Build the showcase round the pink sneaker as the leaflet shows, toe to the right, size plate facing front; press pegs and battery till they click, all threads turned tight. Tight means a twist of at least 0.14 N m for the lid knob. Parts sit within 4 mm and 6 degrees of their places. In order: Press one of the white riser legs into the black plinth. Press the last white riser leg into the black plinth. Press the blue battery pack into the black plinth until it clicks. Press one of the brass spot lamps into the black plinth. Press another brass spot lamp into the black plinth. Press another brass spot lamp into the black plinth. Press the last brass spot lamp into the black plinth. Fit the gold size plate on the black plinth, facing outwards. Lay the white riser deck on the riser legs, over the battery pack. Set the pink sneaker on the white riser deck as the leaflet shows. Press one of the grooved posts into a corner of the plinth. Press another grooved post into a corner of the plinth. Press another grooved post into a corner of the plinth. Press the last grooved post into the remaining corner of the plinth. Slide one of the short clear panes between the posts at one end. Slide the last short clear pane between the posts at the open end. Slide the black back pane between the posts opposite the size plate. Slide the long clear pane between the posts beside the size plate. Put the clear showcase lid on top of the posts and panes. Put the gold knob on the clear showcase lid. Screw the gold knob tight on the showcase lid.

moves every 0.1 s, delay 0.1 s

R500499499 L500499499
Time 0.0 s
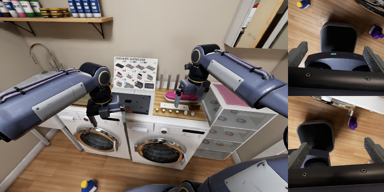C540 R558591345500600500598500522110e578539269 L469598323500600500598500522110e433537254 E487539

E510506
E535520
E568539
E599556
L499500499 E617566
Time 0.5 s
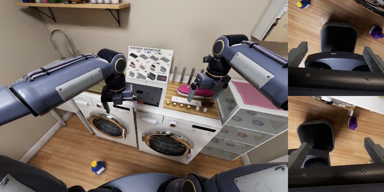C545 R578588335500600500600500504110e584537257 L486596330500600500600500504110e438535268 E498545

E616566
E596555
E563536
hold
hold
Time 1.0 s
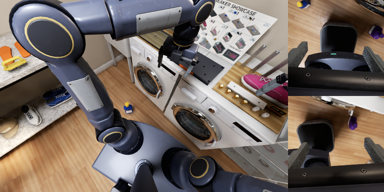C562 R620583289500600500589500454110e587532218 L539591330500600500589500454110e466530301 E528562

hold
hold
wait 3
R499497499 L499497499
R499491499e500491500 L499491499e500491500
R499483500e500483500 L499484499e500483500
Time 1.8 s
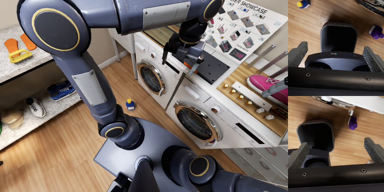C563 R622583286500600500587500451110e587531217 L541590330500600500587500451110e468530302 E529563

R499478500e500479500 L499478499e500479500
R498474499e501480500 L499474499e500480500
R499476499e500480500 L499476499e500480500
R500477499e500479500 L499477500e500479500
R498479500e500479500 L499479500e500479500
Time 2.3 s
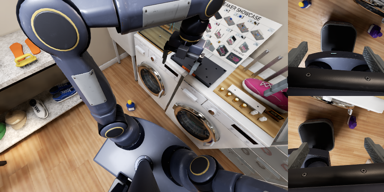C563 R622581286500600500587500451110e587530217 L541589330500600500587500451110e468528302 E529563

R499479499e500479500 L499479499e500479500
R499480499e500480500 L499480499e500480500
R499479499e500480500 L499480499e500480500
R499480499e500480500 L499480499e500480500
R499479499e500480500 L499479499e500480500
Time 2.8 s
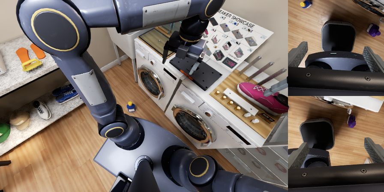C563 R622581286500600500587500451110e587530217 L541589330500600500587500451110e468528302 E529563

R499481499e500480500 L499481500e500480500
R499485500e500480500 L499485500e500480500
R499491500e500486500 L499492499e500486500
hold
hold
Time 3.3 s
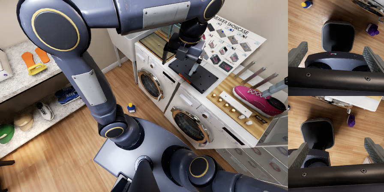C563 R622583286500600500587500451110e587531217 L541591330500600500587500451110e468530302 E529563

hold
hold
hold
B503499504
B513497515
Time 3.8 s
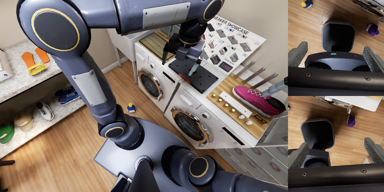C563 R622583286500600500587500451110e587531217 L541591330500600500587500451110e468530302 E529563

B527494530
R501501503 B539492545
B548490555
B556489564
B558489567
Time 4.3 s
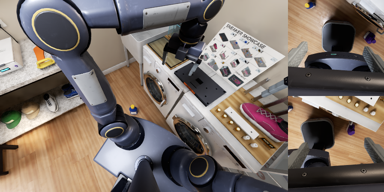C563 R622583286500600500587500451110e584531213 L541591330500600500587500451110e467530301 E529563

B556489564
B551490558
B543491549
B532493537
B517496521
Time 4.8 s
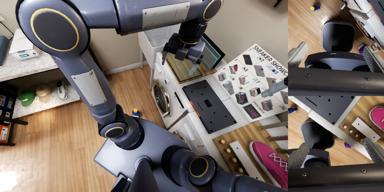C563 R621583286500600500587500451110e584531213 L541591329500600500587500451110e467530300 E529563

L497498497
hold
hold
hold
hold
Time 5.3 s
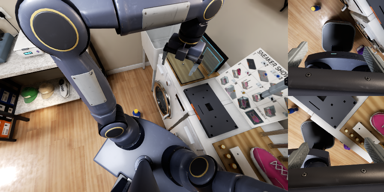C563 R622583286500600500587500451110e587531217 L541591330500600500587500451110e468530302 E529563

hold
hold
E499500
E487497
E462493
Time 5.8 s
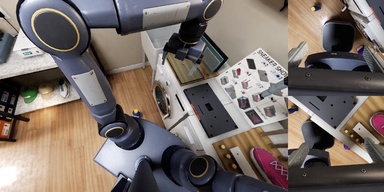C563 R621583287500600500588500452110e587531217 L541591330500600500588500452110e468530302 E529563

L499500500 E431487
E399481
E373476
E355472
E347471
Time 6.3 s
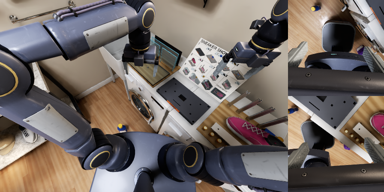C558 R586584332500600500600500496110e586533254 L494592334500600500600500496110e442531276 E502558

E351471
E364474
E388479
E419485
E453491
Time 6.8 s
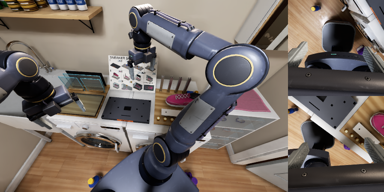C550 R498587358500600500576500565110e551535300 L429595297500600500576500565110e430534219 E460550

hold
hold
hold
hold
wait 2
R505505499500501500460 L499501492
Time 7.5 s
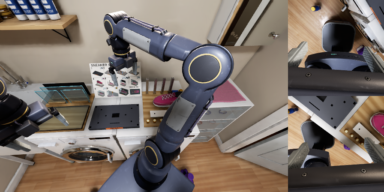C549 R484587356500600500568500573110e543536305 L422595288500600500568500573110e432534210 E453548

R512511498500503500460 L496503484
R523520496500506500460 L493506471
R531528496500509500460 L490510461
R535534496500510500460 L488511456
R539537496501510500460 L487512453
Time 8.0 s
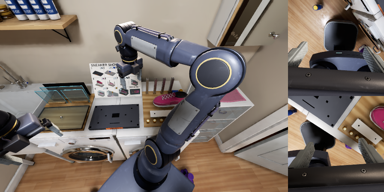C549 R493596355500600499574500567080e547535299 L419598277500600500568500573110e433534200 E453548

R539537496501510500500 L487512453
R539536496500511500500 L488512453
R539536496500511500500 L488512454
R539538496500511500500 L487512453
R539537496500510500500 L487511454
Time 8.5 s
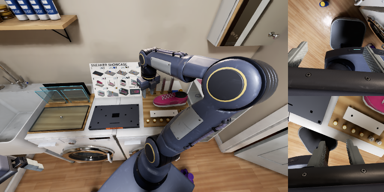C549 R514617354500600500586501551040e550535288 L412605251500600500568500573110e439538179 E453548

R539537497500510500500 L489511458
R538536497501511499500 L492508470
R538537497501511499500 L495505481
R538537497500510500500 L497502491
R538537497500510500500
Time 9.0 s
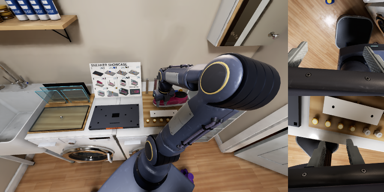C549 R535639352500600500595500532040e547534290 L406611233500600500568500573110e447543167 E453548

R539537497500511499500
R539537497500511499500
R536535497501510500500
R533531498501509500500
R526523498500507499500
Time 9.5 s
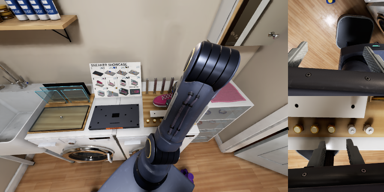C549 R554657350499600499599501514040e543536307 L406611232500600500568500573110e447543166 E453548

R515514499500504499500
R507507499
hold
hold
hold
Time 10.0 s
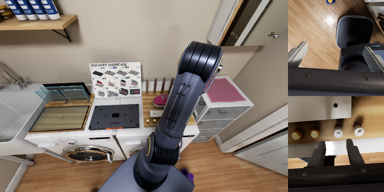C549 R564667350500600500600500505040e543540317 L406611232500600500568500573110e447543166 E453548

hold
hold
R499499499
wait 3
R504504503
R507511505
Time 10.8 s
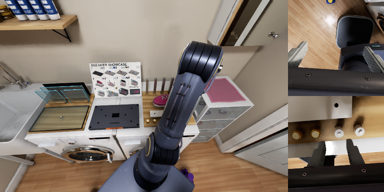C549 R563667350500600500600500505040e543540317 L406611232500600500568500573110e447543166 E453548

R505522504
R502530501
R501528500501500500500
R500519500
R500509499
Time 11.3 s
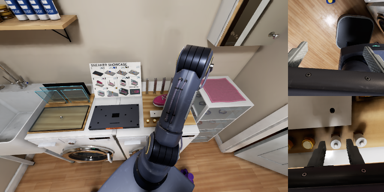C549 R566679351500600500600500505040e546548329 L406611232500600500568500573110e447543166 E453548

hold
hold
R500499499500500500460
hold
hold
hold
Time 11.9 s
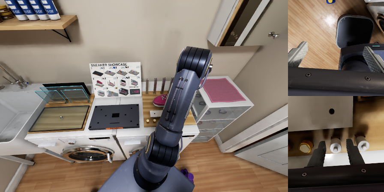C549 R566681351500600500600500505040e547549330 L406611232500600500568500573110e447543166 E453548

hold
hold
hold
hold
R500491500
R497482500
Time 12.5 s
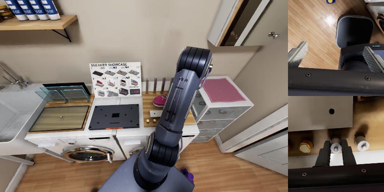C549 R566681351500600500600500505020e547549330 L406611232500600500568500573110e447543166 E453548

R486478500
R473478501
R459483502
R450489503
R446493503
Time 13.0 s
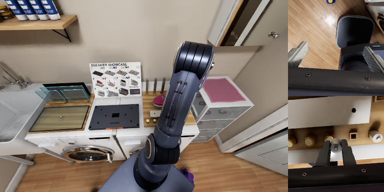C549 R554671352500600501600500505020e541542321 L406611232500600500568500573110e447543166 E453548

R445495503
R444495503
R445495503
R445496503
R445496503
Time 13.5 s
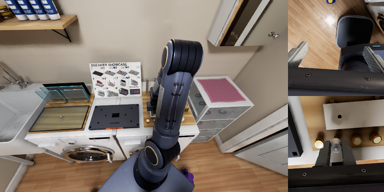C549 R521668354500600501600499506020e531539320 L406611232500600500568500573110e448543166 E453548

R445495503
R445495503
R447496503
R445496503
R445496503
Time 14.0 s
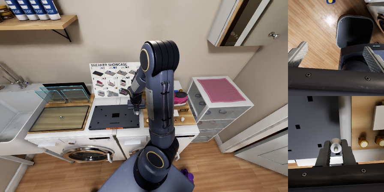C549 R491666356500600500600500505020e517540322 L406611232500600500568500573110e448543166 E453548

R446497503
R446499503
R445500503
R446503503
R446505503
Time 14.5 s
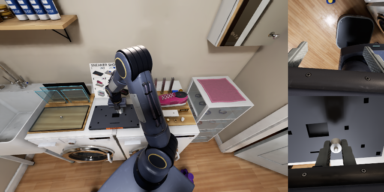C549 R464665358500600500600500505020e498545323 L406611232500600500568500573110e448543166 E453548

R449507503
R452508503
R464507502
R478505501
R490502501
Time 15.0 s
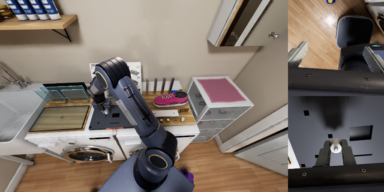C549 R436669360500600500600500505020e481556324 L406611232500600500568500573110e448543166 E453548

hold
hold
hold
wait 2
R502499500
hold
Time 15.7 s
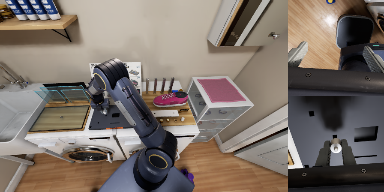C549 R434670360500600500600500505020e479557325 L406611232500600500568500573110e448543166 E453548

R502499500
hold
hold
R500506499
R498512498
R498514498
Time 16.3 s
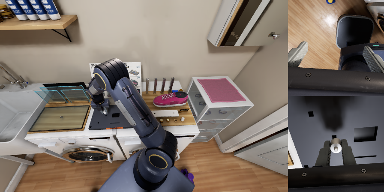C549 R434671360500600500600500505020e479558325 L406611232500600500568500573110e448543166 E453548

R499514498
R501512499
R501511500
R501511500
R501509500
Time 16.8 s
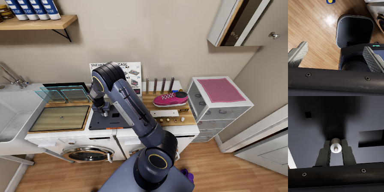C549 R433678360500600501600500505020e475562326 L406611232500600500568500573110e448543166 E453548

R502508500
hold
hold
R502505499
R502502499
R502499499
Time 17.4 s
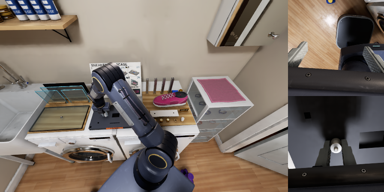C549 R433679360500600501600500505020e475562327 L406611232500600500568500573110e448543167 E453548

R502497499
R502496499
hold
hold
R501496499500500500520
hold
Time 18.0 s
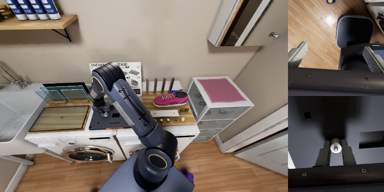C549 R434679359500600501600500505020e475562326 L406611232500600500568500573110e448543166 E453548

hold
hold
hold
hold
hold
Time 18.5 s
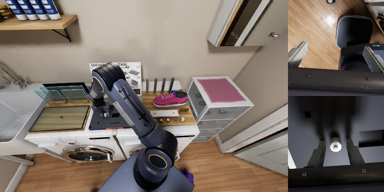C549 R433678359500600501600500505040e475561326 L406611232500600500568500573110e448543166 E453548

hold
R501492500
R503484500
R509478499
R518477498
R533483498
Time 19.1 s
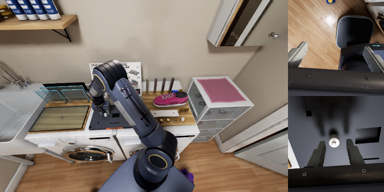C549 R434674359500600500600500505040e479558325 L406611232500600500568500573110e448543166 E453548

R546491498
R552496498
R552499497
R552500497
R553501497
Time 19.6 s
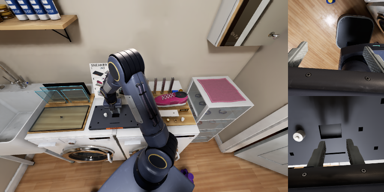C549 R458667358500600501600500505040e494548324 L406611232500600500568500573110e448543166 E453548

R552501497
R552501497
R552501497
R552501496
R552501496
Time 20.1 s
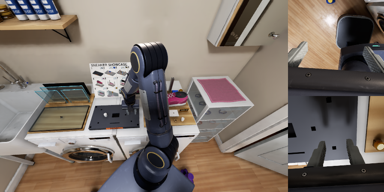C549 R487668357500600501600500506040e511542324 L406611232500600500568500573110e448543166 E453548

R553501497
R553501497
R552501497
R553501497
R552501497
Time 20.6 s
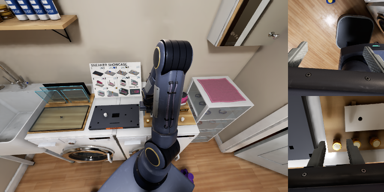C549 R516669355499600500600500505040e528540322 L406611232500600500568500573110e448543166 E453548

R553501497
R553501497
R552501497
R552501497
R551501497
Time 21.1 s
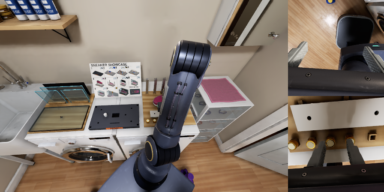C549 R542670354499600500600501505040e539541320 L406611232500600500568500573110e447543166 E453548

R551501497
R551501496
R547501497
R535501498
R523500498
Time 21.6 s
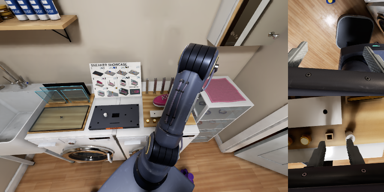C549 R572670352499600500600501505040e546544323 L406611232500600500568500573110e447543166 E453548

R510499499
hold
hold
R500500499
hold
R500502499
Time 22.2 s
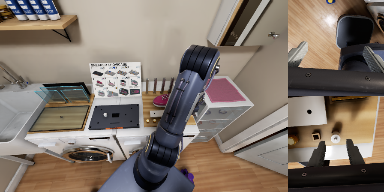C549 R578671352500600500600500505040e548545324 L406611232500600500568500573110e447543166 E453548

R500506499
R500513500
R500520500
R500521500
R500516499
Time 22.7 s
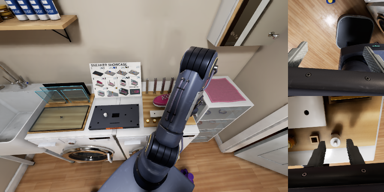C549 R578676352500600500600500506040e550549328 L406611232500600500568500573110e447543166 E453548

R499509499
hold
hold
R500499500500500500460
hold
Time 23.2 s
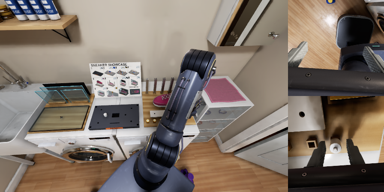C549 R578681352500600500600500505040e551552332 L406611232500600500568500573110e447543166 E453548

R500500499
hold
hold
hold
hold
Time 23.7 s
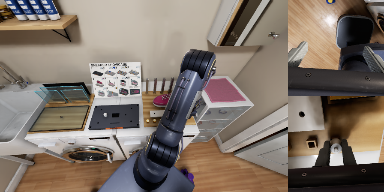C549 R578681352500600500600500505021e551552332 L406611232500600500568500573110e447543166 E453548

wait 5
R499499500
hold
hold
hold
R500493499
R499486499
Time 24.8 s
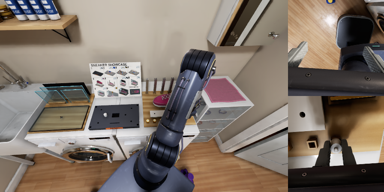C549 R578681352500600500600500505020e551552332 L406611232500600500568500573110e447543166 E453548

R495486499
R489488500
R477486502
R464483503
R455483503
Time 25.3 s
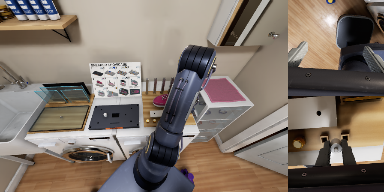C549 R570673353500600500600500505020e546546326 L406611232500600500568500573110e447543166 E453548

R451485503
R449488504
R449492505
R449496505
R446499504
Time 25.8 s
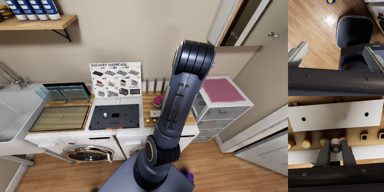C549 R543667355500600500600500506020e539540318 L406611232500600500568500573110e447543166 E453548

R448501504
R447502504
R448502504
R446502504
R447502504
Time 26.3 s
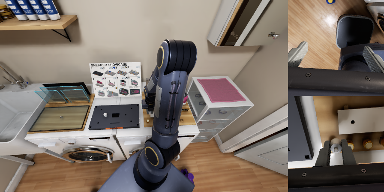C549 R514668358501600500600499505020e528540322 L406611232500600500568500573110e448543166 E453548

R448503504
R448503505
R449502505
R450502504
R453502503
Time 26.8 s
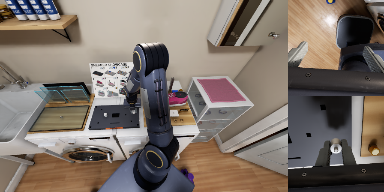C549 R485669361500600500600500505020e511544327 L406611232500600500568500573110e448543166 E453548

R464501502
R477500502
R490500501
hold
hold
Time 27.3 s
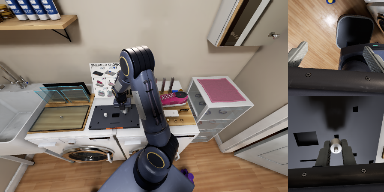C549 R470670362500600500600500505020e501547328 L406611232500600500568500573110e448543166 E453548

hold
hold
hold
R502499499
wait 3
R501506500
R501512499
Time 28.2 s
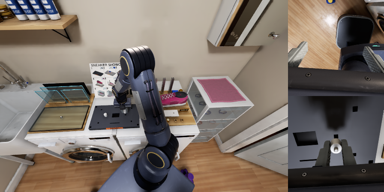C549 R471670362500600500600500505020e501547328 L406611232500600500568500573110e448543166 E453548

R501514499
R501513499
R501512499
R501511499
R501510500
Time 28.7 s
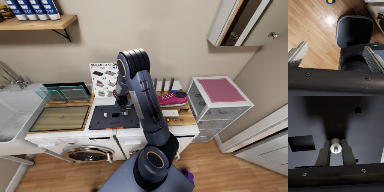C549 R471677362500600500600500505020e497551331 L406611232500600500568500573110e448543166 E453548

R500509500
R501508500
hold
hold
R501505500
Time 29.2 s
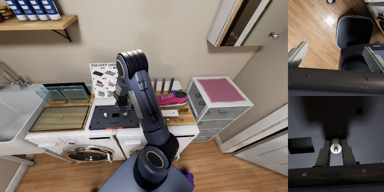C549 R470679362500600500600500505020e496553333 L406611232500600500568500573110e448543167 E453548

R501502500
R501499500
R501497500
hold
R501496500
hold
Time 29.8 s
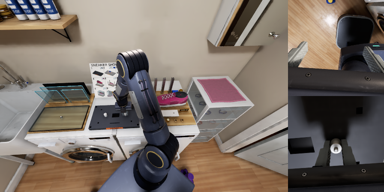C549 R471679361500600500600500505020e496552332 L406611232500600500568500573110e448543166 E453548

hold
R501496500500500500520
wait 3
R501497499
hold
hold
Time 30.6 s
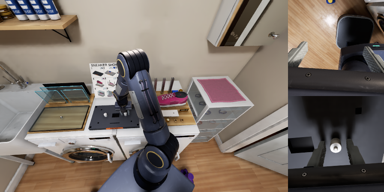C549 R471678362500600500600500505040e497552332 L406611232500600500568500573110e448543166 E453548

hold
hold
R501492499
R501484499
R502484500
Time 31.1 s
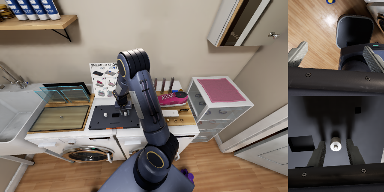C549 R471676362500600500600500505040e497551331 L406611232500600500568500573110e448543166 E453548

R504486502500498500500
R511485506501495500500
R520482510501493500500
R529476515501489500500
R535471519502486501500
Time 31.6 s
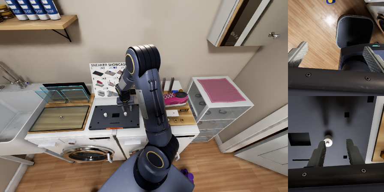C549 R477667365500600501599500514040e505546328 L406611232500600500568500573110e448543166 E453548

R538471521502485501500
R540473522502484500505
R541476523502484500500
R541479523502484501500
R542482524503483501500
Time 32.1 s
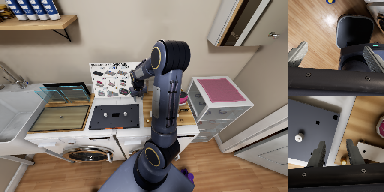C549 R498652378497600504590501543040e525541324 L406611232500600500568500573110e448543166 E453548

R543485524503482501500
R543486523502482501500
R544486524502482501500
R543486524502482501500
R544485524502482501500
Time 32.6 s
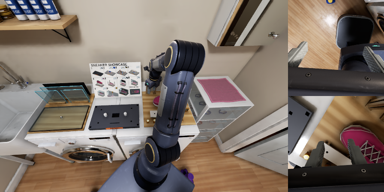C549 R522644391492599507571500571045e534541323 L406611232500600500568500573110e448543166 E453548

R543486523502482501500
R543486523501482501500
R543486524501483502500
R544486524502482502500
R544486524502482502500
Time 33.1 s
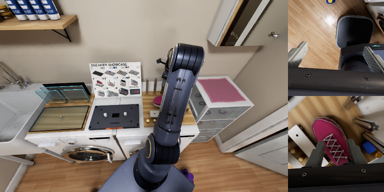C549 R544637403488599506546501589045e539546330 L406611232500600500568500573110e448543166 E453548

R543486523501482502500
R544487523501482502500
R542490523501483502500
R536501519501485501500
R529515515501488501500
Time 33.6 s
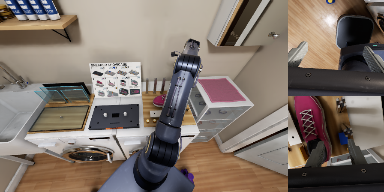C549 R569630418482598502511500599045e548562343 L406611232500600500568500573110e447543166 E453548

R521530511500492501500
R513542507500495501500
R506549503501497500500
R502550500
R500550499
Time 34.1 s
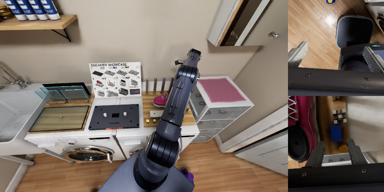C549 R578651422480598500499500600045e556580352 L406611232500600500568500573110e447543166 E453548

R500547500
R500535500
R499523499500500500500
R500508498
R500501498
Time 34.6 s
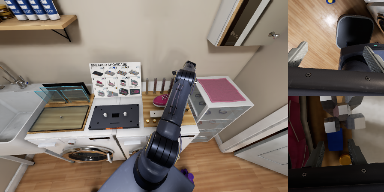C549 R578671422480598500499500600045e557588356 L406611232500600500568500573110e447543166 E453548

hold
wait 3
R499498499
hold
R499498498
hold
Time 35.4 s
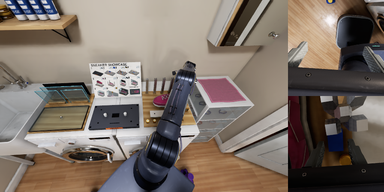C549 R578671422480598500499500600045e557588356 L406611232500600500568500573110e447543166 E453548

hold
hold
R499502499500501500500
R499507498500502500500
R499515498
R499520498
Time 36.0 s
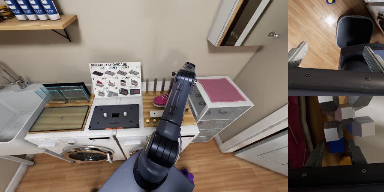C549 R577673422480598500501500600045e557588356 L406611232500600500568500573110e447543166 E453548

R500518499
R500512499
R500505499
hold
R500499499
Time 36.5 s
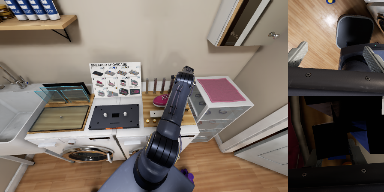C549 R577681422480598500501500600045e557593357 L406611232500600500568500573110e447543166 E453548

R500499499501501500460
R500499499501501500460
R499498499500500500460
R499498499500499500460
hold
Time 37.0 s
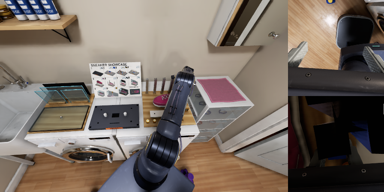C549 R577681422480598500501500600035e557593357 L406611232500600500568500573110e447543166 E453548

R500498498500500500500
hold
hold
R500499499
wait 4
R500490499
R500480499
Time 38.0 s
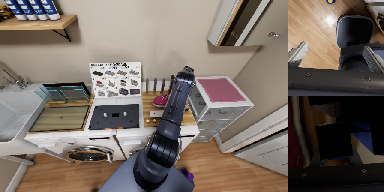C549 R577681422480598500501500600035e557593357 L406611232500600500568500573110e447543166 E453548

R500465499
R500454498
R500447499
R500446499
R500445499
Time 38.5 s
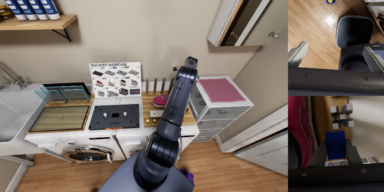C549 R577662422480598501501499600035e556583354 L406611232500600500568500573110e447543166 E453548

R499445498
R498445498
R497446497
R490452493
R481458490
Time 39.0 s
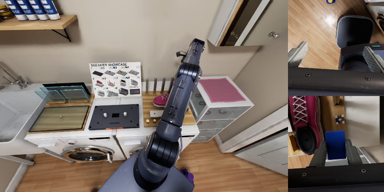C549 R577632422480598501501500600035e555575350 L406611232500600500568500573110e447543166 E453548

R469473484
R460490479
R457504477500499500500e478462474
R454513476
R456517477500499500500
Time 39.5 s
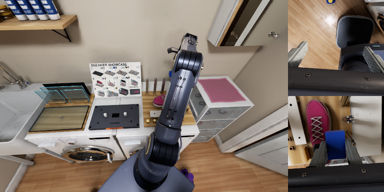C549 R559622413480598501500499600035e546556339 L406611232500600500568500573110e447543166 E453548

R455518477
R455518477
R455518477500499500500
R455518476
R455517477
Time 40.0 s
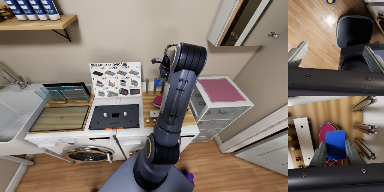C549 R534632401480598501499499600035e540546328 L406611232500600500568500573110e447543166 E453548

R455517477
R456518477499499500500
R456518477
R455518477500499501500
R455518477
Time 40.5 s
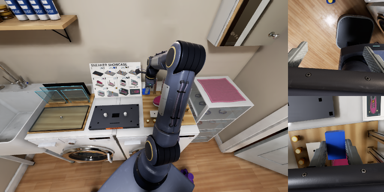C549 R507644388480598499498500600035e536543325 L406611232500600500568500573110e448543166 E453548

R456518478500499500500
R456518478
R457519478500499500500
R456519477
R457519478
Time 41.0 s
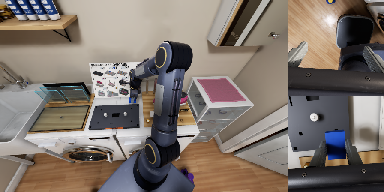C549 R482655376481598499496500600035e529544329 L406611232500600500568500573110e448543166 E453548

R456521477500499501500
R458521479
R459521479
R461519480500499500500
R470514484
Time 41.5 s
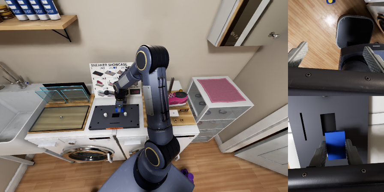C549 R458667364480598499495500600035e513549334 L406611232500600500568500573110e448543166 E453548

R482509490
R492504495
hold
hold
hold
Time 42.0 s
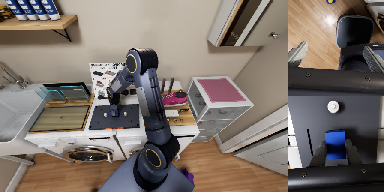C549 R451671360480598499495500600035e504552335 L406611232500600500568500573110e448543166 E453548

hold
hold
R502500500
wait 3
R501505499
R501512499
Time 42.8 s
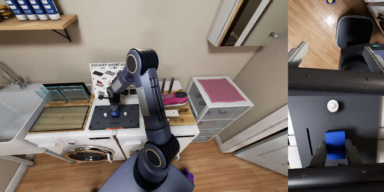C549 R451671361480598499495500600035e505552336 L406611232500600500568500573110e448543166 E453548

R501514500
R501512500
R501511499
R501511499
R501512499
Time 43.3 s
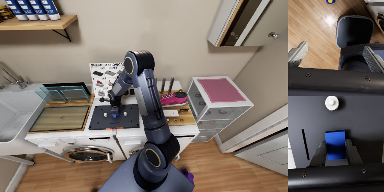C549 R451678361480598499495500600035e502556339 L406611232500600500568500573110e448543166 E453548

R501513499
R501510499
hold
hold
R501507499
R501504499
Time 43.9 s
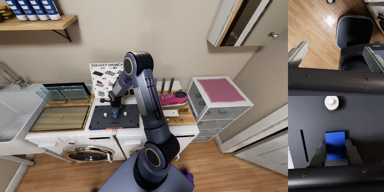C549 R451679361480598499495500600035e501557340 L406611232500600500568500573110e447543167 E453548

R501500499
R501498499
R501497499
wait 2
R501497499500500500520
hold
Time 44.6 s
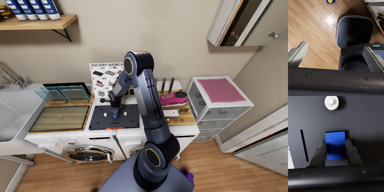C549 R452679360480598499495500600035e501556339 L406611232500600500568500573110e448543166 E453548

hold
hold
hold
R500500500
hold
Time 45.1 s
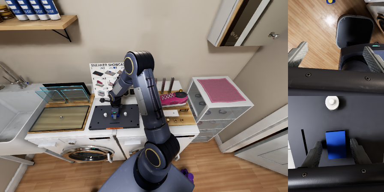C549 R452678361480598499495500600055e502556339 L406611232500600500568500573110e448543166 E453548

hold
R501500499
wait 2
R501494500
R502489499
R507487498
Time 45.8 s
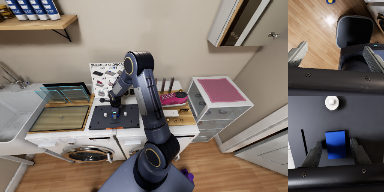C549 R452678361480598499495500600055e502556339 L406611232500600500568500573110e448543166 E453548

R516486497500500499500
R529484494500500497500
R540482491501500496485
R548486490501500495500
R552492489500500495500
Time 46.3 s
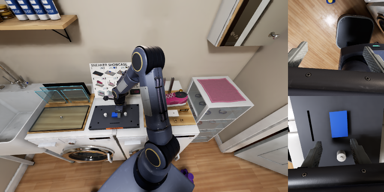C549 R463669358483599500495499600055e511548332 L406611232500600500568500573110e448543166 E453548

R551499490500500495500
R552504490500500495500
R552507489500500495500
R550508489500500495500
R549508490500500495500
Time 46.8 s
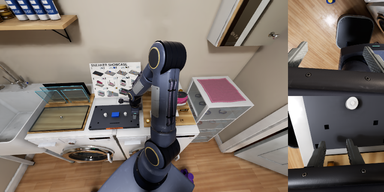C549 R492669353492600500494499600040e524542326 L406611232500600500568500573110e448543166 E453548

R546507491500500495500
R534505493500500496500
R521503495
R511501498
R504500499500500499500
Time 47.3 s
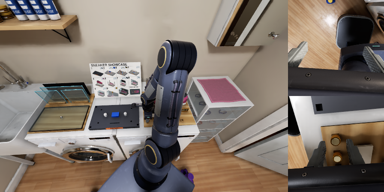C549 R511673349499600500494500600040e530542324 L406611232500600500568500573110e447543166 E453548

hold
hold
hold
hold
R500508499
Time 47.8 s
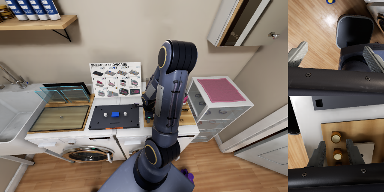C549 R513673348500600500494500600040e530542324 L406611232500600500568500573110e448543166 E453548

R500516499
R500519500
R500517500
R501510500
hold
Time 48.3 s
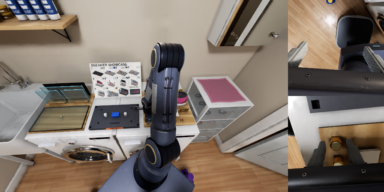C549 R513681348500600500495500600040e525546332 L406611232500600500568500573110e448543166 E453548

R500500499
R500499499500500500460
hold
hold
hold
hold
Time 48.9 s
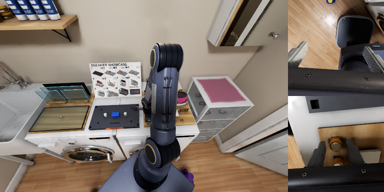C549 R513681348500600500495500600034e524547333 L406611232500600500568500573110e448543166 E453548

hold
hold
hold
R500493499
R500486499
R496486500
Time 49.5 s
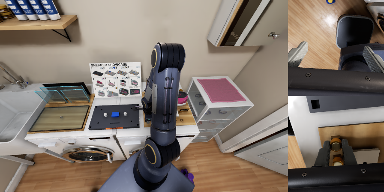C549 R513679348500600500495500600022e525546332 L406611232500600500568500573110e448543166 E453548

R490488502
R478486506
R466482509
R457481511
R453483512e480499497
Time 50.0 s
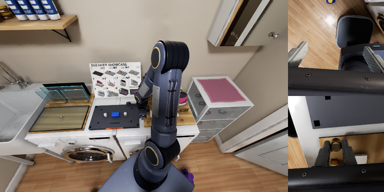C549 R501671352500600500495500600022e525542326 L406611232500600500568500573110e448543166 E453548

R451487513
R450490514
R449493514
R450496513
R450498513
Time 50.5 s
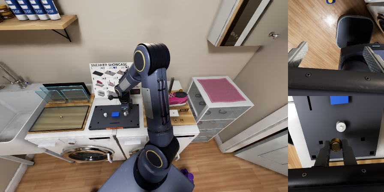C549 R474665359501600500495500600022e512544328 L406611232500600500568500573110e448543166 E453548

R450499513
R449500513
R450501514
R451504513501500501500
R451506513
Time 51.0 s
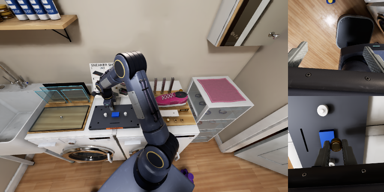C549 R445665367500600500495500600022e495553332 L406611232500600500568500573110e448543166 E453548

R452508513
R456509512
R467508509
R479506505
R492502502
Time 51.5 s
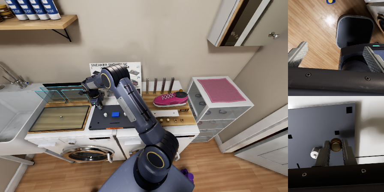C549 R423670373500600500495500600022e478568336 L406611232500600500568500573110e448543166 E453548

hold
R501499500
hold
R501501500
R501506500
R501511500
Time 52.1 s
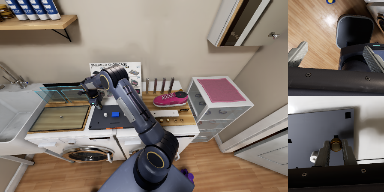C549 R421671373500600500495500600022e476570336 L406611232500600500568500573110e448543166 E453548

R501512500
R501512500
R501512499
R501511499
R501510500
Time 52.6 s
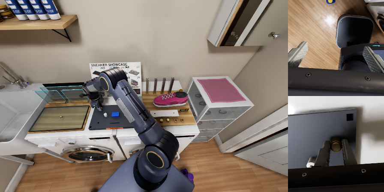C549 R421678373500600500495500600022e475574338 L406611232500600500568500573110e448543166 E453548

R501509500
hold
hold
hold
R501506500
R501503500
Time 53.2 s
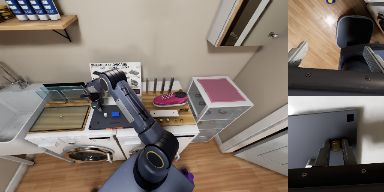C549 R421679374500600500495500600022e474575338 L406611232500600500568500573110e448543167 E453548

R501499500
R501497500
R501496500
hold
hold
R501496500500500500520
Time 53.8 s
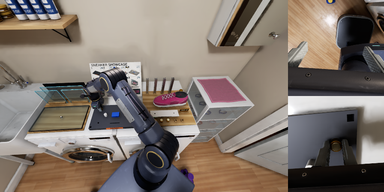C549 R421679373500600500495500600022e475574338 L406611232500600500568500573110e448543166 E453548

hold
hold
hold
hold
hold
hold
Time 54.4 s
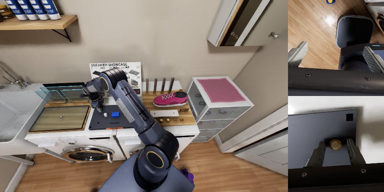C549 R421678374500600500495500600042e475574338 L406611232500600500568500573110e448543166 E453548

R501500499
hold
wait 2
R501494499
R502489499
R506489498500503500500
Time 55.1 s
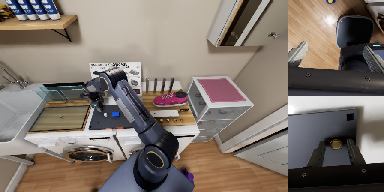C549 R421677373500600500495500600042e475574337 L406611232500600500568500573110e448543166 E453548

R513490497500506500500
R524487494500509500500
R533483492500513500500
R539482491500517500500
R542485490500518500497
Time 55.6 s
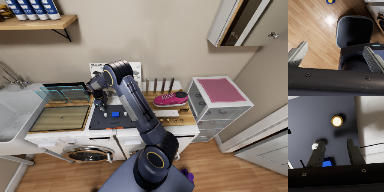C549 R433670371500600501512499599042e482564335 L406611232500600500568500573110e448543166 E453548

R543489490500518500500
R542493490499518500500
R542498490499518500500
R542501490500518499500
R543503489500518499500
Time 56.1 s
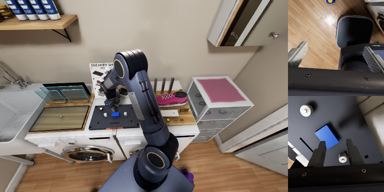C549 R454666366499600500542500591039e495551330 L406611232500600500568500573110e448543166 E453548

R542503490500517500500
R542504490500517500500
R542504490500518500500
R543504490500518500500
R543503490500518500500
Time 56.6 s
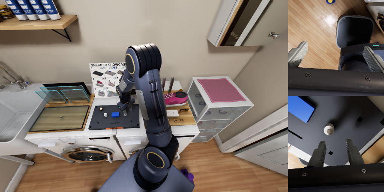C549 R479668360500600501573500568039e506545326 L406611232500600500568500573110e448543166 E453548

R542503490500518500500
R542504489499518500500
R542504489499518500500
R542503490500518499500
R543504490500518499500
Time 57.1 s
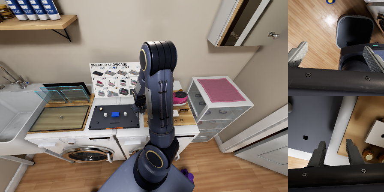C549 R502670354499600500592501539039e516542324 L406611232500600500568500573110e448543166 E453548

R542504490500517500500
R539503490500516500500
R535503491500515500500
R525502494500511499500
R515501496500506499500
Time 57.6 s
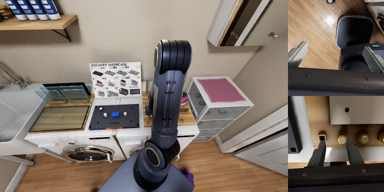C549 R523673350499600500600501509039e526540323 L406611232500600500568500573110e447543166 E453548

R507500498500503500500
hold
hold
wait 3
R500500500
hold
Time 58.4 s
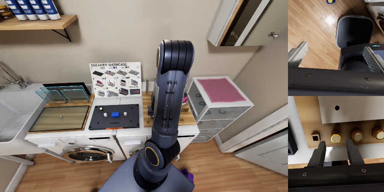C549 R526673349500600500600500505039e528540322 L406611232500600500568500573110e448543166 E453548

hold
R500500499
hold
R500501499
R501508499
R501515499
R500519500
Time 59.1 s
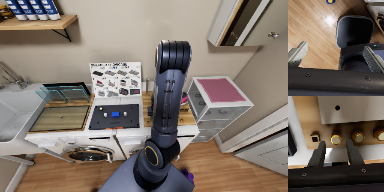C549 R526675349500600500600500505039e527542325 L406611232500600500568500573110e448543167 E453548

R500518500
R500510500
hold
hold
R501499499500500500461
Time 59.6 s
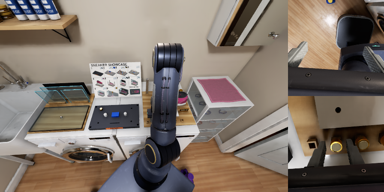C549 R525682349500600500600500505039e525546332 L406611232500600500568500573110e448543166 E453548

hold
hold
hold
hold
hold
hold
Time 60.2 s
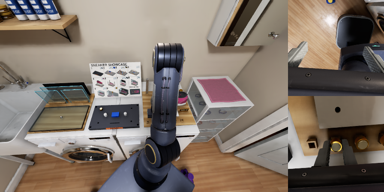C549 R526681349500600500600500505022e525546332 L406611232500600500568500573110e448543166 E453548

hold
R500493499
R500487499
R497486499
R491488499
R479486499
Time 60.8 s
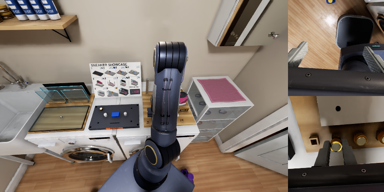C549 R525677349500600500600500505022e525543328 L406611232500600500568500573110e447543166 E453548

R467484498
R457484498e476491482
R454485498
R450488497
R449491497
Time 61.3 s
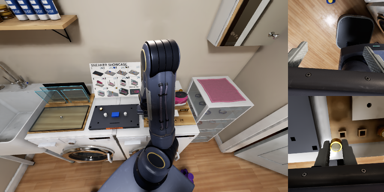C549 R506669348500600500600500505022e516539319 L406611232500600500568500573110e448543166 E453548

R450496497
R450499497
R449501498
R449502498
R450503497
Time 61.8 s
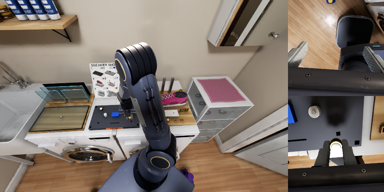C549 R478667347500600500600499505022e499541314 L406611232500600500568500573110e448543166 E453548

R451503497
R451503497
R451502498
R449502498
R451503498
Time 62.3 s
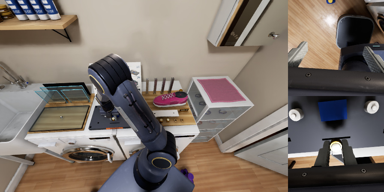C549 R450669346500600500600500505022e481548311 L406611232500600500568500573110e448543166 E453548

R452503497
R455502498
R466502498
R480501499
R492500500
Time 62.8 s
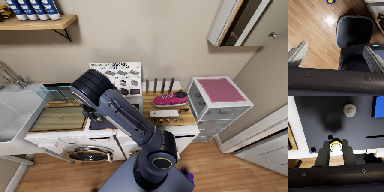C549 R425671345501600500600499505022e468558308 L406611232500600500568500573110e448543166 E453548

hold
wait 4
R502499500
hold
R502499500
hold
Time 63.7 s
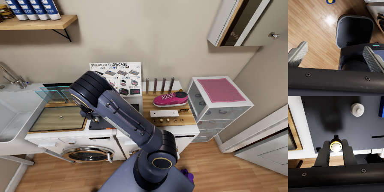C549 R423671345500600500600500505022e467559308 L406611232500600500568500573110e448543166 E453548

hold
R501505500
R501511500
R501513501
R501512500
R501512499
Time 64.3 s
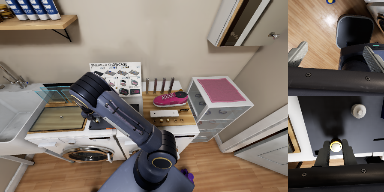C549 R423675345500600500600500505022e465561309 L406611232500600500568500573110e448543166 E453548

R501511500
R501511500
R501509500
R502509501
hold
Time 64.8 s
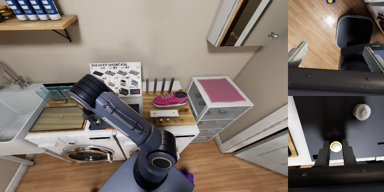C549 R423679345500600500600500505022e463563311 L406611232500600500568500573110e448543167 E453548

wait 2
R502506501
R502503501
R502500500
R501497500
hold
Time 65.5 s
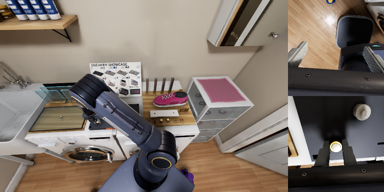C549 R423679345500600500600500505022e464563311 L406611232500600500568500573110e448543167 E453548

hold
R501497500500500500520
hold
hold
hold
R502497500
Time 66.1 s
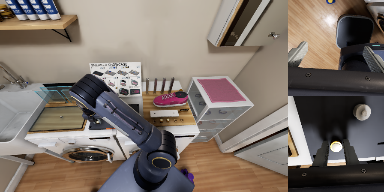C549 R423679345500600500600500505035e464563310 L406611232500600500568500573110e448543166 E453548

hold
hold
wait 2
R501493500
R504485500
R517482500
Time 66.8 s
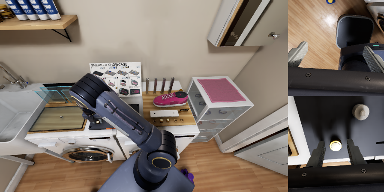C549 R423678345500600500600500505042e465562310 L406611232500600500568500573110e448543166 E453548

R532484501500500500497
R543489502
R550495502
R554498502
R554500502
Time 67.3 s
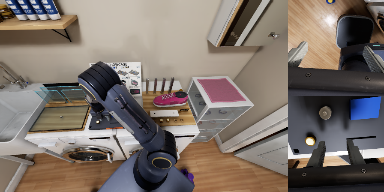C549 R438671346500600500600500505041e476551311 L406611232500600500568500573110e448543166 E453548

R552501502
R554501502
R553501502
R553501502
R552501502
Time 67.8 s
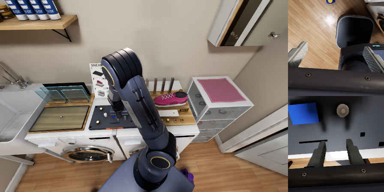C549 R470671347500600500600500505039e493544316 L406611232500600500568500573110e448543166 E453548

R552500502
R552500502
R552501502
R553501502
R553501502
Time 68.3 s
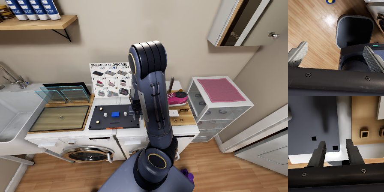C549 R499672348500600500600500505039e510541321 L406611232500600500568500573110e448543166 E453548

R553501501
R552501502
R550501502
R548501502
R535501501
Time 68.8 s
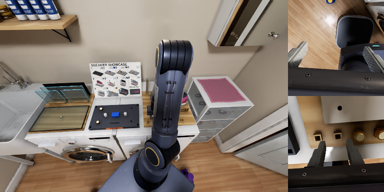C549 R525673349499600500600501505039e528540322 L406611232500600500568500573110e448543166 E453548

R523500501
R511500500
hold
hold
hold
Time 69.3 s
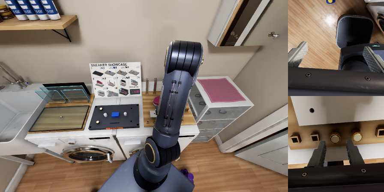C549 R538673350500600500600500505039e534541323 L406611232500600500568500573110e447543166 E453548

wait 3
R499500499
hold
hold
R500499500
hold
R500504500
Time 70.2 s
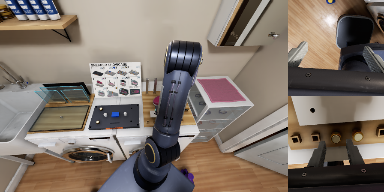C549 R538673350500600500600500505039e533541323 L406611232500600500568500573110e448543166 E453548

R500512500
R500517500
R501518500
R501514499
hold
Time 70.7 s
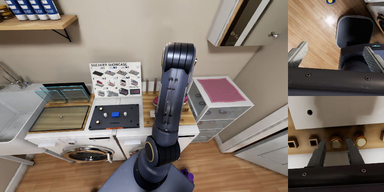C549 R538680350500600500600500505039e533545330 L406611232500600500568500573110e448543166 E453548

R500501499
hold
R500499499500500500461
hold
hold
hold
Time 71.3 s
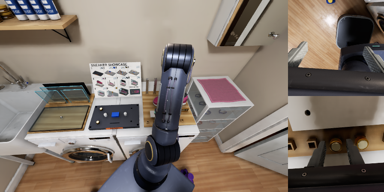C549 R538681350500600500600500505039e533547332 L406611232500600500568500573110e448543166 E453548

hold
hold
hold
hold
R500493500
R500486500
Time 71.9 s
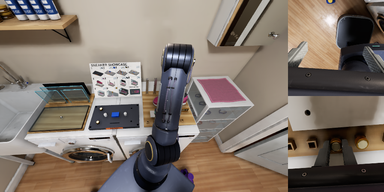C549 R538681350500600500600500505022e533547332 L406611232500600500568500573110e447543166 E453548

R496484501
R491486504
R479483510
R466480516
R457482519e477495492
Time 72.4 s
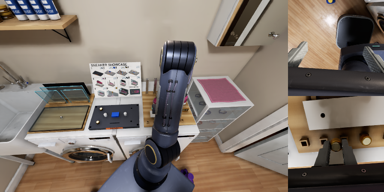C549 R531672353500600500600500505022e530542324 L406611232500600500568500573110e447543166 E453548

R454488521
R452495522
R451499523
R452503523
R452504523
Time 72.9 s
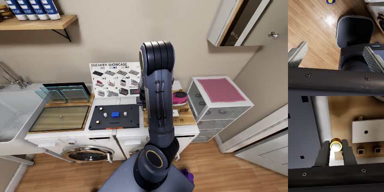C549 R505668366501600500600499505022e515542325 L406611232500600500568500573110e448543166 E453548

R452505522
R457505520
R467503515
R479501509
R491500504
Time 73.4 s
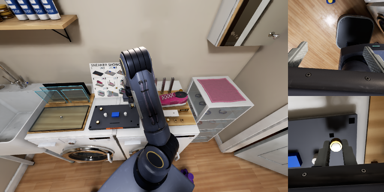C549 R484671376501600500600499505022e500550331 L406611232500600500568500573110e448543166 E453548

R498500501
hold
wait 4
R502499500
hold
R501499499
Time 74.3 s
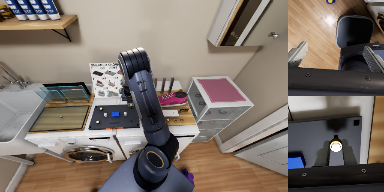C549 R481671377500600500600500505022e498551331 L406611232500600500568500573110e448543166 E453548

hold
hold
R500505499
R500511499
R500514500
R501513500
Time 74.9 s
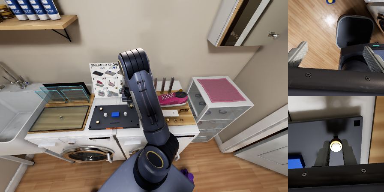C549 R481673377500600500600500505022e497552332 L406611232500600500568500573110e448543166 E453548

R501512499
R501510499
R501509499
R501509499
hold
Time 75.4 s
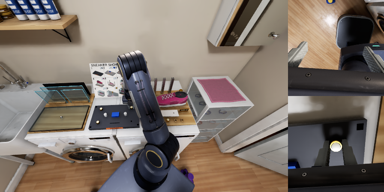C549 R481679377500600500600500505022e495555336 L406611232500600500568500573110e448543166 E453548

hold
hold
R501506499
R501503499
R501500500
R501497500
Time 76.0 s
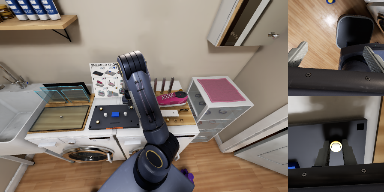C549 R481679377500600500600500505022e495555336 L406611232500600500568500573110e448543167 E453548

R501496500
hold
hold
R501496500500500500520
hold
hold
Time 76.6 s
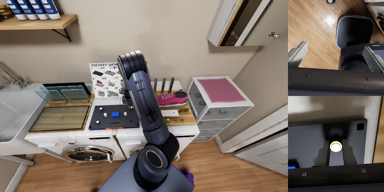C549 R481679377500600500600500505022e496555335 L406611232500600500568500573110e448543166 E453548

hold
hold
hold
hold
hold
R502492498
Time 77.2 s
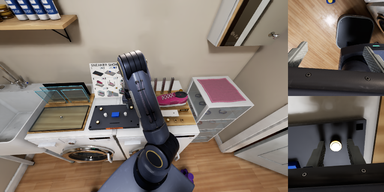C549 R481678377500600500600500505042e496555335 L406611232500600500568500573110e448543166 E453548

R505484497
R518482493
R534485487500500500497
R545491482
R550497481
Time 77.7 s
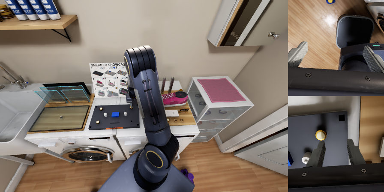C549 R492671373500600500600500505042e503549331 L406611232500600500568500573110e448543166 E453548

R552500480
R553501480
R552501480
R552501479
R552502479
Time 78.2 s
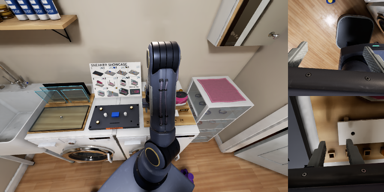C549 R520671362500600500600500505039e520543327 L406611232500600500568500573110e448543166 E453548

R551502480
R550501481
R548501482
R535501486
R524501490
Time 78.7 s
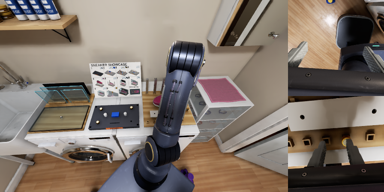C549 R546672352500600500600500505039e535542323 L406611232500600500568500573110e447543166 E453548

R511500496
R503500499
hold
hold
hold
hold
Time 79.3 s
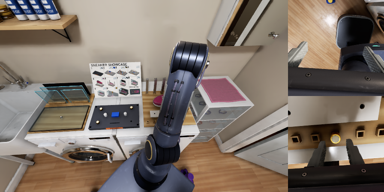C549 R551673350500600500600500505039e538542323 L406611232500600500568500573110e447543166 E453548

hold
R499500500
hold
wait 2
R500508499
R500516499
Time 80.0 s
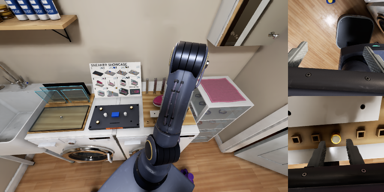C549 R550673351500600500600500505039e538542323 L406611232500600500568500573110e447543166 E453548

R501519500
R501517500
R500510499
hold
hold
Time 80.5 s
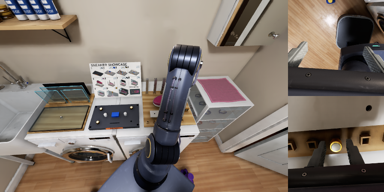C549 R550681350500600500600500505039e539548332 L406611232500600500568500573110e447543166 E453548

R500499499501500500461
hold
R500499499500500500500
hold
hold
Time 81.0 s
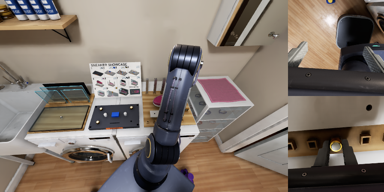C549 R550681350500600500600500505023e539547331 L406611232500600500568500573110e447543166 E453548

R501500500
hold
hold
R500493499
R499486499
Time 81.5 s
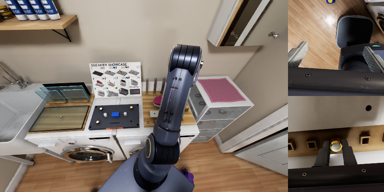C549 R551681350500600500600500505022e539548331 L406611232500600500568500573110e447543166 E453548

R496485499
R492487499
R481485499
R469482498
R459483498
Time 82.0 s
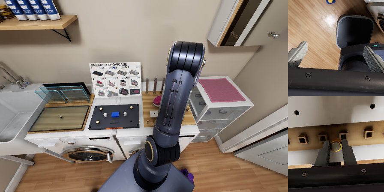C549 R544673350500600500600500505022e536542324 L406611232500600500568500573110e447543166 E453548

R453486498
R451491498
R449495497e476497498
R450500497e470500502
R450503498
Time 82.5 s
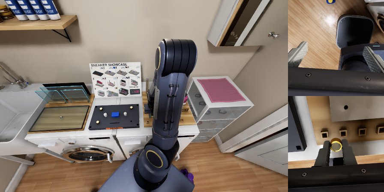C549 R518668349501600500600499505022e526538317 L406611232500600500568500573110e448543166 E453548

R450504498
R450504498
R451504498
R456504498
R467503498
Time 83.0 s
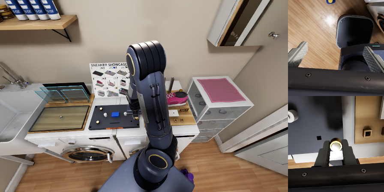C549 R491670348501600500600499505022e507540319 L406611232500600500568500573110e448543166 E453548

R479502498
R491500499
hold
hold
hold
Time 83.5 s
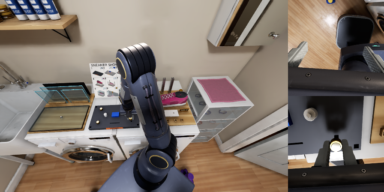C549 R482671348500600500600500505022e500542318 L406611232500600500568500573110e448543166 E453548

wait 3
R502500500
hold
R501499499
hold
R501500499
R501506499
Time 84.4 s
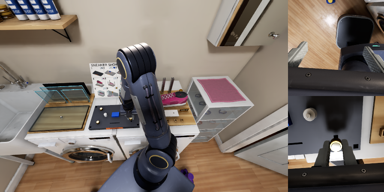C549 R483671348500600500600500505022e501542318 L406611232500600500568500573110e448543166 E453548

R501511499
R501513499
R500513499
R501512499
R501510500
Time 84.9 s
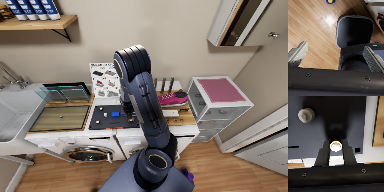C549 R483677348500600500600500505022e497545322 L406611232500600500568500573110e448543166 E453548

R501509500
R501509500
R501509500
hold
hold
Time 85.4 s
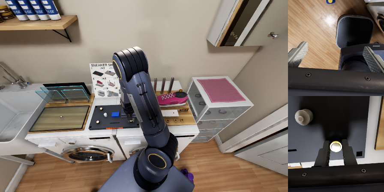C549 R482680348500600501600500505022e495547325 L406611232500600500568500573110e448543167 E453548

R501505500
R501502500
R501499500
R501497500
hold
hold
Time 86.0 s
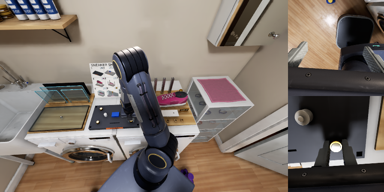C549 R483679348500600500600500505022e496547324 L406611232500600500568500573110e448543166 E453548

R501496500500500500520
hold
hold
hold
hold
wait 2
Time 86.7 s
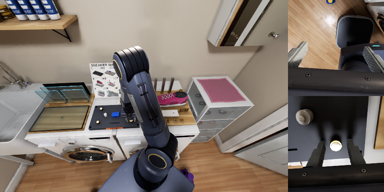C549 R483679348500600500600500505042e496547324 L406611232500600500568500573110e448543166 E453548

hold
R501500499
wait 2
R501494499
R502488499
R505486500500498500500
R511487502500495500500
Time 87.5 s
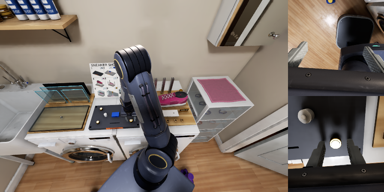C549 R483675348500600500600500505042e498545322 L406611232500600500568500573110e448543166 E453548

R521481505500491500500
R530474506500487500500
R537472507500484500500
R541474509500483500482
R543480510500482499500
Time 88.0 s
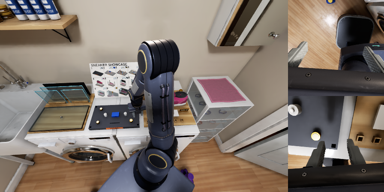C549 R497663351499600500596500528042e515538317 L406611232500600500568500573110e448543166 E453548

R543487510500482499500
R541496509500482500500
R541501509500482500500
R542504510500482499500
R541506510500482499500
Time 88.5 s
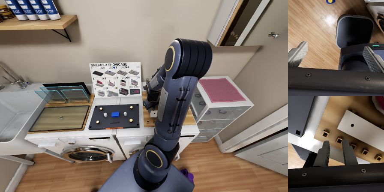C549 R521659357499600500581501559024e533537313 L406611232500600500568500573110e447543166 E453548

R543507510500481499500
R542506510501481500500
R542506510501481500500
R542506509500482499500
R542506509500481499500
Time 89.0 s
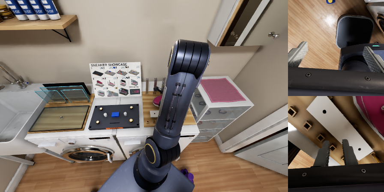C549 R544663362500600500555500583024e536539318 L406611232500600500568500573110e447543166 E453548

R541506509500481500500
R542506509500482500500
R541506510501482500500
R541506510501481499500
R542506509500481499500
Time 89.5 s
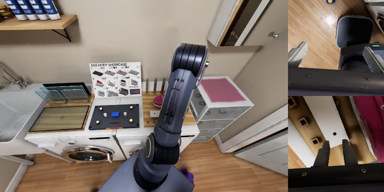C549 R567667368500600500523500597024e541545327 L406611232500600500568500573110e447543166 E453548

R539505508500483500500
R535504508501485500500
R526503505501489500500
R515502502500493500500
R507500501
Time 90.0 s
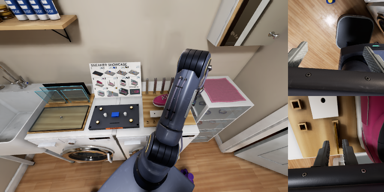C549 R585670372499600500497500600024e549552334 L406611232500600500568500573110e447543166 E453548

hold
hold
hold
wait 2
R498499499
hold
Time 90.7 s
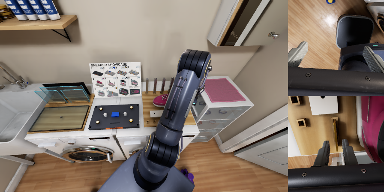C549 R586670372500600500495500600024e550553334 L406611232500600500568500573110e447543166 E453548

hold
hold
R500503499
R499509499
R499516499
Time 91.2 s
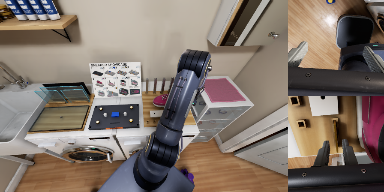C549 R585671372500600500495500600024e550553334 L406611232500600500568500573110e447543166 E453548

R499519500
R500517500
R500511499
R500504499
hold
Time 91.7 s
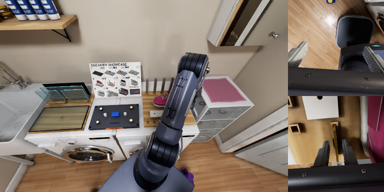C549 R585679372500600500495500600024e551558339 L406611232500600500568500573110e447543166 E453548

hold
R500499499500499500476
hold
hold
hold
hold
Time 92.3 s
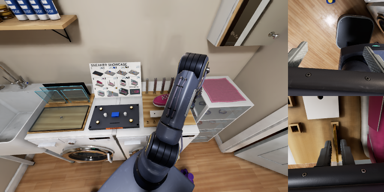C549 R585679372500600500494500600010e552558339 L406611232500600500568500573110e447543166 E453548

hold
hold
hold
R500492499
R498484499
R488479497
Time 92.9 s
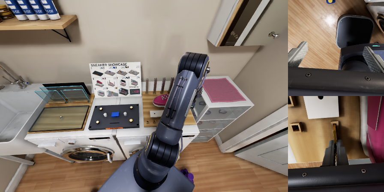C549 R585677372500600500494500600003e551557338 L406611232500600500568500573110e447543166 E453548

R477478494
R464482491
R454489490
R449493489
R449495488500500500500e482486486
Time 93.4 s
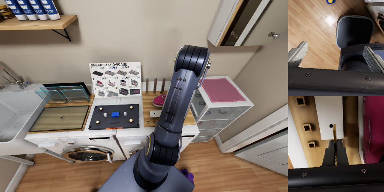C549 R567668369500600500494500600003e544547329 L406611232500600500568500573110e447543166 E453548

R449496488
R449496489
R449496489
R448496488
R449496488
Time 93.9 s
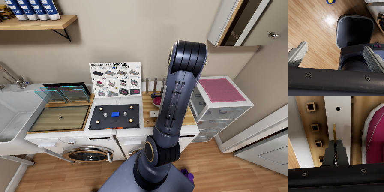C549 R539666362500600500494500600003e536541322 L406611232500600500568500573110e447543166 E453548

R450496489
R450496489
R450497489
R449497488
R449496488
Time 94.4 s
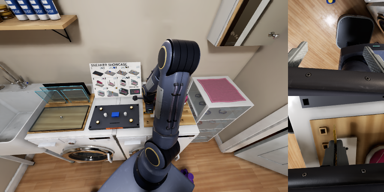C549 R511664357500600500494500600003e529539320 L406611232500600500568500573110e448543166 E453548

R450497489
R449498489
R450500488
R449501488
R449504489
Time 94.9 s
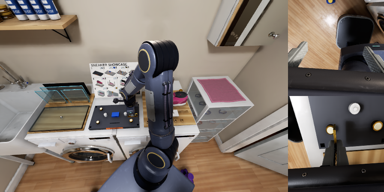C549 R483664350500600500494500600003e516540320 L406611232500600500568500573110e448543166 E453548

R451506489e461508499
R451507489
R455508490
R468507493
R480504495
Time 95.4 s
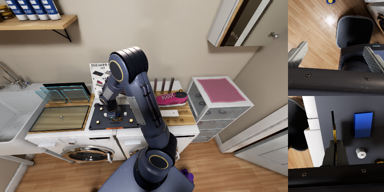C549 R456668345501600500494500600003e495545320 L406611232500600500568500573110e448543166 E453548

R492501498
R499500499
hold
R501499500
hold
R501501500498500501500
R501503500496500503500
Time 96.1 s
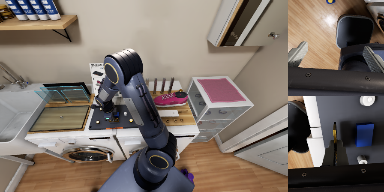C549 R453669344500600500494500600003e491546320 L406611232500600500568500573110e448543166 E453548

R501505501494500504500
R501506501494500504500
R501507500496500502500
R501507499498500501500
R501505499
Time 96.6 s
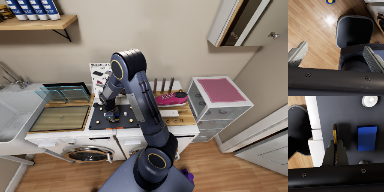C549 R452672344495599491494508599003e494549326 L406611232500600500568500573110e448543166 E453548

hold
hold
R501501499
R501502500
hold
hold
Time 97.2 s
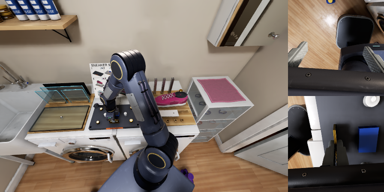C549 R453673345495599490494509599003e493550328 L406611232500600500568500573110e448543167 E453548

hold
R502502501
hold
R503502502
R503502502501500500500
R502502501502500500500
R501501500504500498500
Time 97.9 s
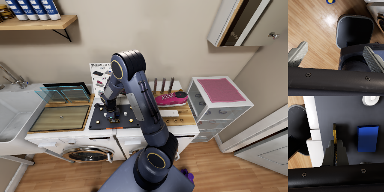C549 R453674345495599490494509599003e493551328 L406611232500600500568500573110e448543166 E453548

R501503500506500497500
R500504499506500497500
R500504499505500498500
R500504499503500499500
R500505499501500499500
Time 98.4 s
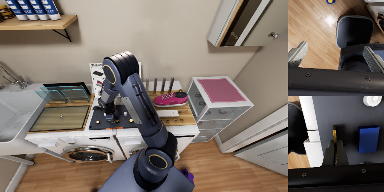C549 R453676345499600499495501600003e488550323 L406611232500600500568500573110e448543167 E453548

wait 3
R501500500500500500520
hold
R501499500
hold
hold
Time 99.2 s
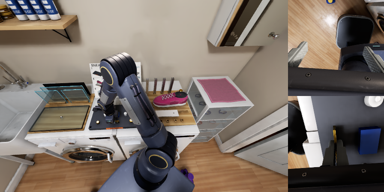C549 R453677344500600500494500600004e486551323 L406611232500600500568500573110e448543166 E453548

hold
hold
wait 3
R502500499
hold
hold
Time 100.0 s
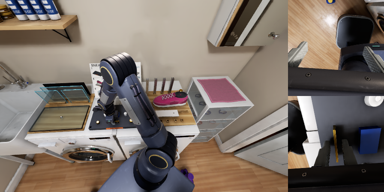C549 R453677344500600500494500600023e486551323 L406611232500600500568500573110e448543166 E453548

hold
R501493500
R502487500
R506486501
R512487502
R524485505
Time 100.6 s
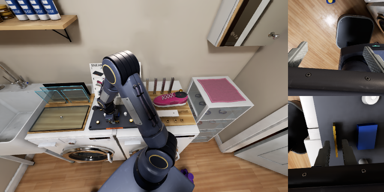C549 R454673345500600500495500600023e490548322 L406611232500600500568500573110e448543166 E453548

R537481509
R545482511
R548485512500500500540
R550489512500501500540
R552492512500501499540
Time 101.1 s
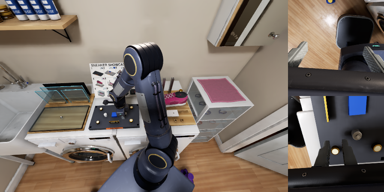C549 R473664350499600500495500600023e508541321 L406611232500600500568500573110e448543166 E453548

R552496513500500499540
R550499513500500500540
R551500513500500500530
R550500512
R551501512
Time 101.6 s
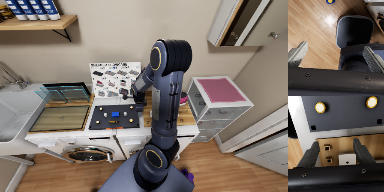C549 R501662357499600500495500600073e525539320 L406611232500600500568500573110e448543166 E453548

R551501512
R549500512501501499500
R545500511
R536500509
R522500505500500500500
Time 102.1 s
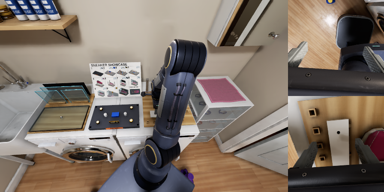C549 R529663364500600500496500600074e534540320 L406611232500600500568500573110e448543166 E453548

R510500502
hold
hold
hold
hold
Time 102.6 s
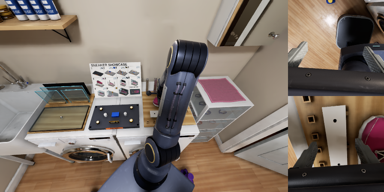C549 R535663365500600500496500600074e535540320 L406611232500600500568500573110e448543166 E453548

hold
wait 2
R500505500
R500513500
R500523499
R500530499
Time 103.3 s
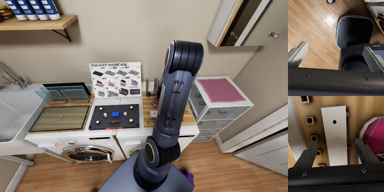C549 R534667366500600500496500600074e534541323 L406611232500600500568500573110e448543166 E453548

R500533499
R500533499e492520529
R500526500
R501515500
R501507499
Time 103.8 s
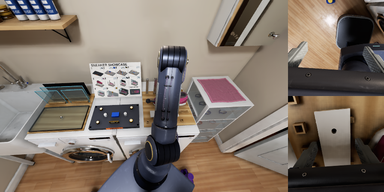C549 R534683365500600500496500600074e531551337 L406611232500600500568500573110e448543166 E453548

hold
hold
R500499499500500500460
R500499499500500500460
R500499499500500500460
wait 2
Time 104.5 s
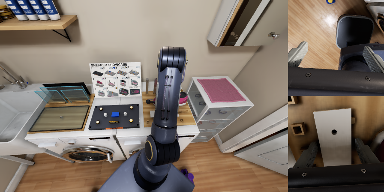C549 R534684365500600500496500600068e531552339 L406611232500600500568500573110e448543166 E453548

R500499499500500500460
R500499499500500500490
R500499499500500500490
R501499500500500500490
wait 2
R500500499
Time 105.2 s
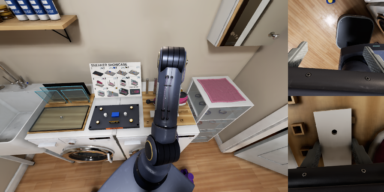C549 R534684365500600500496500600057e531552339 L406611232500600500568500573110e448543166 E453548

hold
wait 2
R500495499
R497491499
R487487499
R476484498
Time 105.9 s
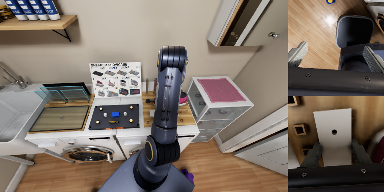C549 R533682365500600500496500600057e530551337 L406611232500600500568500573110e447543166 E453548

R463482497
R453480496
R450483496
R448486497
R447490497500499500500
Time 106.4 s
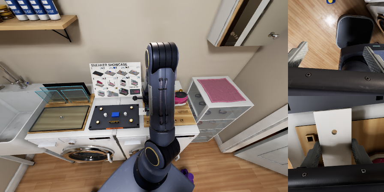C549 R510673364500600500496500600057e520545330 L406611232500600500568500573110e448543166 E453548

R446494496
R445497496
R446498496e466506494
R445498496e465507493
R447497496e469508494
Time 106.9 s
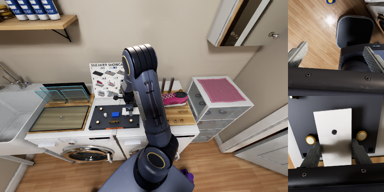C549 R479670362501600500495500600057e503545326 L406611232500600500568500573110e448543166 E453548

R447497497e469509494
R446498497
R446498496
R450498496
R463499497
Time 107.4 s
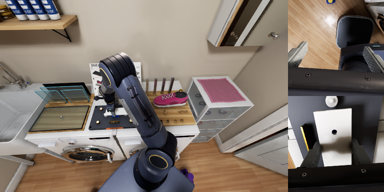C549 R450670361501600500495500600057e486551322 L406611232500600500568500573110e448543166 E453548

R476499499
R490499500
hold
hold
R501498500500499500500
hold
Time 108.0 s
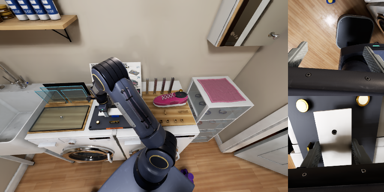C549 R441670360500600500495500600057e479555321 L406611232500600500568500573110e448543166 E453548

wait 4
R502499500
hold
hold
hold
R501505499
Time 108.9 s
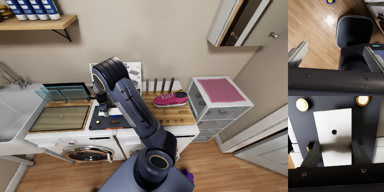C549 R441669360500600500494500600057e480555321 L406611232500600500568500573110e448543166 E453548

R502510499
R502511499
R501511499
R501509500
R501506500
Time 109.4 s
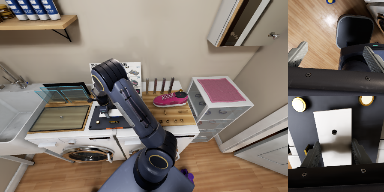C549 R441674360500600500494500600057e478557323 L406611232500600500568500573110e448543166 E453548

R501504499
hold
hold
R501501499500500500520
R501500499
R501499499
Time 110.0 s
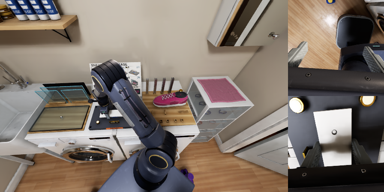C549 R441676360500600500494500600057e477558324 L406611232500600500568500573110e448543166 E453548

hold
hold
hold
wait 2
R501493500
R502488500
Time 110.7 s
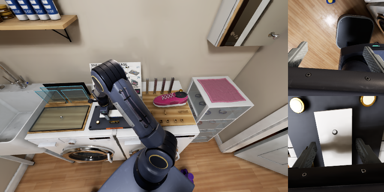C549 R441676360500600500494500600077e477558323 L406611232500600500568500573110e448543166 E453548

R506488501
R513489503
R526487507
R538484511
R545483512
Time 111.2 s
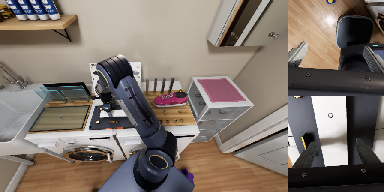C549 R449669362500600500494500600077e483553323 L406611232500600500568500573110e448543166 E453548

R547483513500500500533e531485500
R548485513
R549487513
R549490513
R551492514
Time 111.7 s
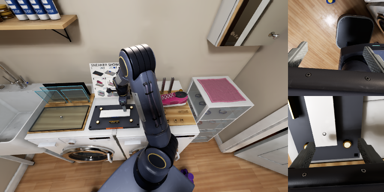C549 R475660370500600500494500600091e501545324 L406611232500600500568500573110e448543166 E453548

R550493514
R551494513
R550495513
R550495513
R549495514
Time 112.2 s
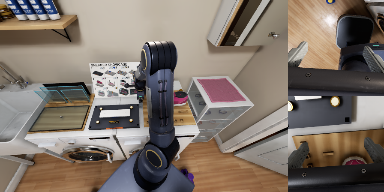C549 R502657378500600500494500600110e517542325 L406611232500600500568500573110e448543166 E453548

R551494514500501500500
R551494513e513502504
R550495514
R549495513
R549495513
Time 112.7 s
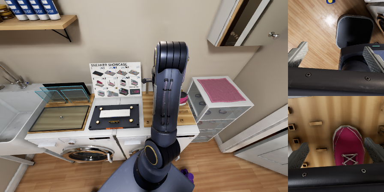C549 R530655386499600500495500600110e526543327 L406611232500600500568500573110e448543166 E453548

R550495513
R549495513
R549495513
R546495513
R533496509
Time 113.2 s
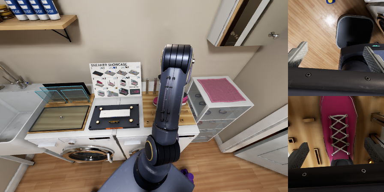C549 R557652393499600500495500600110e533548333 L406611232500600500568500573110e447543166 E453548

R521497505
R510499502
R503499500
hold
hold
hold
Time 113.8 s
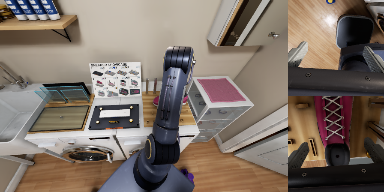C549 R565651395500600500495500600110e536551336 L406611232500600500568500573110e447543166 E453548

hold
R499499499
R499499498
hold
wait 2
R500507499
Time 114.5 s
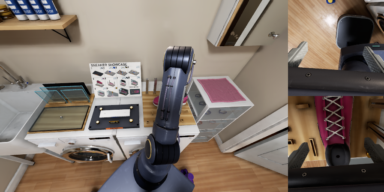C549 R565651395500600500495500600110e536550336 L406611232500600500568500573110e447543166 E453548

R500515499
R501526499
R501534499
R500539499
R500538499
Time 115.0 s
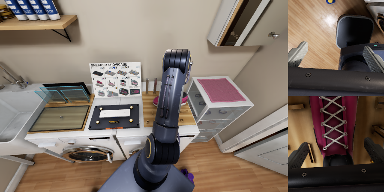C549 R565665395500600500495500600110e536555341 L406611232500600500568500573110e447543166 E453548

R500530499e498516515
R500518499
R500508499
hold
hold
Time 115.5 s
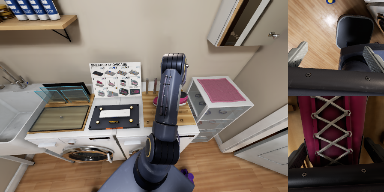C549 R565677395500600500495500600110e536563348 L406611232500600500568500573110e447543166 E453548

R500498499501501500460
R500499499500500500460
R500499499500500500460
hold
R500499499500500500460
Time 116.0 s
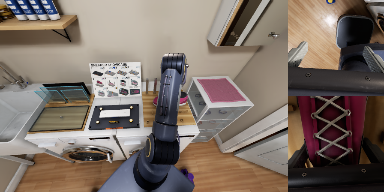C549 R565677395500600500495500600101e536562348 L406611232500600500568500573110e447543166 E453548

R500499499500500500460
R500499499500500500490
R500499499500500500490
R500499499500500500490
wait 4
R500493499
R499488499
R497487496501502500500
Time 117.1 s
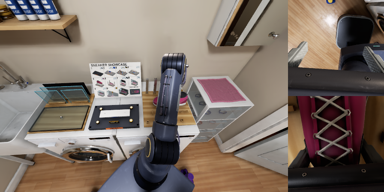C549 R565676395500600500496500600086e536562347 L406611232500600500568500573110e447543166 E453548

R494488492500506500500
R489486487500510500500
R485483482500514500500
R483481479500517500500
R481480478500518500500
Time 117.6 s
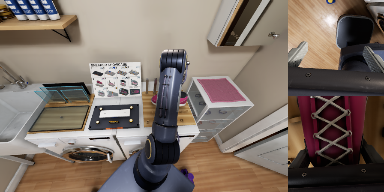C549 R560669390500600500510500599086e533555341 L406611232500600500568500573110e447543166 E453548

R481480477500518500500
R481480478500518500500
R481482479499518500500
R480484481499518501500
R479487484500517501500
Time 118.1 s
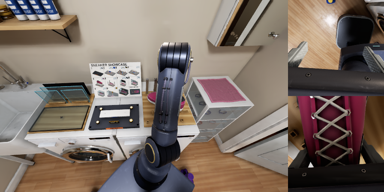C549 R550659379500600500544500590086e529544328 L406611232500600500568500573110e447543166 E453548

R479491486500517500500
R478494488500518500500e493493487
R478495490500518500500
R477497491500518500500
R477499492500518500500
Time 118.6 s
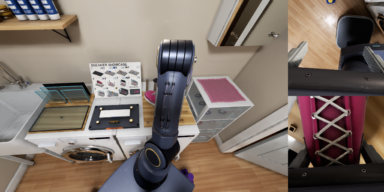C549 R538655372500600500572500570086e527539319 L406611232500600500568500573110e448543166 E453548

R477499492500518501500
R477499492500518501500
R477499492500517500500
R477499492499517500500
R477499493500518500500
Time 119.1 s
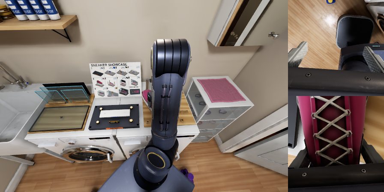C549 R525655367500600500591500541086e522537316 L406611232500600500568500573110e448543166 E453548

R477499493500518500500
R477499494500518501500
R477499494500518501500e479501495
R476499495500518500500e475502494
R476499496500517500500
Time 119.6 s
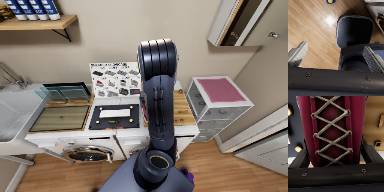C549 R512655364500600500600500507086e512537313 L406611232500600500568500573110e448543166 E453548

R476499497500517500500
R476499497500518500500
R476499498500518501500
R476498499500518501500
R475498498500518500500
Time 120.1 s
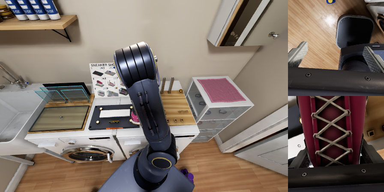C549 R499656363500600500596500473086e500539310 L406611232500600500568500573110e448543166 E453548

R475499498500518500500
R476499498501517500500
R477499498501517501500
R476499498500518501500
R476498499500518500500
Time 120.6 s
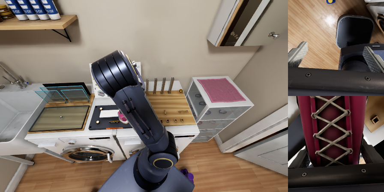C549 R486656362500600500583500445086e488542306 L406611232500600500568500573110e448543166 E453548

R476498498500517500500
R476499498500517501500
R477499498500518500500
R476499499500518500500
R476499499500517500500
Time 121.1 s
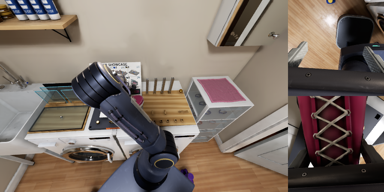C549 R471656362500600500556500417086e476548301 L406611232500600500568500573110e448543166 E453548

R477499498500517500500e480514489
R477498498500518501500
R476498498501518501500
R477499499501517500500
R479499499500515500500
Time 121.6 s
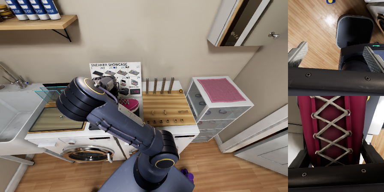C549 R457656361500600500525500403086e466555295 L406611232500600500568500573110e448543166 E453548

R485499499500511500500
R491499499500507500500
R496498500500503501500
R500498500500501501500
hold
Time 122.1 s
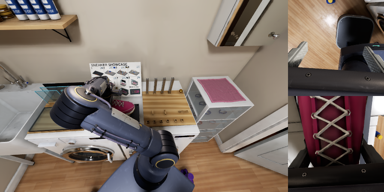C549 R449656361500600500506500400086e462559293 L406611232500600500568500573110e448543166 E453548

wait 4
R502499500
hold
R502498500
hold
hold
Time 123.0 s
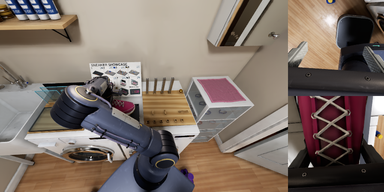C549 R450656361500600500506500400086e462559293 L406611232500600500568500573110e448543166 E453548

R501504500500501500500
R501510500
R502513500
R502513500
R501511500
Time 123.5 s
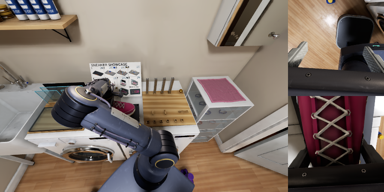C549 R450661361500600500505500400086e461561295 L406611232500600500568500573110e448543166 E453548

R501507500
hold
R502501500
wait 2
R501501500500500500524
R501500500
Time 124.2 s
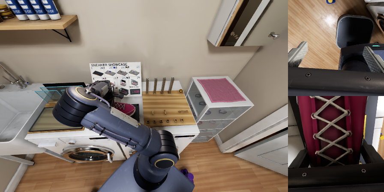C549 R450663361500600500505500400086e460562296 L406611232500600500568500573110e448543166 E453548

hold
hold
R502499499
hold
R501499500
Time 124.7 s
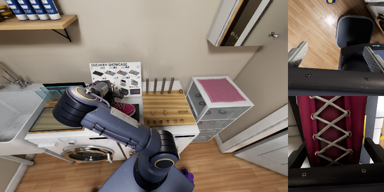C549 R450664361500600500505500400110e460562296 L406611232500600500568500573110e448543166 E453548

hold
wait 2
R501491499
R501481499
R501467500e507489489
R501458500
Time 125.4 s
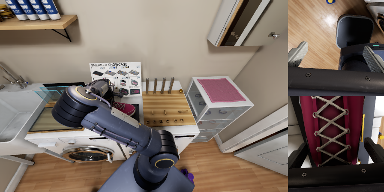C549 R450660361500600500505500400110e461560295 L406611232500600500568500573110e448543166 E453548

R501462500
R502472500
R504482503500497500500
R509489508500494499500
R515487514500490500500
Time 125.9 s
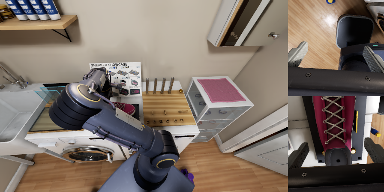C549 R450643362500600500507500400110e466554291 L406611232500600500568500573110e448543167 E453548

R521484519500486500500
R525483522500484500500
R526485523500483500460
R526489524500482500460
R526493524500482500460e513497522
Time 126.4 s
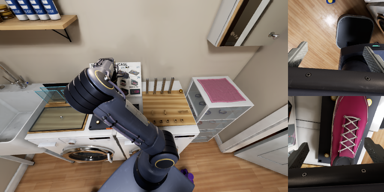C549 R461635372500600500533500405110e474549300 L406611232500600500568500573110e448543166 E453548

R526496524500482500460
R526499524500482500460
R527501524500482500463
R526502524500482500500
R526502523501483500500
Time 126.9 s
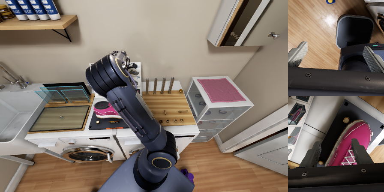C549 R474633384500600500561500420060e482548312 L406611232500600500568500573110e448543166 E453548

R526502523501483500500
R525502523500482500500
R526503524500482500500
R526502524500482500500e511509522
R526502523500482500500e511510521
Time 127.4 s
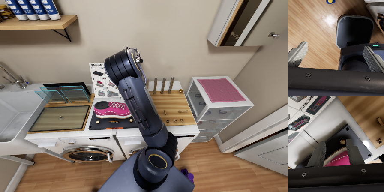C549 R489635399500600500586500448040e490550325 L406611232500600500568500573110e448543166 E453548

R525502523501482500500e512510521
R526502524501483500500
R526502523500483500500
R526502523500482500500
R523502522501483500500
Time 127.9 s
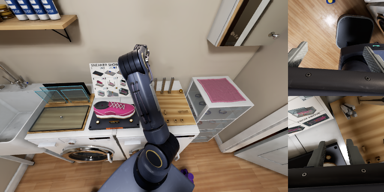C549 R502636411500600500597500477040e498556337 L406611232500600500568500573110e448543166 E453548

R521502519500485500500
R516501513500489500500
R511500508501493500500
R505499504
hold
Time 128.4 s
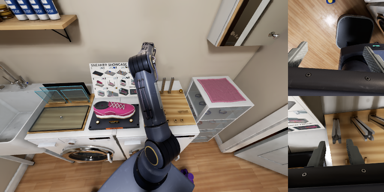C549 R513637422500600500600500505040e504562345 L406611232500600500568500573110e448543166 E453548

hold
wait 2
R500499498
R499499498
hold
hold
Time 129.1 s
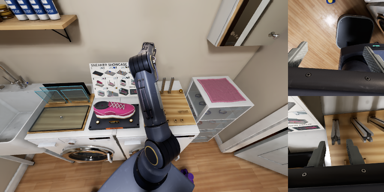C549 R513637422500600500600500505040e504562346 L406611232500600500568500573110e448543166 E453548

hold
R501505499
R501512499
R501521499
R501528499
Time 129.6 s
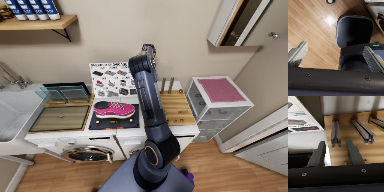C549 R513641422500600500600500505040e504563346 L406611232500600500568500573110e448543166 E453548

R500523499
R500516499
R501507499
hold
hold
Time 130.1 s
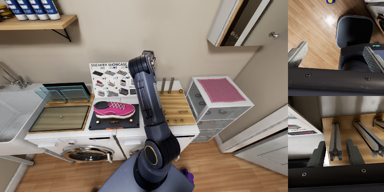C549 R513651422500600500600500505040e503566348 L406611232500600500568500573110e448543166 E453548

R500499499500500500460
R500499499
hold
hold
hold
hold
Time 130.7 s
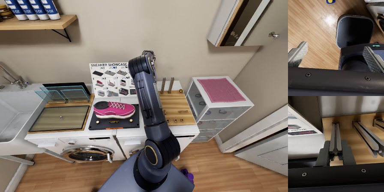C549 R513651422500600500600500505020e503566348 L406611232500600500568500573110e448543166 E453548

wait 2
R500491499
R500484499e498496497
R498482496
R495482491
R489476482
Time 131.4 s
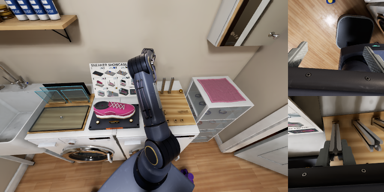C549 R513646422500600500600500505019e503565347 L406611232500600500568500573110e448543166 E453548

R484468474
R479463469
R475463466
R470468466
R464474467e493482469
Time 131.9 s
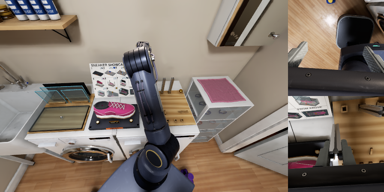C549 R503630408500600501600500505019e501550332 L406611232500600500568500573110e448543166 E453548

R458484469e488489474
R455495473e486494480
R452504477e482499486
R450509480e478503489
R449511483e476508493
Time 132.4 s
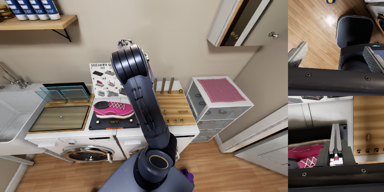C549 R479623393501600500600499505019e495544319 L406611232500600500568500573110e448543166 E453548

R449510486e475511495
R449509488e474513497
R448508489e473516499
R448508491e473519501
R448507493e473522503
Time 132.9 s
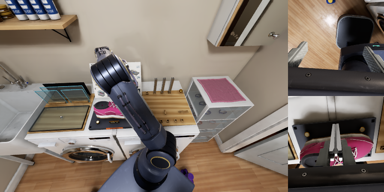C549 R450629385501600500600499505019e481551316 L406611232500600500568500573110e448543166 E453548

R446507493e472525504
R447507493
R449507494
R451507493
R463506495
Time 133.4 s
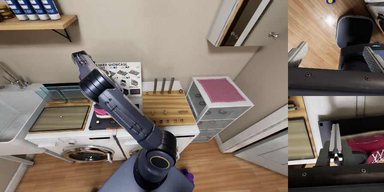C549 R421633382501600500600499505019e466565319 L406611232500600500568500573110e448543166 E453548

R477503497
R491500499
R498499499
hold
hold
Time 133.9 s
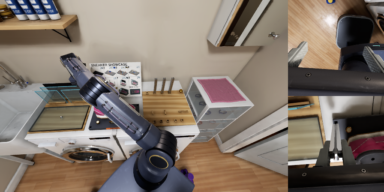C549 R409635380500600500600500505019e461574322 L406611232500600500568500573110e448543166 E453548

hold
hold
R502499500
R503499501
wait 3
R501505499
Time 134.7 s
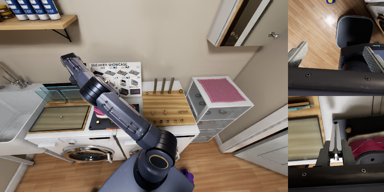C549 R409635381500600500600500505019e462574322 L406611232500600500568500573110e448543166 E453548

R501512499
R501519499
R501522499
R501519499
R501513500
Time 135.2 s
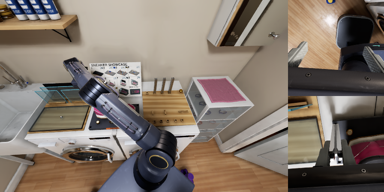C549 R409643380500600500600500505019e460576322 L406611232500600500568500573110e448543166 E453548

R502510500
R502510500
R501510499
R501510500
R501510500
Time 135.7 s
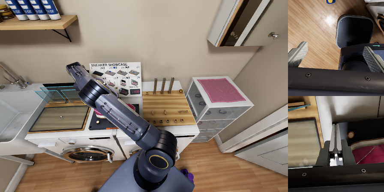C549 R409649381500600501600500505019e459577322 L406611232500600500568500573110e448543166 E453548

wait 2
R501506500
R501503500
R501500500
R501497500
hold
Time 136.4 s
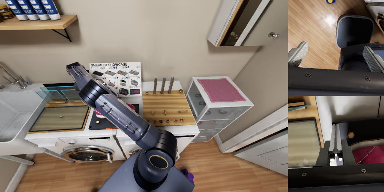C549 R409649381500600501600500505019e459577322 L406611232500600500568500573110e448543167 E453548

R501496500
hold
hold
R501497500500500500520
hold
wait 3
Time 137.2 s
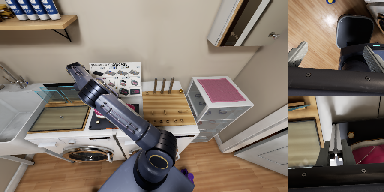C549 R409649380500600501600500505024e460577321 L406611232500600500568500573110e448543166 E453548

R502498499
hold
hold
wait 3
R501492499
R501483500
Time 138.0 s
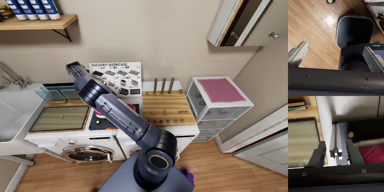C549 R409648380500600500600500505039e460577321 L406611232500600500568500573110e448543166 E453548

R503474500
R507470502
R521475506e509485499
R536483512e514479498
R545491515e517478500
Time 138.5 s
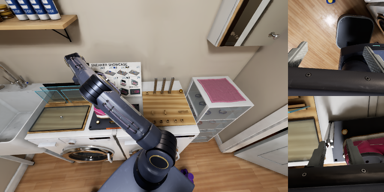C549 R415635383500600501600500505039e463571321 L406611232500600500568500573110e448543166 E453548

R549497517e519480502
R550500517e519482504
R550501517e519485506
R550501517e519487507
R550501516e519490509
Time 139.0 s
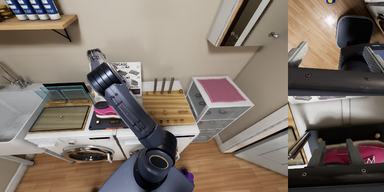C549 R439634391500600501600500505039e474560322 L406611232500600500568500573110e448543166 E453548

R551501517e519491510
R550501517
R550501517
R550501517
R550501516
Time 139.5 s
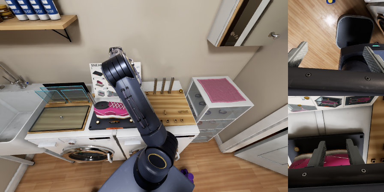C549 R469635402500600500600500505039e485555327 L406611232500600500568500573110e448543166 E453548

R550501516
R550501517
R548501517500500500500e516505515
R550501517
R549501516
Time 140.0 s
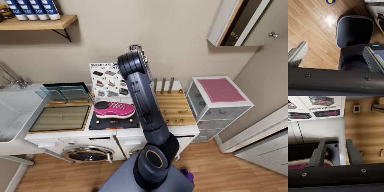C549 R496636411500600500600500505039e496555335 L406611232500600500568500573110e448543166 E453548

R549501516
R550501516
R548501515
R545501514
R534500511
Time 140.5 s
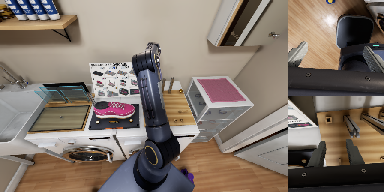C549 R523637420500600500600500505039e508560344 L406611232500600500568500573110e448543166 E453548

R521500507
R509500502
R502499499
hold
hold
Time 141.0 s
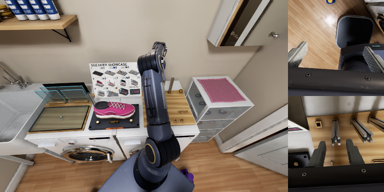C549 R530637423500600500600500506039e513563348 L406611232500600500568500573110e448543166 E453548

R501499499
hold
R500503499
R500508499
R500516499e495507504
R501525499
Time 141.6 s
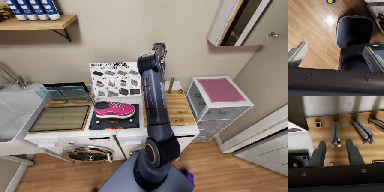C549 R530640423500600500600500505039e512564349 L406611232500600500568500573110e448543166 E453548

R501527499
R501520498
R500510498
hold
R500500499
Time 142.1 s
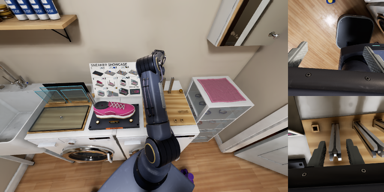C549 R531651423500600500600500505039e511567351 L406611232500600500568500573110e448543166 E453548

R500499499500500500460
hold
hold
hold
hold
hold
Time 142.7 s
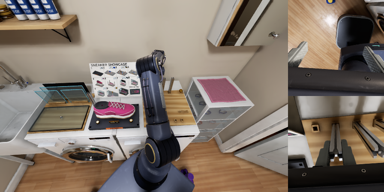C549 R531651423500600500600500505020e511567351 L406611232500600500568500573110e448543166 E453548

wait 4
R499499498
hold
hold
hold
R500492499
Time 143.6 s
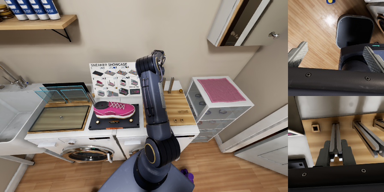C549 R530651423500600500600500505019e511567351 L406611232500600500568500573110e448543166 E453548

R500485498
R499482496
R497482492
R493477484
R489469476
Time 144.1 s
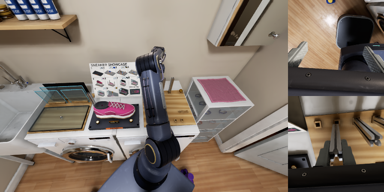C549 R529643421500600500600500505019e511564348 L406611232500600500568500573110e448543166 E453548

R486462470
R484461468e497470467
R483461468
R482461467
R479463466
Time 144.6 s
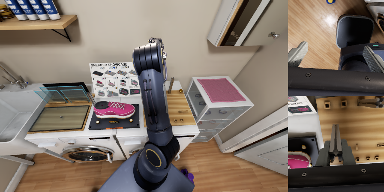C549 R521623405500600501600500505019e510547331 L406611232500600500568500573110e448543166 E453548

R475468465
R470474465
R466478465e510486469
R463485466e507489474
R461490467e506492478
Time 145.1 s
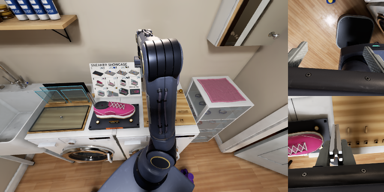C549 R504608386500600501600500505019e516536312 L406611232500600500568500573110e448543166 E453548

R459493468
R457495467
R459496468
R458496469
R457496468
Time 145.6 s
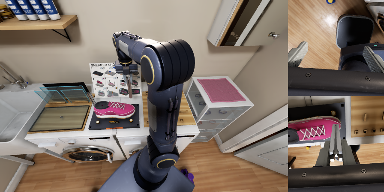C549 R482606369500600500600500505019e518533301 L406611232500600500568500573110e448543166 E453548

R457496468e484499485
R459496469e481500485
R458497469
R458500471
R457505472
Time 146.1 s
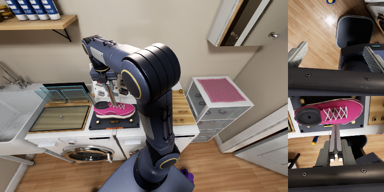C549 R458604352500600500600500505019e509533294 L406611232500600500568500573110e448543167 E453548

R457511475
R457517479
R459523484
R460528487
R462532491e463518497
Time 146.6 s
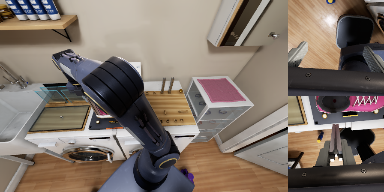C549 R434614340501600500600499505019e492537289 L406611232500600500568500573110e448543166 E453548

R464535493e462521498
R465535495
R468533496
R477524497
R486515498
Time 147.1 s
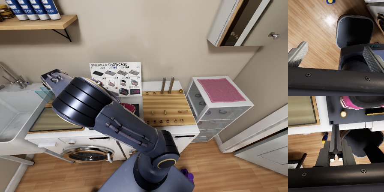C549 R415631337501600500600499505019e473549289 L406611232500600500568500573110e448543166 E453548

R494506499
hold
hold
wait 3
R503500501
hold
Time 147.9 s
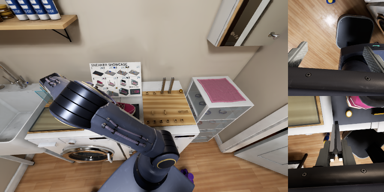C549 R411635336500600500600500505019e469552289 L406611232500600500568500573110e448543166 E453548

R502499501
hold
hold
R502505500
R502512500
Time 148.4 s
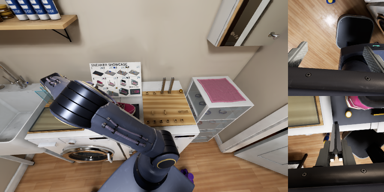C549 R411635337500600500600500505019e469551290 L406611232500600500568500573110e448543166 E453548

R502519500
R502522501
R501519501
R501514500
R502511499
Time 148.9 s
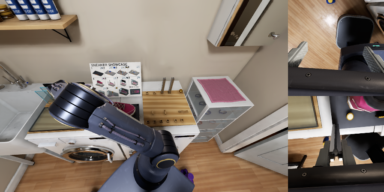C549 R411646337500600500600500505019e466554291 L406611232500600500568500573110e448543166 E453548

R502510500
R501509500
R501510500
hold
hold
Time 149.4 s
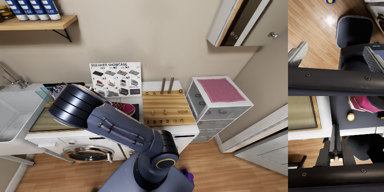C549 R411649337500600500600500506019e464556292 L406611232500600500568500573110e448543167 E453548

R502506500
R502503500
R501500500
R501497500
hold
hold
R501497500500500500520
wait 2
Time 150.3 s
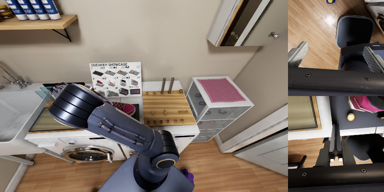C549 R411648337500600500600500506019e465555291 L406611232500600500568500573110e448543166 E453548

hold
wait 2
R502500500
hold
hold
R502491500
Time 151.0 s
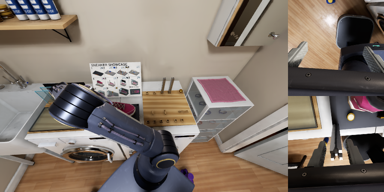C549 R411648337500600500600500505039e465555291 L406611232500600500568500573110e448543166 E453548

R502481500
R504473501e508492496
R509470504
R522476513
R536485523
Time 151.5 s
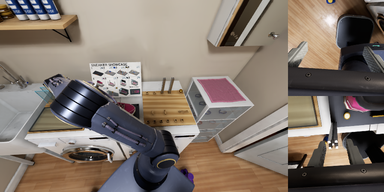C549 R414636339500600500600500506039e469551290 L406611232500600500568500573110e448543167 E453548

R545493528
R547498529
R548500530e520490513
R547501530e518492513
R548501529
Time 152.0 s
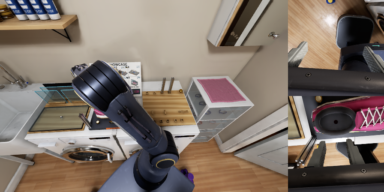C549 R438634354500600500600500506039e481544297 L406611232500600500568500573110e448543166 E453548

R547501529
R548501530
R547501529
R547500529
R548501529
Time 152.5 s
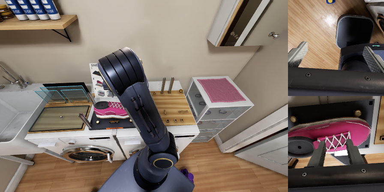C549 R463635370500600500600500506039e493540306 L406611232500600500568500573110e448543166 E453548

R548501529e513501518
R547501529e511503518
R546501529e512504519
R548501529e512506521
R546501528
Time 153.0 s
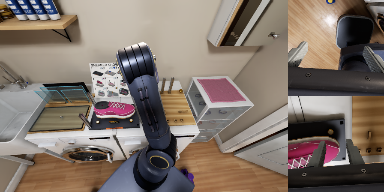C549 R489636387500600500600500506039e501541317 L406611232500600500568500573110e448543166 E453548

R547500529
R546500529
R548501529
R547501529
R547501529
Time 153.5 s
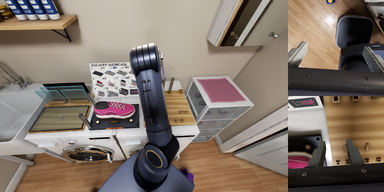C549 R515636403500600500600500506039e507547330 L406611232500600500568500573110e448543166 E453548

R547501529
R546501528e513523528
R546501527e516526528
R543501526e520527526
R533500520e518523520
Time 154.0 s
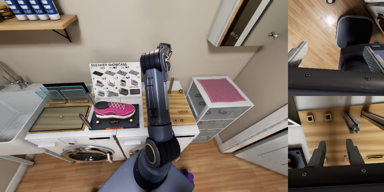C549 R540637419500600500600500506039e516559345 L406611232500600500568500573110e448543166 E453548

R521499512
R509499504
hold
R500499499
hold
R500500499
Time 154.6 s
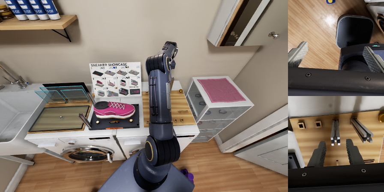C549 R548637424500600500600500506039e521566352 L406611232500600500568500573110e448543166 E453548

R500505498
R500511498
R500521499
R501528499
R501523499
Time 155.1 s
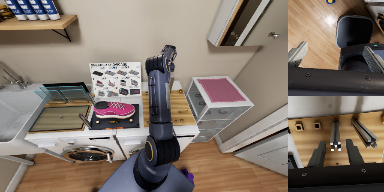C549 R548643424500600500600500506039e521568353 L406611232500600500568500573110e448543166 E453548

R500515499
R500506499
hold
hold
R500499498500500500460
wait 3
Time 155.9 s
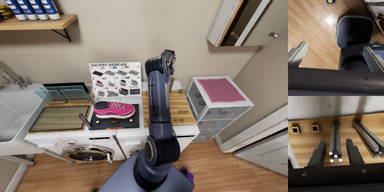C549 R548651424500600500600500506039e521570354 L406611232500600500568500573110e448543166 E453548

hold
hold
hold
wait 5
R500498498
R499498498
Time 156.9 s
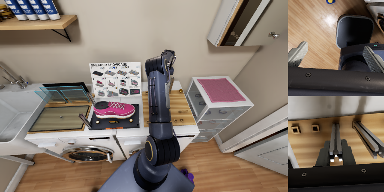C549 R548651424500600500600500505019e521570354 L406611232500600500568500573110e448543166 E453548

hold
hold
hold
R500492498
R500485498
R498484497
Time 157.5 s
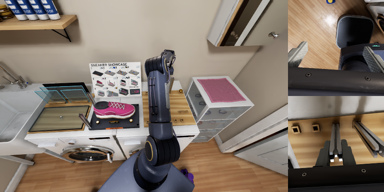C549 R548650424500600500600500505019e520569354 L406611232500600500568500573110e447543166 E453548

R495486495
R485483488
R476479481
R467479475e481472475
R462482472
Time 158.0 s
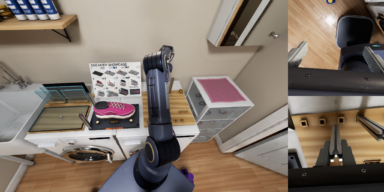C549 R541641419500600500600500506019e517561347 L406611232500600500568500573110e447543166 E453548

R461487470
R459491469
R459494469
R459497470
R458499470
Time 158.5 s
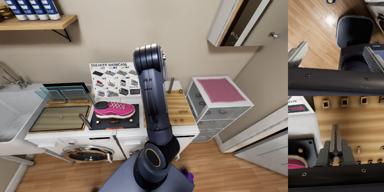C549 R519635404500600500600500505019e510547332 L406611232500600500568500573110e448543166 E453548

R460500470e489489476
R462500471
R464499473
R472499479
R482500486
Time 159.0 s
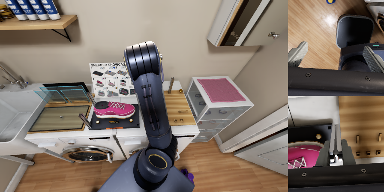C549 R497635388500600500600500505019e505541319 L406611232500600500568500573110e448543166 E453548

R493500493
hold
hold
hold
hold
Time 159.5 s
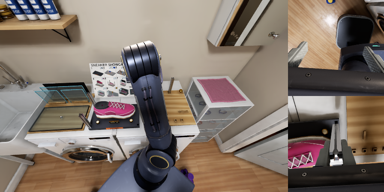C549 R492635385500600500600500505019e504540316 L406611232500600500568500573110e448543166 E453548

R501499500
hold
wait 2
R501505499
R502512500
R502518500
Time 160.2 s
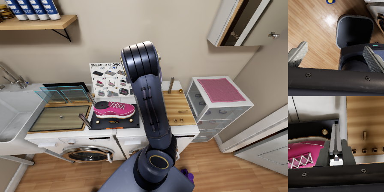C549 R492637385500600500600500505019e504540317 L406611232500600500568500573110e448543166 E453548

R501522499
R501519499
R501514500
R500511499
R501509499
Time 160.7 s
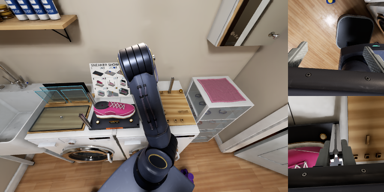C549 R493647385500600500600500506019e501544321 L406611232500600500568500573110e448543166 E453548

R501509499
R501509499
R501509499
R501509499
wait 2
R501506499
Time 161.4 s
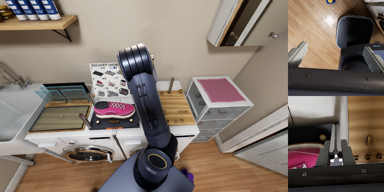C549 R493649386500600500600500505019e500545323 L406611232500600500568500573110e448543167 E453548

R501503499
R501500499
R501497499
hold
hold
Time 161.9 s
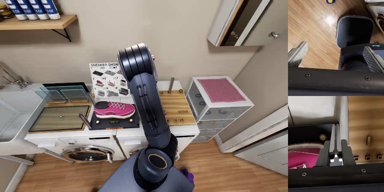C549 R493649385500600500600500505019e500544322 L406611232500600500568500573110e448543166 E453548

R501497499500500500520
hold
hold
hold
hold
hold
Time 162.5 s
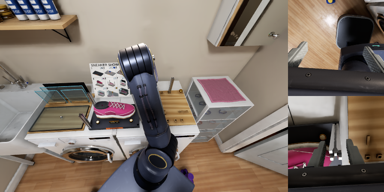C549 R493648385500600500600500505039e500544322 L406611232500600500568500573110e448543166 E453548

hold
hold
R500491499
R501483499
R502474500e505492489
R506470502
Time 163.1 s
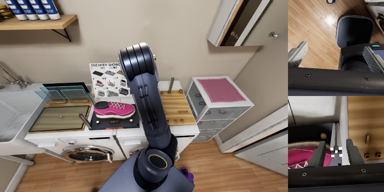C549 R493644385500600500600500505039e502543320 L406611232500600500568500573110e448543166 E453548

R519476509
R533485517
R543493522
R546498524
R546501524
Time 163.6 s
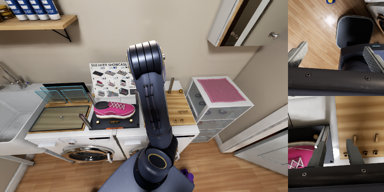C549 R505634392500600500600500505039e508542322 L406611232500600500568500573110e448543166 E453548

R545502524
R547502524
R547502525e509517525
R546502524e510520526
R546502524e514522527
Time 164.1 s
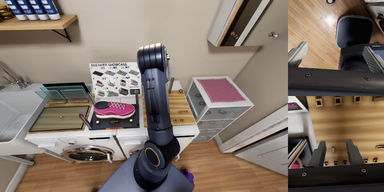C549 R530635406500600499600500505039e513549335 L406611232500600500568500573110e448543166 E453548

R546502524e518524527
R546502524e521526526
R546502523e524529525
R541502521e525530522
R531502515e521525516
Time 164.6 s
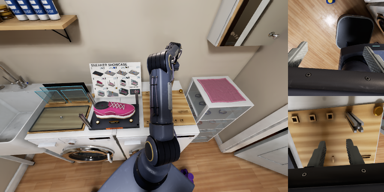C549 R556637420500600499600500506039e524564350 L406611232500600500568500573110e448543166 E453548

R520501510
R509499504
hold
hold
hold
hold
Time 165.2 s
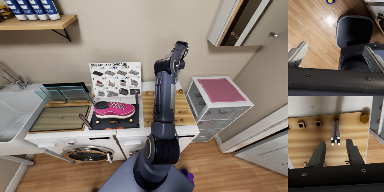C549 R565638425500600500600500506039e531572355 L406611232500600500568500573110e447543166 E453548

hold
R499498498
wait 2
R500499499
hold
R500502499
R500508499
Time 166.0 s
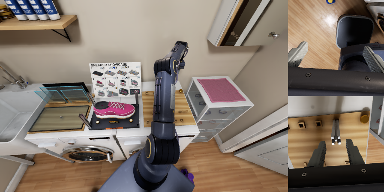C549 R565637425500600500600500505039e531572355 L406611232500600500568500573110e447543166 E453548

R500516499
R500525499
R500526499
R500520498
R501511498
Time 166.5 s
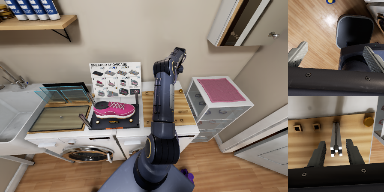C549 R565649425500600500600500505039e530574356 L406611232500600500568500573110e447543166 E453548

hold
R500499499
R500499499501499500460
hold
R500498499500500500500
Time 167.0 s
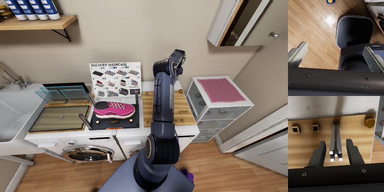C549 R565651425500600500600500506039e530575357 L406611232500600500568500573110e447543166 E453548

hold
R500499498
hold
hold
hold
R500492499
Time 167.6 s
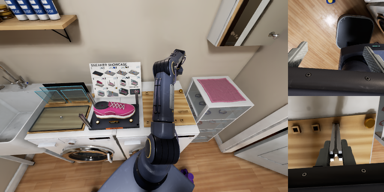C549 R565651425500600500600500506019e530575357 L406611232500600500568500573110e447543166 E453548

R500485498
R498483496
R494486491
R485485481
R477482471e479465476
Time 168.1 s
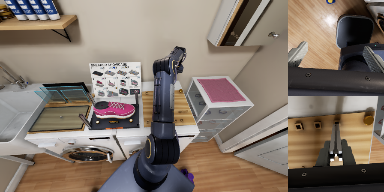C549 R564645423500600500600500506019e529571355 L406611232500600500568500573110e447543166 E453548

R470480463
R468482460
R467486458
R467489458
R466493458
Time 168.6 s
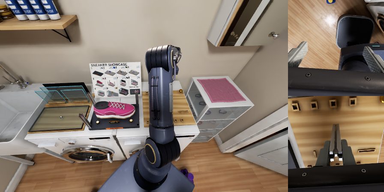C549 R548637405500600501600500506019e520550336 L406611232500600500568500573110e448543166 E453548

R466496457e502475459
R466498457
R466498458
R466499458
R466499458
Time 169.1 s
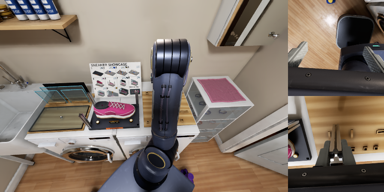C549 R529635382500600501600500506019e524536314 L406611232500600500568500573110e448543166 E453548

R466499458
R465500458
R465500458
R467499459
R466499459
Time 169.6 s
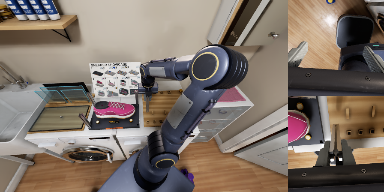C549 R510635359500600500600500506019e550538304 L406611232500600500568500573110e447543167 E453548

R468499461
R476499470
R485499481
R492500491
R498500497
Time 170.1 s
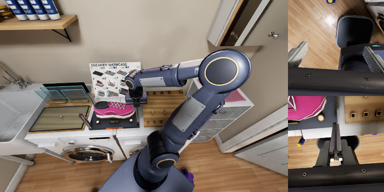C549 R495635342500600500600500506019e554539305 L406611232500600500568500573110e448543167 E453548

hold
hold
hold
hold
R500500501
hold
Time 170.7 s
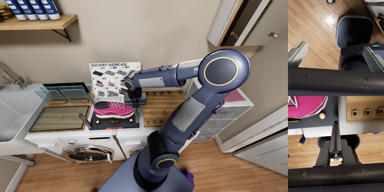C549 R495635341500600500600500506019e553539305 L406611232500600500568500573110e448543166 E453548

hold
hold
R501506500
R501512500500501500500
R500519500
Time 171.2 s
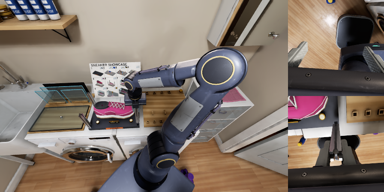C549 R495637341500600500600500506019e552538305 L406611232500600500568500573110e447543166 E453548

R500522500
R501519500
R500513500
R501511500
R501510500e480496499
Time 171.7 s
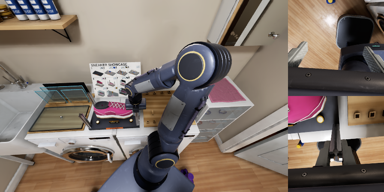C549 R495647341500600500600500505019e539535304 L406611232500600500568500573110e448543166 E453548

R501510500e481497499
R501510499
R501510500
hold
hold
R501506499
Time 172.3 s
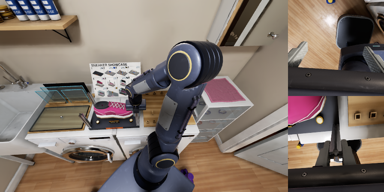C549 R495649342500600500600500505020e533534305 L406611232500600500568500573110e447543167 E453548

R501503499
R501500500
R501498499
R500497499
hold
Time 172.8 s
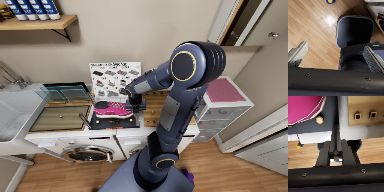C549 R495648341500600500600500505019e535534304 L406611232500600500568500573110e448543166 E453548

hold
R500497500500500500520
hold
hold
hold
R501499499
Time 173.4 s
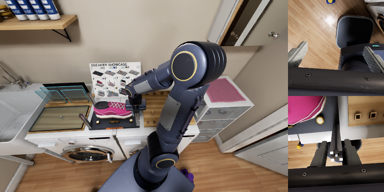C549 R495648342500600500600500505039e535534304 L406611232500600500568500573110e448543166 E453548

hold
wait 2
R501493499
R501486499
R500480500
R500476499
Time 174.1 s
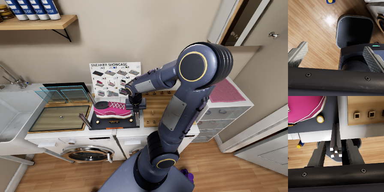C549 R495646341500600500600500505039e541535304 L406611232500600500568500573110e448543166 E453548

R501475497
R502476495
R503469490
R504461486
R506460483
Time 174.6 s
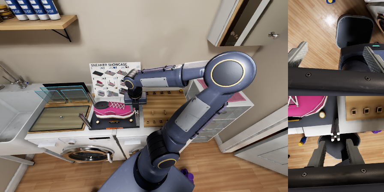C549 R495630339500600500600500505039e560542306 L406611232500600500568500573110e448543166 E453548

R505463482e525517504
R504474485e515511504
R502483490e507506502
R501492495
hold
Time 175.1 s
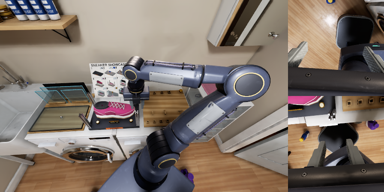C549 R498614332500600501600500505039e572550307 L406611232500600500568500573110e447543167 E453548

hold
R500500499
hold
B500501497
B500502490
B501503482
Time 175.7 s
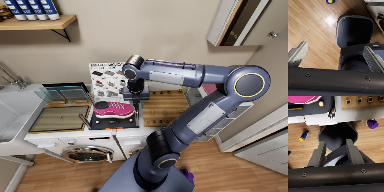C549 R498613331500600500600500505039e572550308 L406611232500600500568500573110e448543166 E453548

B501505475
B501506468
B501507463
B501508456
B501509450
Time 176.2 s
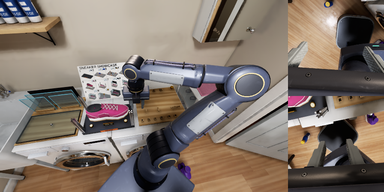C549 R498613331500600500600500505039e571550309 L406611232500600500568500573110e449543166 E453548

B501511444
B502512439
B502513433
B502513428
B502513427
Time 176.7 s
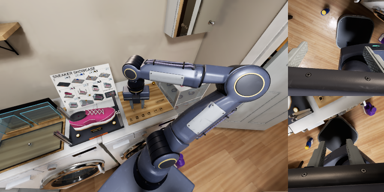C549 R498613331500600500600500505039e571550310 L406611232500600500568500573110e450543166 E453548

B503515422
B503516420
B503515421
B503515418
B503515417
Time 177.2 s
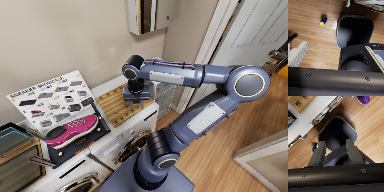C549 R498613331500600500600500505039e572550308 L406611232500600500568500573110e448543167 E453548

B502516416
B502516418
B503515421
B503515421
B502514426
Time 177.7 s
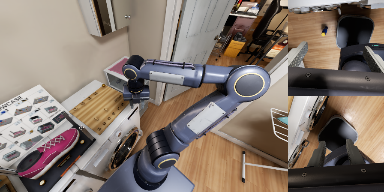C549 R498613331500600500600500505039e571550310 L406611232500600500568500573110e450543166 E453548

B502513428
B502513431
B502512437
B502511442
B502510446
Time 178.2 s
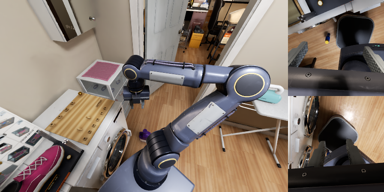C549 R498613331500600500600500505039e571550310 L406611232500600500568500573110e450543166 E453548

B501509453
B501507460
B501506466
B501505473
B500504479
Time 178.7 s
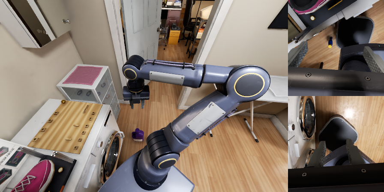C549 R498613331500600500600500505039e572550308 L406611232500600500568500573110e448543166 E453548

B500503486
hold
hold
hold
hold
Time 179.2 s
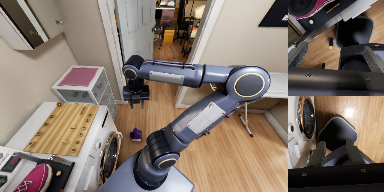C549 R498613331500600500600500505039e572550307 L406611232500600500568500573110e448543166 E453548

hold
E504500
E518500
E541499
E569499
E596498
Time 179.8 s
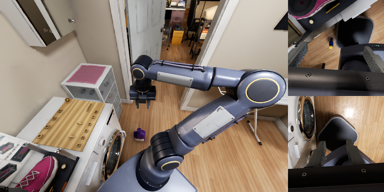C549 R508613331500600500600500494039e580550300 L407611242500600500575500566110e441543173 E459548

E622498
E642497
E657497
E665497
E665497
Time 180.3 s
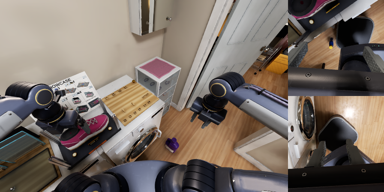C548 R574613305500600500571500430039e607550234 L439611305500600500600500500110e419543230 E500548

E662497
E650497
E632498
E609498
E582499
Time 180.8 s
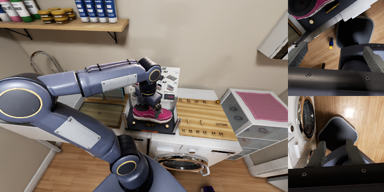C547 R606613230500600500496500400039e576551158 L516611330500600500567500425110e447543295 E548547

E552499
hold
hold
hold
hold
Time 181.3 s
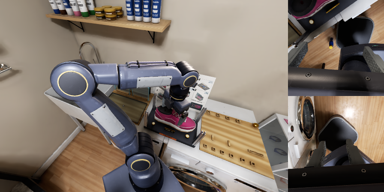C547 R603614206500600500472500404039e557551143 L539611325500600500547500412110e464543307 E562546

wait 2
L499500501500500500460
L497502506500502500460
L494504513500504500460
L489507524500506500460
L484510535500509500460
L482513542500511500460
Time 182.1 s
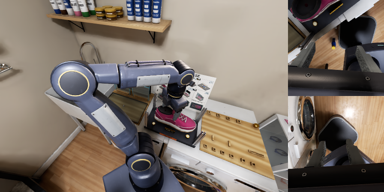C547 R603614206500600500472500404039e557551143 L537613331500600500542500409073e464543306 E562546

L480514546501512500460
L480514547501513500467
L480514546501513500500
L480515547501512500500
L480515546500512500500
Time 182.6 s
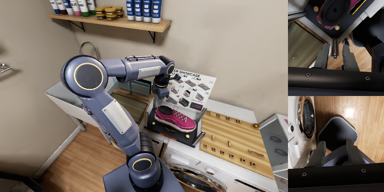C547 R603613206500600500472500404039e557551143 L526621356500600499520499402026e470540306 E562546

L481514546500513500500
L481514546501513500500
L480514546501512500500
L480514547501512500500
L479514549501513500500
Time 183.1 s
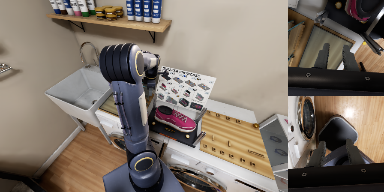C547 R603613206500600500472500404039e557551143 L515629381500600499496499400026e496536314 E562546

L480514547501512500500
L480516547501512500500
L481516546501513500500
L482514543501512500500
L484512538501510499500
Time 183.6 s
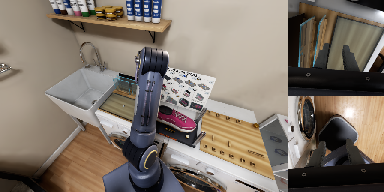C547 R603614206500600500472500404039e557551143 L505637405499600499475499403026e514549336 E562546

L488508527501507499500
L493505516501505500500e501515514
L498501506
L500500501
hold
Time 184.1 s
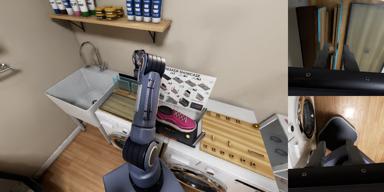C547 R603613206500600500472500404039e557551143 L499642420500600500461500408026e514560347 E562546

hold
hold
hold
L499498498
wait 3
L500503499
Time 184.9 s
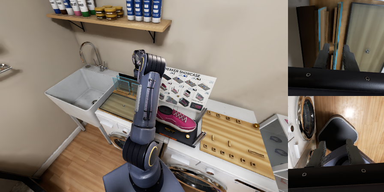C547 R603613206500600500472500404039e557551143 L498641420500600500461500408026e514559347 E562546

L500509499
L500518499
L500524499
L500520499
L500512499
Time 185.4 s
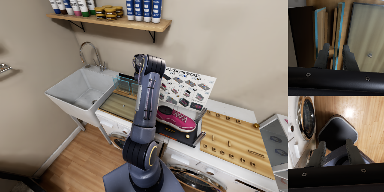C547 R603613206500600500472500404039e557551143 L499650420500600500461500408026e514562349 E562546

L499505498
hold
L499499499
L500499499500500499474
hold
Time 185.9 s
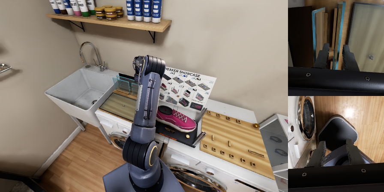C547 R603613206500600500472500404039e557551143 L499652420500600500461500408026e514563350 E562546

L499499499500500500500
hold
hold
hold
hold
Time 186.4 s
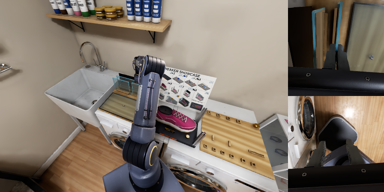C547 R603613206500600500472500404039e557551143 L499653420500600500461500408002e514563350 E562546

hold
L500491499
L500484499
L500481499
L501480497
L504476494500497500500
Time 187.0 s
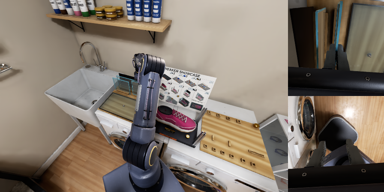C547 R603613206500600500472500404039e557551143 L499648420500600500461500408002e514561348 E562546

L509471490500495500500
L514463487500494500500e505482481
L517456484500492500500e504480478
L517453483500492500500e500480477
L517453482499492500500e498482477
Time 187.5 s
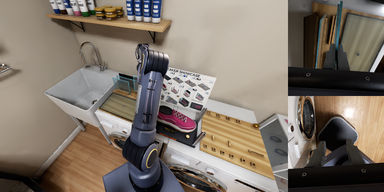C547 R603613206500600500472500404039e557551143 L506627414500600500472500404002e515552339 E562546

L518453482499491500500e497484479
L519454482500491500500e497486479
L522458479500490500500
L526463475500488499500
L531470471500485499500
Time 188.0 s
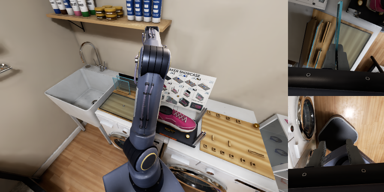C547 R603613206500600500472500404039e557551143 L517603404500600500489500401002e513543327 E562546

L535480468499483500500
L536491467499483500500
L537498466500483500500
L538501465500483500500
L537501466500482499500e497494486
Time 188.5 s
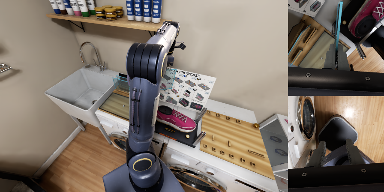C547 R603613206500600500472500404039e557551143 L535596388500600500518500402002e508537315 E562546

L537501466500482499500
L538500465499482500500
L537500465499482500500
L538501465500482499500
L537501466500482499500
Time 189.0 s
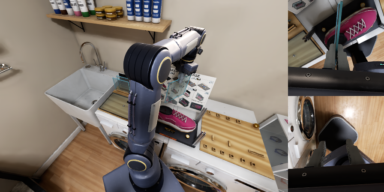C547 R603614206500600500472500404039e557551143 L558597367500600500553500415002e508535308 E562546

L536501466499483500500
L536501466499483500500
L538501465500482500500e523500482
L537500466500482499500e525502480
L536500466500482499500
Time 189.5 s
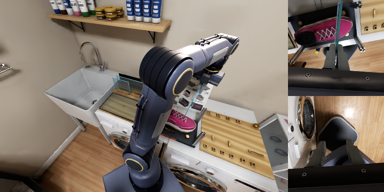C547 R603614206500600500472500404039e557551143 L577598351499600500576500435002e517534301 E562546

L533501469500484500500
L528501474500487500500
L519500483500491499500
L510499490500495499500
L503499495
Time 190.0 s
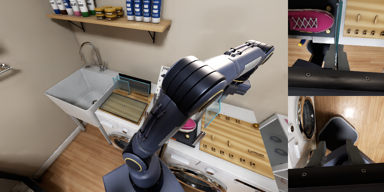C547 R603614206500600500472500404039e556551143 L594599335500600500591500459002e529536292 E562546

L500500498500499500500
hold
hold
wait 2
L497499501
hold
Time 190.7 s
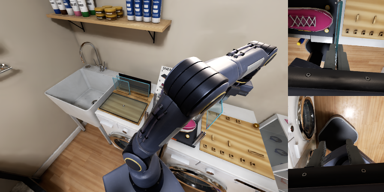C547 R603613206500600500472500404039e556551143 L595599334500600500592500460002e530536291 E562546

L498499501
hold
hold
L499507500
L499515500
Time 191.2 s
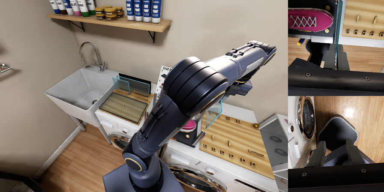C547 R603613206500600500472500404039e557551143 L595599335500600500592500460002e530536291 E562546

L498516499
L498514499
L499511500
L499510500
L499506500
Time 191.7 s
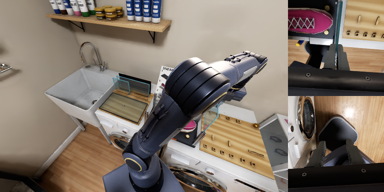C547 R603613206500600500472500404039e557551143 L595608335500600500592500460002e531537291 E562546

hold
hold
L498506500
L499516500
L499528500
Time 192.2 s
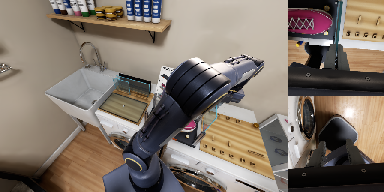C547 R603613206500600500472500404039e557551143 L595611335500600500592500460002e531537291 E562546

L499538500e513505498
L498544500e517507498
L498544500
L498542500
L498539500
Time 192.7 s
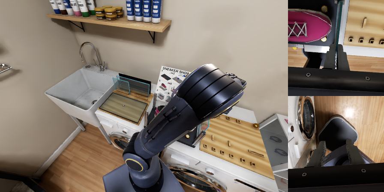C547 R603614206500600500472500404039e556551143 L595633335500600500592500460002e538540291 E562546

L499529500
L499518500
L499512500
L499509500
L498505500
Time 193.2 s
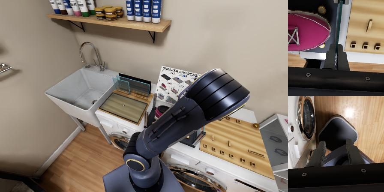C547 R603614206500600500472500404039e556551143 L595646335500600500592500460002e545544293 E562546

hold
hold
hold
L499500500500500500520
L499499500
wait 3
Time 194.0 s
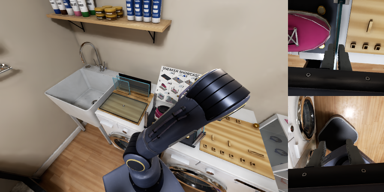C547 R603614206500600500472500404039e556551143 L595647335500600500592500460015e545544293 E562546

hold
hold
hold
L498492500
L498483500
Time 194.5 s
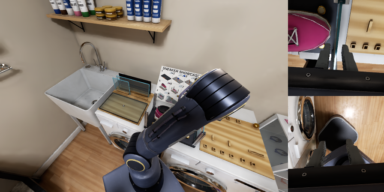C547 R603614206500600500472500404039e556551143 L595647335500600500592500460022e545544293 E562546

L495476502500501500500
L491475506499503500504
L479480515498506501500
L467487524497510502500e480492515
L460495528497512502500e481494518
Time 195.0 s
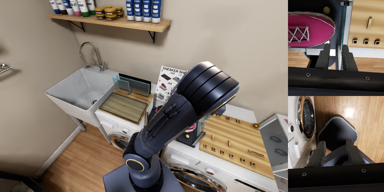C547 R603614206500600500472500404039e556551143 L590636338499600499590500455022e537540295 E562546

L457498530497513502500e480496521
L457499530497513502500e481498521
L457500530497513502500e484499519
L455500531497514503500
L457500530498513503500
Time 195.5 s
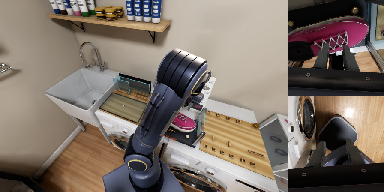C547 R603613206500600500472500404039e557551143 L568635354495600493576499435026e527538306 E562546

L457500530498513503500
L456500530498514503500
L456500531498514503500
L457500530498513504500
L456500531498513504500
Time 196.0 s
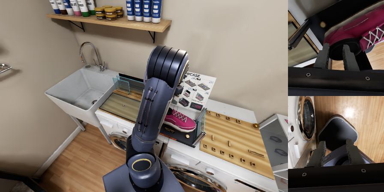C547 R603614206500600500472500404039e557551143 L544635371488599491556499417026e521539315 E562546

L457500531499513504500
L457500530499513504500
L457499530499514504500e502508516
L457499531499514504500
L456500531500513504500
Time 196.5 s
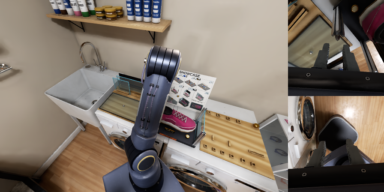C547 R603614206500600500472500404039e557551143 L520635389478597492533499406026e520543325 E562546

L455500532500513504500
L457499531500513503500
L456500531500514504500
L456500531500514504500
L456501532500514504500
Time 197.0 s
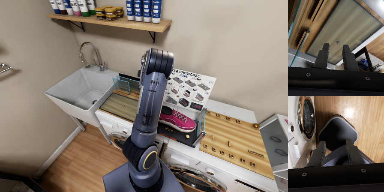C547 R603614206500600500472500404039e557551143 L499636405471596496511500401026e518550336 E562546

L458502532501513504500
L458503532502513504500
L457504532502514504500e489521521
L458506531501513504500
L459507531501513503500
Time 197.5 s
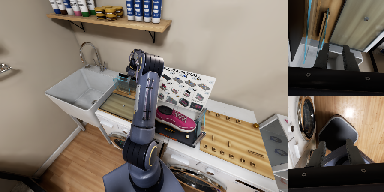C547 R603613206500600500472500404039e557551143 L472637424463593506483500402026e512560348 E562546

L461507529502513503500
L467506525502511503500
L476504519502508502500
L486502511502505501500
L494500504
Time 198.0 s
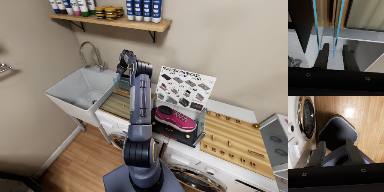C547 R603613206500600500472500404039e557551143 L453641439460591515463499407026e502572357 E562546

L499499500
hold
hold
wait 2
L501499498
L502499498
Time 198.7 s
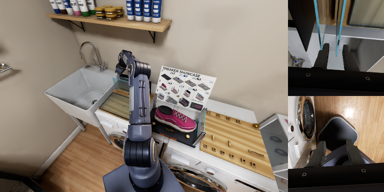C547 R603613206500600500472500404039e557551143 L452641441460590517461500408026e500573358 E562546

hold
hold
L499503498
L499509498
L499518498
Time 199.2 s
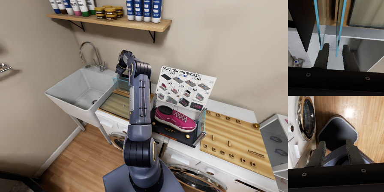C547 R603613206500600500472500404039e557551143 L452641440460590517461500408026e501573358 E562546

L499523498
L500519499
L500512499
L500505498
hold
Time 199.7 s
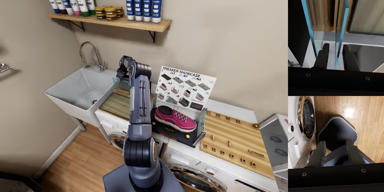C547 R603613206500600500472500404039e557551143 L452652440460590517461500408026e501576360 E562546

hold
L500499499500500500474
hold
hold
hold
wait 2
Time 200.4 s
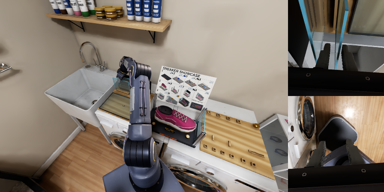C547 R603613206500600500472500404039e557551143 L452652440460590517461500408015e501576360 E562546

hold
hold
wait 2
L499491499
L500484499
L500482498500499500500
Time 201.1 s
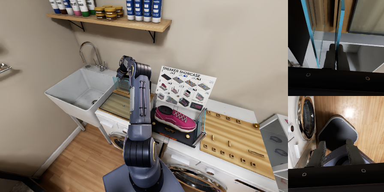C547 R603613206500600500472500404039e557551143 L452650440460590517461500408002e501576359 E562546

L502483497
L505485492500496500500
L510486486500492500500
L516483479500488500500
L520479473500485500500
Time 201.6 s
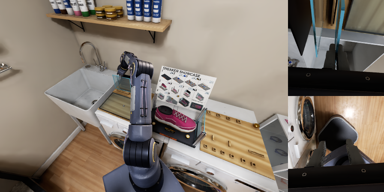C547 R603613206500600500472500404039e557551143 L455642436459590513469500405002e503571357 E562546

L523477470500483500500e521480484
L525475469500482500500
L525474469500482500500
L524474469499482500500
L525473469499482500500
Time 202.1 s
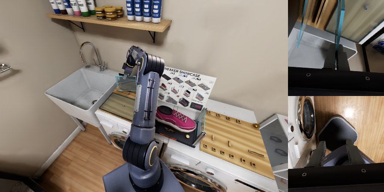C547 R603613206500600500472500404039e557551143 L468630420457590500501501400002e513560347 E562546

L525472469500482500500
L525471468500482500500
L525471468499482500500
L525473469499482500500
L526473470500482500500
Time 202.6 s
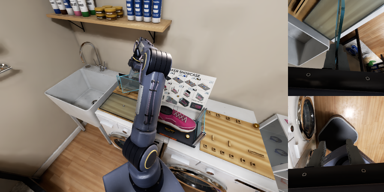C547 R603613206500600500472500404039e557551143 L482615404459590485534500406002e516550337 E562546

L525472470499483500500e504489483
L525472470499482499500e503490483
L526473469500482500500
L525476470500482500500
L525481470499482500500
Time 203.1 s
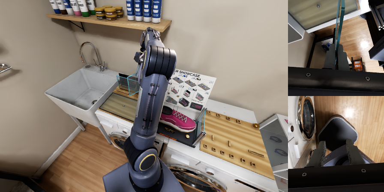C547 R603614206500600500472500404039e557551143 L497600388466590473563501422002e517543326 E562546

L526487470499482499500
L527494470499482499500
L526499470500482500500
L525503472500484500500
L521506476500486499500e494495488
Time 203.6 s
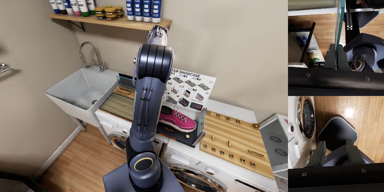C547 R603614206500600500472500404039e557551143 L511597372476590463585501447002e513538317 E562546

L516506482499489500500e497496491
L510503489499493500500e497498496
L504501495e498499498
Le500500499
hold
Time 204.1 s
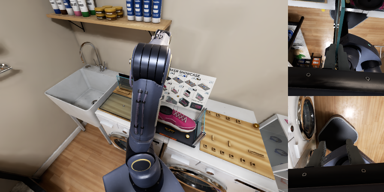C547 R603614206500600500472500404039e557551143 L517599365482590460592500460002e510536313 E562546

hold
hold
hold
L499500500
L498500500
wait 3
L500507499
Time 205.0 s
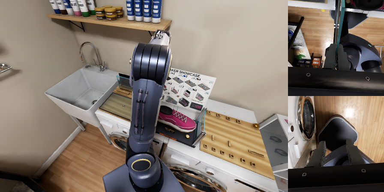C547 R603614206500600500472500404039e557551143 L517599365482590460592500460002e510536313 E562546

L500515499
L500516499
L499514500
L499512499
L499510499
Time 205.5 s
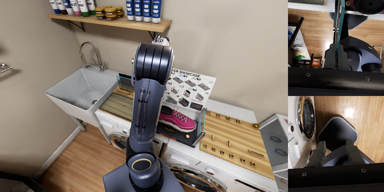C547 R603614206500600500472500404039e557551143 L517606365482590459592500460002e512537314 E562546

L499506499
hold
hold
hold
L499506500
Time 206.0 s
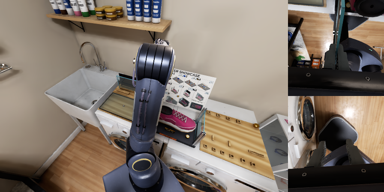C547 R603614206500600500472500404039e557551143 L517609365482590460592500460002e513537314 E562546

L499516500
L500529499
L500538500
L499542500501500500500e520509510
L499544500e521511512
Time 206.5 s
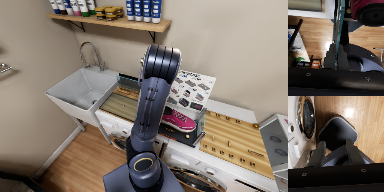C547 R603614206500600500472500404039e557551143 L517624365482590459592500460002e517539317 E562546

L499542499e519512514
L499538499e517512514
L499529500
L499519500
L500512499
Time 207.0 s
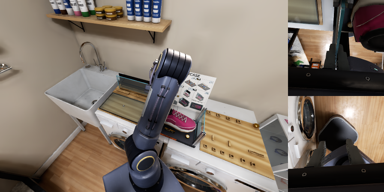C547 R603613206500600500472500404039e557551143 L517644365482590460592500460002e528546325 E562546

L499509499
L499504499
L499501500
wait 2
L500500500500500500520
hold
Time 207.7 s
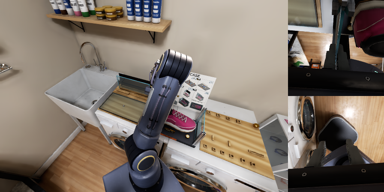C547 R603614206500600500472500404039e557551143 L517647365482590460592500460002e529547327 E562546

hold
L499499499
hold
hold
hold
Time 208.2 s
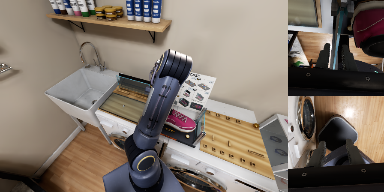C547 R603613206500600500472500404039e557551143 L517647365482590460592500460022e529547326 E562546

hold
L499492500
L499484500
L499481499
L499482500
L496483506500503500500
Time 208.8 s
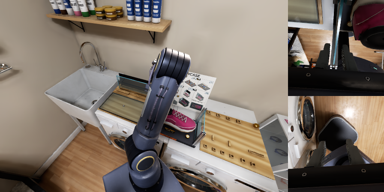C547 R603613206500600500472500404039e557551143 L517642365482590460592500460022e527545324 E562546

L493482512500507500500
L490478519500511500500
L487473526500514500500
L485474529500516500500
L484479531500518500504
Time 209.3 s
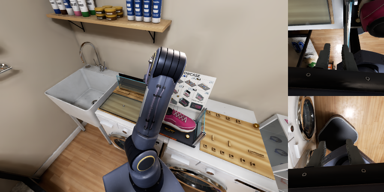C547 R603613206500600500472500404039e557551143 L512628376475590464582500443022e524544325 E562546

L484487532500518500500e506510514
L485494532500518500500
L485501532500518500500
L485506532500517500500
L485508532501517500500
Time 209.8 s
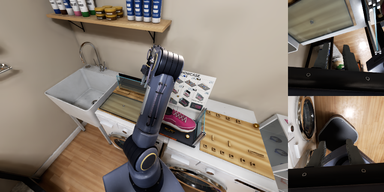C547 R603614206500600500472500404039e557551143 L504625394465590474558499419026e525550333 E562546

L485509532501517500500
L484510532501518500500
L485510532501518500500
L486509532501517500500
L485509533501518500500
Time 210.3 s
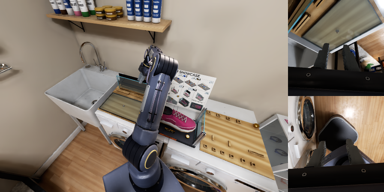C547 R603614206500600500472500404039e557551143 L496630412458590487528500404026e524558342 E562546

L485510532501518500500
L486510532501518500500
L486510533500518500500
L486509532500518500500
L486509533501518500500
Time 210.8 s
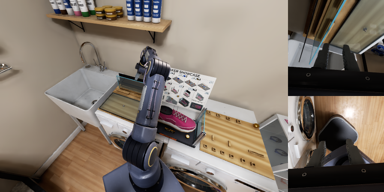C547 R603614206500600500472500404039e557551143 L489636430456590501495499400026e520567352 E562546

L487509532501517500500
L488509530501516499500
L489508527501515499500
L491505520501511500500
L495502511501507500500
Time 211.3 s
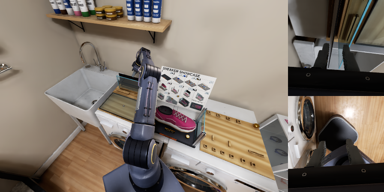C547 R603613206500600500472500404039e557551143 L482641447459590515465500406026e513579360 E562546

L498500504
hold
hold
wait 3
L500498499
hold
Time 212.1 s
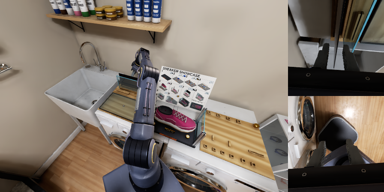C547 R603614206500600500472500404039e557551143 L481642449460590517461500408026e511581361 E562546

hold
hold
L499503498
L499509498
L500517499
L500523499e506509503
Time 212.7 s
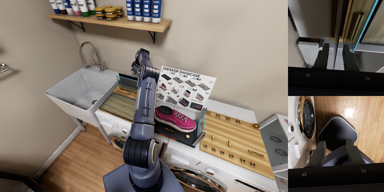C547 R603614206500600500472500404039e557551143 L481644449460590517461500408026e512581362 E562546

L499519499
L500512498
L499505498
hold
hold
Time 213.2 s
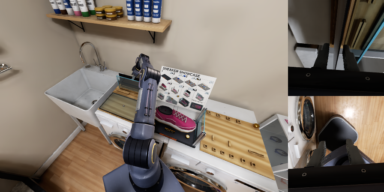C547 R603614206500600500472500404039e557551143 L482653449460590517461500408026e513584363 E562546

L500498499500500500474
hold
hold
hold
hold
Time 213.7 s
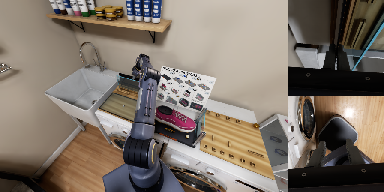C547 R603614206500600500472500404039e557551143 L482652449460590517461500408003e513584363 E562546

hold
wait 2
L499491499500500500500
L499483499
L499480498
L499482497502500499500
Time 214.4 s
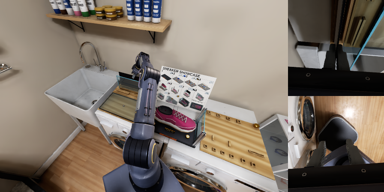C547 R603613206500600500472500404039e557551143 L481648449460590517461500408003e513584362 E562546

L498483495504500498500
L497481492508500497500
L496477488512500495500
L495473485513500494500
L495471486512500494500
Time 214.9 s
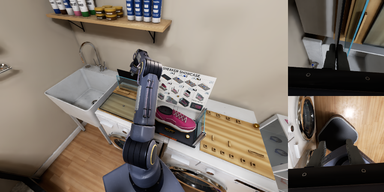C547 R603613206500600500472500404039e557551143 L480638446465589530462516409003e513569355 E562546

L495471488510500496500
L495464489506500498500
L496456488
L497452487
L500454486
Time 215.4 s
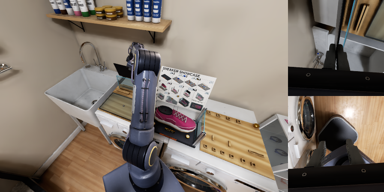C547 R603614206500600500472500404039e557551143 L478619439470586541463529412003e508552341 E562546

L510460483499500500500
L523468478498500500500
L534476472497500501500
L539481469496500501500e504486476
L542486468496500501500
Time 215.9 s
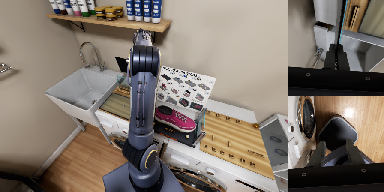C547 R603613206500600500472500404039e557551143 L487602430469587539462526411003e506544329 E562546

L543490467496500502500
L542494467496500502500
L543497466496500501500
L545499466496500501500
L544501466495500501500
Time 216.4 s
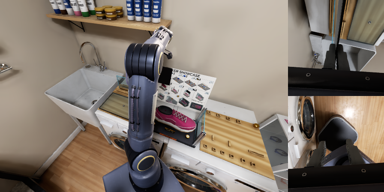C547 R603614206500600500472500404039e557551143 L512597410466589532461518409003e506538319 E562546

L545502466495500502500
L544501467496500502500
L544501466496501502500
L542501467496500501500
L542501467496500501500
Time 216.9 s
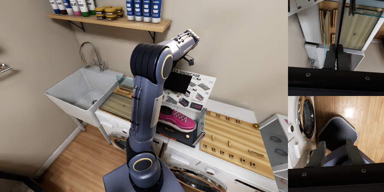C547 R603614206500600500472500404039e557551143 L537598392463590525460509409003e511537315 E562546

L543501467496500502500
L542501467496500502500e527503493
L539501470496500501500e527504493
L528500477497500501500
L517499485
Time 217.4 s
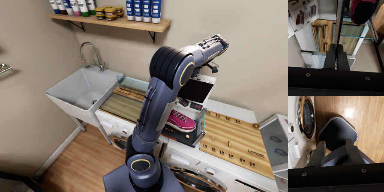C547 R603614206500600500472500404039e556551143 L559599375460590518460501408003e523539313 E562546

L508499493
hold
hold
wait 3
L498500500
hold
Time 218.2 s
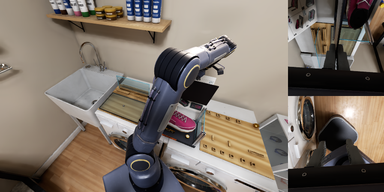C547 R603614206500600500472500404039e557551143 L563599373460590517460500408003e527539312 E562546

L498499500
hold
hold
hold
L499507499
L499515499
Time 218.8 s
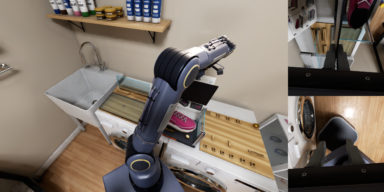C547 R603614206500600500472500404039e557551143 L562599373460590517460500408003e526539312 E562546

L499516499
L499514499
L499512499
L499509500
L499505500
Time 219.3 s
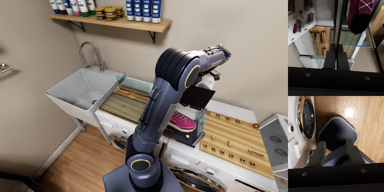C547 R603614206500600500472500404039e557551143 L562608373460590517460500408003e527540312 E562546

hold
hold
L498506499
L499516499
L499528500
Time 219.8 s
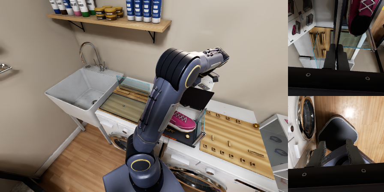C547 R603614206500600500472500404039e557551143 L562611373460590517460500408003e528540313 E562546

L499538500
L499543499
L499544499
L499542499
L499538499
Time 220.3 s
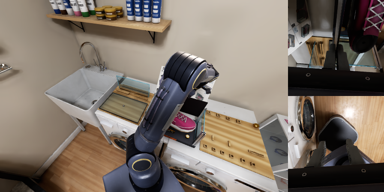C547 R603614206500600500472500404039e556551143 L562634373460590517461500408003e534544315 E562546

L499528500
L499517500e511507501
L499512499
L499509499
L499505499
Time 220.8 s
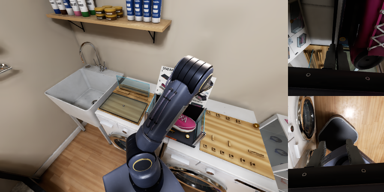C547 R603613206500600500472500404039e556551143 L562646373460590517460500408003e540548317 E562546

hold
hold
L499501500500500500520
L499500500
hold
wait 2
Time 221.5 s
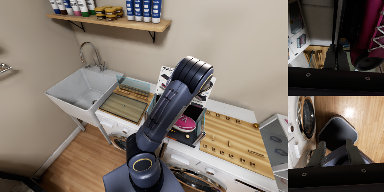C547 R603614206500600500472500404039e557551143 L562647373460590517460500408008e541548317 E562546

hold
hold
hold
hold
L499490499
L499482499
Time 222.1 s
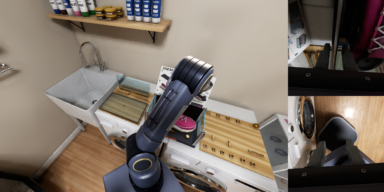C547 R603613206500600500472500404039e556551143 L562647373460590518460500408023e541548317 E562546

L498481500
L495484503
L487484510499500499500
L476484518
L466483526499500498500
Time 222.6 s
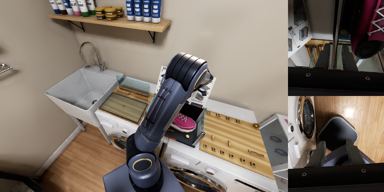C547 R603614206500600500472500404039e556551143 L558637376461590517460500408023e535545317 E562546

L461485530499500497503
L458489532499500497500
L457492534499500498500
L456497534499500498500
L458502533499500497500
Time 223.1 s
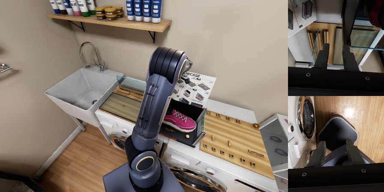C547 R603613206500600500472500404039e557551143 L537631393465592515460499408026e523543322 E562546

L456505534500500497500
L457508533500500497500
L458508532499500497500
L458507533499500498500
L456508534499500498500
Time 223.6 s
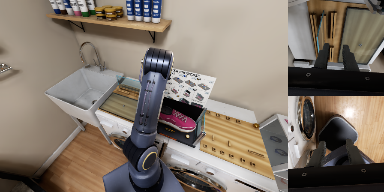C547 R603613206500600500472500404039e557551143 L513635412470595512460500408026e517547333 E562546

L458508532500500497500
L457508532500500497500e491523527
L458507532499500497500
L459507532499500498500
L461507530500500498500
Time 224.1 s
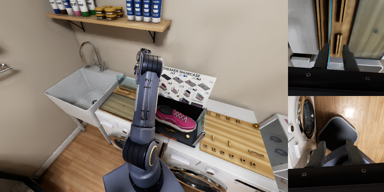C547 R603613206500600500472500404039e557551143 L490639430475596510461499408026e512560348 E562546

L470506522500500498500
L481503513
L491500506
hold
hold
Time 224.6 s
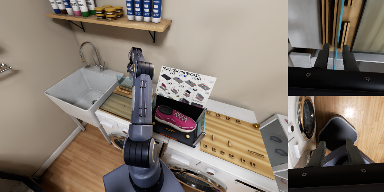C547 R603613206500600500472500404039e557551143 L479642440477597509461499408026e505572358 E562546

hold
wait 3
L501498498
hold
hold
hold
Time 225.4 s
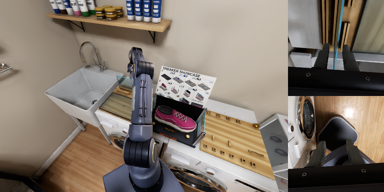C547 R603613206500600500472500404039e557551143 L479642439477597510461500408026e505572357 E562546

L499504499
L500510499
L500518499
L500522499
L499519499
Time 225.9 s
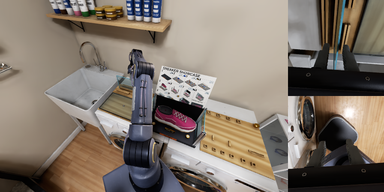C547 R603613206500600500472500404039e557551143 L479646440477597509461499408026e505573358 E562546

L499512498
L500505498
hold
L500499499
L499499499500500499474
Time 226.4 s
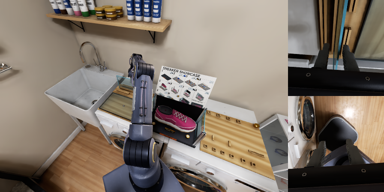C547 R603613206500600500472500404039e557551143 L479653439477597510461500408026e505575359 E562546

hold
hold
hold
hold
hold
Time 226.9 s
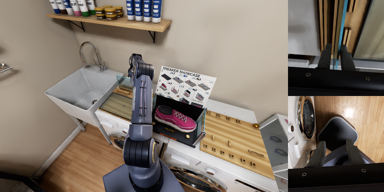C547 R603613206500600500472500404039e557551143 L479653439478597509461500408010e505575359 E562546

hold
hold
L500491499
L500483499
L500479498
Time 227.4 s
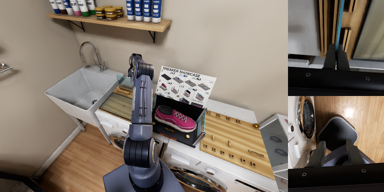C547 R603613206500600500472500404039e557551143 L479653439478597509461500408003e505575359 E562546

L501478496
L505473491
L508466486
L510459481
L511454479
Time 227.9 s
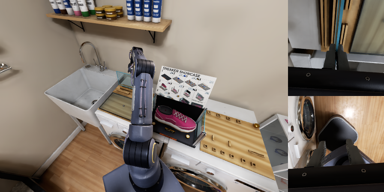C547 R603613206500600500472500404039e557551143 L481638436477597510461500408003e505567354 E562546

L512451478
L513451478
L514453477
L515455474
L518460469e500475470
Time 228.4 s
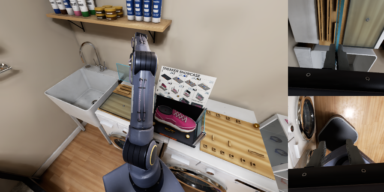C547 R603613206500600500472500404039e557551143 L488613425477597510461500408003e506553341 E562546

L521467465e497475467
L524476460e489477464
L526483456
L526491456
L527497455
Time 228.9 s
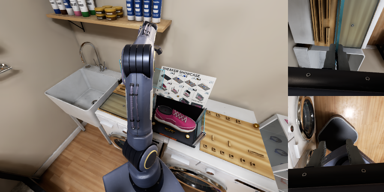C547 R603614206500600500472500404039e557551143 L500597405477597510461500408003e501540322 E562546

L529500453
L529501453
L528501454
L528501455
L529501455
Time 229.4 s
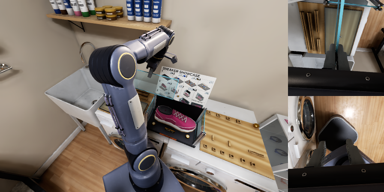C547 R603614206500600500472500404039e557551143 L516597381477597510461500408003e486536310 E562546

L529502454
L528502454
L528501455
L528501455
L529501454
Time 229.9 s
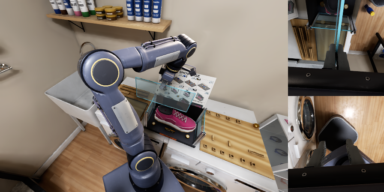C547 R603614206500600500472500404039e557551143 L531598356477597510461500408003e479537307 E562546

L528502455
L526502458
L520501467
L513500479
L506500490
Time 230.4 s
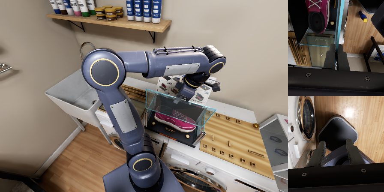C547 R603614206500600500472500404039e557551143 L545599334477597510461500408003e482537310 E562546

hold
hold
hold
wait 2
L499500500
hold
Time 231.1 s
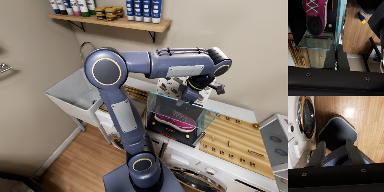C547 R603614206500600500472500404039e557551143 L546600332477597510461500408003e483537310 E562546

hold
hold
L499507500500501500500
L499514501
L499515500
L499514500
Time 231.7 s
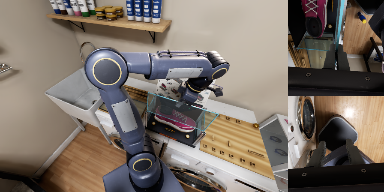C547 R603614206500600500472500404039e557551143 L546603332477597510460500408003e484537310 E562546

L499512500
L499510499
L499505499
hold
hold
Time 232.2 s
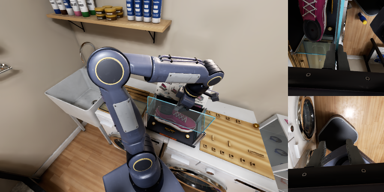C547 R603614206500600500472500404039e557551143 L546609332477597510460500408003e484537310 E562546

L500506500
L500516500
L499528500
L499538500
L499543500
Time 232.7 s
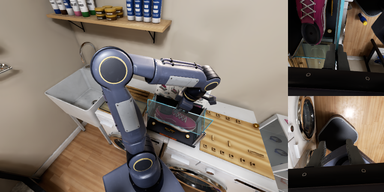C547 R603614206500600500472500404039e557551143 L546617332477597510460500408003e487536311 E562546

L499544500
L499541500
L499539500
L499528499
L499518500
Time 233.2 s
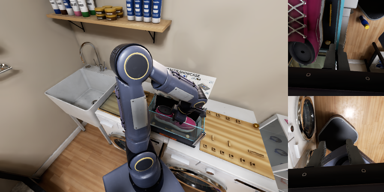C547 R603614206500600500472500404039e557551143 L546639332478597509460500408003e498536314 E562546

L499512500
L499509500
L499505500
hold
hold
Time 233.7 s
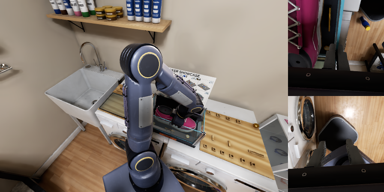C547 R603614206500600500472500404039e557551143 L546648332477597510460500408003e503537316 E562546

L499501500500500500520
L499500500
hold
hold
hold
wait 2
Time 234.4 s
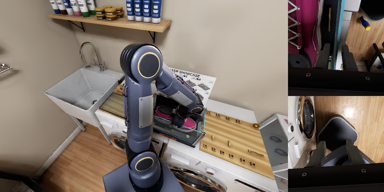C547 R603614206500600500472500404039e557551143 L546648332477597510460500408023e503537316 E562546

hold
L500491500
L499484500
L498482500
L497483501
L490485507
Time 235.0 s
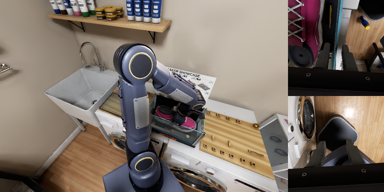C547 R603614206500600500472500404039e557551143 L546641332478597510460500408023e499536315 E562546

L481486514500500499500
L471486521499500497500
L463487526499500497500
L459491530499500497500
L459496531499500497500
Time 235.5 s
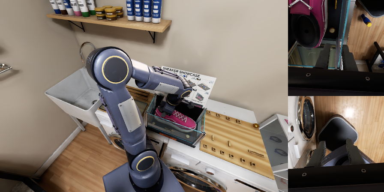C547 R603614206500600500472500404039e557551143 L532634343481598508460500408023e484537309 E562546

L459503531499500497500
L459509530499500498500
L460513530499500498500
L462516530499499497500
L462518529499499497500
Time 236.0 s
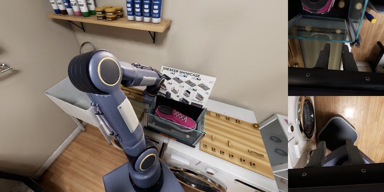C547 R603614206500600500472500404039e557551143 L512637358487599506460500408023e478537304 E562546

L461518529499500497500
L462518529499500497500
L463517529500500498500
L462517529500500498500
L461518530499500497500
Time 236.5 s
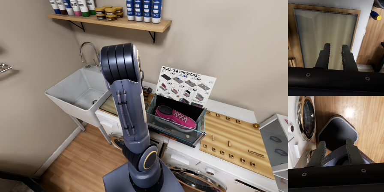C547 R603614206500600500472500404039e557551143 L489648376493600503461500408023e491537314 E562546

L461518529499500497500
L461518529500500497500
L463517527500500498500
L466515525499501498500
L475511519499501498500
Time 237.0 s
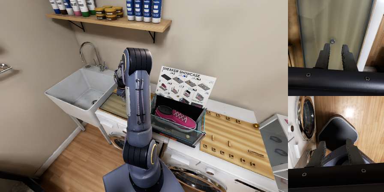C547 R603614206500600500472500404039e557551143 L468658391498600500461499408023e499549337 E562546

L484507512
L493503505501500499500
hold
hold
hold
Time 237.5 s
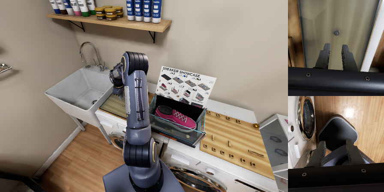C547 R603613206500600500472500404039e557551143 L462661396500600500461500408023e497556344 E562546

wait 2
L500499499
hold
L501499499
hold
L500499499
hold
L500502498e504502502
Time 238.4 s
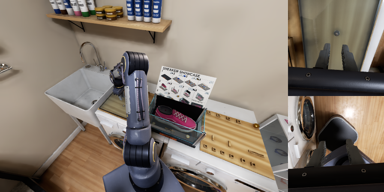C547 R603614206500600500472500404039e557551143 L462661396500600500461500408023e497555344 E562546

L501508497
L501517497
L500527498
L499533499
L500535499
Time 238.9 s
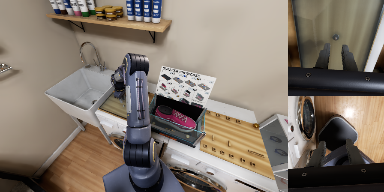C547 R603613206500600500472500404039e557551143 L463670396500600500461500408023e497559348 E562546

L500530499
L500521499
L500511499
hold
L500500499
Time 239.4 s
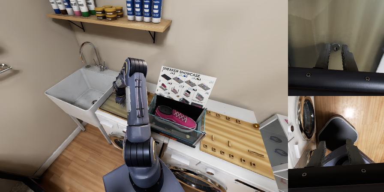C547 R603613206500600500472500404039e557551143 L462683395500600500461500408023e496567354 E562546

L500499500500500500477
hold
L500499499
hold
hold
hold
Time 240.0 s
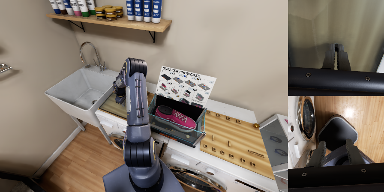C547 R603613206500600500472500404039e557551143 L462683395500600500461500408005e496567354 E562546

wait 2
L500491499
L500481499
L500465500
L500452499e506476480
L500445499
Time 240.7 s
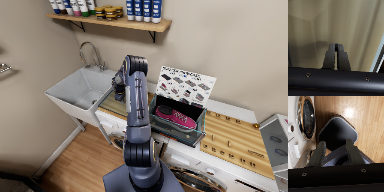C547 R603613206500600500472500404039e557551143 L463672395500600500461500408005e497562350 E562546

L500445499
L501446499
L505445497
L513449493
L523457488
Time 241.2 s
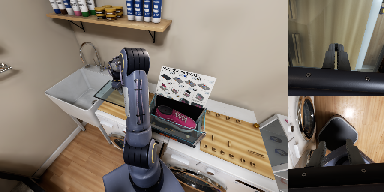C547 R603613206500600500472500404039e557551143 L464643395500600500461500408005e497548336 E562546

L534467483
L542478480
L547488478
L548495477
L548498477
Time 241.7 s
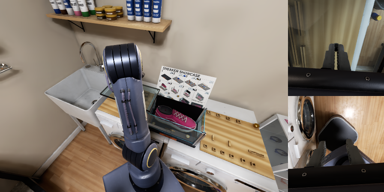C547 R603613206500600500472500404039e557551143 L483630386500600500461500408005e492538316 E562546

L549499477
L550499476
L549499476
L547499477
L547500477
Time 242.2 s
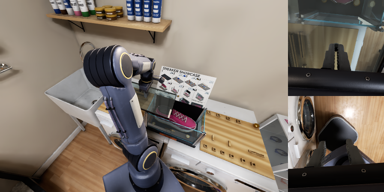C547 R603613206500600500472500404039e557551143 L512631372500600500461500408005e485536308 E562546

L548500477
L549499477
L547499477
L547499477500501500500
L546499478
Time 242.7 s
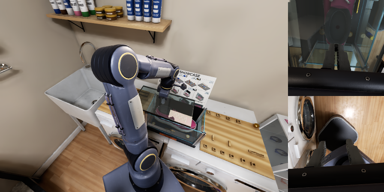C547 R603613206500600500472500404039e557551143 L539631360500600500461500408005e488536311 E562546

L543499479
L533498484
L521498489
L508499495
hold
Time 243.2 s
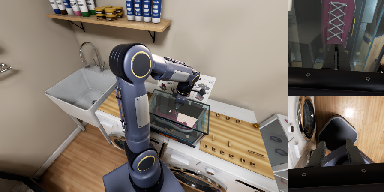C547 R603613206500600500472500404039e557551143 L557631351499600500460500408005e497537315 E562546

hold
hold
hold
L498498500
hold
L498498500
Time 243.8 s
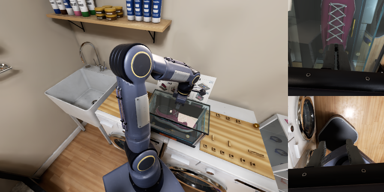C547 R603613206500600500472500404039e557551143 L557631351500600500460500408005e497537315 E562546

hold
hold
hold
L499504499500499500500
L500510499
L500512499500499500500
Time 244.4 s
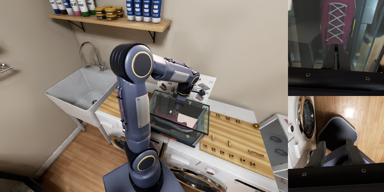C547 R603613206500600500472500404039e557551143 L556633351499600500461500408005e498537316 E562546

L499510499
L499508500
L499507500
hold
hold
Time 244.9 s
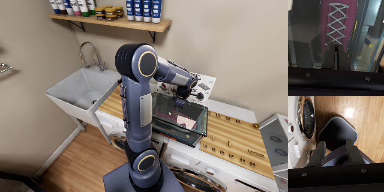C547 R603613206500600500472500404039e557551143 L557638352500600500462500408005e501537317 E562546

hold
L499501499500500500520
L499499499
hold
hold
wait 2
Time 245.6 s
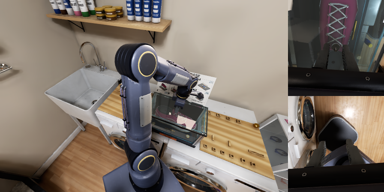C547 R603613206500600500472500404039e557551143 L557638351500600500462500408025e501537317 E562546

hold
L499494500
L498489499
L497486496
L494483492
L489476483
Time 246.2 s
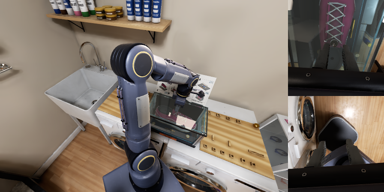C547 R603613206500600500472500404039e557551143 L556633350500600500462500408025e498537316 E562546

L484471474
L480471469
L478473466
L477476465
L478480467
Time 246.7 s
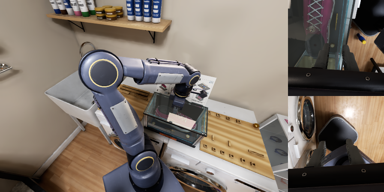C547 R603613206500600500472500404039e557551143 L546619335500600501462501408025e479537307 E562546

L484487476e474508494
L490492484499500500500
L495496493
hold
L500500499
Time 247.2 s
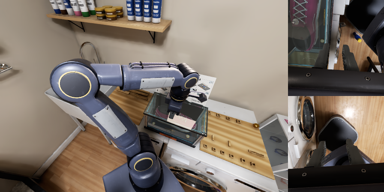C547 R603613206500600500472500404039e557551143 L540613326500600500462500408025e466541303 E562546

hold
hold
B500498504
B500496512
B501493520
B501489529
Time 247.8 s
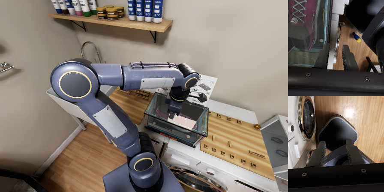C547 R603613206500600500472500404039e558551143 L540613325500600500462500408025e466541303 E562546

B501486537
B502483544
B502480551
B502478557
B503477563
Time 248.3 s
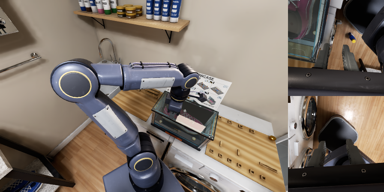C547 R603613206500600500472500404039e557551143 L540613325500600500462500408025e467541303 E562546

B504475568
B504473573
B504472575
B504471577
B504470580
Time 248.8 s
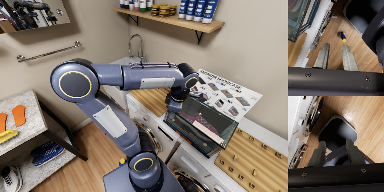C547 R603613206500600500472500404039e557551143 L540613325500600500462500408025e467541304 E562546

B504470582
B504470581
B504470578
B504470578
B504472576
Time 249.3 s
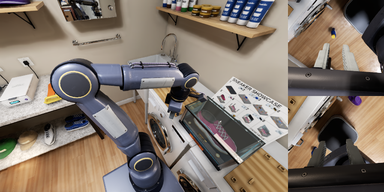C547 R603613206500600500472500404039e557551143 L540613325500600500462500408025e467541303 E562546

B504474572
B503475568
B502477561
B502478557
B502481549
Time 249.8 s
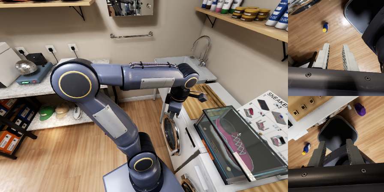C547 R603613206500600500472500404039e557551143 L540613325500600500462500408025e467541303 E562546

B502484542
B502487535
B501490527
B500493519
B500497510
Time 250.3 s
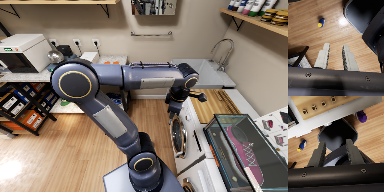C547 R603614206500600500472500404039e557551143 L540613325500600500462500408025e466541304 E562546

hold
hold
hold
hold
E499500
E488500
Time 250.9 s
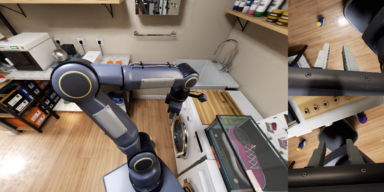C547 R603613206500600500472500404039e557551143 L540613325500600500462500408025e466541303 E562546

E465501
E434502
E403503
E377503
E357504
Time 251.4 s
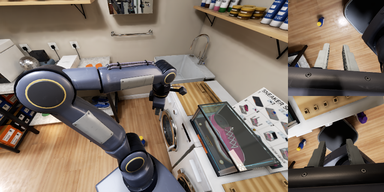C547 R606613229500600500496500400039e576551158 L517613331500600500484500401025e451541292 E548547

E345504
E343504
E349504
E365503
E388503
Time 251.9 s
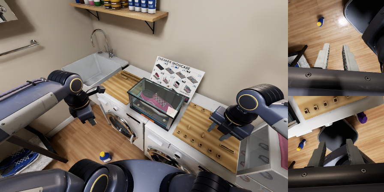C548 R581613297500600500564500423039e607550223 L447613313500600500554500416025e424541240 E506548

E419502
E452501
hold
hold
hold
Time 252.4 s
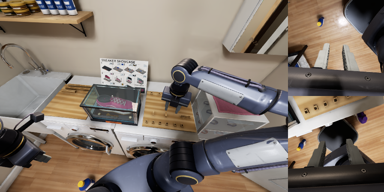C549 R539613326500600500593500464039e597550274 L414613274500600500589500454025e430540198 E477549

hold
hold
hold
R503503504500498500514
R508507510500496500500
R514513519500492500500
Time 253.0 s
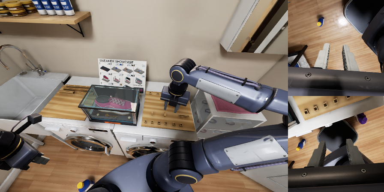C549 R539614328500600500594500467039e597550275 L414613273500600500589500454025e430540198 E476549

R520518528500488500500
R524523534500485500500e486490509
R525524535500485500500e481488513
R521519529501488500500
R515513521501491500500e476486508
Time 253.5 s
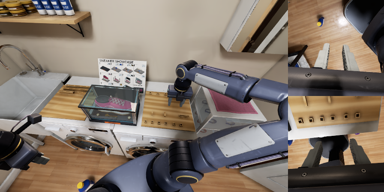C549 R551625344500600499599500490053e590545279 L414613273500600500589500454025e430540197 E476549

R511511516501492500500e465481508
R510510514500493500500e445476509
R512509516501493500500e426476514
R513511519501493499500e433486523
R514512521501492499500e455498529
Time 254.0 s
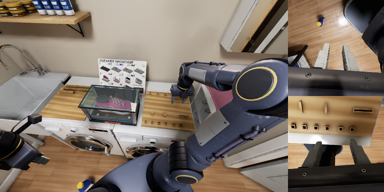C549 R558631353500600500600500504053e564534284 L414613273500600500589500454025e430540197 E476549

R515515520500491500500e474504530
R517515523501490500500e482508533
R522520530501487500500
R526524535500485500500
R529526538500484500500
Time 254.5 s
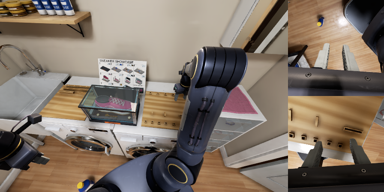C549 R566640366500600500598500522053e547537304 L414613273500600500589500454025e430540197 E476549

R528525537501484500500
R528526538501483500500
R528525538501483500500
R529525538501484500500
R528524537501484500500
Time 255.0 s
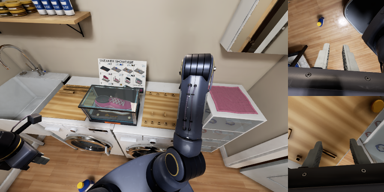C549 R581655387500600499586501551053e551554329 L414613273500600500589500454025e430540197 E476549

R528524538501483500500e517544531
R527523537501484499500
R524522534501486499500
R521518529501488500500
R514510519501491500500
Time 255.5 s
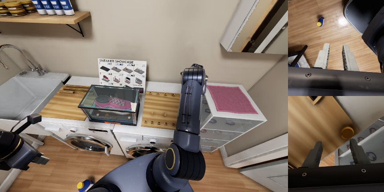C549 R597670409500600499566501575053e561578345 L414613272500600500589500454025e430540197 E476549

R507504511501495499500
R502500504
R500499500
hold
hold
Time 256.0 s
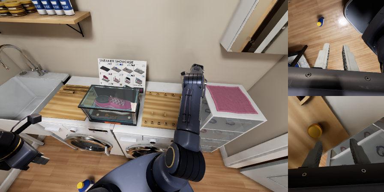C549 R600672413500600500561500580053e565588348 L414613272500600500589500454025e430540197 E476549

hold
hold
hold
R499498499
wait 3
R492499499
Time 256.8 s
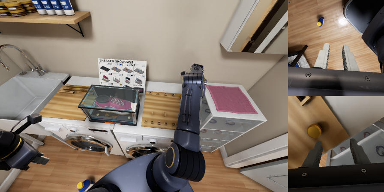C549 R600672413500600500561500579053e565588348 L414613273500600500589500454025e430540197 E476549

R482499499
R467498500
R454498501
R450499501
R451499501
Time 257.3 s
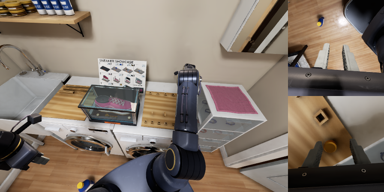C549 R584672414500600500561500579053e557583348 L414613273500600500589500454025e430540197 E476549

R463499500
R476499500
R490499499
R497499499
R500499499
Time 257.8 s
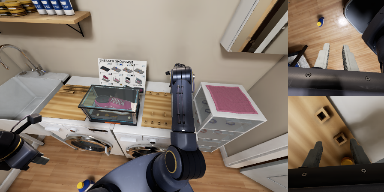C549 R569672415501600500561500579053e548579347 L414613272500600500589500454025e430540197 E476549

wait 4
R501500499
hold
R500499499
hold
hold
R505499497
R511499494e502499500
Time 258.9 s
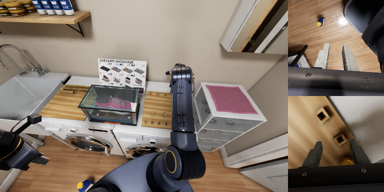C549 R569672415500600500561500579053e548579347 L414613272500600500589500454025e430540197 E476549

R521499491
R528499488
R533499486
R531499487
R522499490
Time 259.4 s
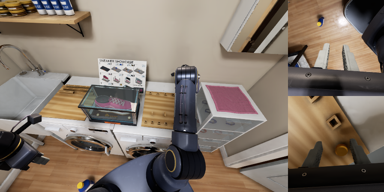C549 R582672410500600500561500579053e554577346 L414613272500600500589500454025e430540197 E476549

R514499493
R507499496
hold
hold
R499503500
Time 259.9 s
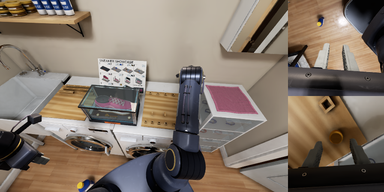C549 R589672407500600500561500579053e558577345 L414613273500600500589500454025e430540197 E476549

R499509500
R500518499
R500522499
R500519499
R500512499
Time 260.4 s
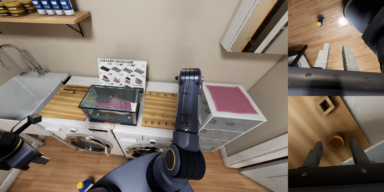C549 R589680407500600500561500579053e558581347 L414613273500600500589500454025e430540197 E476549

R500505498
hold
hold
R500499499500500500460
R500499499500500500460
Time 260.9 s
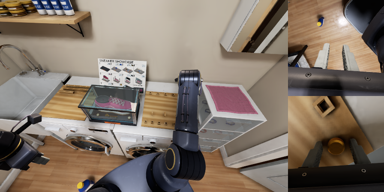C549 R589683407500600500561500579053e559583348 L414613272500600500589500454025e430540197 E476549

R500499499500500500460
R500499499500500500460
R499499499500500500468
hold
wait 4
R500495499
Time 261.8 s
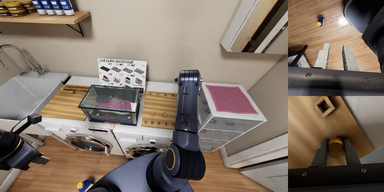C549 R589683407500600500561500579030e559583348 L414613273500600500589500454025e430540197 E476549

R498490499500499500500
R491487497500496500500
R483485494500493500500
R472479492500490500500e483476490
R463474489500487500500e479471487
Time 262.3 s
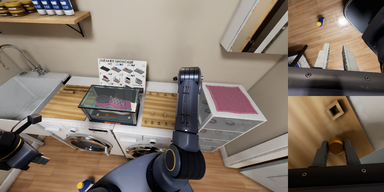C549 R583677406500600500554500584030e557578346 L414613272500600500589500454025e430540197 E476549

R458471487500485500500e480469484
R457470487500484500500e481470482
R456471487500483500500e482473481
R455472487499483501500
R454472487499483501500
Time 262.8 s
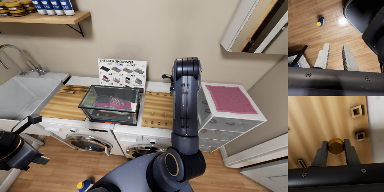C549 R560662399500600500527500596030e546561337 L414613272500600500589500454025e430540197 E476549

R455473487500483500500
R453473486500483500500
R454475486500483500500
R453474486500482500500
R454474487499482500500e486489484
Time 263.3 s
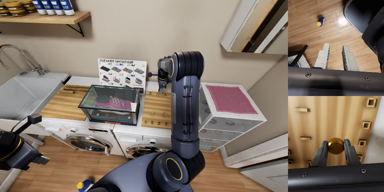C549 R534648392500600500494500600030e539550326 L414613273500600500589500454025e430540197 E476549

R455474487499483500500
R454474487500483500500
R454474487500483501500
R454474486500483501500
R455475487500483500500
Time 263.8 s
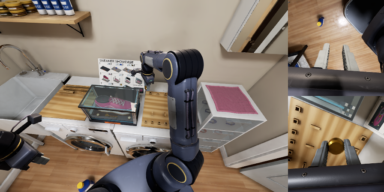C549 R511635386500600500464500593030e533545318 L414613273500600500589500454025e430540197 E476549

R454474487500483500500
R454476486500483500500
R452478486500482500500e480502496
R453485486500482500500e477505498
R452491486500482501500e477507501
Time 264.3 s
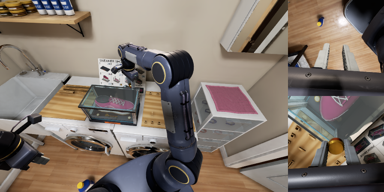C549 R483621379501600500433500574030e525545314 L414613273500600500589500454025e430540197 E476549

R452498486500482501500
R452503486500482500500
R456506487500483500500
R462507489500485501500
R474506492500490501500
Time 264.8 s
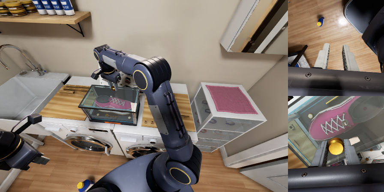C549 R457622371501600500412501548030e512550316 L414613273500600500589500454025e431540197 E476549

R486503495500494500500
R494500497
hold
R501499499500500501500
hold
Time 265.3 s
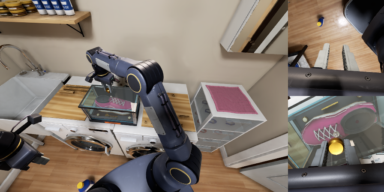C549 R451623370500600500409500541030e507554317 L414613273500600500589500454025e431540197 E476549

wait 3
R502499500
hold
R502499500
hold
hold
R502506500500500500504
R502514500
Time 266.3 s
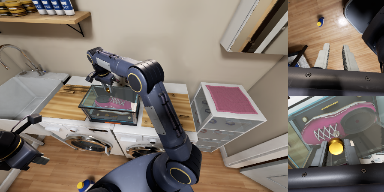C549 R451623370500600500409500541030e507553317 L414613273500600500589500454025e431540197 E476549

R501520500
R501520500
R502514500
R502507500
R501505499
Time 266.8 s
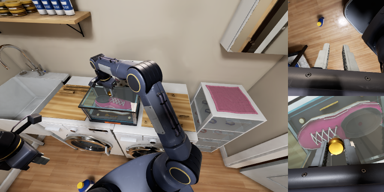C549 R451633370500600500409500541031e507555318 L414613273500600500589500454025e431540197 E476549

R501506499
hold
hold
R502501499500522500500e493500494
R502501499500543500500
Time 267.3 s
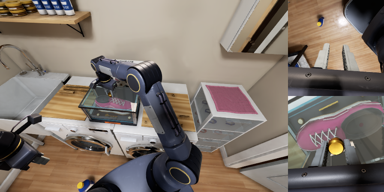C549 R451635370500600500409500541031e506556319 L414613273500600500589500454025e431540197 E476549

R501501499500550500500
R501501500500550500500
R501501500500551500500
R501500500500552500500
R501500500500552499500e487502490
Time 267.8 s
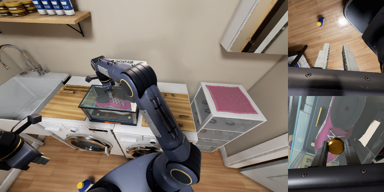C549 R451634371500600500474500597031e502555314 L414613273500600500589500454025e431540197 E476549

R501500500500552500500
R501500499500552500500
R502500499500552500500
R502500500500551500500
R502500500500552500500e487506491
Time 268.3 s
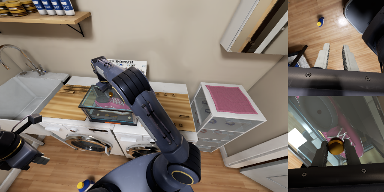C549 R451635370500600500558500581031e496556309 L414613273500600500589500454025e431540197 E476549

R502500500500550500500
R502500500500551500500
R502500500500551500500
R502500500500552500500
R502500500500551500500
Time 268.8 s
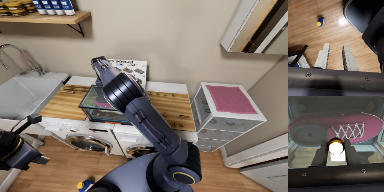C549 R451635370500600500599500488031e491558305 L414613273500600500589500454025e431540197 E476549

R502500500500551500500e487508492
R502500500500551500500
R502500500500551500500
R502500500500551499500
R502500500500551499500
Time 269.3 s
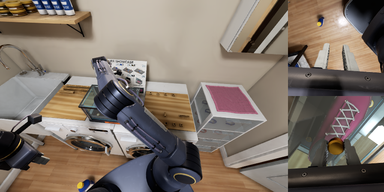C549 R451635371500600500554500416031e485562301 L414613273500600500589500454025e431540197 E476549

R502500499500552500500e489510494
R502500499500548500500
R502500499500529500500
hold
hold
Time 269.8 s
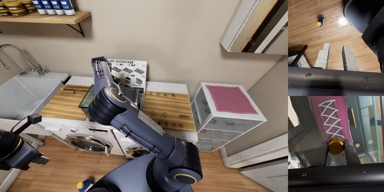C549 R451635370500600500465500406031e481566298 L414613273500600500589500454025e431540197 E476549

R502500499500500500500
R502500499500500500511
hold
hold
hold
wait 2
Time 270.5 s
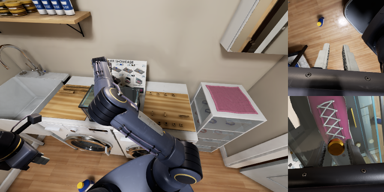C549 R451635370500600500464500407042e480566298 L414613273500600500589500454025e431540197 E476549

R501499500500496500500
R501499500500477500500
R501499500500457500500
R501499500500448500500
R502499499500447500500e508493505
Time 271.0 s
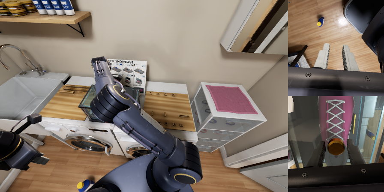C549 R451635370500600500508500400042e482564300 L414613273500600500589500454025e431540197 E476549

R502499499500446500500
R501499499500446500500
R501499500500446501500
R502499500500447500500e509495507
R502499500500446500500
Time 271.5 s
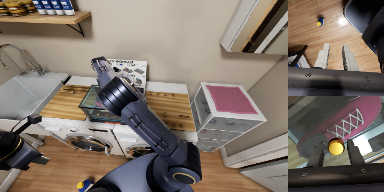C549 R451635371500600500589500454042e488560303 L414613273500600500589500454025e431540197 E476549

R501499499500445500500
R501499499500447500500
R501500499500446500500e508497508
R502499500500447500500
R502499499500447500500
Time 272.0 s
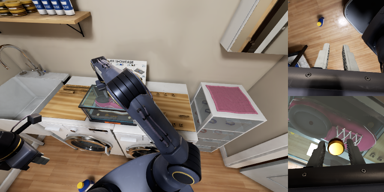C549 R451635370500600500584500554042e493557307 L414613273500600500589500454025e431540197 E476549

R501499499500448500500
R501499499500446500500
R501499500500446500500e508499508
R501500500500446500500
R501499499500446500500
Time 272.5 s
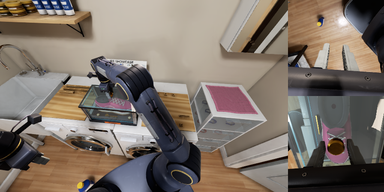C549 R451635370500600500498500600042e499556312 L414613273500600500589500454025e431540197 E476549

R502499499500447500500
R502500499500446500500
R501500499500447500500e508501508
R501499500500446500500
R501499500500447500500
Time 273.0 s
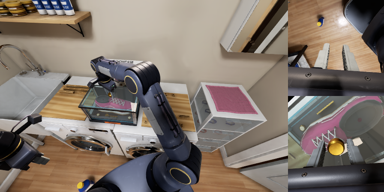C549 R451635370501600500413500550042e505555317 L414613273500600500589500454025e431540197 E476549

R501499499500447501500
R501499499500451500500
R502499499500469500500
hold
hold
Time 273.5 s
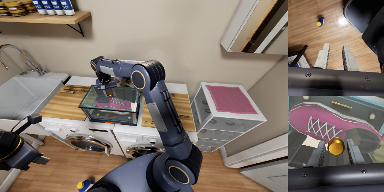C549 R451635370500600500403500474042e509556322 L414613273500600500589500454025e431540197 E476549

R501499499500500500494
hold
hold
R501500500500500500494
hold
R501500500500501500494
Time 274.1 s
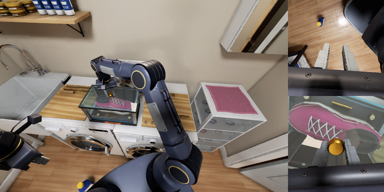C549 R451635370500600500404500474031e510556322 L414613273500600500589500454025e431540197 E476549

hold
hold
R501500500500503500500e497500497
R501500500500522500500e494499494
R501500500500543500500
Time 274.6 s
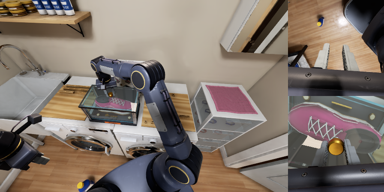C549 R451635370500600500403500476030e509556322 L414613273500600500589500454025e431540197 E476549

R501500500500553500500
R501500500500554500500
R501500500500554500500
R501500500500555500500e488499489
R501500500500555500500
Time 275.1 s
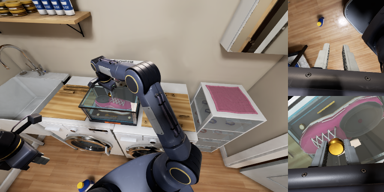C549 R451635371500600500422500563030e505556318 L414613273500600500589500454025e431540197 E476549

R501500500500554500500
R501500500500554500500
R501500499500554499500
R501500499500554499500
R501500499500554500500e487504489
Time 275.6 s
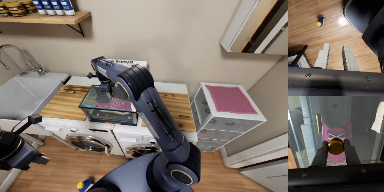C549 R451635371500600500505500600030e499556312 L414613273500600500589500454025e431540197 E476549

R501500499500554500500
R501500499500554500500
R501500499500554500500
R501500499500554500500
R501500499500554500500
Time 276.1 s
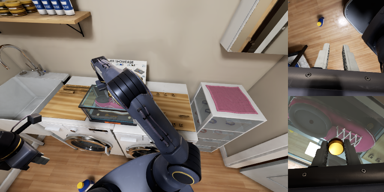C549 R451635370500600500588500548030e493557307 L414613273500600500589500454025e431540197 E476549

R501500499500554500500e486507491
R501500499500554500500
R501500499500553500500
R501500500500554500500
R501500500500553500500
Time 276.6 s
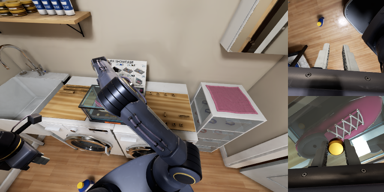C549 R451635370500600500580500440030e487560303 L414613273500600500589500454025e431540197 E476549

R501500499500553500500e488510493
R501500499500553500500
R501500500500553500500
R501500500500551500500
R501500500500530500500
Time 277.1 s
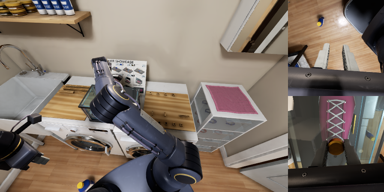C549 R451635370500600500491500400030e482565299 L414613273500600500589500454025e431540197 E476549

R501500500500510500500
hold
hold
R502500500500499500511
hold
hold
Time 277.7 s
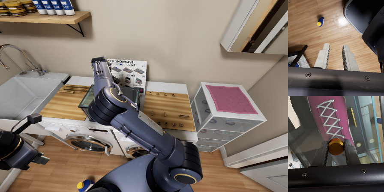C549 R451635371500600500464500407030e480566299 L414613273500600500589500454025e431540197 E476549

hold
R501499499
hold
R501499499500496500500
R502499500500477500500
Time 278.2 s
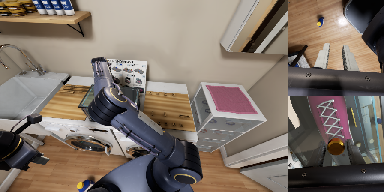C549 R451635370500600500465500406041e481566298 L414613273500600500589500454025e431540197 E476549

R502499500500457500500e505495504
R501499499500449500500
R501499499500446500500
R502499500500447500500
R502499500500446500500
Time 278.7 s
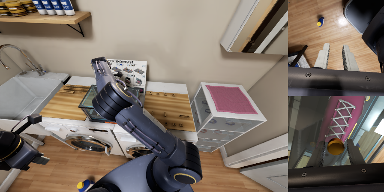C549 R451635370500600500547500412041e484563301 L414613273500600500589500454025e431540197 E476549

R501499499500446500500e509495507
R501499499500446500500
R502499499500446500500
R502499500499446500500
R501500500499446500500e508497508
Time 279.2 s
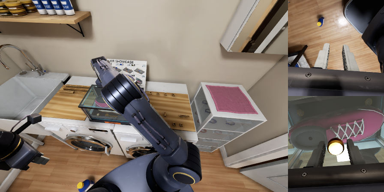C549 R451635370500600500600500495041e490558304 L414613273500600500589500454025e431540197 E476549

R501500499500447500500
R501499498500446500500
R502499499500447500500
R502499500500447500500
R501499500500447500500
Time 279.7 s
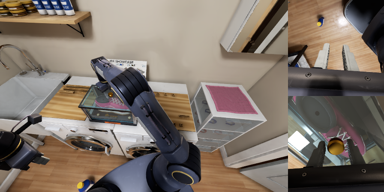C549 R451635370501600500556500583041e496556309 L414613273500600500589500454025e431540197 E476549

R501499500500447501500e509499508
R501500499500447500500
R501499499500446500500
R501499499500446500500
R502499500500447500500
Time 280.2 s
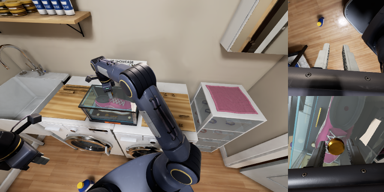C549 R451635370500600500459500591041e502555314 L414613273500600500589500454025e431540197 E476549

R501499499500446500500e508501508
R501499499500446500500
R501500499500446500500
R502499500500446501500
R502499499500450500500
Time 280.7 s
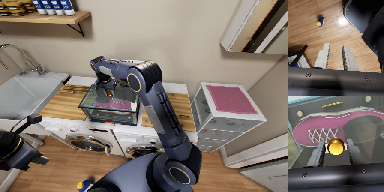C549 R451635370500600500401500511041e507556319 L414613273500600500589500454025e431540197 E476549

R501500499500469500500
hold
R501499500
R501499499500500500494
hold
hold
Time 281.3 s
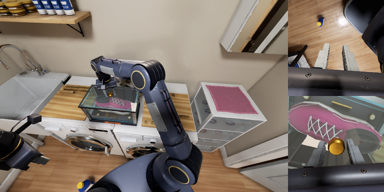C549 R451635370500600500404500474041e509556322 L414613273500600500589500454025e431540197 E476549

hold
hold
R501499500500500500494
hold
R502499500500500500494
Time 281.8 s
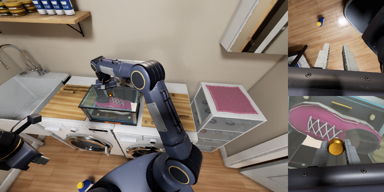C549 R451635370500600500404500474031e509557322 L414613273500600500589500454025e431540197 E476549

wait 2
R501499499500504500500
R501499499500523500500e494498494
R501500500500543500500
R501500500500552500500
R502500499500554500500
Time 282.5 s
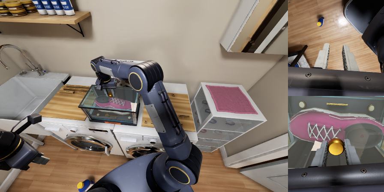C549 R451635370500600500400500507031e507556320 L414613273500600500589500454025e431540197 E476549

R502500499500554500500
R502500500500553500500e488500489
R501500500500553500500
R501500500500554500500
R502500499500553500500
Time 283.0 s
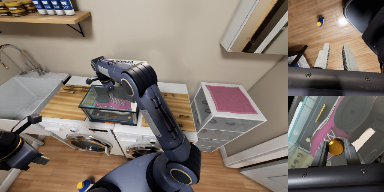C549 R451635371500600500456500590031e502556315 L414613273500600500589500454025e431540197 E476549

R502500499500554499500
R502500500500553499500
R501500500500554500500e487503490
R501500499500553500500
R501500499500553500500
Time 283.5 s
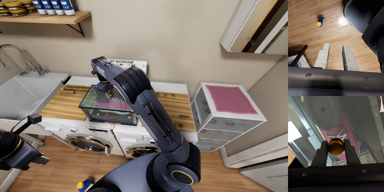C549 R451635371500600500553500585031e496556310 L414613273500600500589500454025e431540197 E476549

R501499499500554500500
R502499499500554500500
R502499499500553500500e487507491
R501499500500554500500
R501499500500554500500
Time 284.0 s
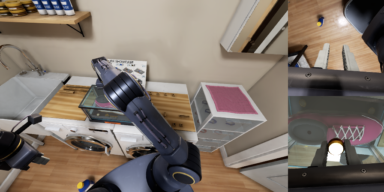C549 R451635370500600500600500499031e491558305 L414613273500600500589500454025e431540197 E476549

R501499499500553500500
R501499499500553500500
R501499500500553500500
R502499500500553500500e488510494
R502499499500555500500
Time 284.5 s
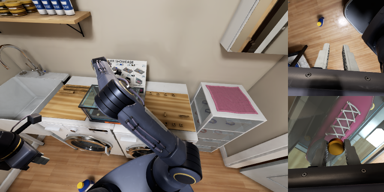C549 R451635370500600500551500414031e485562301 L414613273500600500589500454025e431540197 E476549

R502499499500554500500
R502499499500550500500
R501499499500531500500
R501499500500511500500
hold
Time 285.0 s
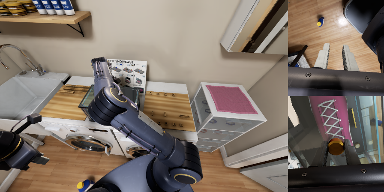C549 R451635370500600500468500405031e481566298 L414613273500600500589500454025e431540197 E476549

hold
R502499500500500500511
hold
hold
hold
R501499499
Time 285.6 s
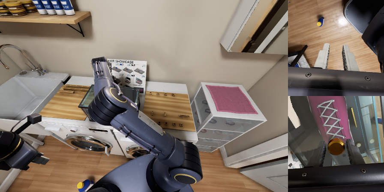C549 R451635371500600500464500407042e481566298 L414613273500600500589500454025e431540197 E476549

hold
R501500499500496500500
R502500499500477500500
R502499500500457500500e505495504
R501499500500449500500
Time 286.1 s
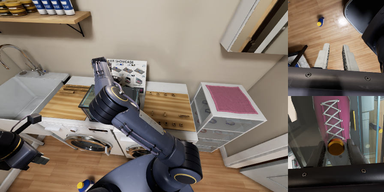C549 R451635370500600500488500401042e481565299 L414613273500600500589500454025e431540197 E476549

R501499499500447500500
R501499499500445500500
R502499499500446500500
R502499499500446500500e509494507
R501499500500447500500
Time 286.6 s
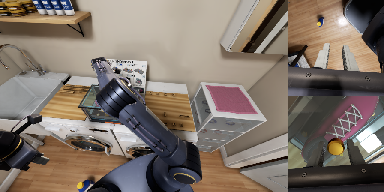C549 R451635370500600500579500438042e487561302 L414613273500600500589500454025e431540197 E476549

R501499500500447500500
R502499499500446500500
R502499499500446500500e509496508
R501499499500446500500
R501499499500446500500
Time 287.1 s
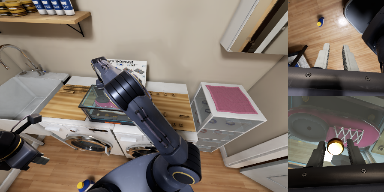C549 R451635370500600500594500535042e492558306 L414613273500600500589500454025e431540197 E476549

R502499500500447500500
R501500500500446500500e508499509
R501499499500447500500
R501499499500447500500
R502499499500447500500
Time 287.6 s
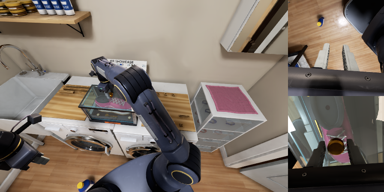C549 R451635370500600500519500598042e498556311 L414613273500600500589500454025e431540197 E476549

R501499500500446500500
R501499500500445500500
R501500499500445500500e507501508
R501500499500447500500
R501499499500447500500
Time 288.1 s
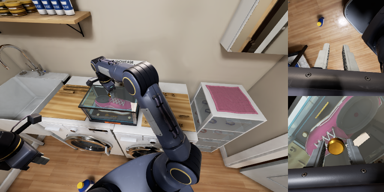C549 R451635370500600500425500566042e504555316 L414613273500600500589500454025e431540197 E476549

R502499500500447500500
R501499499500446501500
R501499499500450500500
R502499499500470500500
hold
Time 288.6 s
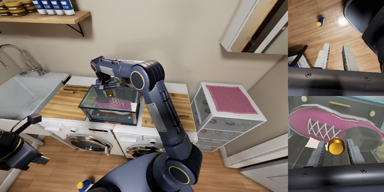C549 R451635370500600500403500477042e509556321 L414613273500600500589500454025e431540197 E476549

R501500499500499500500
R501499499500500500494
R501499500
hold
hold
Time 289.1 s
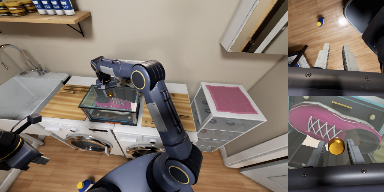C549 R451635371500600500403500474040e509556322 L414613273500600500589500454025e431540197 E476549

R501500499500500500494
hold
R501499499500500500494
hold
R501500499500504500500e497499497
R501500499500523500500e494498494
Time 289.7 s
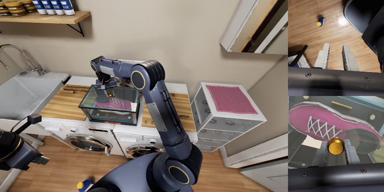C549 R451635370500600500403500475030e509557322 L414613273500600500589500454025e431540197 E476549

R501500499500543500500
R501500499500552500500
R501500499500553500500
R501500499500553500500
R501500499500554500500e488500489
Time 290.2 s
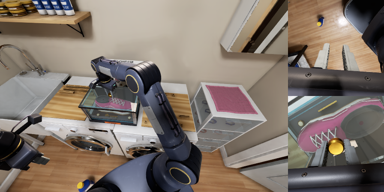C549 R451635370500600500417500555030e505556318 L414613273500600500589500454025e431540197 E476549

R501500499500554500500
R501500499500553500500
R501500499500554500500
R501500500500553500500
R501500500500554500500
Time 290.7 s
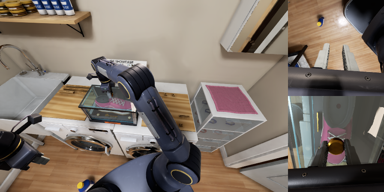C549 R451635370500600500505500600030e500555313 L414613273500600500589500454025e431540197 E476549

R501500500500553500500e487504490
R501500500500553500500
R501500500500554500500
R501500500500555500500
R501500500500554500500
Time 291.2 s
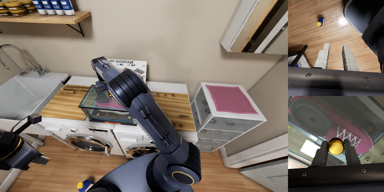C549 R451635370500600500588500548030e494557308 L414613273500600500589500454025e431540197 E476549

R501500500500554500500e487507491
R501500500500554500500
R501500500500554500500
R502500500500554500500
R502500500500553500500
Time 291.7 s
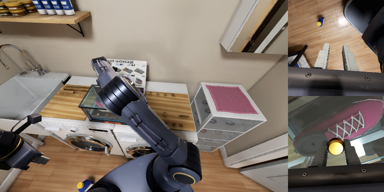C549 R451635370500600500586500450030e488560304 L414613273500600500589500454025e431540197 E476549

R502500500500554500500e487509493
R502500500500555499500
R502500500500554499500
R502500500500554500500
R502500499500549500500
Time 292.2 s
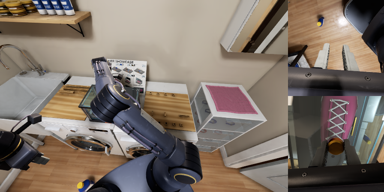C549 R451635371500600500511500401030e483564300 L414613273500600500589500454025e431540197 E476549

R502500499500530500500
R502500499500512500500
hold
hold
R502499499500499500511
hold
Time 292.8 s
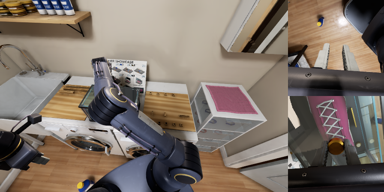C549 R451635370500600500464500407030e481566298 L414613273500600500589500454025e431540197 E476549

R501500500500500500500
hold
hold
R502499499
R502499499500496500500
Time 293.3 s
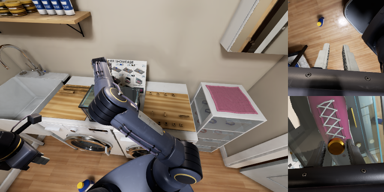C549 R451636371500600500464500407041e480566299 L414613273500600500589500454025e431540197 E476549

R501499499500477500500e501499501
R501499500500457500500
R501499500500448500500
R502499500500446500500
R502499499500446500500e509493506
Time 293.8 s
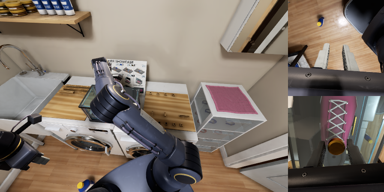C549 R451636371500600500508500400041e483564300 L414613273500600500589500454025e431540197 E476549

R501499499500446501500
R501499499500447500500
R502499500500446500500
R501499500500447500500e509496507
R501499499500447500500
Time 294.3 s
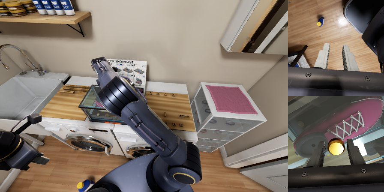C549 R451636371500600500594500465041e489559304 L414613273500600500589500454025e431540197 E476549

R501499499500447500500
R502499500500446500500
R502499499500446500500e509496508
R502499499500447500500
R501500499500447500500
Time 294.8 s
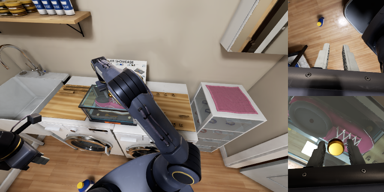C549 R451635371500600500584500554041e494557308 L414613273500600500589500454025e431540197 E476549

R501500500500447500500
R501499500500445500500
R501499499500446500500e508499508
R501499499500447500500
R501499499500446500500
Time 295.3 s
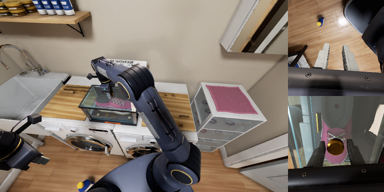C549 R451636370500600500488500599041e500556313 L414613273500600500589500454025e431540197 E476549

R502499500500446500500
R502499500500447500500
R501499499500447500500e507501508
R501499499500446500500
R501499499500447500500
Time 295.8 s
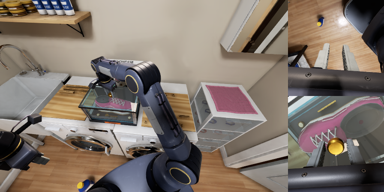C549 R451636370500600500409500541041e505556318 L414613273500600500589500454025e431540197 E476549

R502500500500450501500
R502500500500469501500
R501499499500490500500
hold
R501499499500500500494
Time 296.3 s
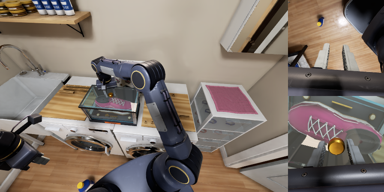C549 R451636370500600500404500473041e509556322 L414613273500600500589500454025e431540197 E476549

hold
hold
hold
R501500499500501500494
hold
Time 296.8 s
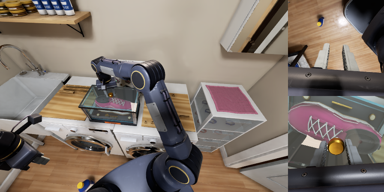C549 R451636370500600500404500474031e509556322 L414613273500600500589500454025e431540197 E476549

R501500499500500500494
hold
R501500499500504500494
R501500499500523500500
R501500499500542500500e490499491
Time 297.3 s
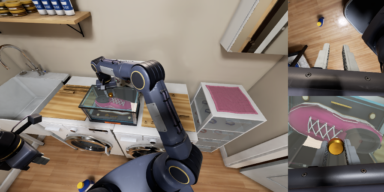C549 R451636370500600500402500481030e509556322 L414613273500600500589500454025e431540197 E476549

R501500499500550500500
R501500499500553500500
R501500499500554500500
R501500499500553500500
R501500499500553500500
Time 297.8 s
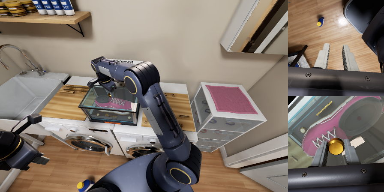C549 R451635370500600500430500571030e504555317 L414613273500600500589500454025e431540197 E476549

R501500499500553500500e487502490
R501500500500554500500
R501500500500552500500
R501500500500552500500
R501500500500554500500
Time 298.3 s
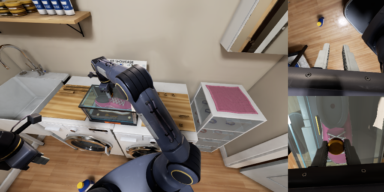C549 R451635370500600500523500597030e499556312 L414613273500600500589500454025e431540197 E476549

R501500500500553500500e487504490
R501500500500554500500
R501500500500553500500
R501500500500553500500
R501500500500553500500
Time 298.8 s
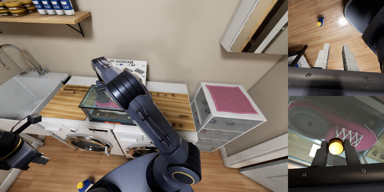C549 R451635370500600500595500531030e493557307 L414613273500600500589500454025e431540197 E476549

R501500500500554500500
R501500500500553500500e487507491
R501500500500552500500
R501500500500553500500
R502500500500553500500
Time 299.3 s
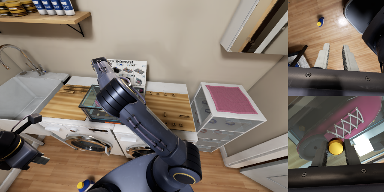C549 R451636371500600500576500435030e487561303 L414613273500600500589500454025e431540197 E476549

R502500500500553500500
R502500500500553499500e488510493
R501500499500543500500
R501499499500532500500
R502499500500522500500
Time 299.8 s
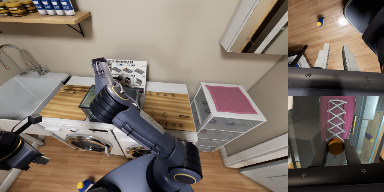C549 R451636370500600500504500400031e482565299 L414613273500600500589500454025e431540197 E476549

R501499500500514500500
R501499500500510500500
R501499500501507500500
R502499500501504500500
hold
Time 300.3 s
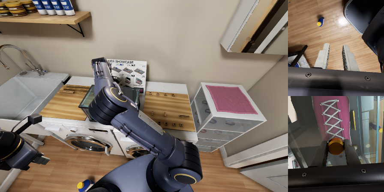C549 R451636370500600500477500403031e481566299 L414613273500600500589500454025e431540197 E476549

hold
hold
hold
hold
hold
R502499500500501500519
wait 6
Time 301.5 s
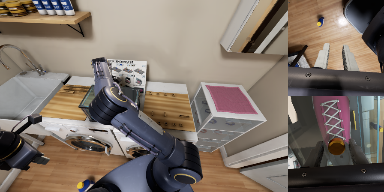C549 R451636371500600500476500403049e481566299 L414613273500600500589500454025e431540197 E476549

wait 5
R501500499
hold
hold
hold
R502492499
R502484499
R502475497
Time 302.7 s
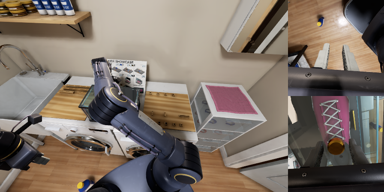C549 R451635370500600500476500403049e481565299 L414613273500600500589500454025e431540197 E476549

R503469495500498500500
R506473489500495500500e506489490
R509480482500492500500e506487483
R511484474500488500500e509482476
R513485470500485500500e513479472
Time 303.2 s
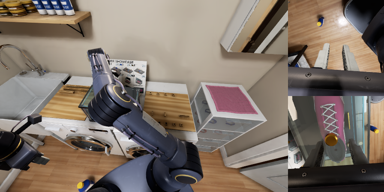C549 R453621366500600500484500401049e484559294 L414613272500600500589500454025e431540197 E476549

R514485467500483500500e516478470
R515485466499483500500e518479471
R515485466499484500500
R514486467500484500500
R513487470500486500500
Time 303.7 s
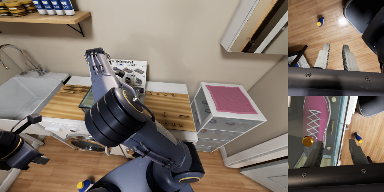C549 R460613348500600500514500401049e494547278 L414613273500600500589500454025e431540197 E476549

R512488474500488499500
R509491481500491499500
R506495488499494500500
hold
hold
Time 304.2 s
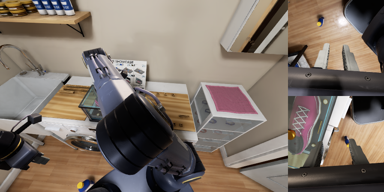C549 R465608336500600500534500406049e504541269 L414613273500600500589500454025e431540198 E476549

R501499499
R501499499
hold
hold
hold
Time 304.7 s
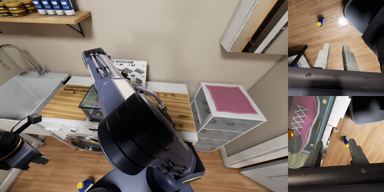C549 R465608336500600500535500406049e504540269 L414613273500600500589500454025e431540197 E476549

hold
hold
hold
hold
hold
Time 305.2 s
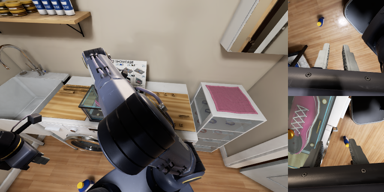C549 R465608336500600500535500406049e504540269 L414613273500600500589500454025e431540197 E476549

done
